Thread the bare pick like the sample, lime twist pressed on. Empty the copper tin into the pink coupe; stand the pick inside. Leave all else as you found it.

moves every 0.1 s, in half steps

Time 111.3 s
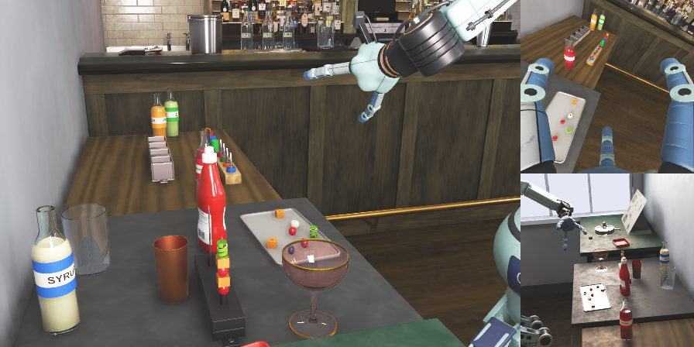C518 R543532498465533588594516531142t500418647i571541647m429541647e635469472

hold
B504498496
B513494486
B526487472
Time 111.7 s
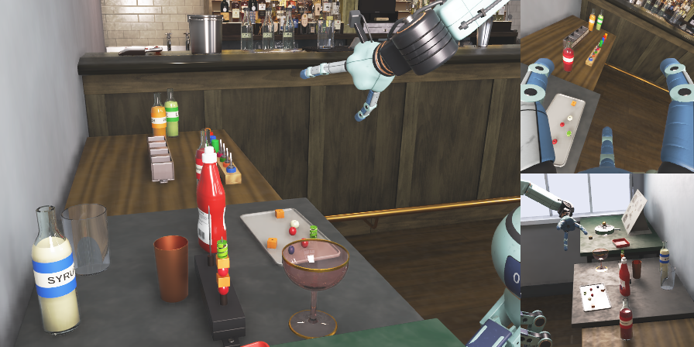C518 R540532501467533589594517529142t500418647i571541647m429541647e632469472

B538481459
B547476449
B551473444
B552472443
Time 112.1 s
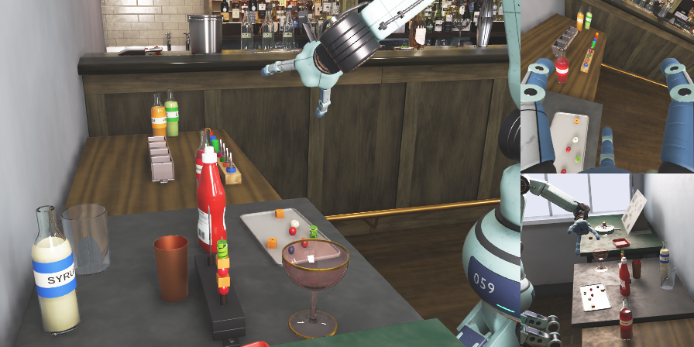C518 R521532515482533593598516513142t500418647i571541647m429541647e610469472

B550473445
B544476451
B536481460
B524488473
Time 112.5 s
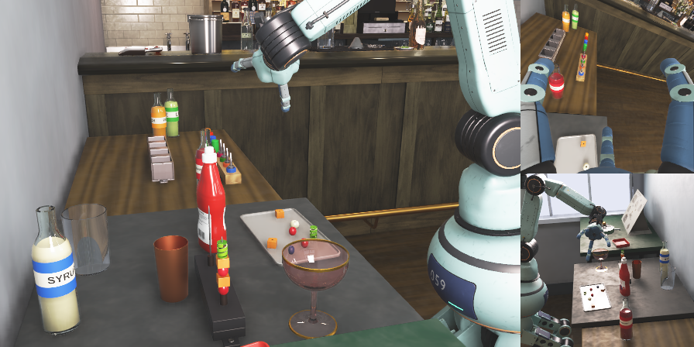C518 R506532531495533594599516500142t500418647i571541647m429541647e587469476

B511494487
hold
hold
hold
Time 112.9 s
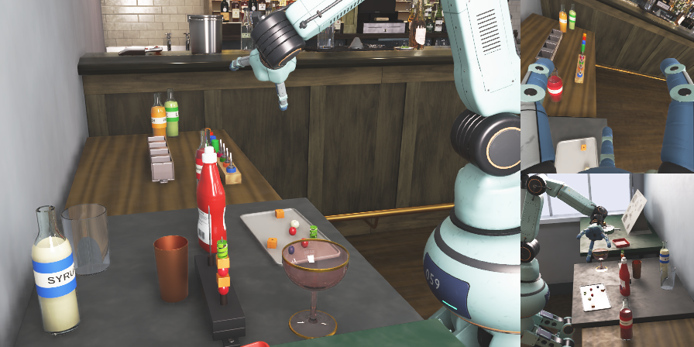C518 R506532533496533594599516498142t500418647i571541647m429541647e583469478

hold
hold
hold
R504510495494502502500t500502500i498499500m502499500
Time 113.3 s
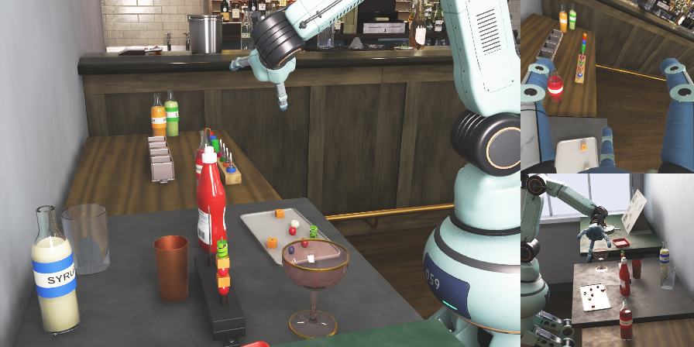C518 R506533532496533594599516498142t500418647i571541647m429541647e583469477

R505522486488506504500t500512500i490494500m510494500
R507536480481508504500i490494500m510494500
R511548474475512506500t500510499i491495499m509495499
R513554471472514509500t500507499i491495499m509495499
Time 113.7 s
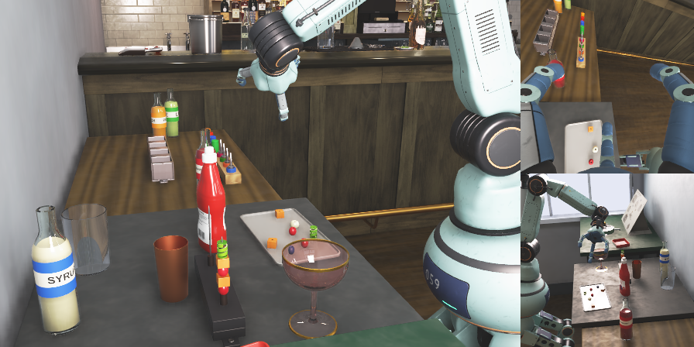C518 R508542527501547588597520488120t500432646i559534647m441534647e583470477

R512556469469514508500t500505500i490495500m510495500
R513558468469514508500t500505500i489494500m511494500
R515560469469514508500t500506500i489494500m511494500
R513558471469514508500t500508500i490494500m510494500
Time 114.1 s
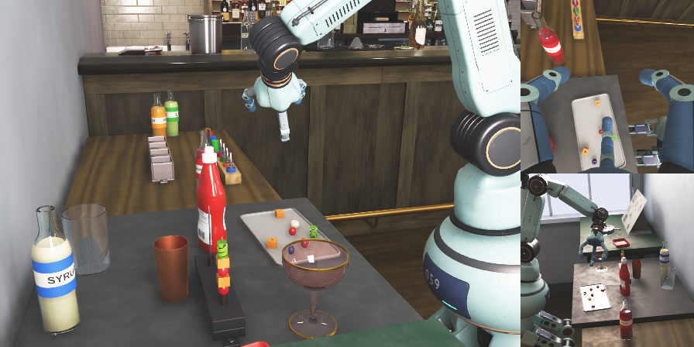C518 R511555520506567574594522473095t500439646i546527647m454527647e582470477

R513558471469514508500t500508500i490494500m510494500
R515560469469514508500t500509500i490494500m510494500
R515560469467514509500t500509500i490494500m510494500
R515558469467514509500t500509500i490494500m510494500
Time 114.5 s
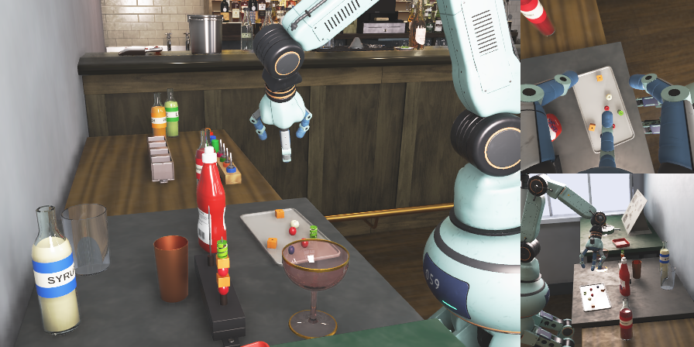C518 R514569513508583556589520458070t500450646i534520647m466520647e581470478

R514556472469514508500t500512500i490494500m510494500
R511554474469514508500t500512500i491495500m509495500
R512552479469514508500t500512500i496497500m504497500
R510552480469514508500t500512500i497498500m503498500
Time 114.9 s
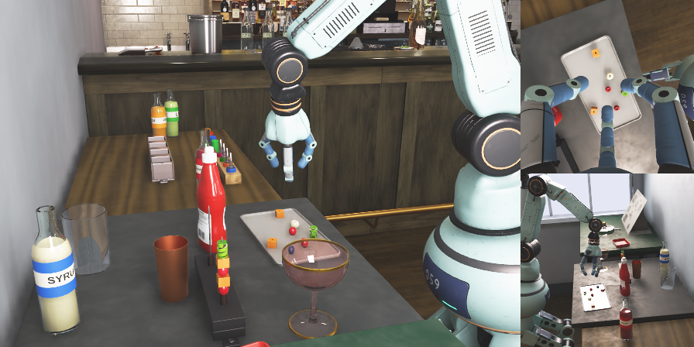C518 R516581507507594535582514445046t500465647i525514647m475514647e581470479

R510558483469514508500t500503499i495497498m505497498
R508570487469514508500t500510496i484491493m516491493
R506576491469512508500t500503499i496498499m504498499
R505572496472512509500t500511497i491495496m509495496
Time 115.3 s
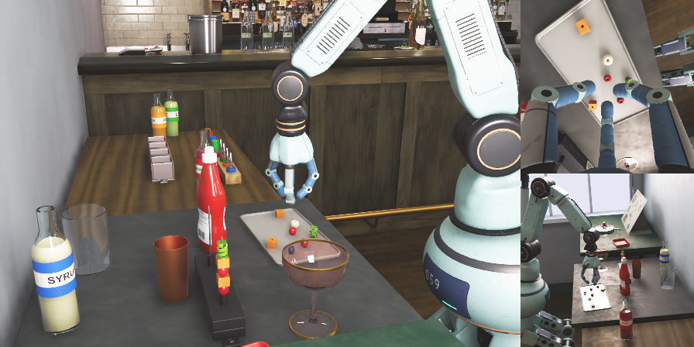C518 R518597503504599511575505434026t500473644i516509643m484509643e575472481

R501560502474512509500t500497502i506503503m494503503
R500546503482508506500t500498502i508505503m492505503
R501532502491504502500
R502516499
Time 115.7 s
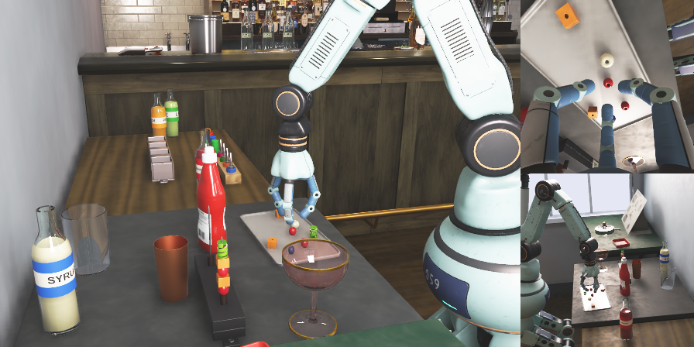C518 R518606503501600500572500430037t500473646i523513646m477513646e568475485

R500504497498500501500
R500500500
hold
R500502500t500504500i497498500m503498500
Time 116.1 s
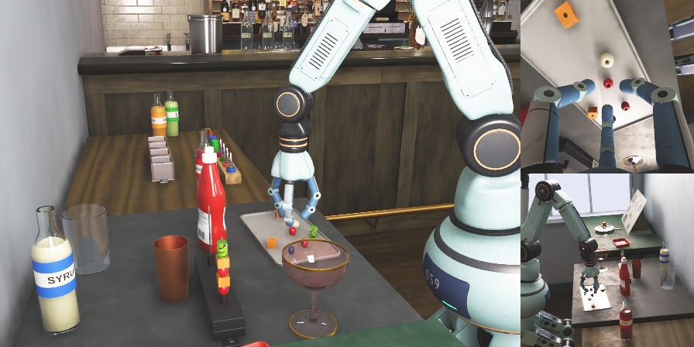C518 R518606503500600500572500430038t500473646i523514646m477514646e568476485

R502512499
R503524500t500504500i496498500m504498500
R501528502t500504500i496498500m504498500
R501526502500502500500t500504500i496498500m504498500
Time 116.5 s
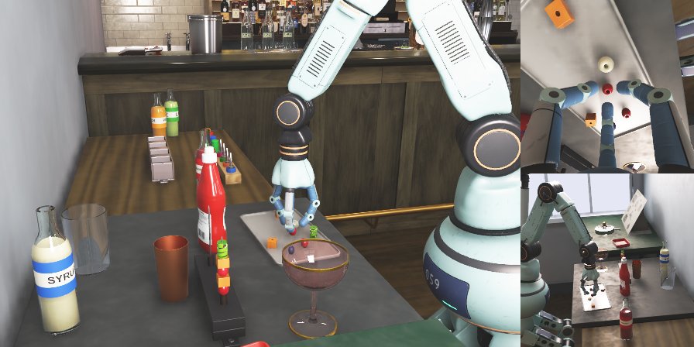C518 R518611504500600500572499430028t500478646i519511646m481511646e565477486

R502520499t500504500i496498500m504498500
R500514500t500504500i496498500m504498500
R500510500t500504500i496498500m504498500
Rt500504500i496497500m504497500
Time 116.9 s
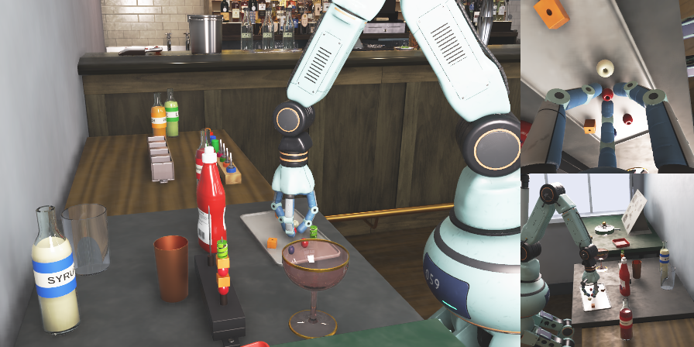C518 R518614504501600500571499430018t500484646i514509646m485509646e562479486

Rt500504500i496497500m504497500
Rt500504500i496497500m504497500
Rt500501500i499499499m502499499
Rt500503498i495497497m506497497
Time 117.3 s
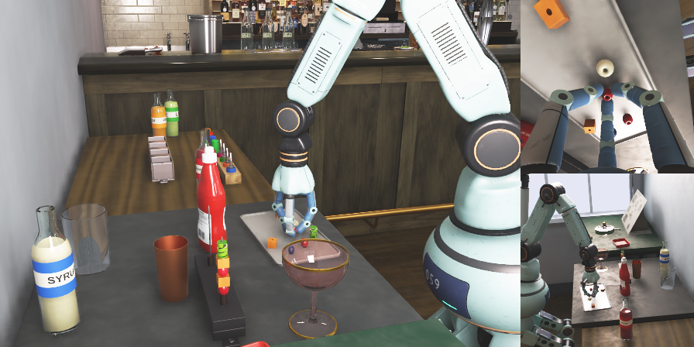C518 R518614503500600500571500430014t500485647i513507647m487508647e562479486

Rt500507496i490495494m509494494
R500498500t500508496i489494494m510494494
R500488500
R500476500
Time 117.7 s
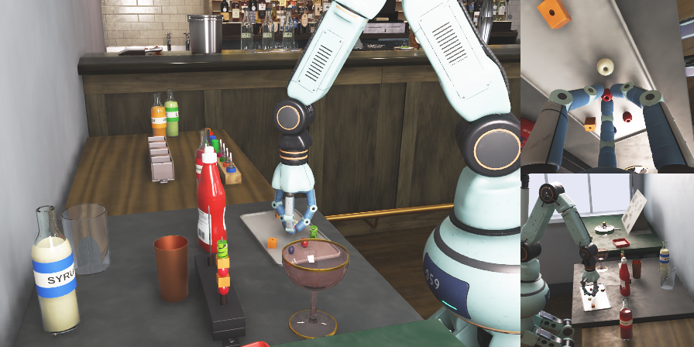C518 R518612503500600500571500430011t500486646i512507646m488507646e563478486

R500460500500508500500i491495495
R500444500500518500500
R500428500500526500500
R500418500500534500500
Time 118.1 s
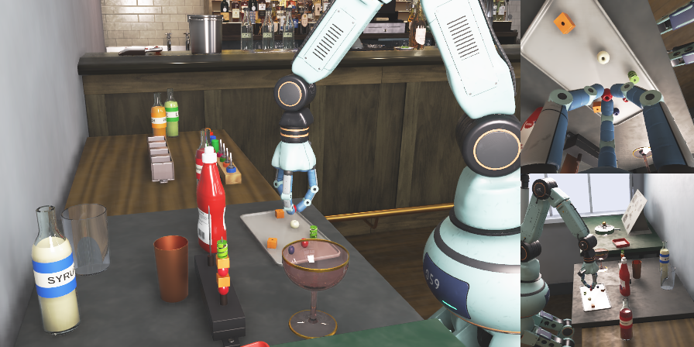C518 R518599503500600500559500420011t500486646i512507646m488507646e572473484

R500416500502536499500
R498420497502536499500
R493428490499536498500
R487436482499538498500
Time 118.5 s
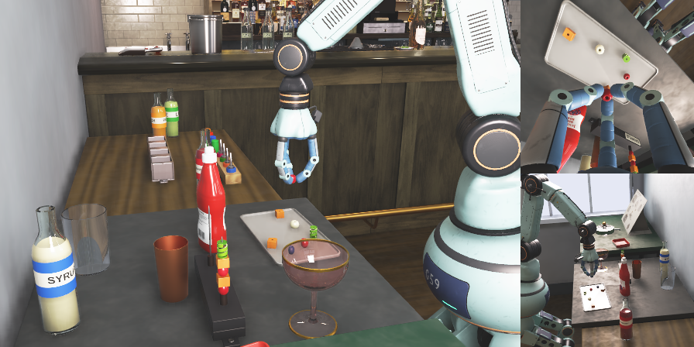C518 R517582502500600500534500406011t500486646i512507646m488507646e584469481

R483448473500538500500
R477460465500536500500
R470470455500536500500
R465480449500536500500
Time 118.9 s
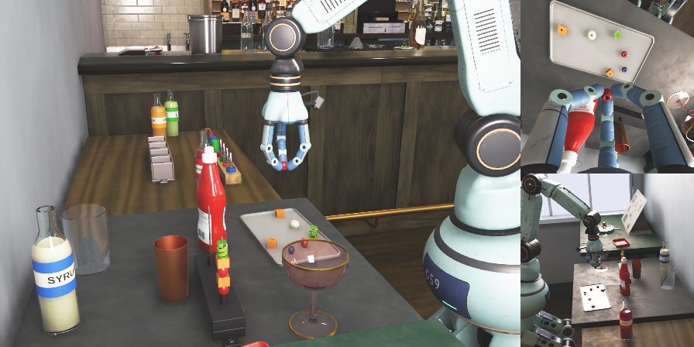C518 R512573493500600501507501400011t500486646i512507646m488507646e586468480

R461490440499538498500
R455496436497538500500
R454500437498536501500
R455502439500536500500
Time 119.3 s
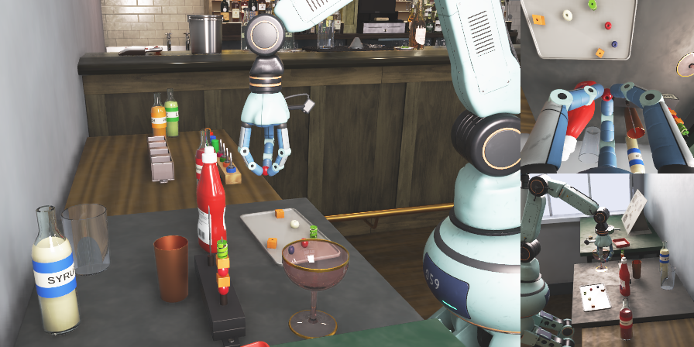C518 R502572480500600501479501402011t500486646i512507646m488507646e580470479

R452502438500538500500
R447502438498538501500
R443502435498538501500
R439502433498538501500
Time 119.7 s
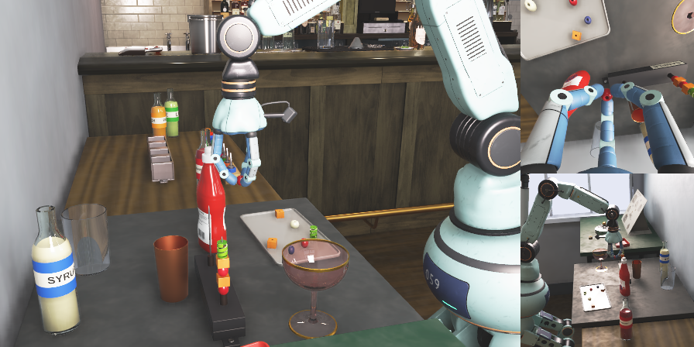C518 R489573466501600500452501413011t500486646i512507646m488507646e570475475

R439504438498534501500
R444504444498532501500
R458502459500524500500
R472500476501516502500
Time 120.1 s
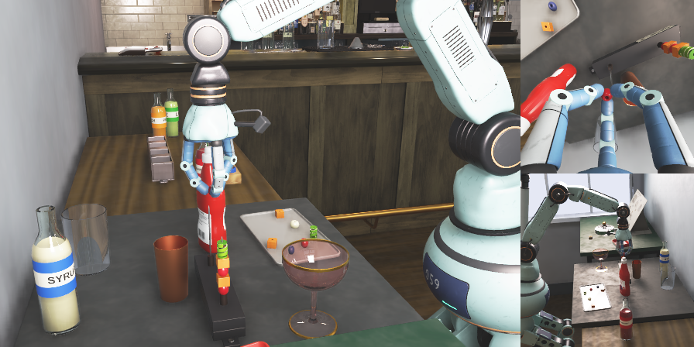C518 R479573455501600501434501425011t500486646i512507646m488507646e559482471

R486500488500508503500
R496500495498502501500
R500500500
hold
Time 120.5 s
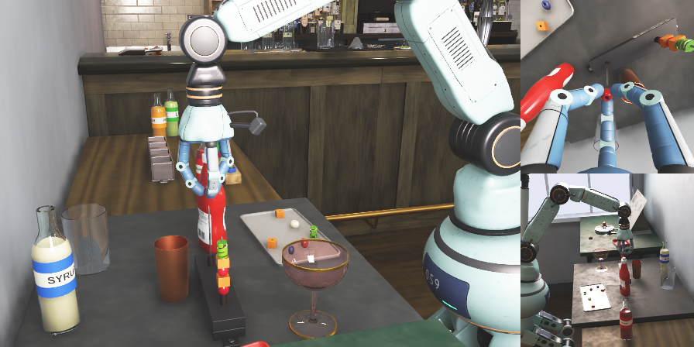C518 R477573454500600500433500426011t500486646i512507646m488507646e558483470

hold
R500508500
R500518500
R502520499
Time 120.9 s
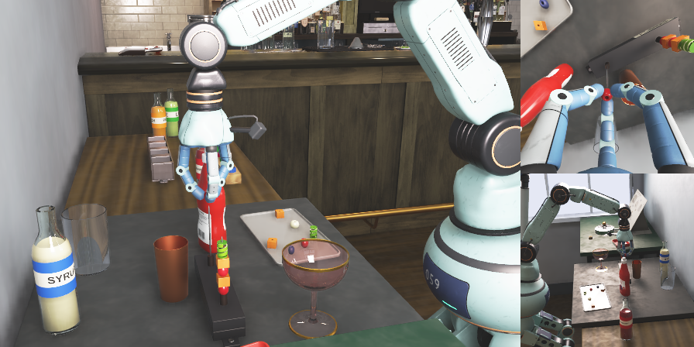C518 R477576454500600500433500426011t500486646i512507646m488507646e557483470

R502516499
R500512500
R500514500
R500522500
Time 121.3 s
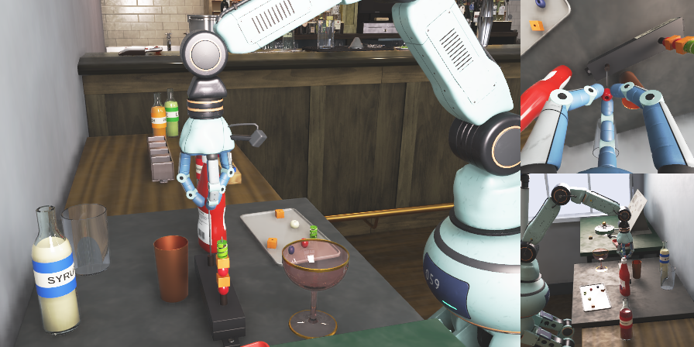C518 R478579454500600500433500426011t500486646i512507646m488507646e557484470

R500532500
R500540500
R500546500
R500548500
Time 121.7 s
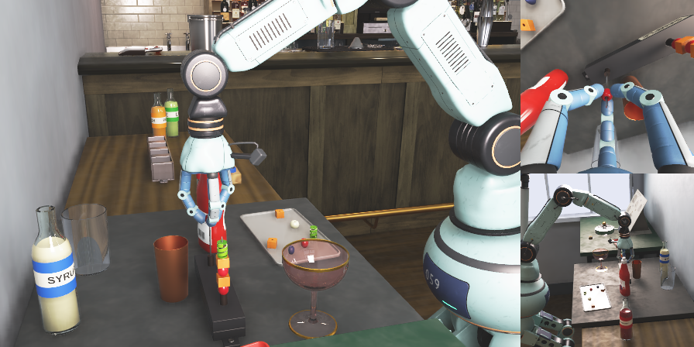C518 R477588454500600500433500426011t500486646i512507646m488507646e554486470

R500548500
R500548500
R500546500t500508496i492495496m508494495
R500538500
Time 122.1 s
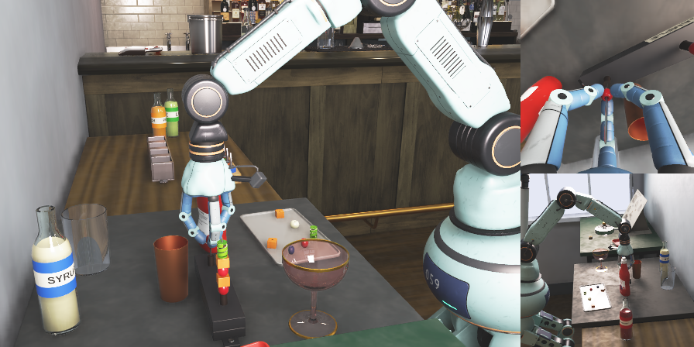C518 R478598454500600500433500426011t500486646i512506646m488507646e550489469

R500528500
R500522500
R500518500
R500510500
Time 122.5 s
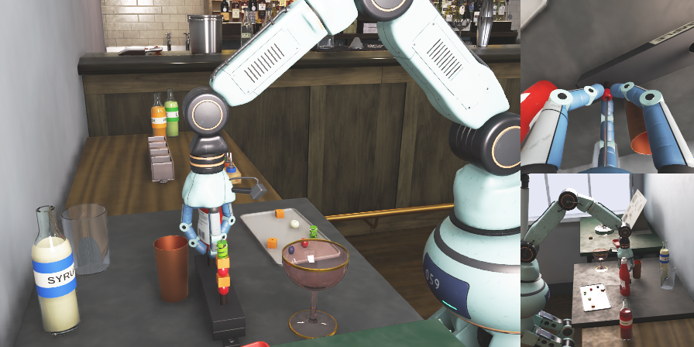C518 R478602454500600500433500426011t500486646i512507646m488507646e548491468

hold
R500500500
hold
Rt500506497i493497497m507496497
Rt500502499i498499499m502498499
R500498500t500499500i501500500m499500500
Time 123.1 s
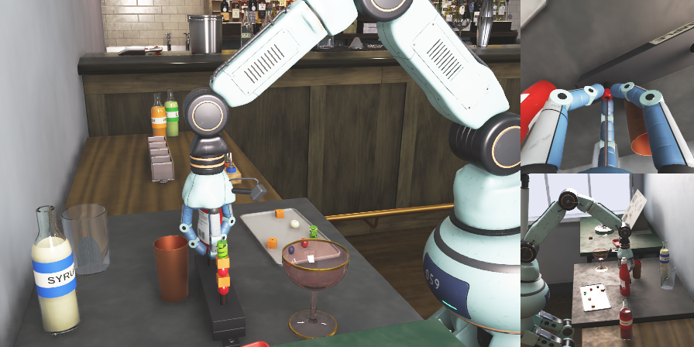C518 R478602454500600500433500426012t500486646i512507646m488507646e548491468

R500496500t500497500i503501500m497501500
R500494500t500495500i504502500m496502500
R500486500t500486500i512507500m488507500
R500472500t500489500i510506500m490506500
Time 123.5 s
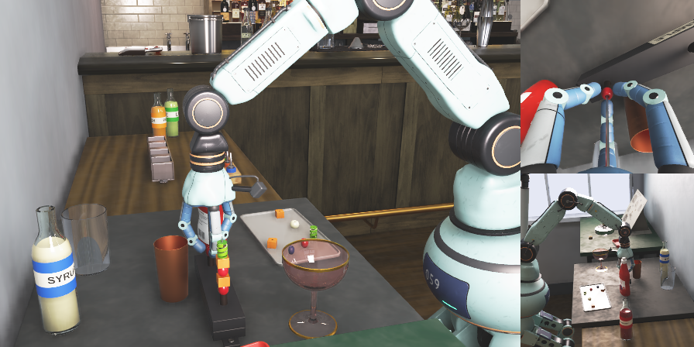C518 R478600454500600500433500426025t500479646i517510646m482510646e549490468

R500448500
R500426500500502500500t500498500
R500412500
R504410502501502502500
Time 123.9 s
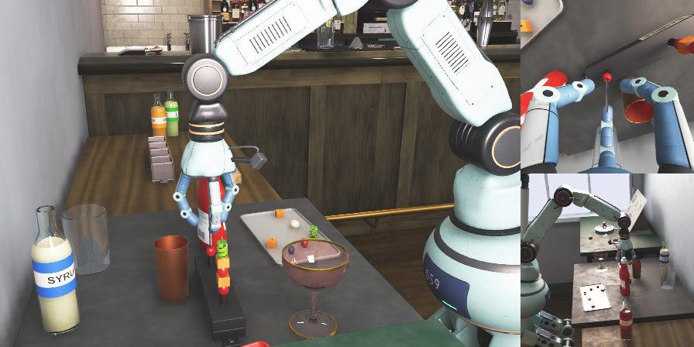C518 R478585454500600500432500427040t500472646i524514646m475514646e555485470

R523422511501508504500
R547444523501512504500
R570482535502512503500
R584520543502510503500
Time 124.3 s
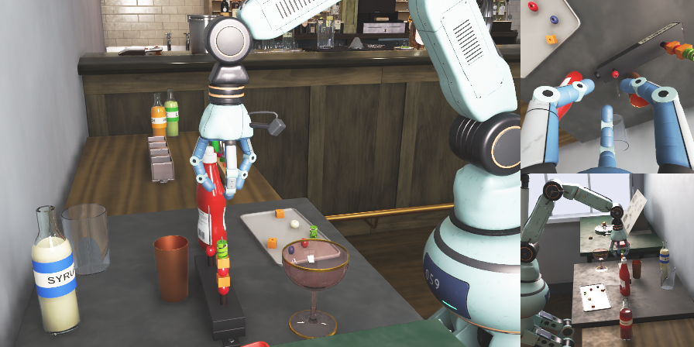C518 R487574459496600501427498432041t500472646i524514646m475514646e568476473

R582536554501510504500
R573538568501510504500
R555540581502510503500
R538542589502510503500
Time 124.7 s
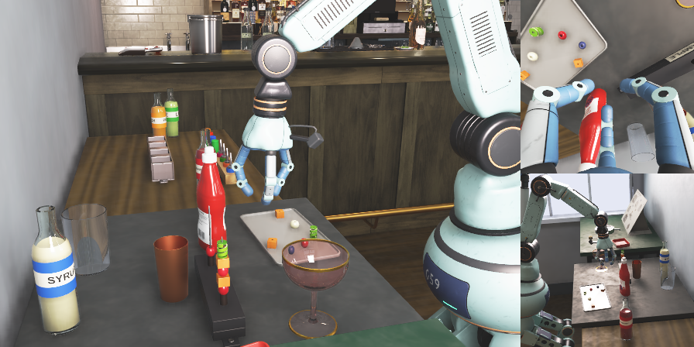C518 R503582473492600502422495437041t500472646i524514646m475514646e579471477

R526554585504512505500
R519568573504512505500
R510582544502510503500
R503588518502508503500
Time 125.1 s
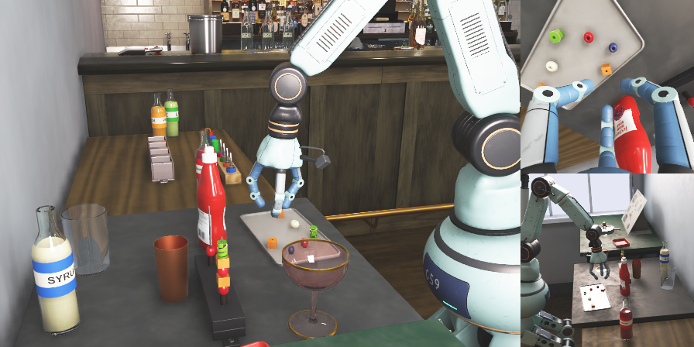C518 R507597488490599504417494444041t500472646i524514646m475514646e574473479

R500570503502506503500
R502546499
R502520499
hold
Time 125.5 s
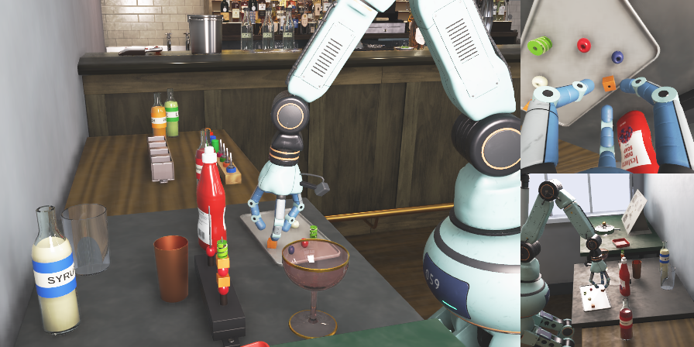C518 R507608489488599505416493446041t500472646i524514646m475514646e567476479

hold
R499514498t500504500i497498500m504498500
R499526498
R499526498i497498500
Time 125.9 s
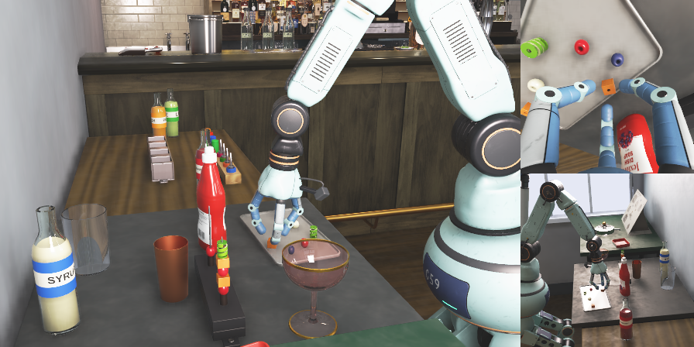C518 R507611489488599505416493446035t500475646i523513646m478513646e564478479

R500522500500502500500t500504500i496498500m504498500
R500514500m504498500
R500506500t500504500i496498500m504498500
Rt500504500i496498500m504498500
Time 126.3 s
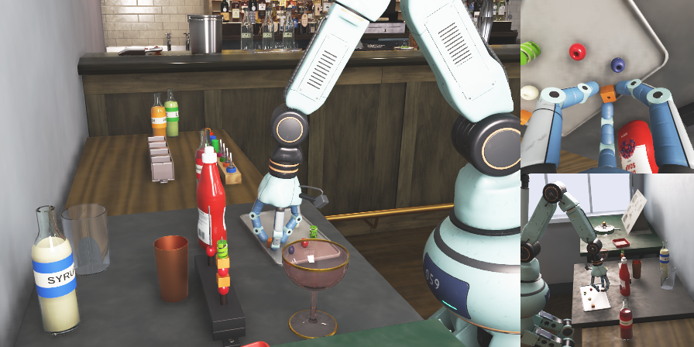C518 R507614488488599506415493447027t500479646i519511646m482510646e562479479

R500500500m504498500
Rt500504500i496498500m504498500
Rt500504500i496498500m504498500
Rt500499500i499500500m501500500
Rt500502498i496497497m505497497
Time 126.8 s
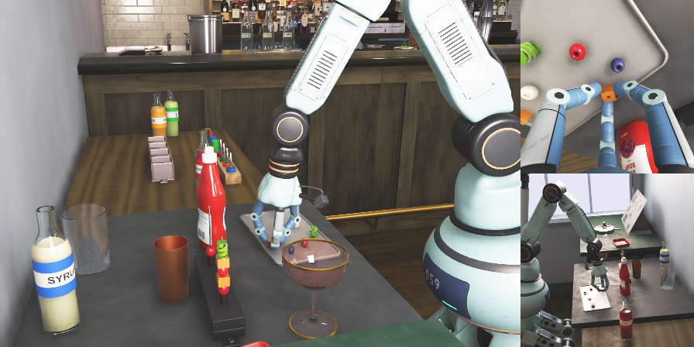C518 R507614488488599506416493447020t500482646i516509647m485509647e562479479

Rt500504498i494496496m507496496
R500498500t500505498
R500488500i494497498
R500476500
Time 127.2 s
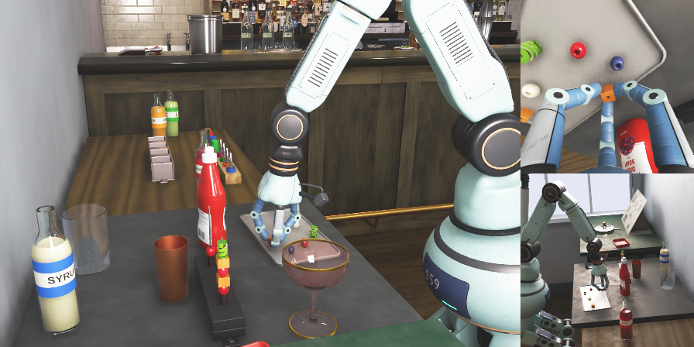C518 R507612488488599506416493447018t500482646i515508646m486508646e563479479

R500456500500498500500
R500434500500494500500
R500414500500492500500
R500402500500492500500i496496498m503497499
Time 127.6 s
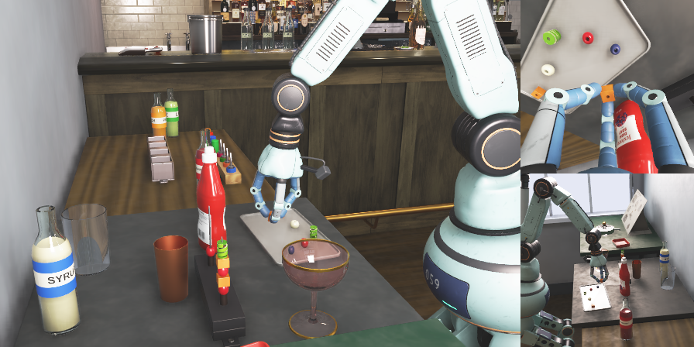C518 R507596488488599505418493443017t500482646i514509646m487508646e573473479

R498394497500490500500t500505498i496495497m504496498
R496396491500490500500
R485406473500488500500
R472420456499488498500
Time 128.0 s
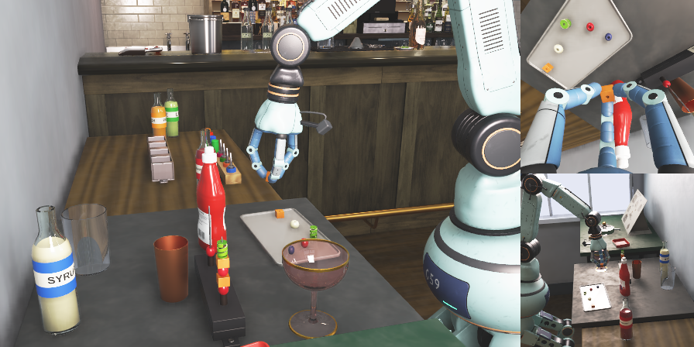C518 R505574484487599504423492436017t500482646i514508646m487508646e587468479

R458454436499490498500
R445484422500490500500
R435500419500490500500
R430504422500490500500
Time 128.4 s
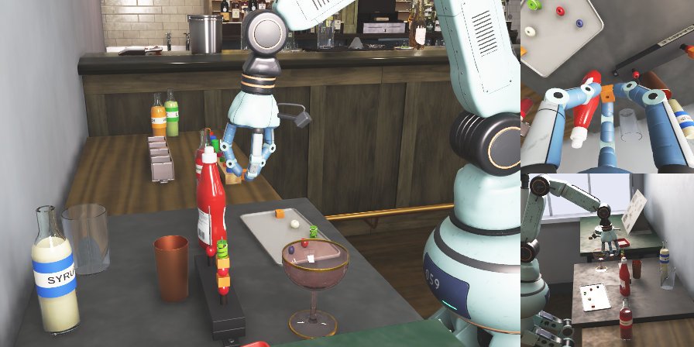C518 R492570468488599503428493431017t500482646i514508646m487508646e580471476

R429506428498490501500
R434504437498490501500i497495498m504496498
R450502455
R466502470498496501500t500504499i498496499m502497499
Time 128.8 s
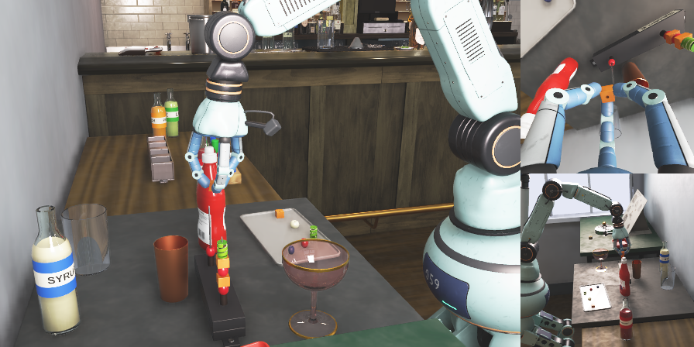C518 R479571456488599503432493427017t500482646i514508646m487508646e567477472

R484500485i499496499
Rt500505498m501498499
R500500500
Ri498497499
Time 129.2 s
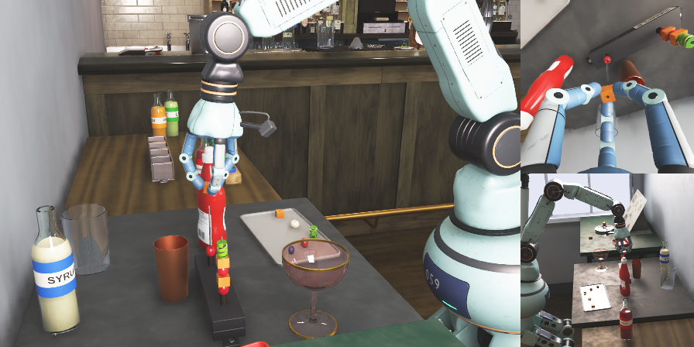C518 R478571454487599502433493426018t500482646i515508646m486508646e565478471

R500502500
R500510500
R500520500
R500520500
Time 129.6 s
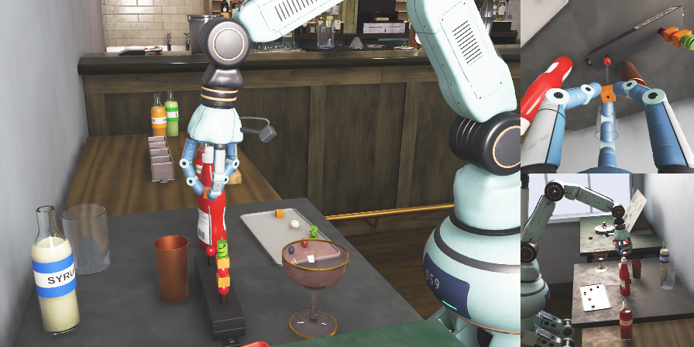C518 R478574454487599502433493426018t500482646i516508646m486508646e564479471

R500518500i496497498m503497498
R500516500
R500516500
R500514500
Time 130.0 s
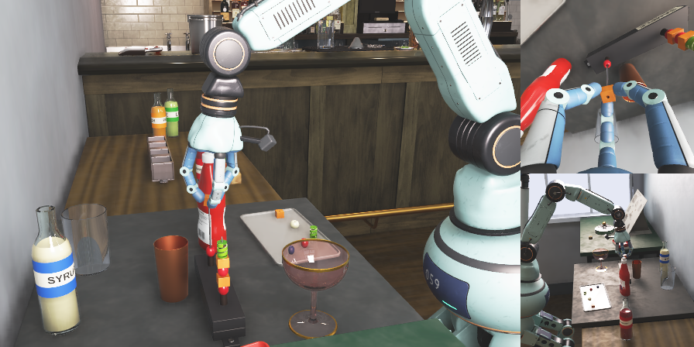C518 R478578454487599502433493426018t500482646i515508646m486508646e563479471

R500516500i497497498m501497499
R500528500
R500540500
R500546500i498496499m502497499
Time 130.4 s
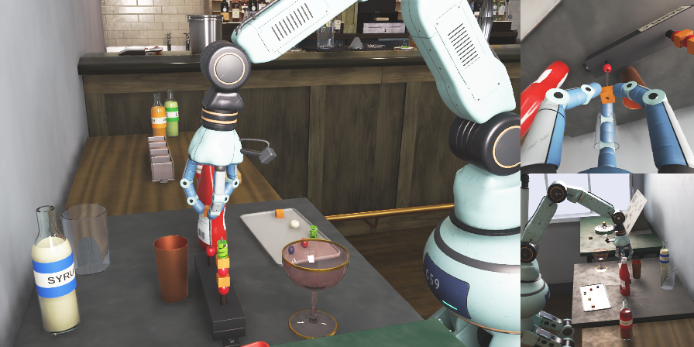C518 R478584454487599502433492426017t500483646i514508646m486508646e561481470

R500550500m503497499
R500550500t500505498i497495498m504496498
R500548500
R500542500
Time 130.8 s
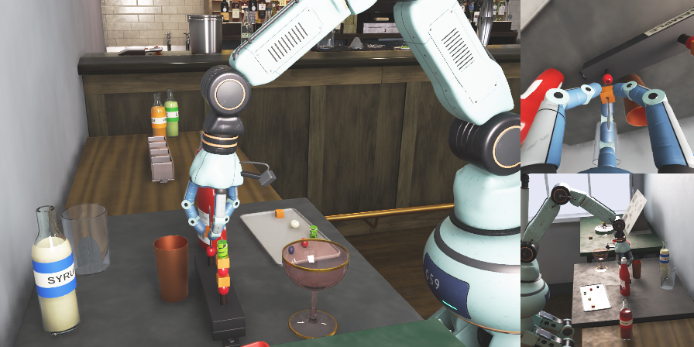C518 R478594454487599502433493426017t500483646i514508646m486507646e557484469

R500532500
R500524500
R500520500
R500512500
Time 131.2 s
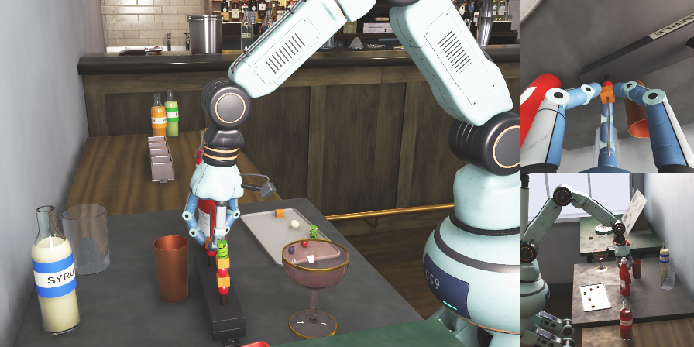C518 R478598454487599502433493426017t500483646i514508646m486507646e555485469

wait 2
Rt500503499i499497499m502498499
R500500500t500501500i499500500m501500500
Rt500498500i502501500m498501500
R500498500t500496500i504502500m496502500
R500490500t500493500i506503500m493504500
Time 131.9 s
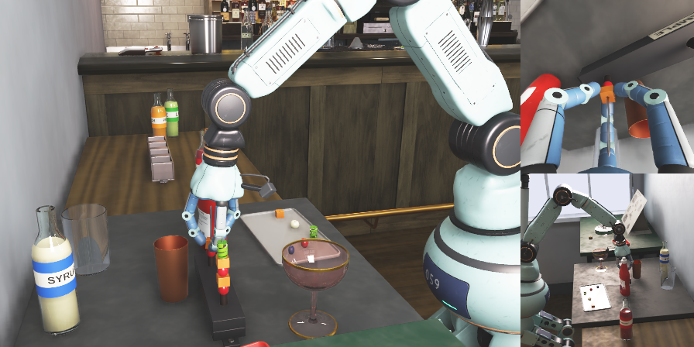C518 R478598454487599502433493426021t500480646i516510646m484509646e555485469

R500478500t500494500i506503500m493504500
R500458500
R500436500i502501500
R500420500i501501501
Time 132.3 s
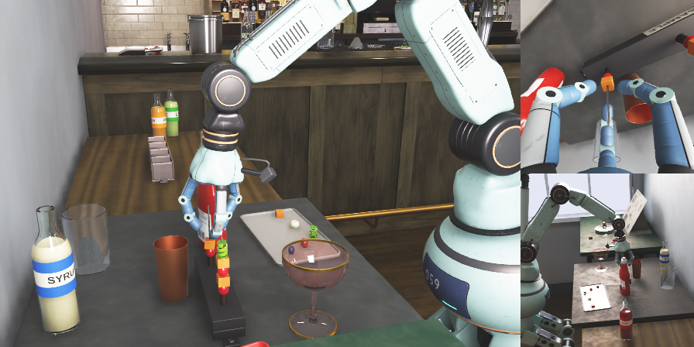C518 R478589454487599502433492426035t500474646i521512646m478512646e559482470

R502416503500502497500
R519428516499506496500
R541448532499508496500
R560486548499508496500
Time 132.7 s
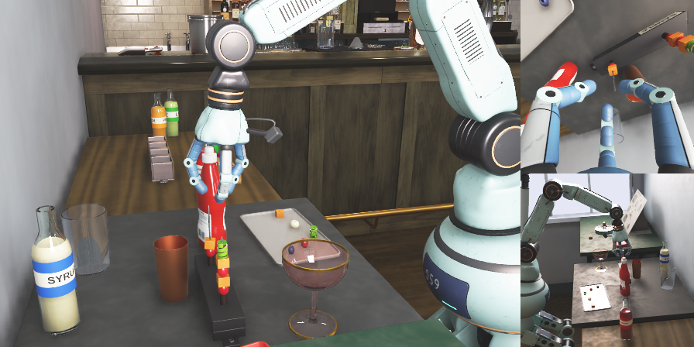C518 R483574458489599502430494429035t500474646i522513647m477513646e568476473

R572516557499508496500
R575530559498508494500
R577532560500506493500
R575532559501506494500
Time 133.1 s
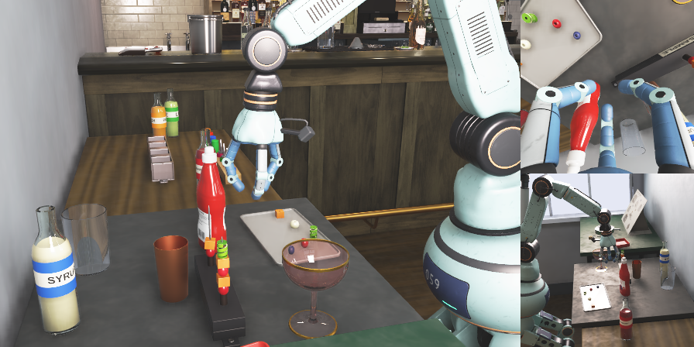C518 R499579470493600501426495433035t500474646i522513647m477513646e578471476

R575532559499508496500
R575532559499508496500
R573538558501508494500
R564554550501508494500
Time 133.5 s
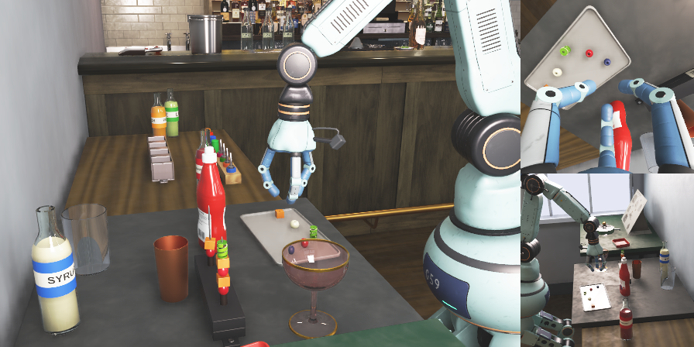C518 R516586483496600501422497438035t500474646i522513647m477513646e586469479

R551568539501506494500
R528578521499506496500
R510580507499506496500
R501564502
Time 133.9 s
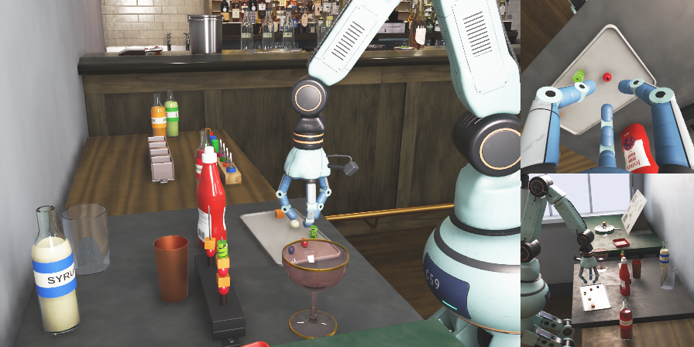C518 R524603489499600500419499441035t500474646i522513647m477513646e577472480

R500540500500502497500
R500520500
hold
hold
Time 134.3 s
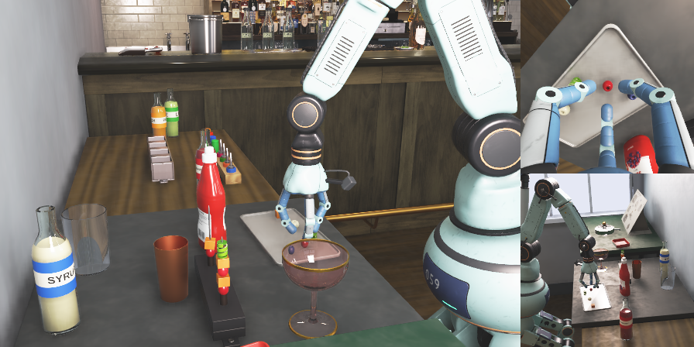C518 R523609489500600500418500442035t500474646i522513647m477513646e571474480

hold
R500510500t500504501i496497500m504498501
R500522500
R500526500t500505500i496497500m504498500
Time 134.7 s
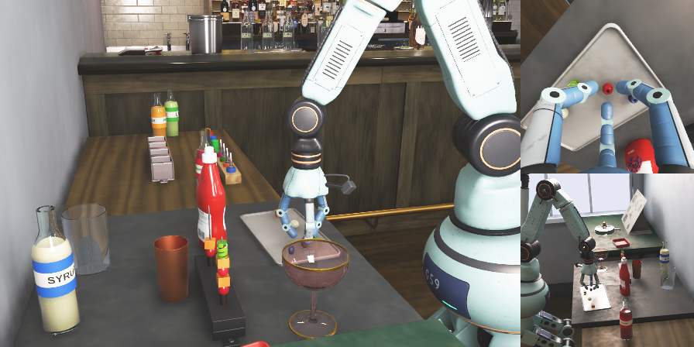C518 R523612489500600500418500442029t500478647i519511647m480511647e569475480

R500522500t500506500i495497500m505497500
R500512500t500506500i495497500m505497500
R502506499t500505500i495497500m505498500
Rt500506500i495497500m505497500
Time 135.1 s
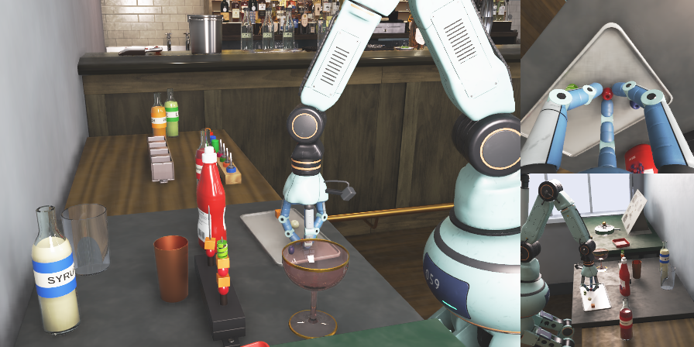C518 R524614489500600500418500442016t500484647i514508647m486508647e566476481

Rt500506500i495497500m505497500
Rt500501499i498499499m502499499
Rt500504497i494497496m506497496
Rt500507496i490494494m510494494
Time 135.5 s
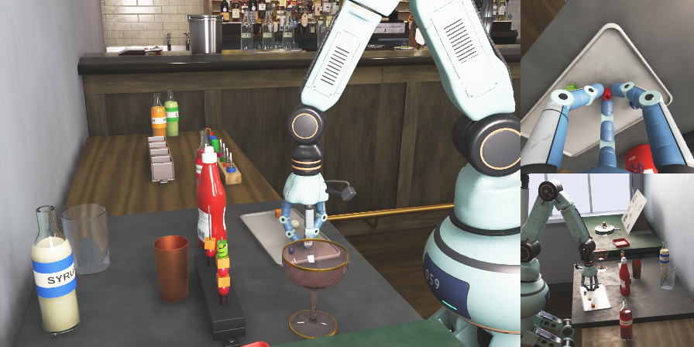C518 R524614489500600500418500442013t500486647i512507647m487508647e567476481

R500498500t500509495i489493493m512493493
R500490500t500509496m511494494
R500476500i490494494
R500458500500498500500
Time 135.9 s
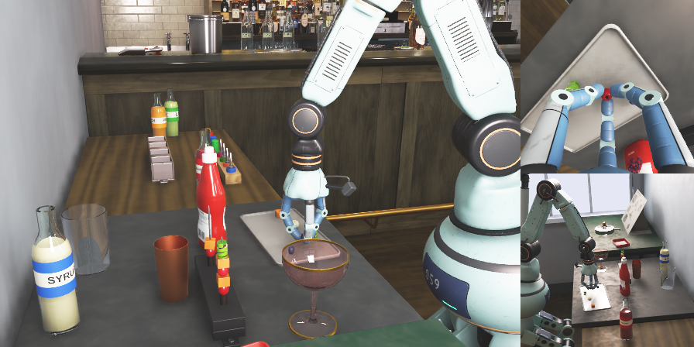C518 R524610489500600500419500442011t500486646i511507646m488507646e569475480

R498440501500496500500
R498420501500494500500
R499404498500492500500
R495400496500490500500
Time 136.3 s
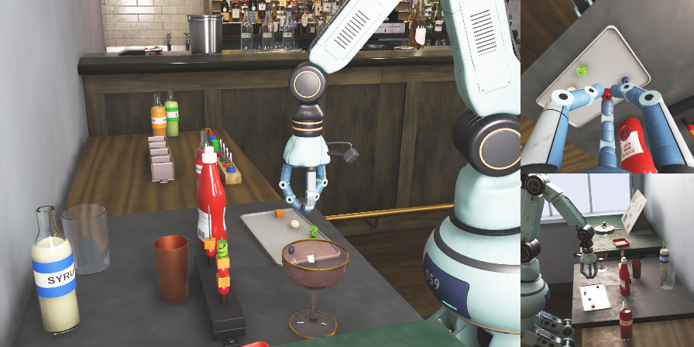C518 R523592488500600500422500438011t500486646i511507646m488507646e583469479

R486404491500488500500
R467416475500488500500
R448432459500488500500
R431456447499488498500
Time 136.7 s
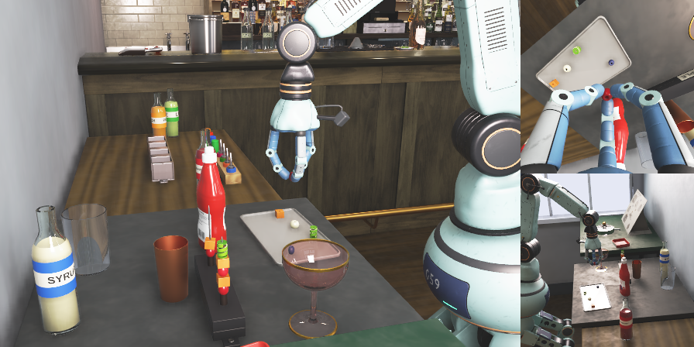C518 R515574482499600500428500431011t500487646i511507646m488507646e590467478

R422478441499488498500
R419494438500488500500i491493495m510493495
R419502438500490500500
R419502438498490501500
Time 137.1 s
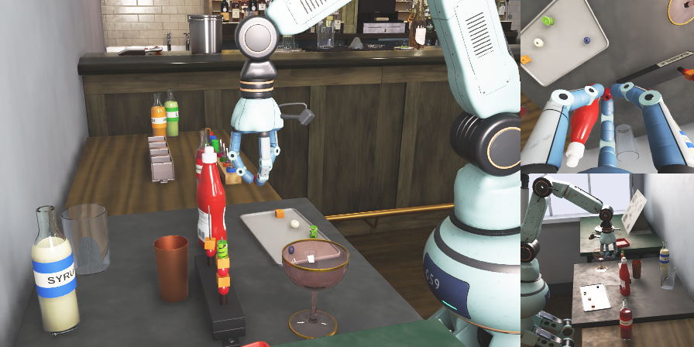C518 R497573469501600501434501425011t500486646i511506646m488507646e576472476

R421502439498490501500
R425504441498490501500
R431504447498492501500
R449502461500494503500
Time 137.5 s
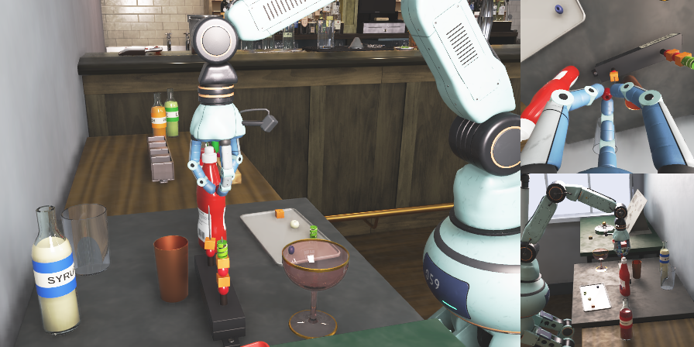C518 R481574457501600500439501421011t500486646i511506646m488507646e562480472

R467502475500496503500
R483500487
hold
hold
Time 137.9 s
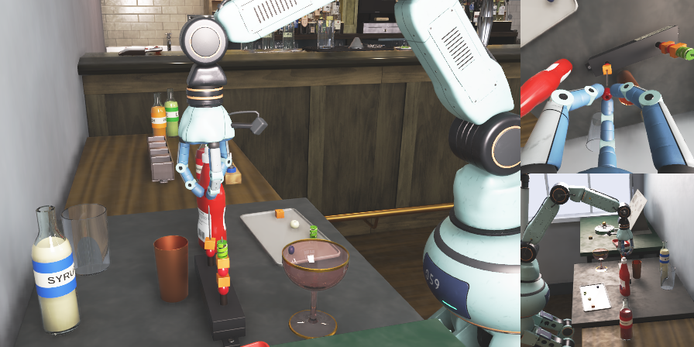C518 R477574454500600500440500420011t500486646i511506646m488507646e558483470

hold
hold
R503508500
R504514499
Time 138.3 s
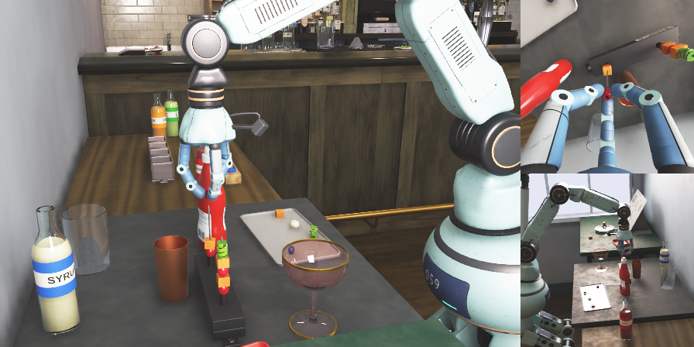C518 R478575454500600500440500420011t500486646i511506646m488507646e558483471

R503514498
R502514499
R500516500
R500520500i491493495m509493494
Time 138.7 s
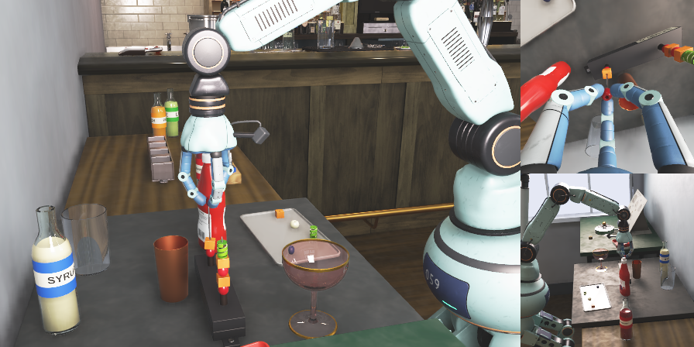C518 R478578454499600500440500420011t500486646i512506646m488507646e558483470

R500530500
R500546500
R500558500i489495494m508495496
R500554500
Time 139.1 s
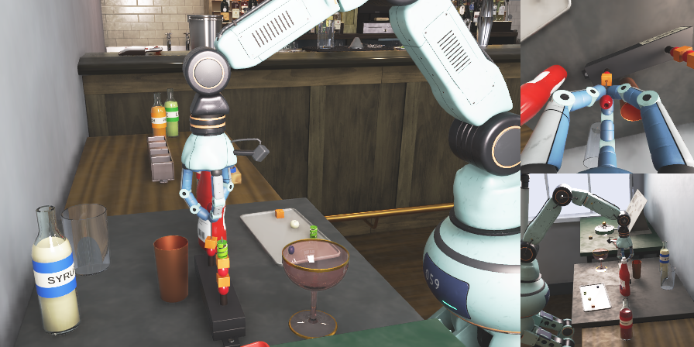C518 R478587454500600500440500420000t500491644i506503643m493504643e555485470

R500542500t500504498i495498498m505497498
R502530499t500502499i499499500
R500526500t500504498i499499500m504496498
R500520500i497499498m504495497
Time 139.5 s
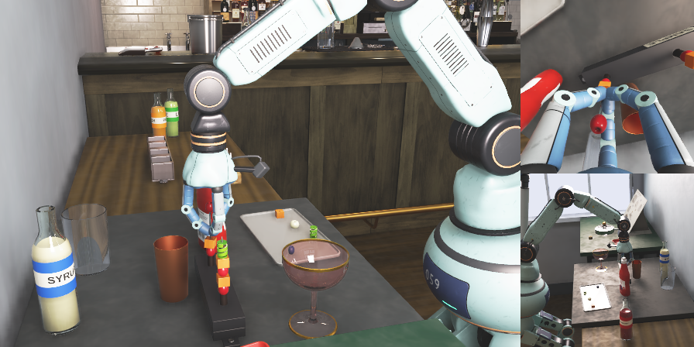C518 R478593454500600500440500420000t500492644i505502643m495505643e553487469

R500510500t500501500i499501500m501498500
Rm500499500
Rm501498500
Rt500496502i500501503m499499503
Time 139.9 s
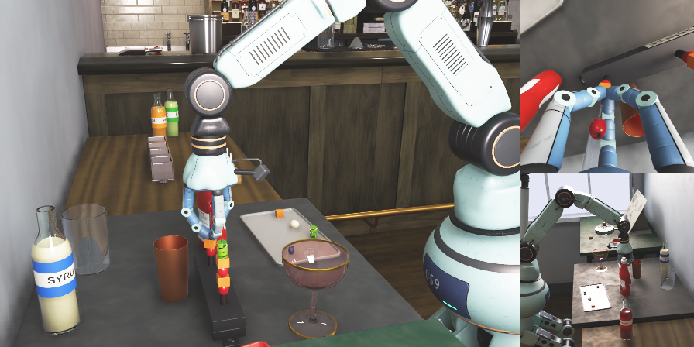C518 R478594454500600500440500420001t500491645i506503644m493505644e552488469

Rt500490502i510507503m490504503
R500498500t500482501i518511502m482509501
Rt500485500m484509500
R500496500
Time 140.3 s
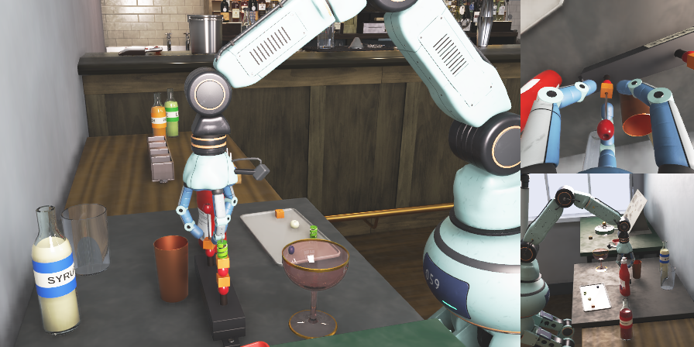C518 R478594454500600500440500420036t500473646i522512646m478513646e552487469

R500496500
R500488500
R500476500
R500454500
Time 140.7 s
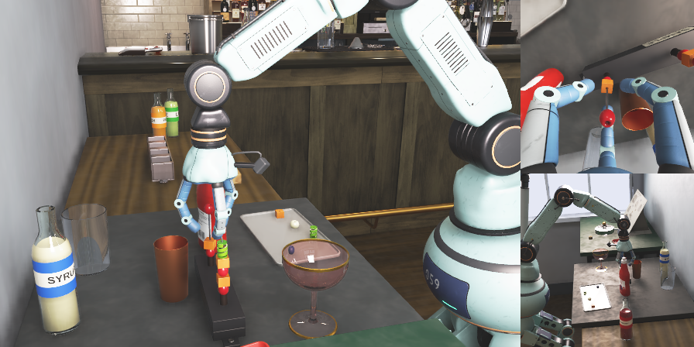C518 R478589454499600500440500420041t500472646i525514647m475514646e553486469

R501434502
R506420505
R516416511500498500500
R544448530
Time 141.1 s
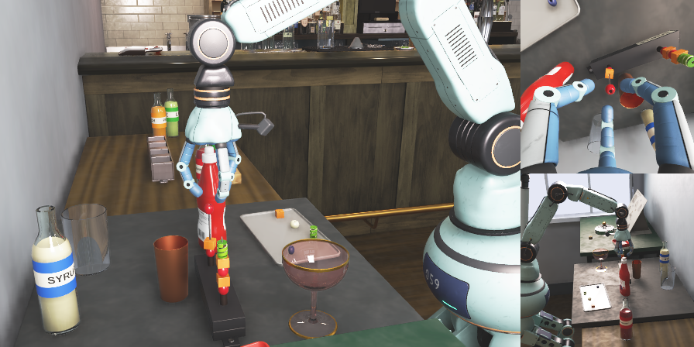C518 R481573456499600500441499420041t500472646i525514647m475514646e560481471

R573488548500498497500
R583510556500496497500
R581518560
R571520569500498500500
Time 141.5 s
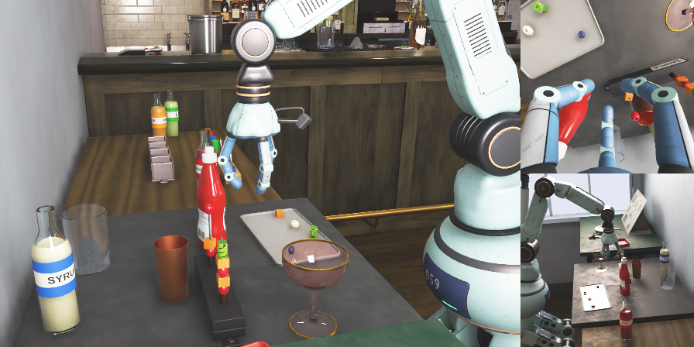C518 R499575468500600500442500418041t500472646i525514647m475514646e574473476

R559520581
R546522590502498499500
R534522594
R524522599502498499500
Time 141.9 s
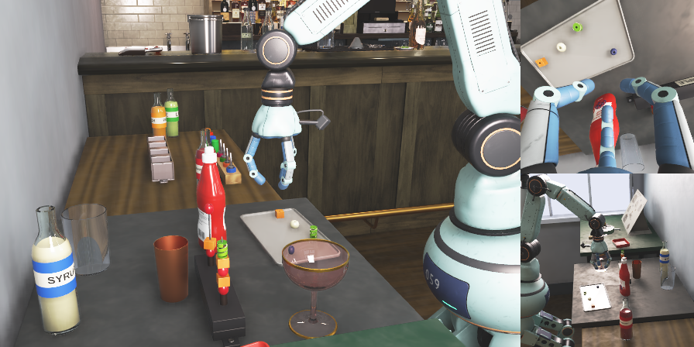C518 R509580488500600500443499418041t500472646i525514647m475514646e581470479

R516522600
R509522600502498499500
R505522601
R503524602503498500500
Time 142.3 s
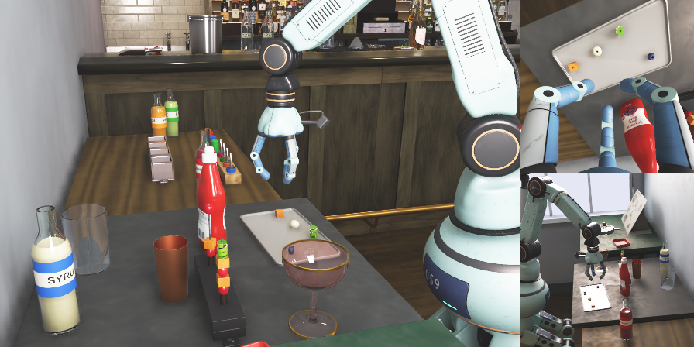C518 R511585511500600499444500417041t500472646i525514647m475514646e578471484

R504528599503498500500
R505544588500498500500
R502564573500498500500
R499578543503498500500
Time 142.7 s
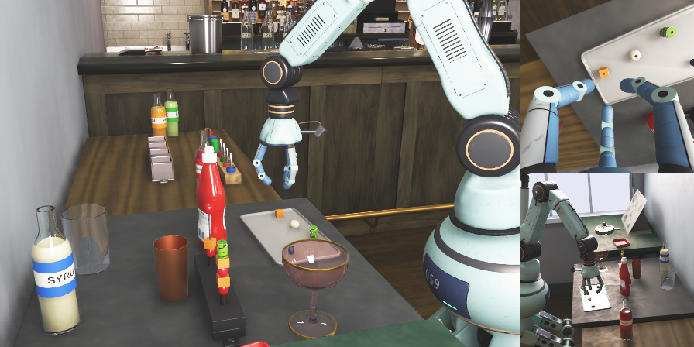C518 R512596528500600499446499416041t500472646i525514647m475514646e569476492

R501580514503498500500
R501564502
R500542500
R499520498
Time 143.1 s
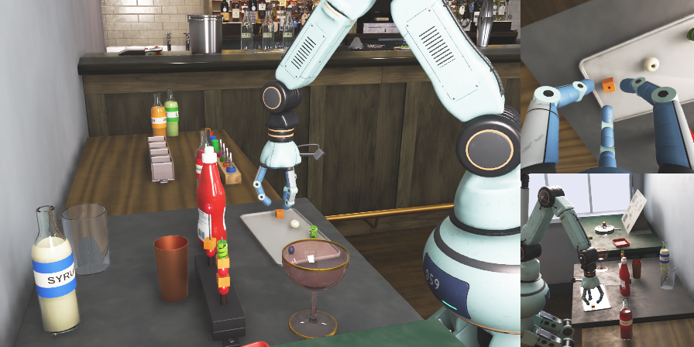C518 R512608529500600500446500416041t500472646i525514647m475514646e561481496

hold
hold
hold
R500512500t500505500i496498500m504498500
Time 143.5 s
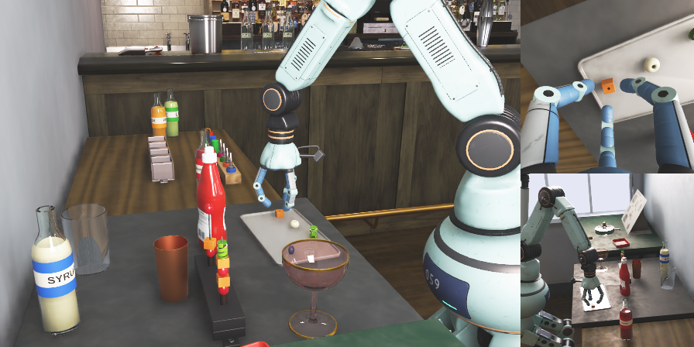C518 R512609529500600500446500416041t500472646i525514647m475514646e560481496

R500522500
R500524500i496498500m504498500
R502522499500498500500t500505500i496498500m504498500
R502514499i496498500m504498500
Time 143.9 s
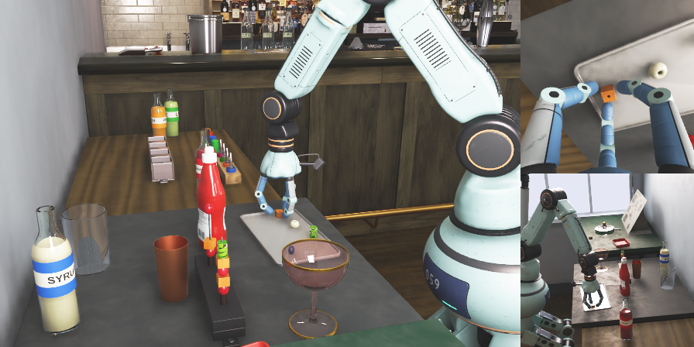C518 R512614529500600500447500415029t500479646i520511647m480512646e557483498

R500506500t500504500i496497500m504498500
Rt500505500i496497500m504497500
Ri496497500m504497500
Rt500505500i495498500m504497500
Rt500501499i497499499m502499499
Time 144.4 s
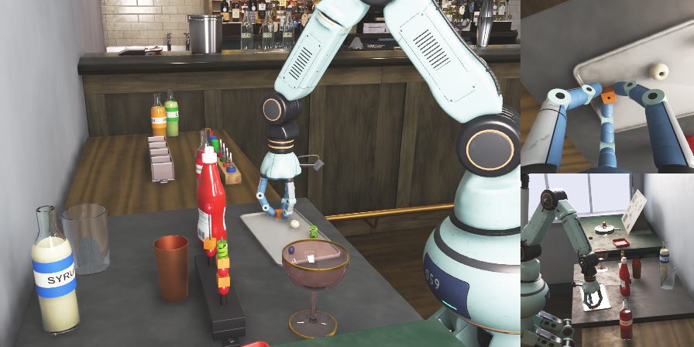C518 R512614529500600500447500415019t500483647i516509647m484509647e557484498

Rt500504497i494496496m506497496
Rt500505497i493496496m507496496
hold
Ri494497497
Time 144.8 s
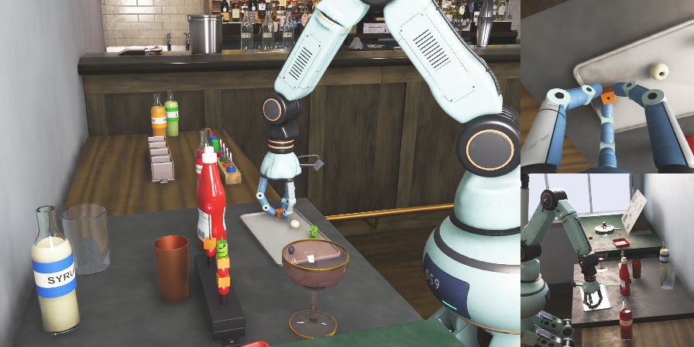C518 R512614529500600500447500415018t500484646i515508646m485509646e557484498

R500490500
R500476500
R500458500
R500440500
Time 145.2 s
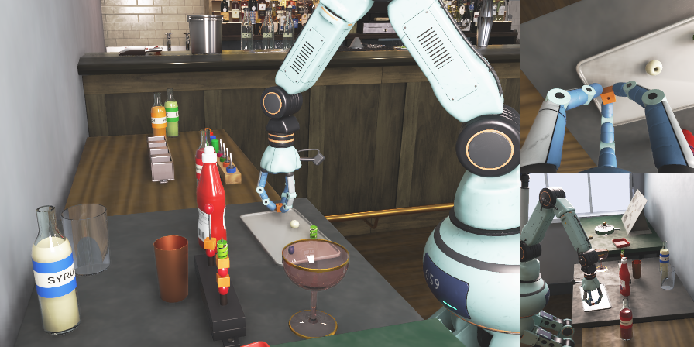C518 R512609529500600500447500415018t500484646i514508646m485509646e560481496

R500422500500498500500
R500406500
R500400497500498500500
R500404490499496498500
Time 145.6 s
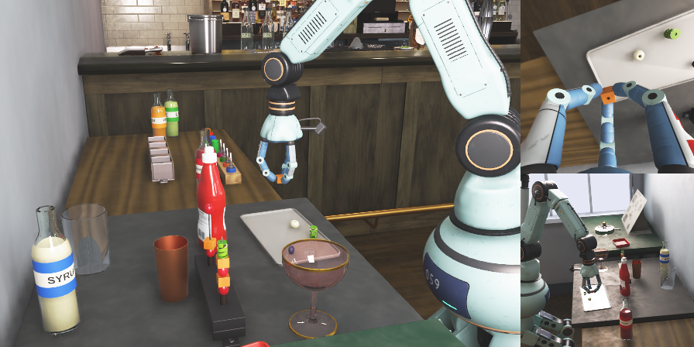C518 R512589529499600500448500414018t500484646i514508646m485509646e571474491

R497412470
R495422446500498500500
R494444425500496500500
R495466409
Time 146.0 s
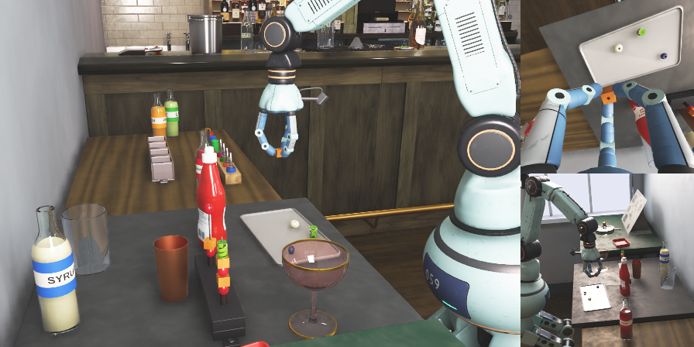C518 R511573518499600500450500413018t500484646i514508646m485509646e581470484

R495484402499496498500
R492496399
R488502399499498498500
R482502401500496500500
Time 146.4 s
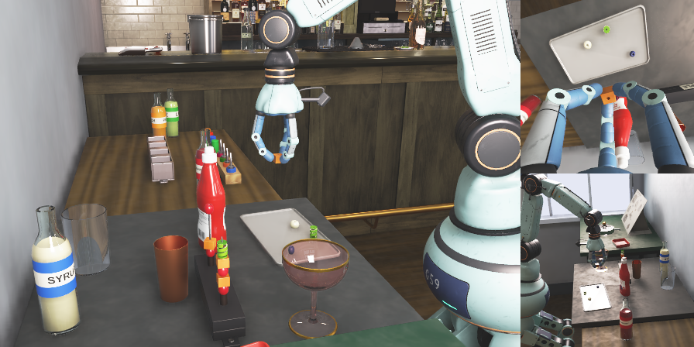C518 R510571496500600501452501412018t500484646i514508646m485509646e585469480

R472502404498496501500
R464502407
R453504413497498500500i495496497m505496497
R444502417497496500500
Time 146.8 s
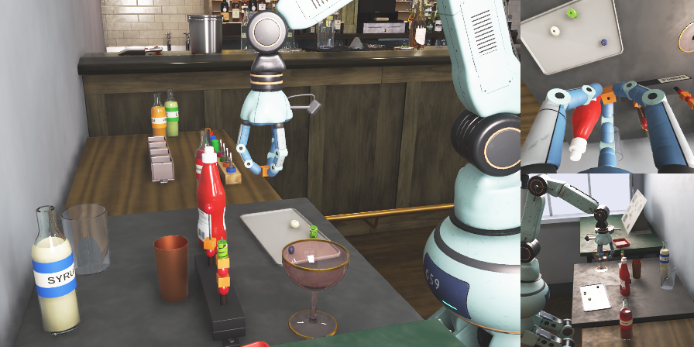C518 R502571476500600501454501411018t500484646i515508646m485509646e580471478

R434502424
R429502431498498501500
R427504442498498501500
R432504451498498501500
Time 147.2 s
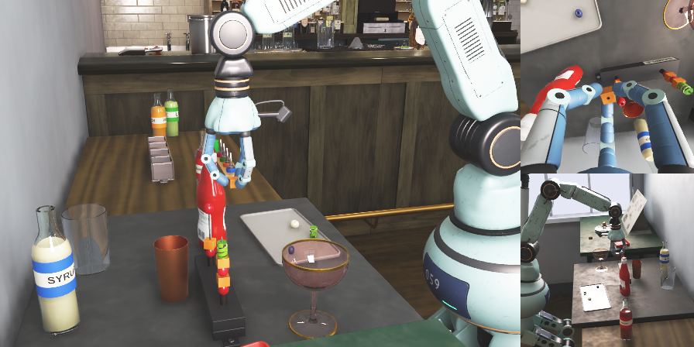C518 R486571460500600500456501410018t500484646i515508646m485509646e566477473

R447502465
R463500477
R482500489
hold
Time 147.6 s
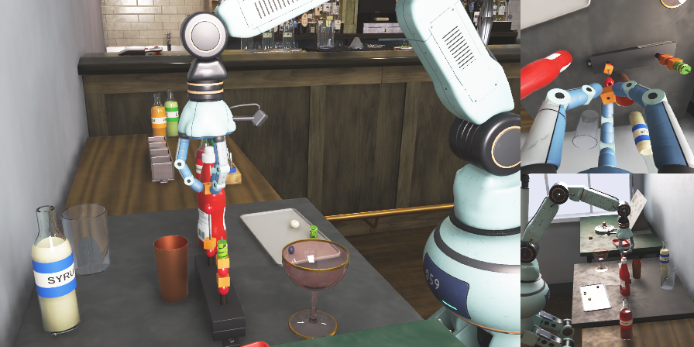C518 R478572455500600500457500410018t500484646i515508646m485509646e559482471

hold
R500500503500498500500
hold
R500500500
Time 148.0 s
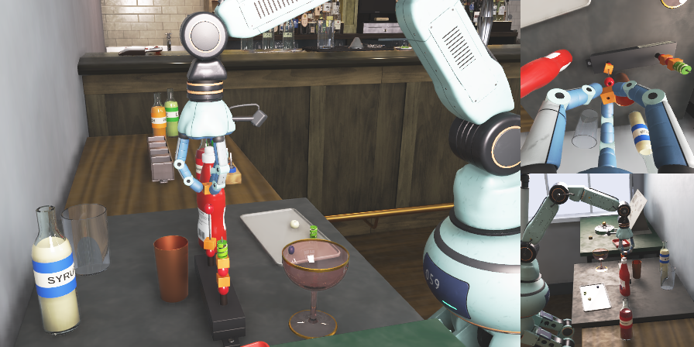C518 R478572455500600500457500410018t500484646i515508646m485509646e559482471

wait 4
R502500499
Rm504496498
hold
hold
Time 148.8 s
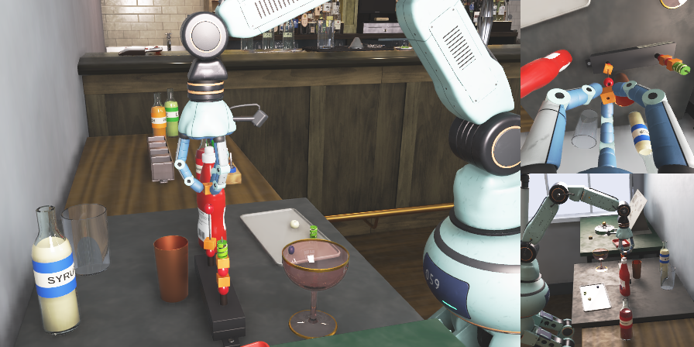C518 R478572455500600500457500410018t500483646i515508646m485508646e559482471

R500510500
R500520500
R497522500
R497520500
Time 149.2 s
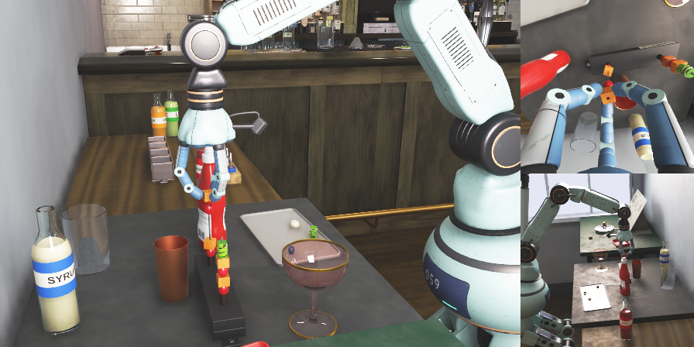C518 R478575455500600500457500410018t500483646i515508646m485508646e558483471

R500516500
R500514500
R500516500
R500522500
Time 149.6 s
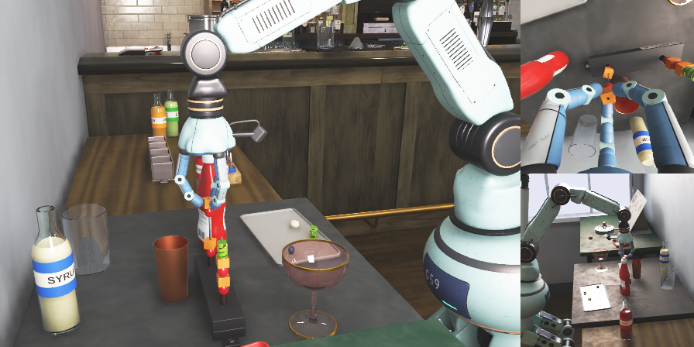C518 R478579455500600500457500410018t500483646i514508646m484508646e557484470

R500534500
R500544500
R500544500
R500538500
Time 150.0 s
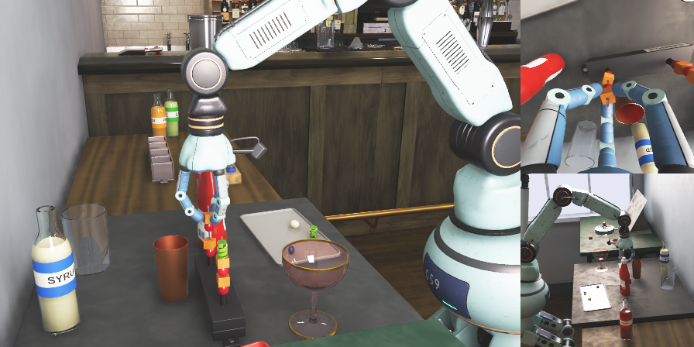C518 R477587455500600500457500410017t500483646i514507645m485508646e554486470

R502530499
R502524499
R500514500
hold
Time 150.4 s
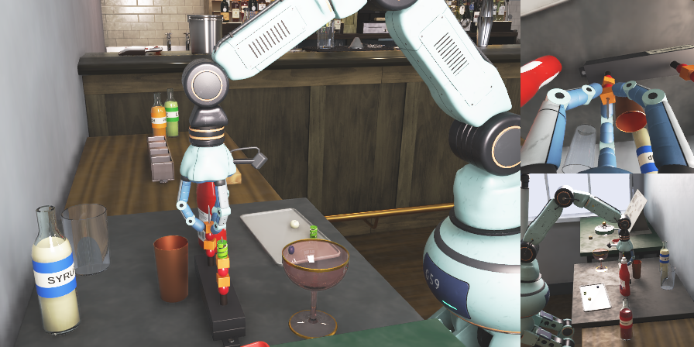C518 R478590455500600500457500410017t500483646i514507645m485508646e553487469

hold
R500502500t500504498i497497499m503497499
Rt500501500i499499500m501499500
R500500500t500499500i501501500m499501500
R500498500t500497500i503502500m497502500
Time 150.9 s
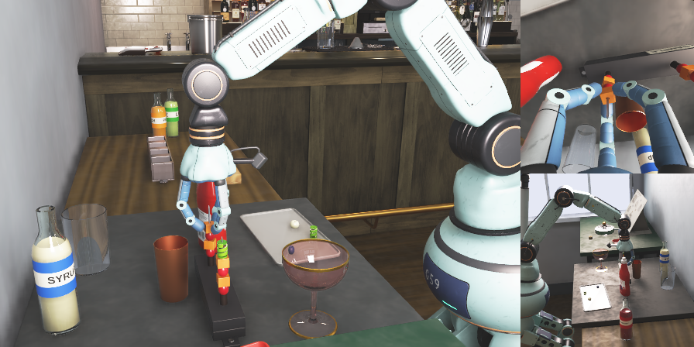C518 R478590455500600500457500410019t500482646i515508646m484509646e553487469

R500490500t500495500i504502500m496502500
R500478500t500492500i507504500m493504500
R500454500t500494500m496503500
R502434503
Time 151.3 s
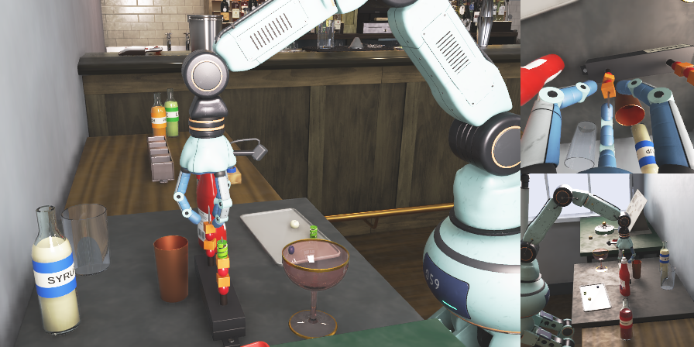C518 R478585455500600500457500410033t500475646i521511646m478512646e555485470

R515426514500496500500m499501501
R533436528500494500500i500501501
R553470548500494500500
R568506562500494500500
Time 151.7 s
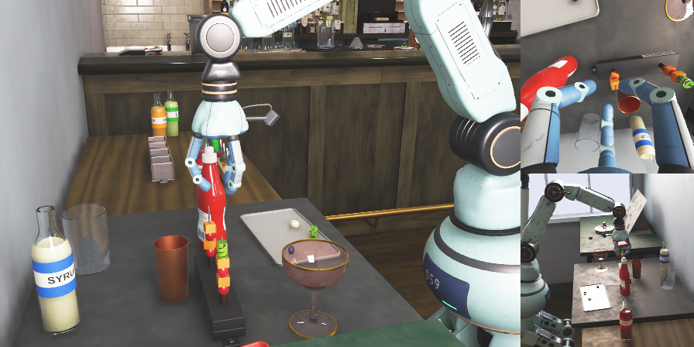C518 R485572461499600500461500408036t500474646i523513647m477513647e565478473

R573522565502494499500
R574524567502494499500
R574524567502494499500
R574524567502496499500
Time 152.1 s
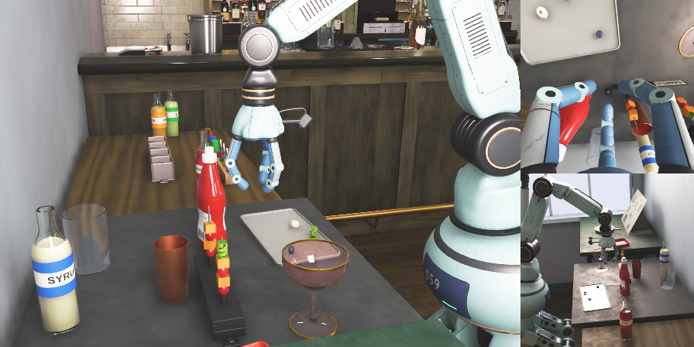C518 R501577475499600500465500406036t500474646i522513647m477513647e577472477

R576524566499496498500
R576524566499494498500
R574526567502494499500
R570532565502494499500
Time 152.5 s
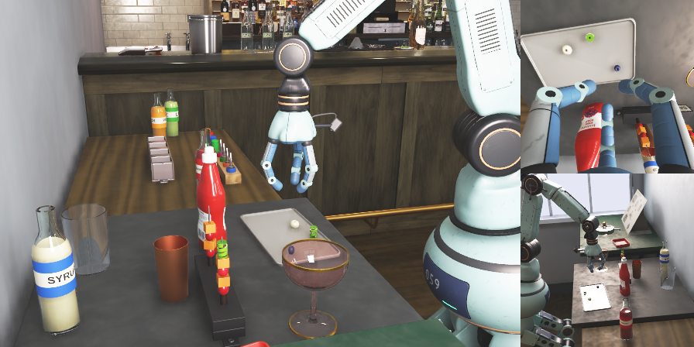C518 R518583490499600499469499405036t500474646i522513647m477513647e587468479

R563548558502494499500
R553564548502494499500
R530576527502494499500
R510580507502496499500
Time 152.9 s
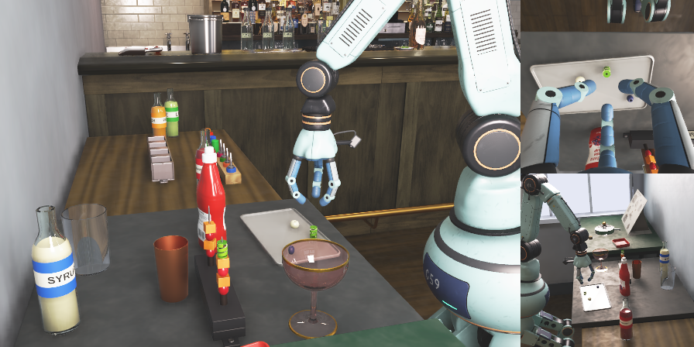C518 R529596500500600499473499404036t500474646i522513647m477513647e584469481

R501566502
R500540500501498502500
R502520499
hold
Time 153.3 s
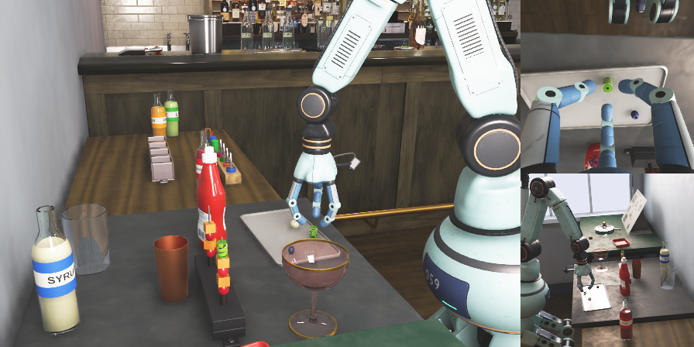C518 R530607500500600500475500403036t500474646i522513647m477513647e575472483

hold
hold
hold
R500512500t500504501i495497500m505497500
R500524500
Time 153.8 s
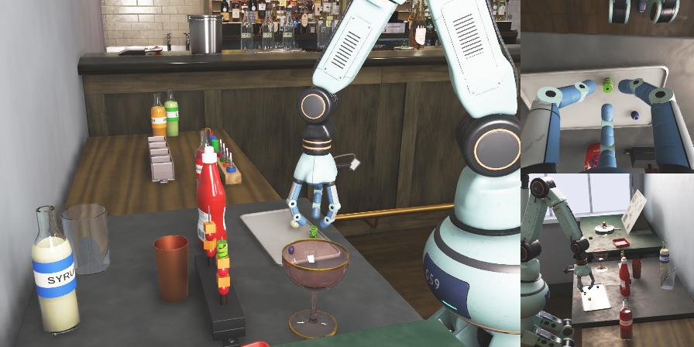C518 R530608500500600500475500403034t500475647i521513647m478513647e575472483

R497526500t500505500i495497500m505497500
R500522500t500506500i495497500m505497500
R500514500t500506500i495497500m505497500
R500506500t500506500i495497500m505497500
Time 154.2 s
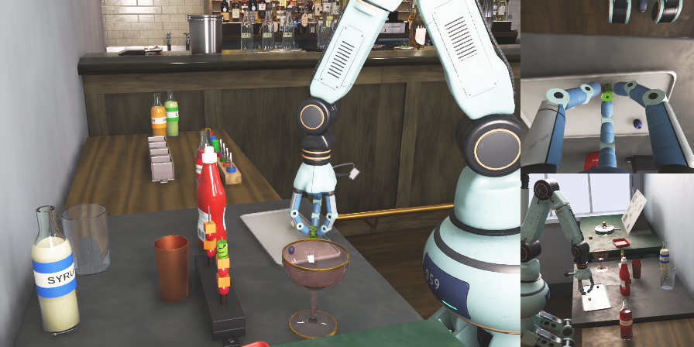C518 R530612500500600500475500403020t500482647i515509647m484509647e570474484

R500502500t500506500i495497500m505497500
Rt500506500i495497500m505497500
Rt500502499i498498499m502499499
Rt500504497i494496496m507496496
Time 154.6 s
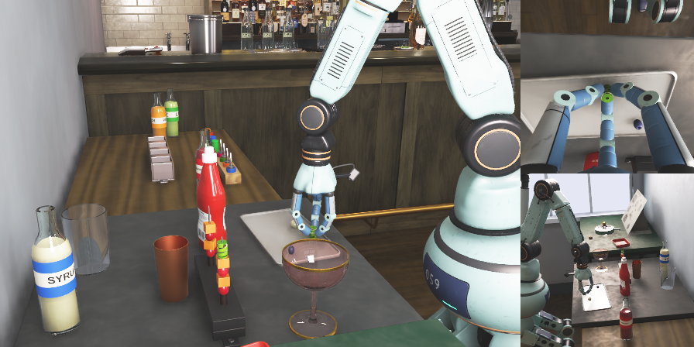C518 R529612500500600500475500403012t500486648i512507648m487507648e570474484

Rt500507495i489494493m511494493
R500498500t500509495i488494493m512493493
R500488500
R500476500
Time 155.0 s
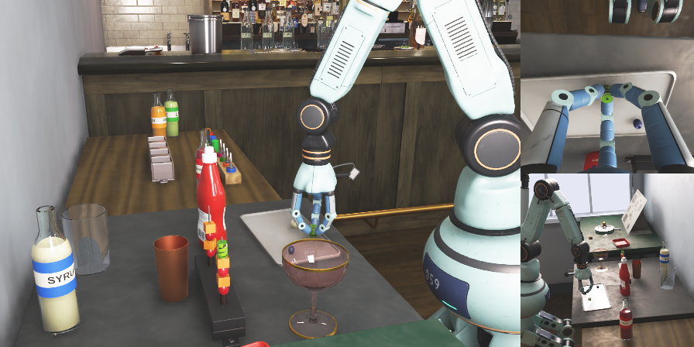C518 R529611500500600500475500403010t500487646i511506646m488507647e571474484

R500458500500498500500
R500438500500496500500
R500416500499494498500
R499402498499492498500
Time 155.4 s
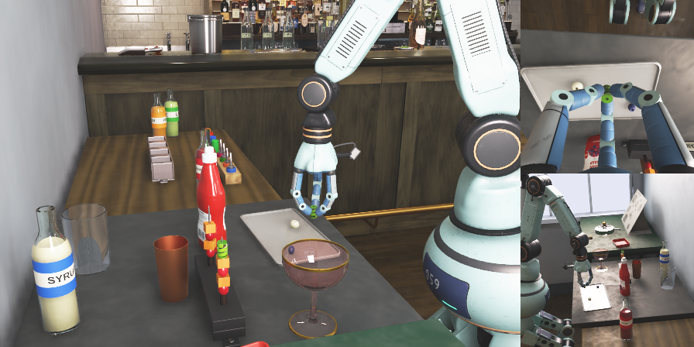C518 R529598500500600500477500403010t500487646i511506646m488507647e583469481

R495400496502492499500
R487402489502490499500
R470414473500490500500
R450430455499490498500
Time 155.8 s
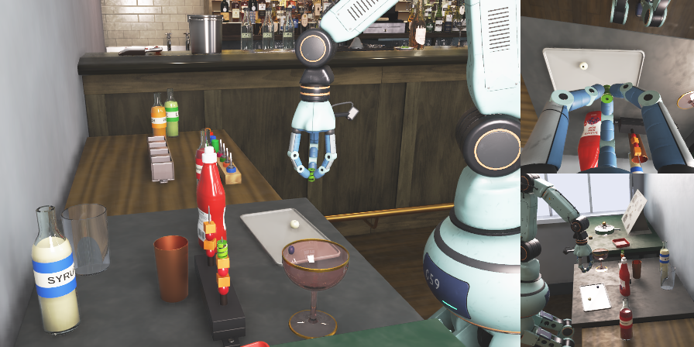C518 R526577497499600501484501401010t500487646i511506646m488507647e596466478

R433456443499488498500
R427478437500488500500
R425492431498490501500
R423500430498490501500
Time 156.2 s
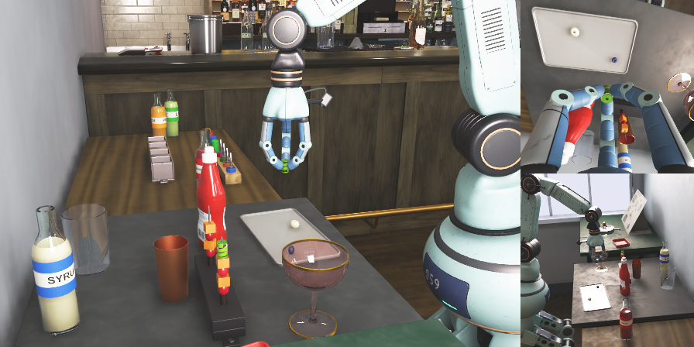C518 R511570484500600501492501400010t500487646i511506646m488507647e588468479

R425504431498490501500
R425504431498492501500
R422502431498492501500
R423502433498492501500
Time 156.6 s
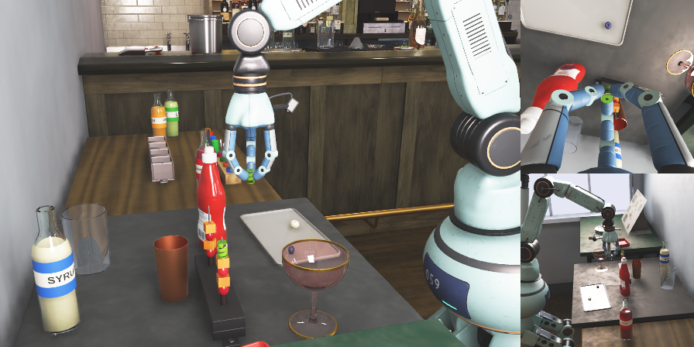C518 R493571468500600501499501400010t500487646i511506646m488507647e573474476

R428504436498492501500
R433504440498492501500
R450502455498494501500
R469500471
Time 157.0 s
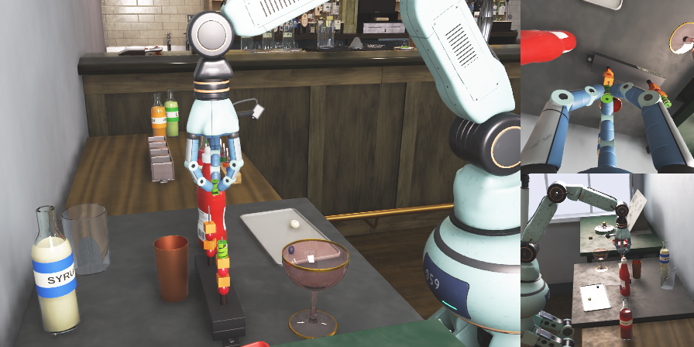C518 R479571456500600500505500400010t500487646i511506646m488507647e560481471

R485500486
hold
hold
R500500500500498500500t500508497i489496494m511493493
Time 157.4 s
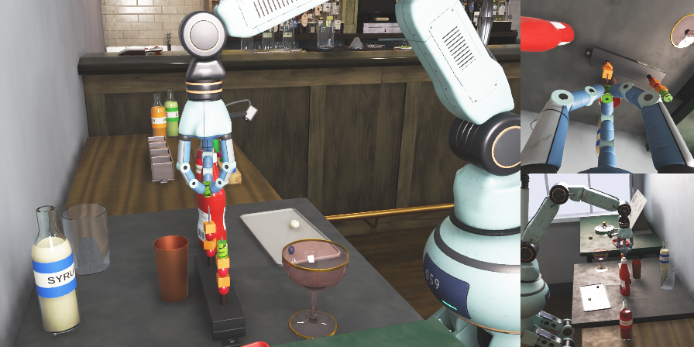C518 R477571454500600500505500400010t500487646i511506646m488507647e558482471

R500500500
hold
R501502502t500509495i487494493m514492492
R501510502t500512494i485493491m517491490
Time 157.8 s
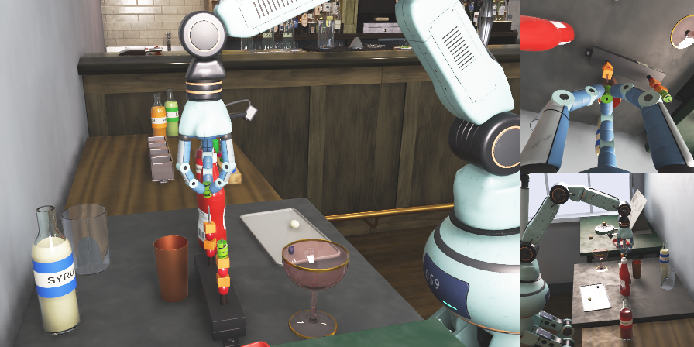C518 R477571454500600500506500400010t500487646i510507646m488506646e558482471

R503518500i485492491m517490489
R503518500
R503514500m518490489
R500514500
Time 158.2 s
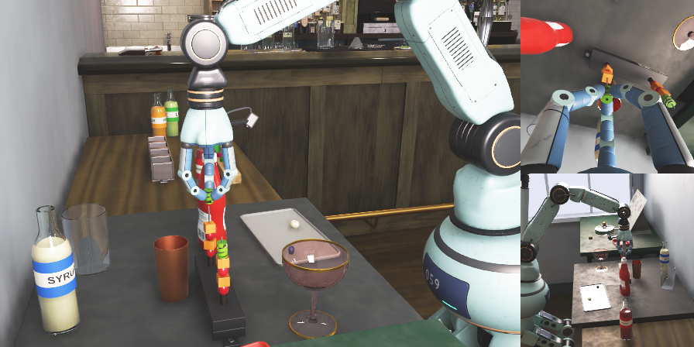C518 R478575454500600500506500400009t500488646i510506646m488506646e558483470

R500514500
R500518500
R500522500
R500528500
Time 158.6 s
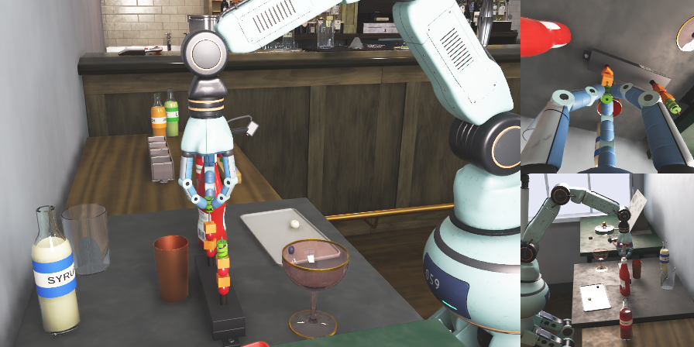C518 R478579454500600500506500400009t500488646i510506646m488506646e557484470

R500532500
R500528500
R500522500
R500520500
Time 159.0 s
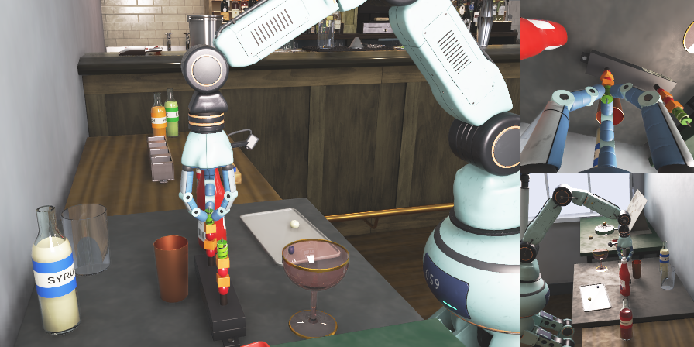C518 R478585454500600500506500400009t500488646i510506646m488506646e555485470

R500520500
R500520500
Rt500512494i485491491m516491491
hold
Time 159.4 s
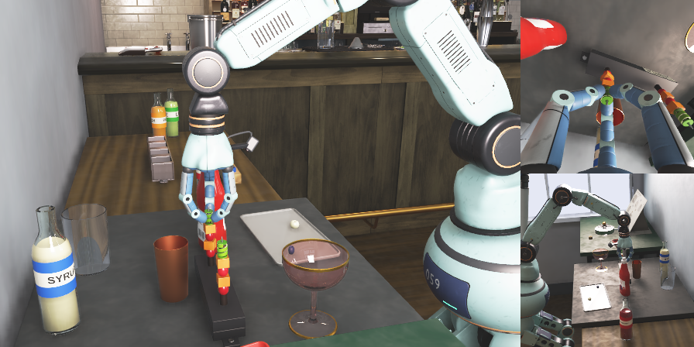C518 R478585454499600500506500400009t500488646i510506645m488506646e555485470

hold
R503510500
R503502500
R500498500
R500496500
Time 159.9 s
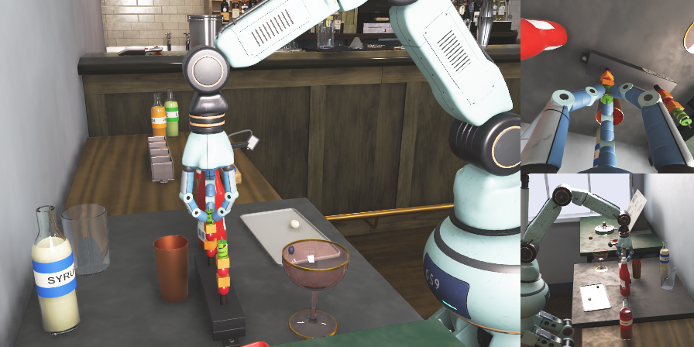C518 R478585454500600500506500400009t500488646i510506646m488506646e555485470

R500492500
R500490500
hold
R500498500
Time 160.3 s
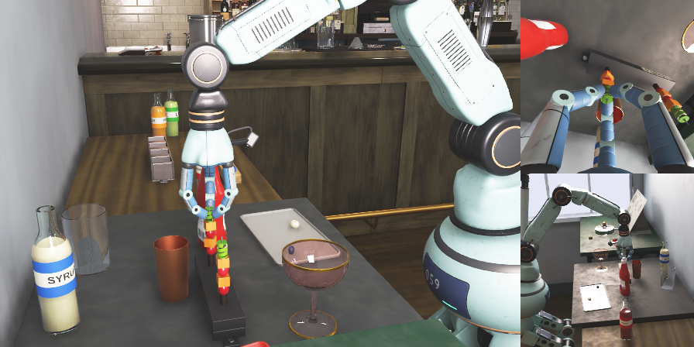C518 R478583454500600500506500400009t500488646i510506646m488506646e555485470

hold
hold
R500504500
R500508500
R500510500
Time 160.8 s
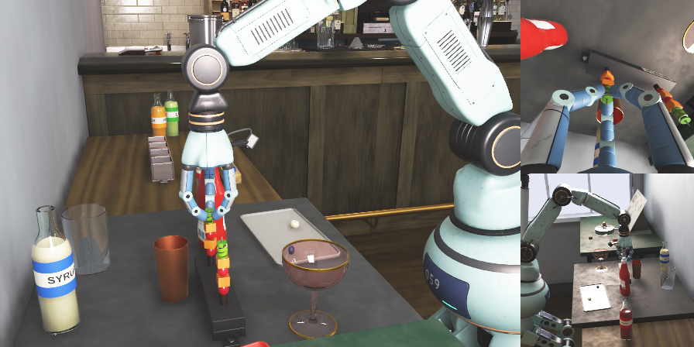C518 R478584454500600500506500400009t500488646i510506646m488506646e555485470

R500508500
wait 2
Rt500506497i492495496m509495496
R500502500t500501500i499500500m501500500
R500500500t500498500i502501500m498501500
R500498500t500496500i503502500m497502500
R500490500t500489500i509505500m491505500
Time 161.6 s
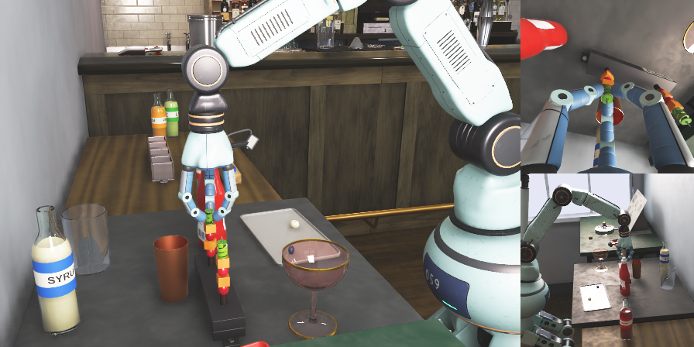C518 R478584454500600500506500400014t500485646i512507646m486508647e555485470

R500474500t500477500i520512500m480512500
R500448500496500498500t500470500i528516500m473516500
R497428500490500493500t500471500i527516500m474515500
R486428495482500486500i518510500
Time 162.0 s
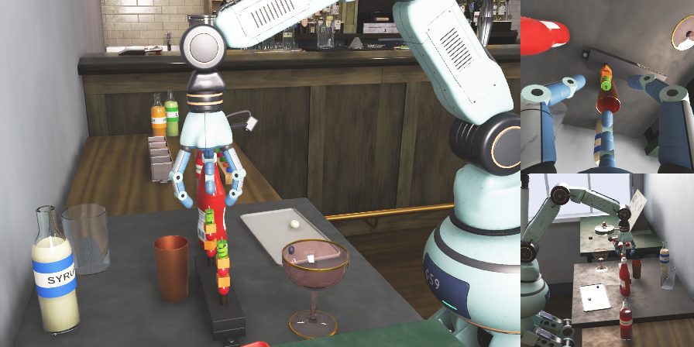C518 R478574454502600497506496400074t500454647i538522647m461523647e557483471

R471442484474498482500
R451480467469496478500
R436518457469496478500m499501500
R440548462470498480500
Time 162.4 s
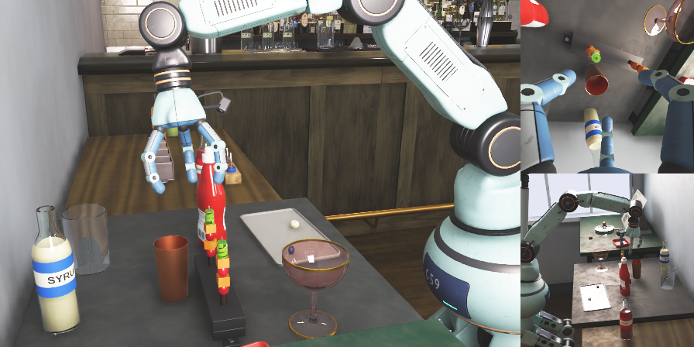C518 R468568448517596477506475403093t500446647i547527647m453527647e543496472

R456562470471498481500
R475558483479500485500
R488546494486500491500
R496526498492500496500
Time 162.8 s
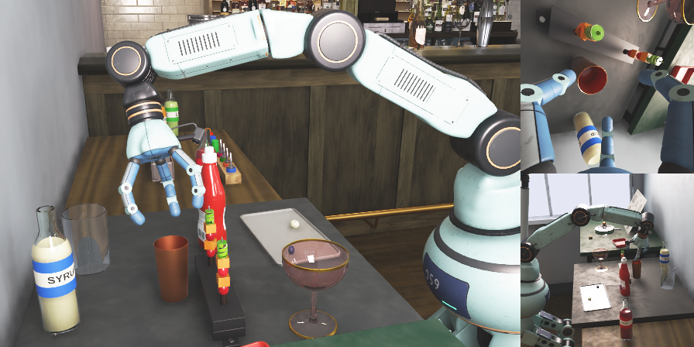C518 R462579443528588462503460409093t500446647i547527647m453527647e531512474

hold
hold
hold
R500518500t500505500i496498500m504498500
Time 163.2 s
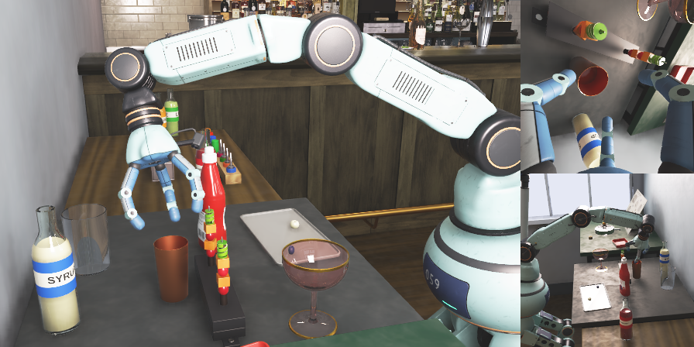C518 R462581443528588461503459409093t500446647i547527647m453527647e530513474

R500538500
R500554500t500505500i496498500
R500562500t500501500
R499562498t500506499i492495499m508495499
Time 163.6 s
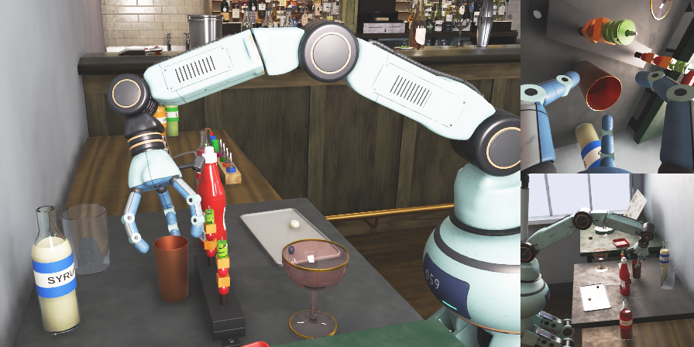C518 R462593443528588461503459409083t500451647i543525647m456525647e529516474

R500556500t500502500i497498500m503498500
R500542500t500499500i501500500m501500500
R500528500t500498500m498501500
R502516499
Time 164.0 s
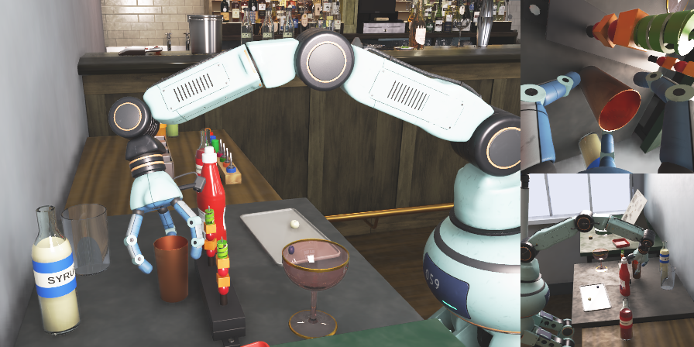C518 R462601443528588461503459409080t500452646i541524647m459524647e527520474

Ri501501500
hold
hold
Rt500505500i496498500m504497500
hold
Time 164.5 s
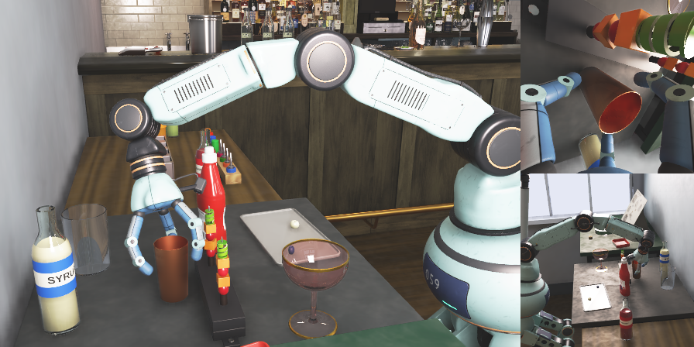C518 R462602443528588461503459409076t500454646i540523647m460523647e527519473

Rt500505500i496497500m504498500
Rt500505500i496497500m505498500
Rt500505500i496498500m505498500
Rt500505500i495498500m504497500
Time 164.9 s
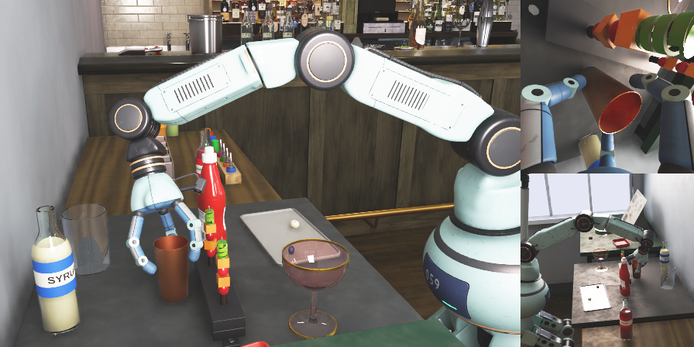C518 R462602443528588461503459409064t500461646i536520647m465520647e527519473

Rt500505500i495498500m504497500
Rt500505500i496497500m504497500
Rt500505500i496497500m505498500
Rt500501500i496497500m501500500
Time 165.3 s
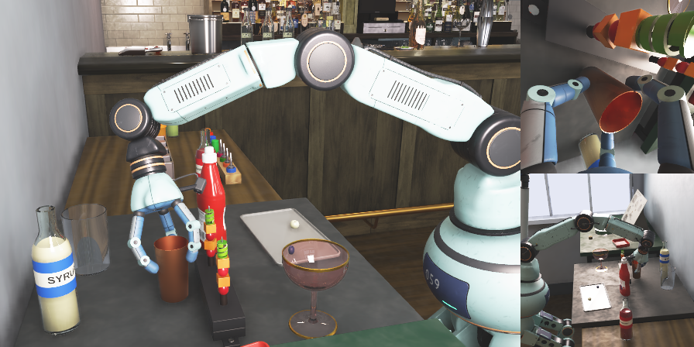C518 R462602443528588461503459409055t500465647i531518647m469518647e527519473

Rt500499500i499499500
Rt500508498i490494497m511493497
Rt500517495i479488492m522487492
Rt500523491i472485486m529483486
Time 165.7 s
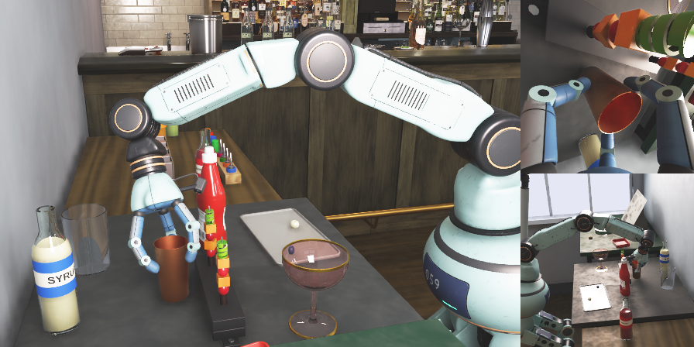C518 R462601443528588461503459409051t500467646i529516646m470518647e527519473

Ri473486487
Rt500521492
R498498501i475487489
R498488501
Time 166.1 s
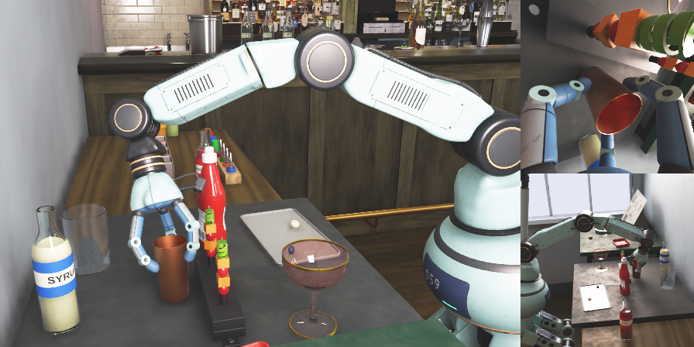C518 R462601443528588461503459409050t500468646i528515645m470518646e527519473

R500476500
R500458497500494500500
R501442494503488500500
R501430494504482502500
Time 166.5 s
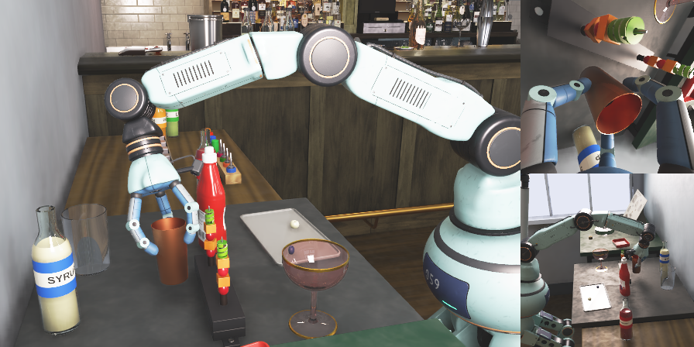C518 R462591442530588464508460409050t500468646i528515646m470518646e528518473

R502422493505478504500
R510422490507476502500
R519428489507476502500
R536440488508472504500
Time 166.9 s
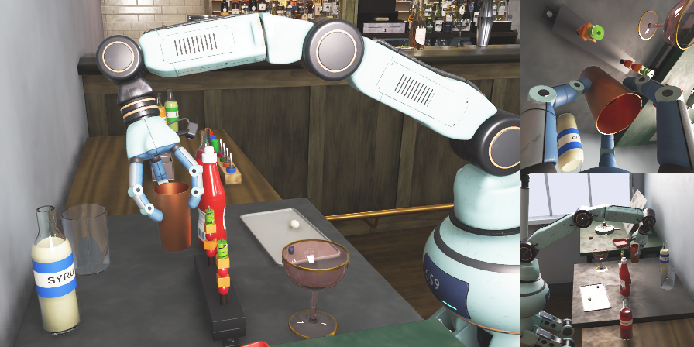C518 R465575440533591474526465410050t500468646i528515646m470518646e530515470

R553458488508472504500
R568476487505472504500
R573490488505474504500
R576496489507476502500i474488489
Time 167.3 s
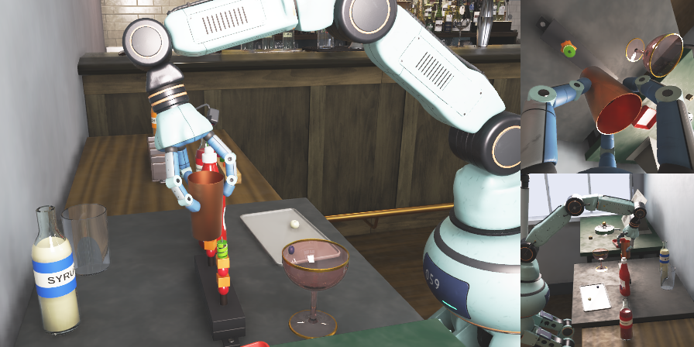C518 R481571438534593486545470416050t500468646i528515646m470518646e541500466

R576498489507476502500t500522492i474486488
R576500489507476502500
R573504491508474504500
R560510493508474504500
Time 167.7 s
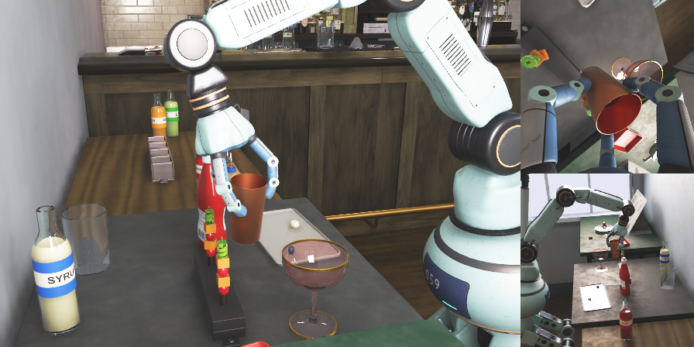C518 R497571436533594498562476425050t500468646i528515645m470518646e553488464

R546518496507476502500
R536534501507476502500
R525546504507476502500
R514542505504480502500
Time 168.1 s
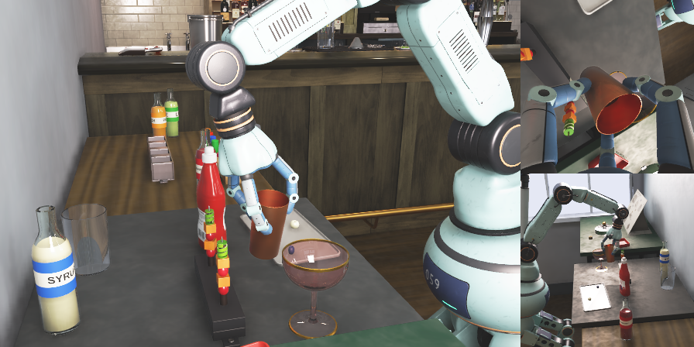C518 R504580436531595508575481436050t500468646i528515645m470518646e558485462

R504534505504486502500
R500518503
R500504500500498500500
hold
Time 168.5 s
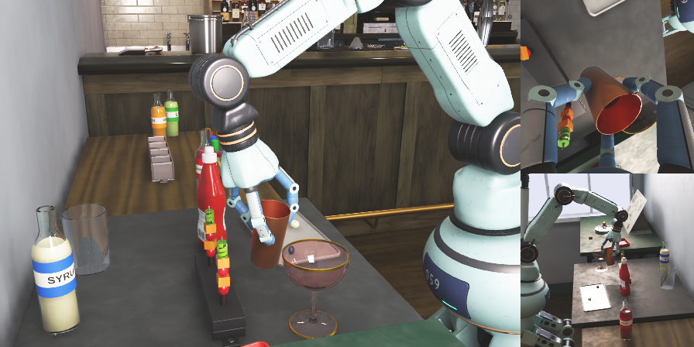C518 R504583437530595510578482440050t500468646i528515645m470518646e557486461

hold
R502498499504500505500
R505496496510500510500
R508492494517500517500
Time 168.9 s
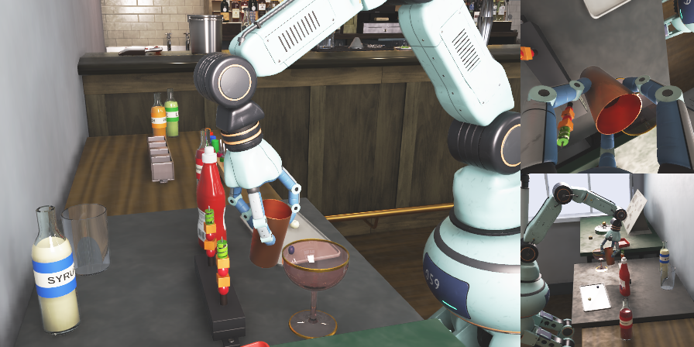C518 R504583437525596515578489439050t500468646i528515645m470518646e558485461

R510490493522500523500
R511490492525500527500
R513492491526500528500
R514492489526500528500
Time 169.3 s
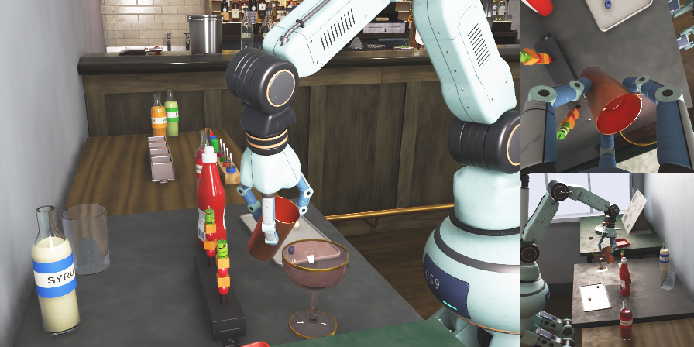C518 R506581435505594534578517440050t500468646i528515645m470518646e565481458

R513492488526500528500
R510494490523500525500
R508496494522500523500
R506498495519500519500
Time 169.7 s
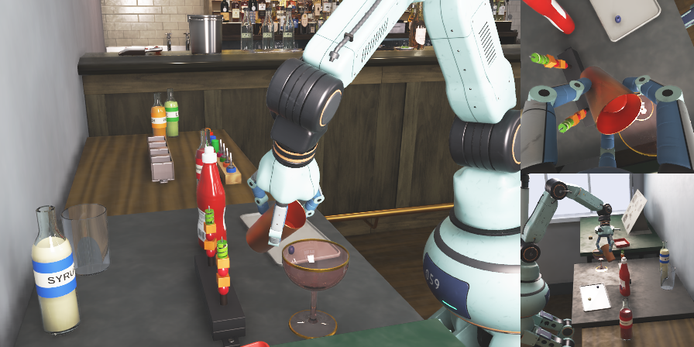C518 R508579434488586550572542445050t500468646i528515645m470518646e569480455

R505498496515500514500
R502498496512500513500
R504498495511500512500
R505498496510500510500
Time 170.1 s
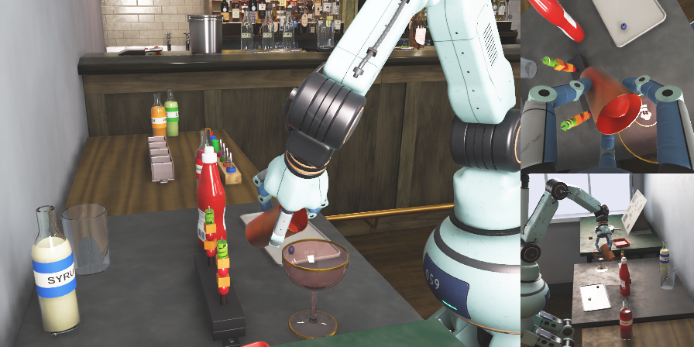C518 R509579433481580557568553449050t500468646i528515645m470518646e569481451

R503498498510500510500
R503498498510500510500
R503498498510500510500
R502498496510500510500
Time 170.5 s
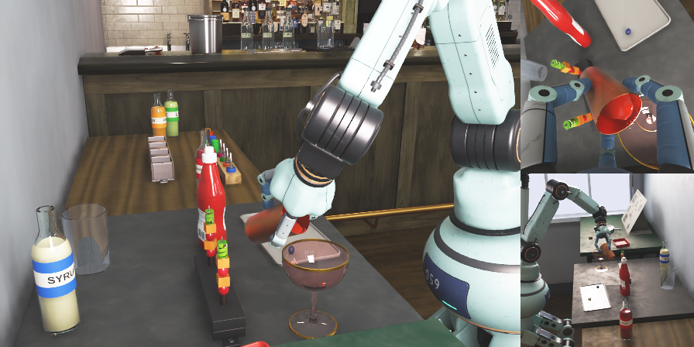C518 R509578433475573563564562454050t500468646i528515645m470518646e570482449

R502498496510500510500
R503498498511500512500
R505500496511500512500
R505498496510500510500
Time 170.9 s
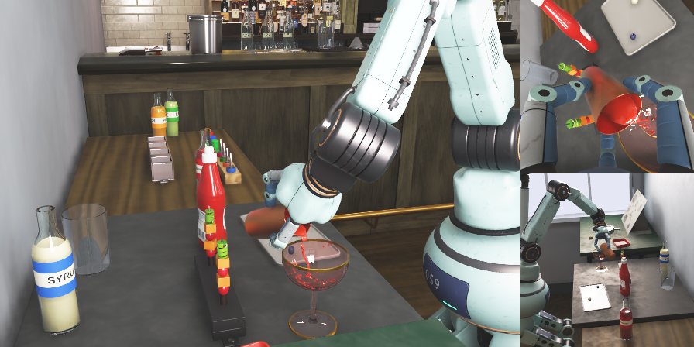C518 R510578432469566569558570459050t500468646i528515645m470518646e569484445

R503498498510500510500
R503498498510500510500
R505500496510500510500
R505498496510500510500
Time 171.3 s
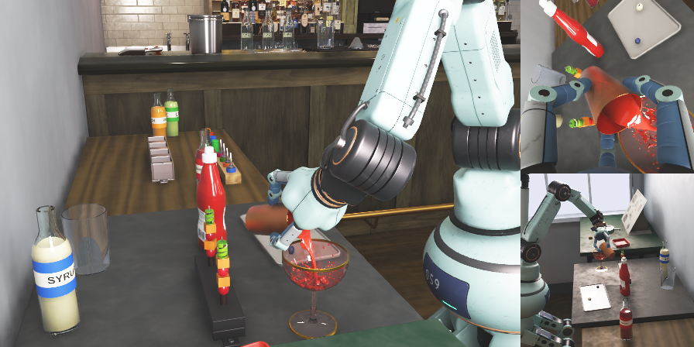C518 R510578432464558573552577464050t500468646i528515645m470518646e569486442

R504498495510500510500
R503498498511500512500
R503500498511500512500
R503500498510500510500
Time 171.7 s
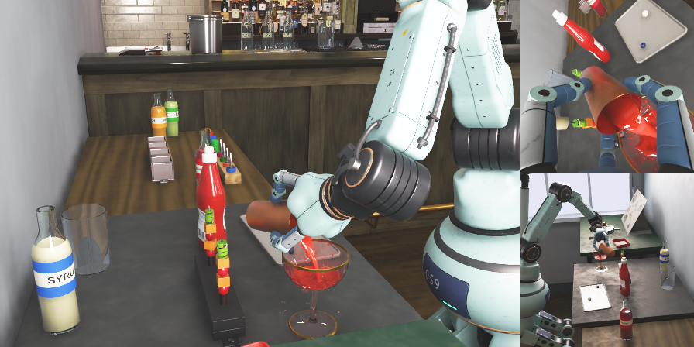C518 R511577431460549578546584471050t500468646i528515645m470518646e569488439

R504500495510500510500
R504498495510500510500
R505498496510500510500
R505500496511500512500
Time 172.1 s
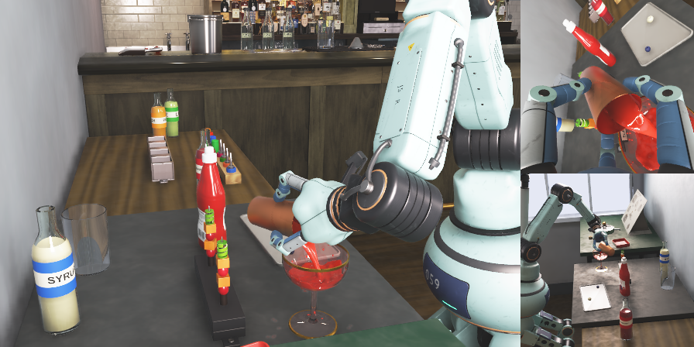C518 R511576430456539581539589478050t500468646i528515645m470518646e568491435

R505500496514500512500
R504498495514500512500
R505496494513500515500
R508496494516500518500
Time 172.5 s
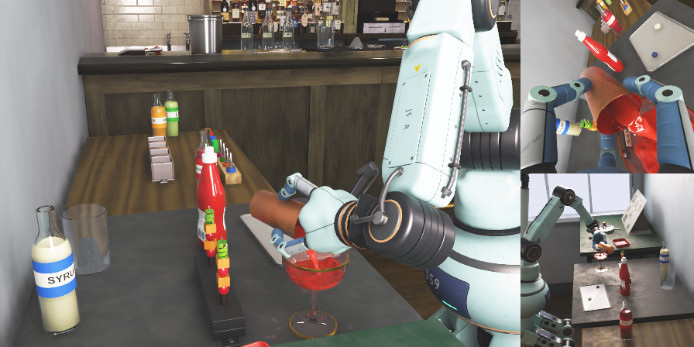C518 R513576429453526584529595487050t500468646i528515645m470518646e568495430

R508496494517500517500
R505498494515500514500
R504498495511500512500
hold
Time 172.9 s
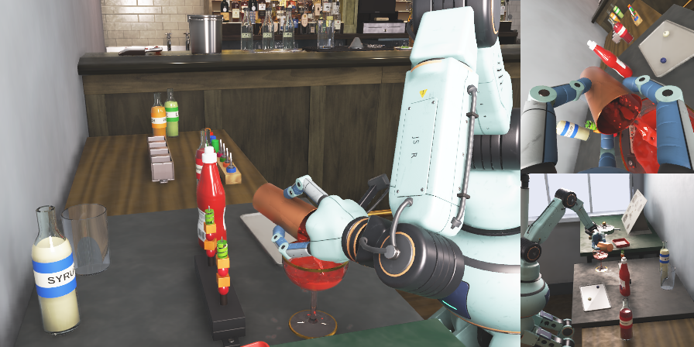C518 R514575428451512586520598497050t500468646i528515645m470518646e567500425

hold
hold
hold
hold
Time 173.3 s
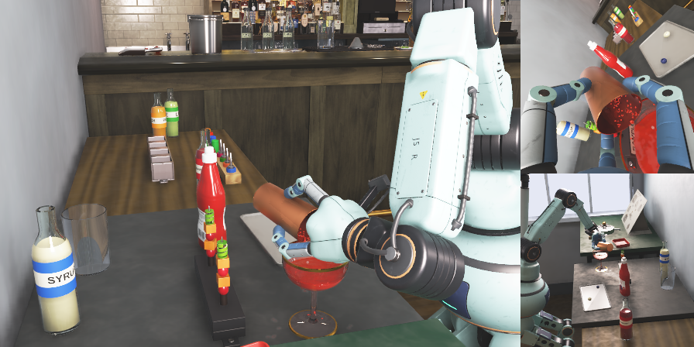C518 R514575428451512586520598497050t500468646i528515645m470518646e567500425

hold
hold
hold
hold
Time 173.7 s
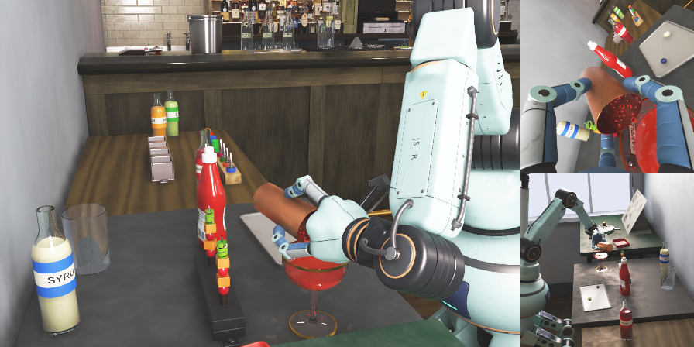C518 R514575428451512586520598497050t500468646i528515645m470518646e567500425

hold
hold
hold
hold
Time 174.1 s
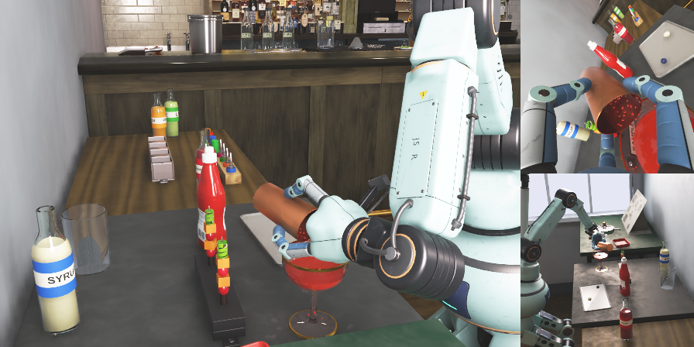C518 R514575428451512586520598497050t500468646i528515645m470518646e567500425

hold
hold
hold
R497500502496500495500
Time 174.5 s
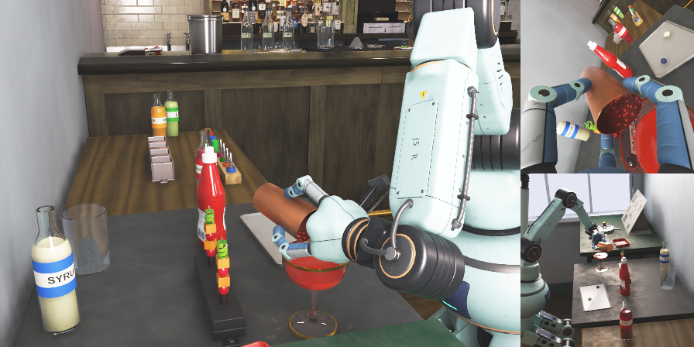C518 R514575428451513586520598497050t500468646i528515645m470518646e567500425

R495498504490500490500
R493498508484500485500
R492496509479500478500
R489494508477500475500
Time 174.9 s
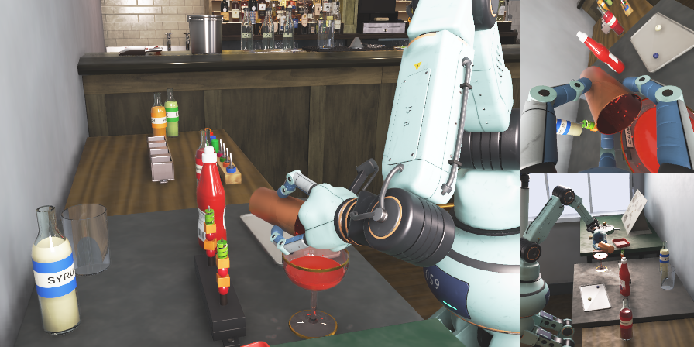C518 R512575430454531583533593484050t500468646i528515645m470518646e568495431

R489494508474500475500
R490494510473500473500
R492492509474500472500
R492492506475500473500
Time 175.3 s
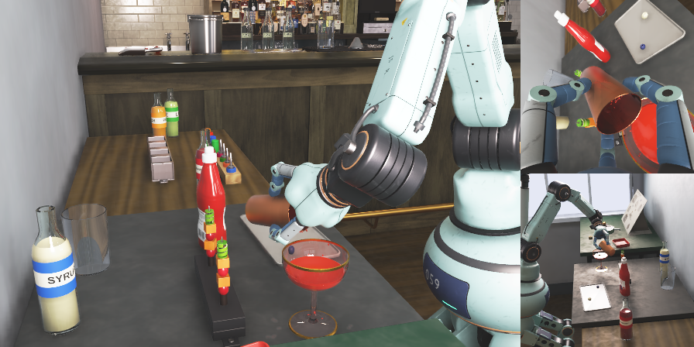C518 R510574431463555575551580467050t500468646i528515645m470518646e570486441

R492492506474500475500
R492492506473500473500
R493492508473500473500
R492492506475500473500
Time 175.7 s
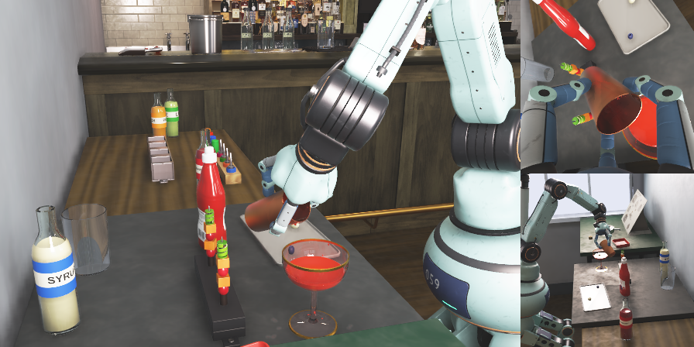C518 R509573432476575562565560453050t500468646i528515645m470518646e571481450

R492492506475500473500
R492492506474500475500
R492494506474500475500
R492494506474500472500
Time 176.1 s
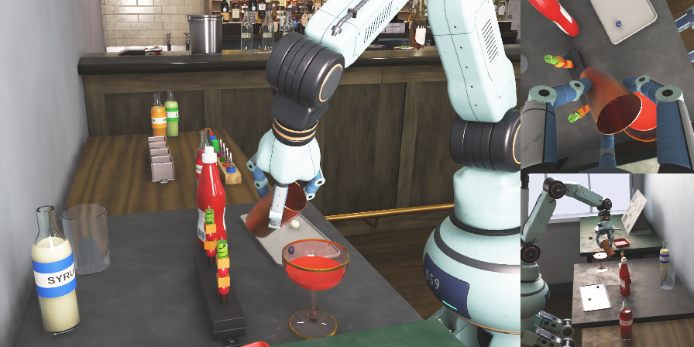C518 R508572433492589545574535443050t500468646i528515645m470518646e571479456

R490496507474500472500
R490496507475500473500
R490496507475500473500
R490498507474500475500
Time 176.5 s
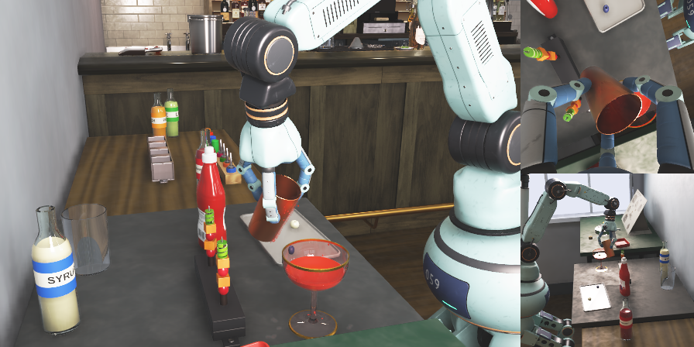C518 R506571434512596527579508439050t500468646i528515645m470518646e567479460

R489500508474502475500
R482498509477504475500
R469500508479508478500
R441502511482518486500
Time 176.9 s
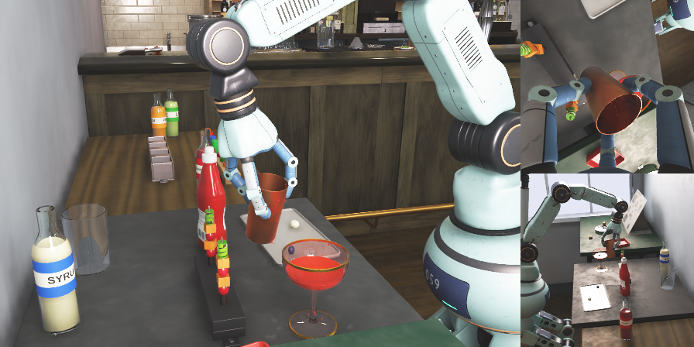C518 R501571435529595509575484436050t500468646i528515645m470518646e560483462

R416502514488530494500
R405500516492536496500
R405500516492536496500
R406502514492536499500
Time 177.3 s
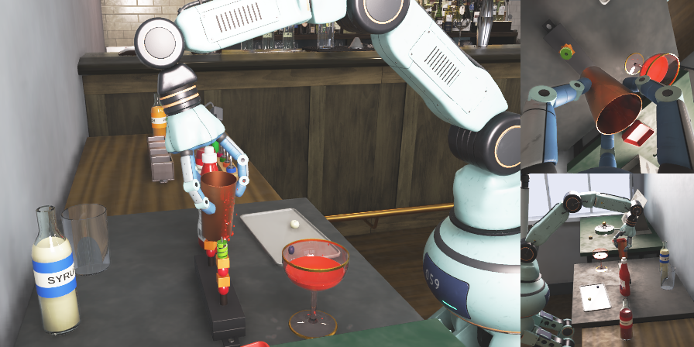C518 R480571438533594494555476420050t500468646i528515645m470518646e545496464

R411506514492536499500
R423516514492536499500
R439528512492536499500
R458546511490536497500
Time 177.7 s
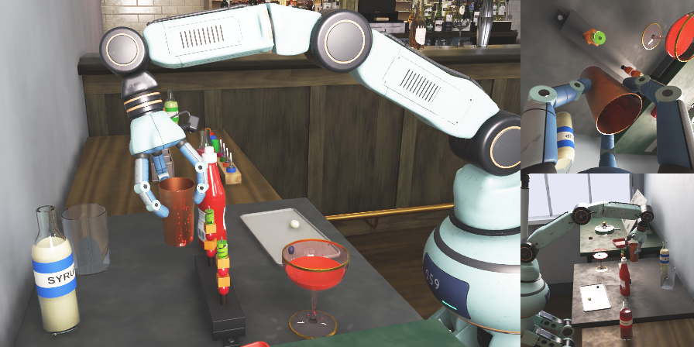C518 R465576441530593479531470410050t500468646i528515645m470518646e532511467

R474562509490536497500
R487570509493536498500
R496570508493532498500
R500566507494522499500
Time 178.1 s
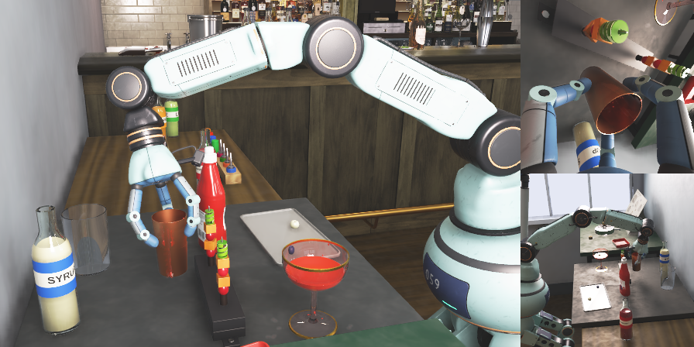C518 R462591443526591467507464407050t500468646i528515645m470518646e530514472

R500560503497512500500
R500546500
R500532500
R501524502
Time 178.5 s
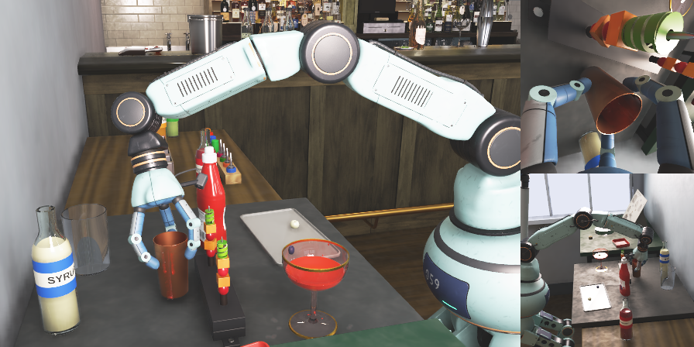C518 R462600443525590465504463407050t500468646i528515645m470518646e529516472

R500518500
R500510500
hold
hold
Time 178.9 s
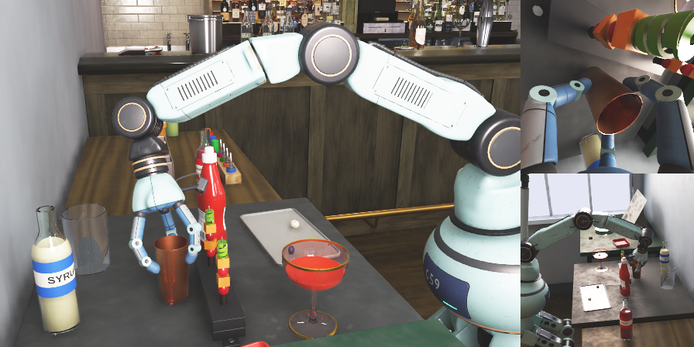C518 R462602443525590465504463407050t500468646i528515645m471518646e528517472

Rt500517494i479489492m522486491
Rt500506498i493496498m508495498
Rt500499500i501500500m499500500
Rt500497500i502501500m497501500
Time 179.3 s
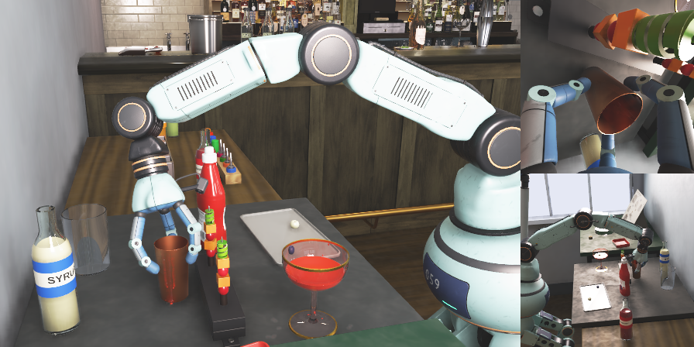C518 R462602443525590465504463407053t500466646i530516646m469519647e528517472

Rt500495500i503502500m496502500
Rt500482500i514509500m486508500
Rt500482501i515510501m486507500
Rt500488500i511507500m490505499
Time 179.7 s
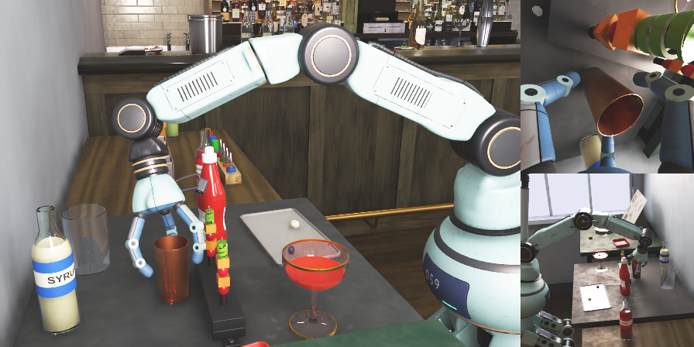C518 R462602443525590465504463407084t500449647i543524647m457526647e528517472

Rm496501500
Ri501501500m499500500
R500498500
R500492500
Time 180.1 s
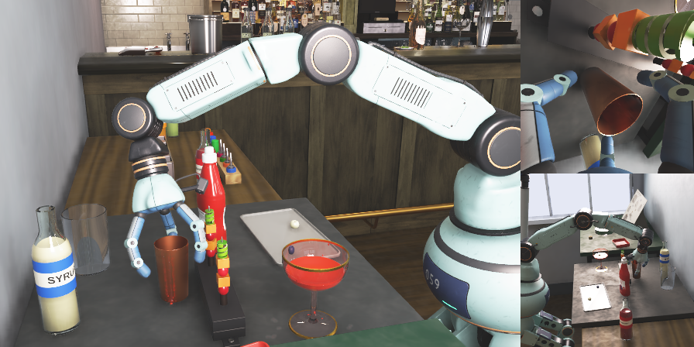C518 R463602443525590466504463407089t500448646i545526647m455526647e528517472

R500482500
R500464500
R500444500
R500430500
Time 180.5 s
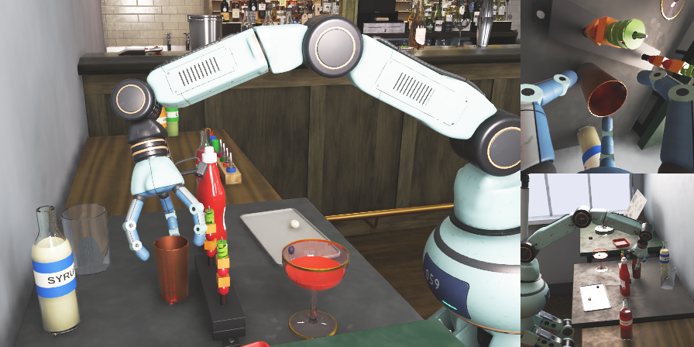C518 R462592443525590466504463407089t500448646i545526647m455526647e530514472

R500428500
R500442500
R500462500500500500500
R500482500
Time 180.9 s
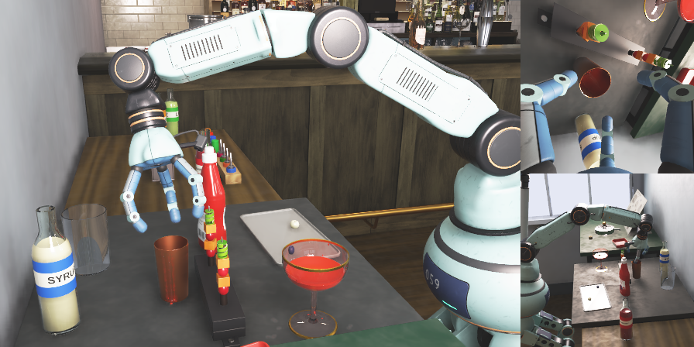C518 R463581443525591466504464407089t500448646i545526647m455526647e532510473

R500494500
hold
hold
R501486502505500504500t500506500i495497500m505497500
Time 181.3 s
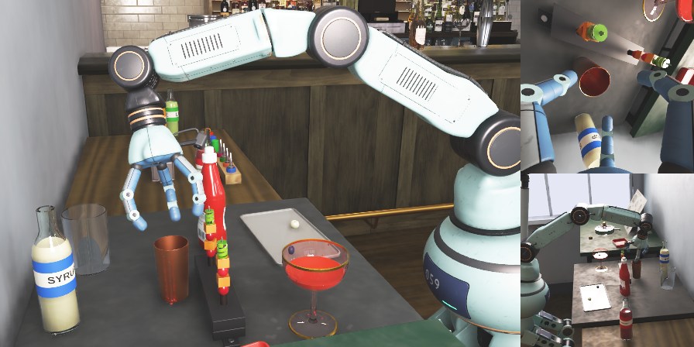C518 R463581443525591466504464407088t500448646i545526647m455526647e532510473

R508472504510500507500t500512500i490494500m510494500
R522464513516502511500t500512500i490494500m510494500
R535466524521502515500t500512500i490494500m510494500
R549474533526502518500t500512500i489494500m510494500
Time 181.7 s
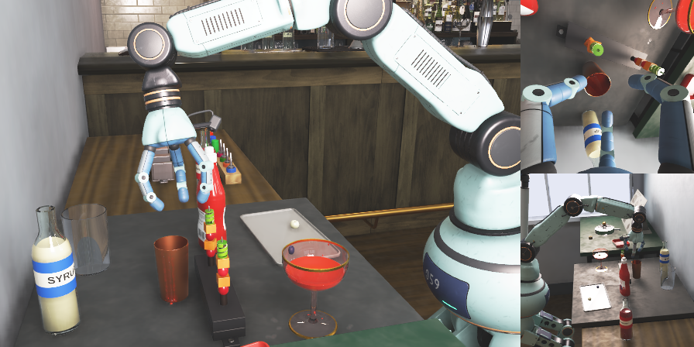C518 R468574447515596478506477403060t500463646i533519647m466519647e541498472

R557486540527502520500t500511500i489494500m511494500
R549504533526502518500t500504500i496498500m504498500
R534520522523502515500t500506498i492495497m508495497
R517528510518502511500t500504500i496498500m504498500
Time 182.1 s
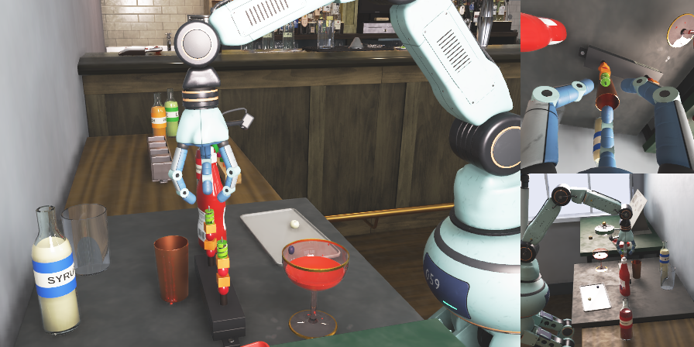C518 R477576454502600496506496400040t500472645i524514645m476514645e555485471

R505524504513500508500t500506498i491495497m509495497
R503514500t500513496i483490493m517491493
R500504500t500502500i497498499m503499499
Rt500506499i493496498m507496498
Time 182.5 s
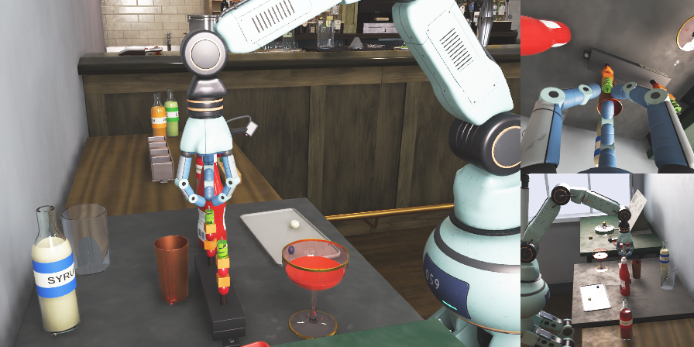C518 R477578454500600500506500400019t500480644i514508643m486509642e557484470

Rt500492503i510506505m490505505
R500502500t500500503i502501504m497501504
R500514500t500500502m498501503
R500526500t500504501i497499501m502499501
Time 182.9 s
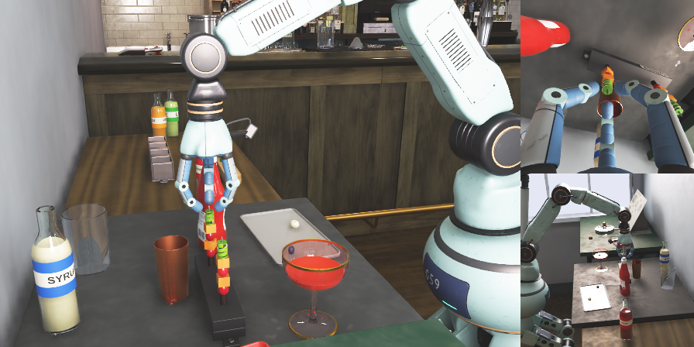C518 R477580454500600500506500400024t500480647i517510647m482510646e556484470

R500528500t500505500i496497500m504498500
R500522500t500505500i495497500m504498500
R500514500t500506500i495497500m504498500
Rt500505500i495497500m504497500
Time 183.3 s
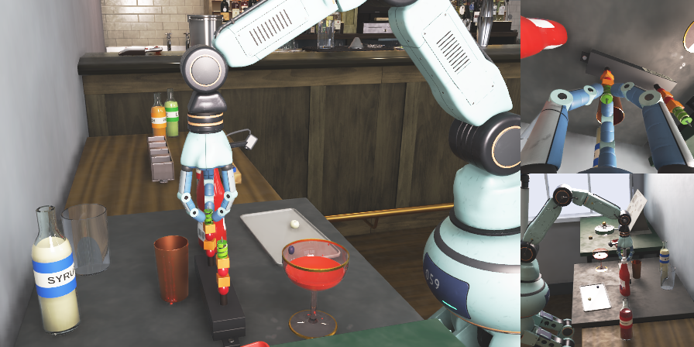C518 R477584454500600500506500400013t500486647i512507647m486508647e555485470

R500502500t500505500i495497500m504497500
Rt500503498i496498497m504498498
Rt500506496i492495494m508495495
R500500500t500508495i489494493m512493493
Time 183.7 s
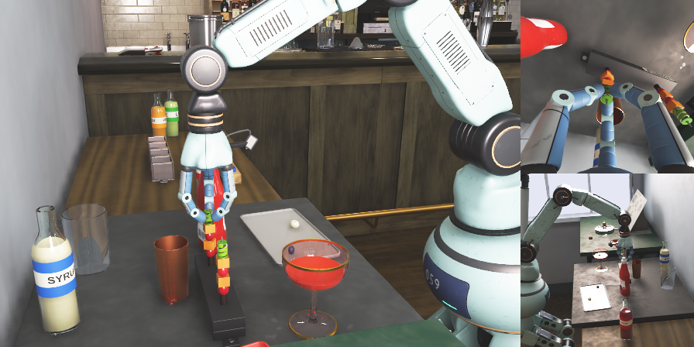C518 R477585454500600500506500400010t500487646i511506646m487507646e555485470

R500486500m511494494
R500470500500502500500
R500460500498502497500
R500454500491502492500
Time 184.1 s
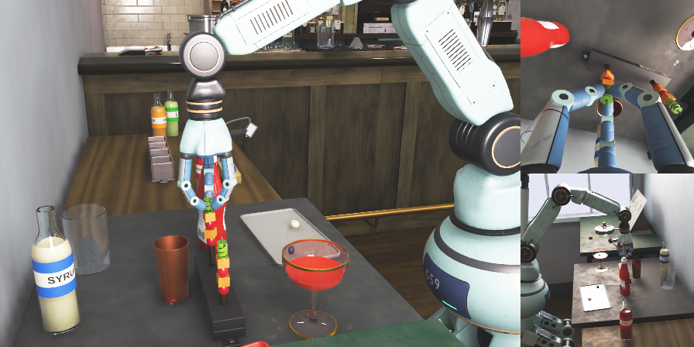C518 R478578454502600498505498400010t500487646i510505646m487507646e556484470

R498440501484502485500
R498428504476502478500
R503426500474504475500
R511432494473504473500
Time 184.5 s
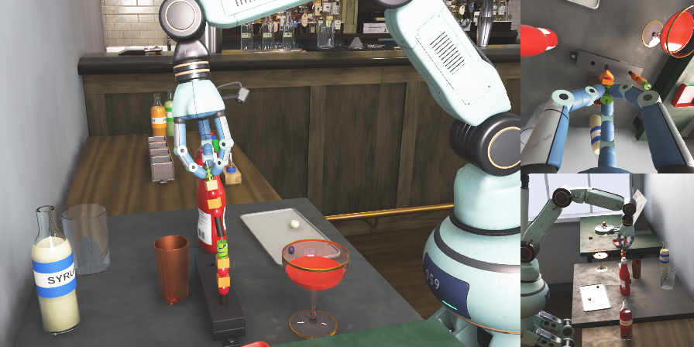C518 R478562454517597481501481402010t500487646i510505646m487507646e553486474

R523454488473504473500
R534472482473504473500
R544490475473504473500
R551504472473504473500
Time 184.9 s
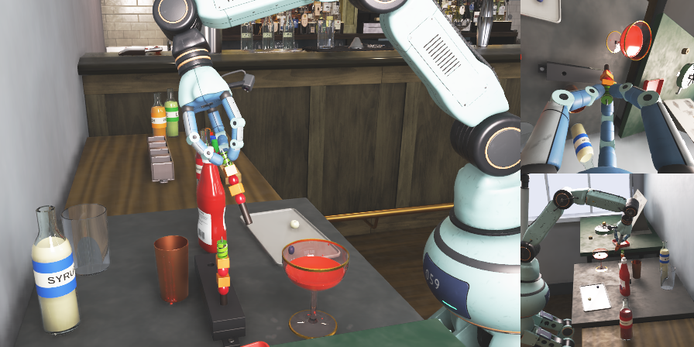C518 R487557448535585461492461408010t500487646i510505646m487507646e551488476

R561514468471504471500
R566520464473504473500
R566524464474504475500
R560524466475504476500
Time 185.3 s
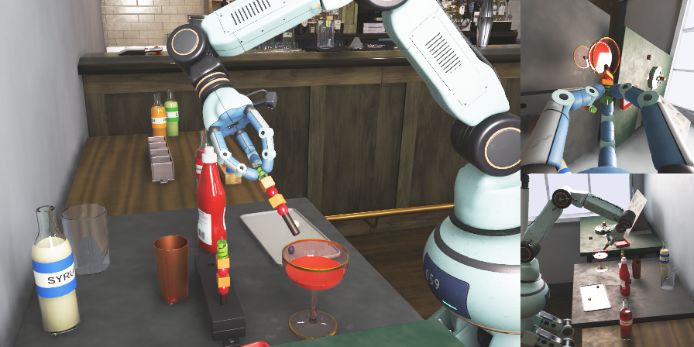C518 R502561440548567444480446418010t500487646i510505646m487507646e552487477

R545518474481504481500i489496495m511493494
R533512483489502488500
R517506493494500495500
hold
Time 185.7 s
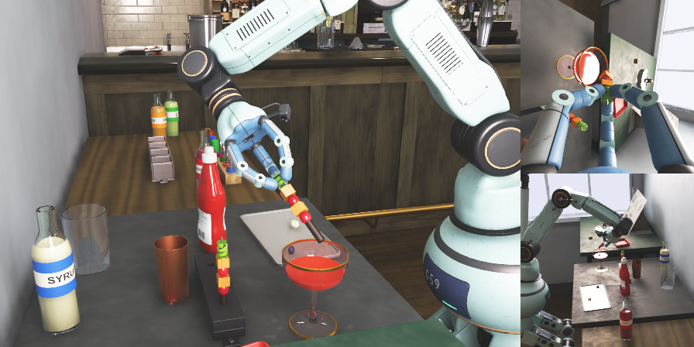C518 R508563437552559438475441423010t500487646i510506646m487507646e552486477

hold
hold
R500502500
R503516498
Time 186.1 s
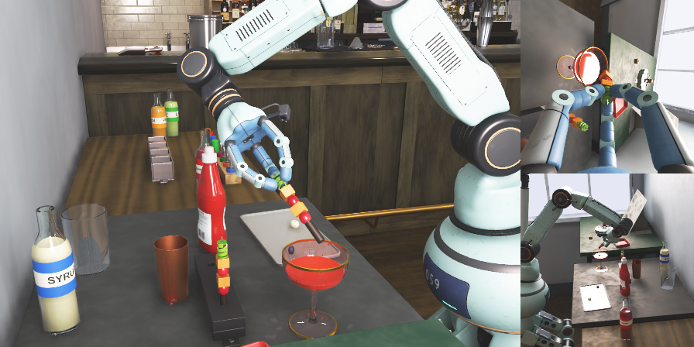C518 R507563437552559438475441423010t500487646i510506646m487507646e552487477

R504534495
R504544495
R505548494
R505544494
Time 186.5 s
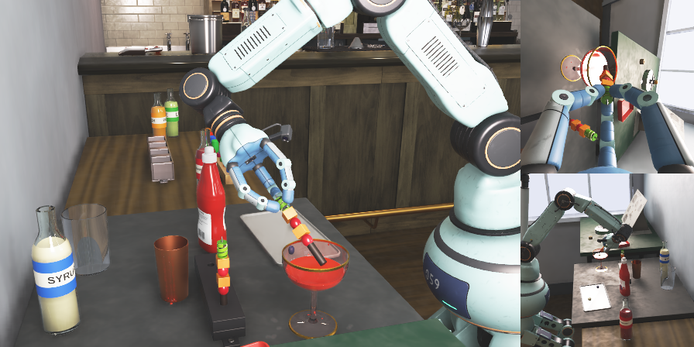C518 R508573435552559438475441423010t500487646i510506646m487507646e549489476

R504536495
R505528496
R503520498
R502516496t500507497i490495494m512494493
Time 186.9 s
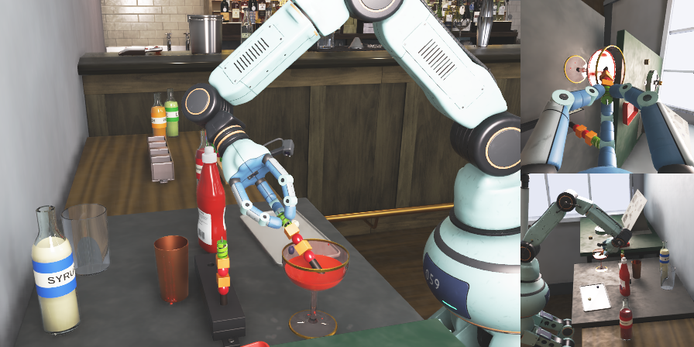C518 R509579434552559438475441423010t500487646i510506646m487507646e547491476

R502516496
hold
hold
hold
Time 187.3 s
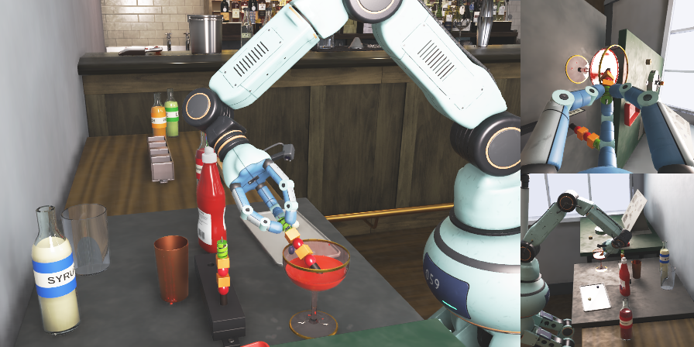C518 R509580434552559438475441423010t500487646i510505646m488507646e546492475

Rt500504498i495498497m506497497
Rt500500499i499500500m501500500
R498500501t500498500i502501500m498501500
Rt500496500i503502500m497502500
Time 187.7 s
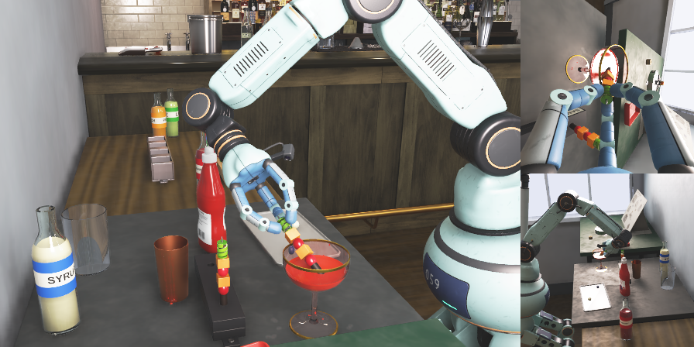C518 R509580434552559438475441423014t500485646i512506647m486508647e546492475

Rt500490500i510506499m491505499
Ri510506500m491505500
Ri507504500m495503500
hold
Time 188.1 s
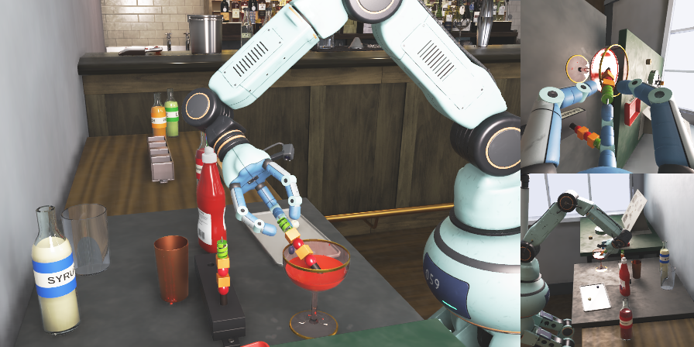C518 R509580434552559438475441423033t500476646i521512646m478513646e546492475

R498496504
R493490510
R484480519
R474468529
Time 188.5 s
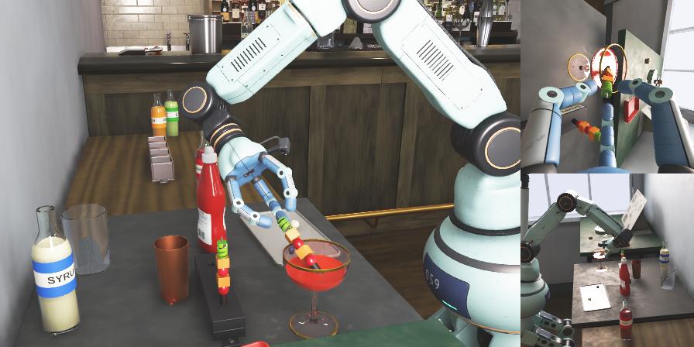C518 R507577437552559438475441423033t500476646i521512646m478513646e546492476

R472452533
R477438527
R484436519
R489450513
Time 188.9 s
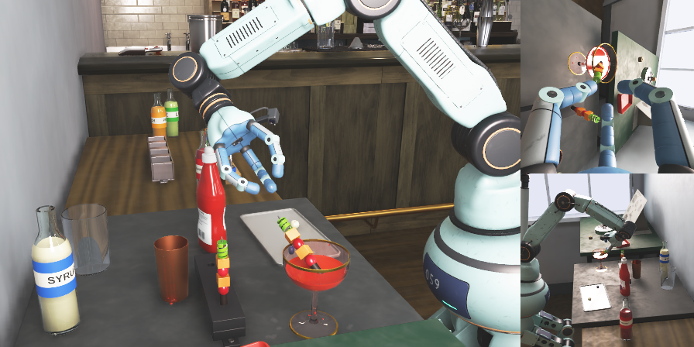C518 R502564443552559438475441423033t500476646i521512646m478513646e548490479

R493468508
R497488502
hold
hold
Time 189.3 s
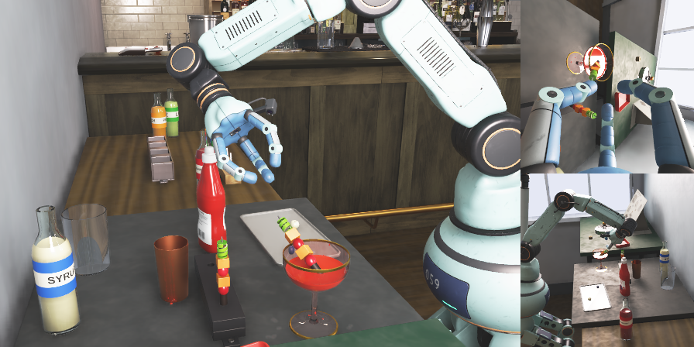C518 R502562443552559438475441423033t500476646i521512646m478513646e548490479

hold
hold
hold
hold
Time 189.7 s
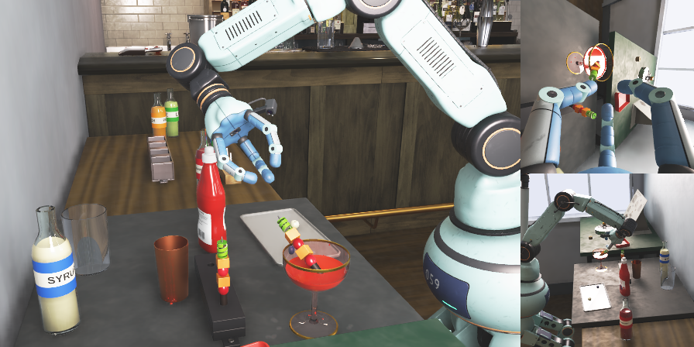C518 R502562443552559438475441423033t500476646i521512646m478513646e548490479

hold
hold
hold
hold
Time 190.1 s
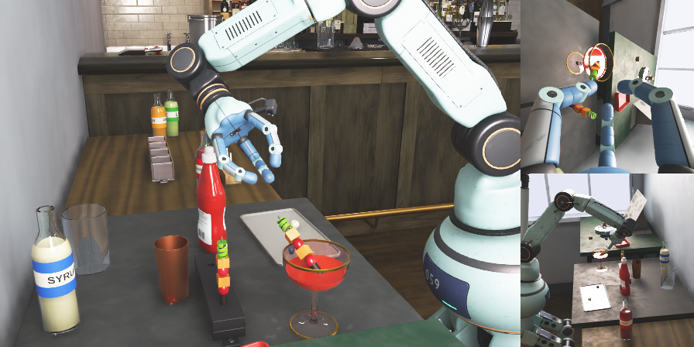C518 R502562443552559438475441423033t500476646i521512646m478513646e548490479

hold
hold
hold
hold
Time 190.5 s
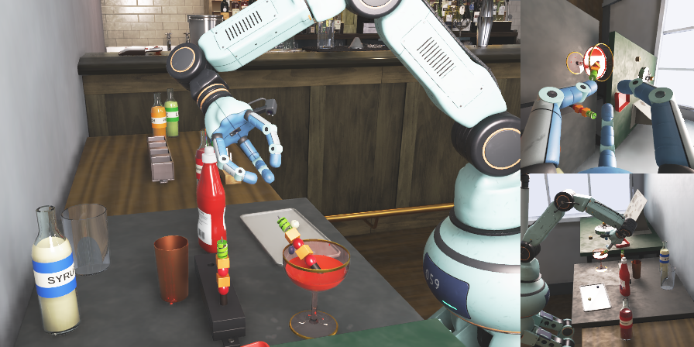C518 R502562443552559438475441423033t500476646i521512646m478513646e548490479

done
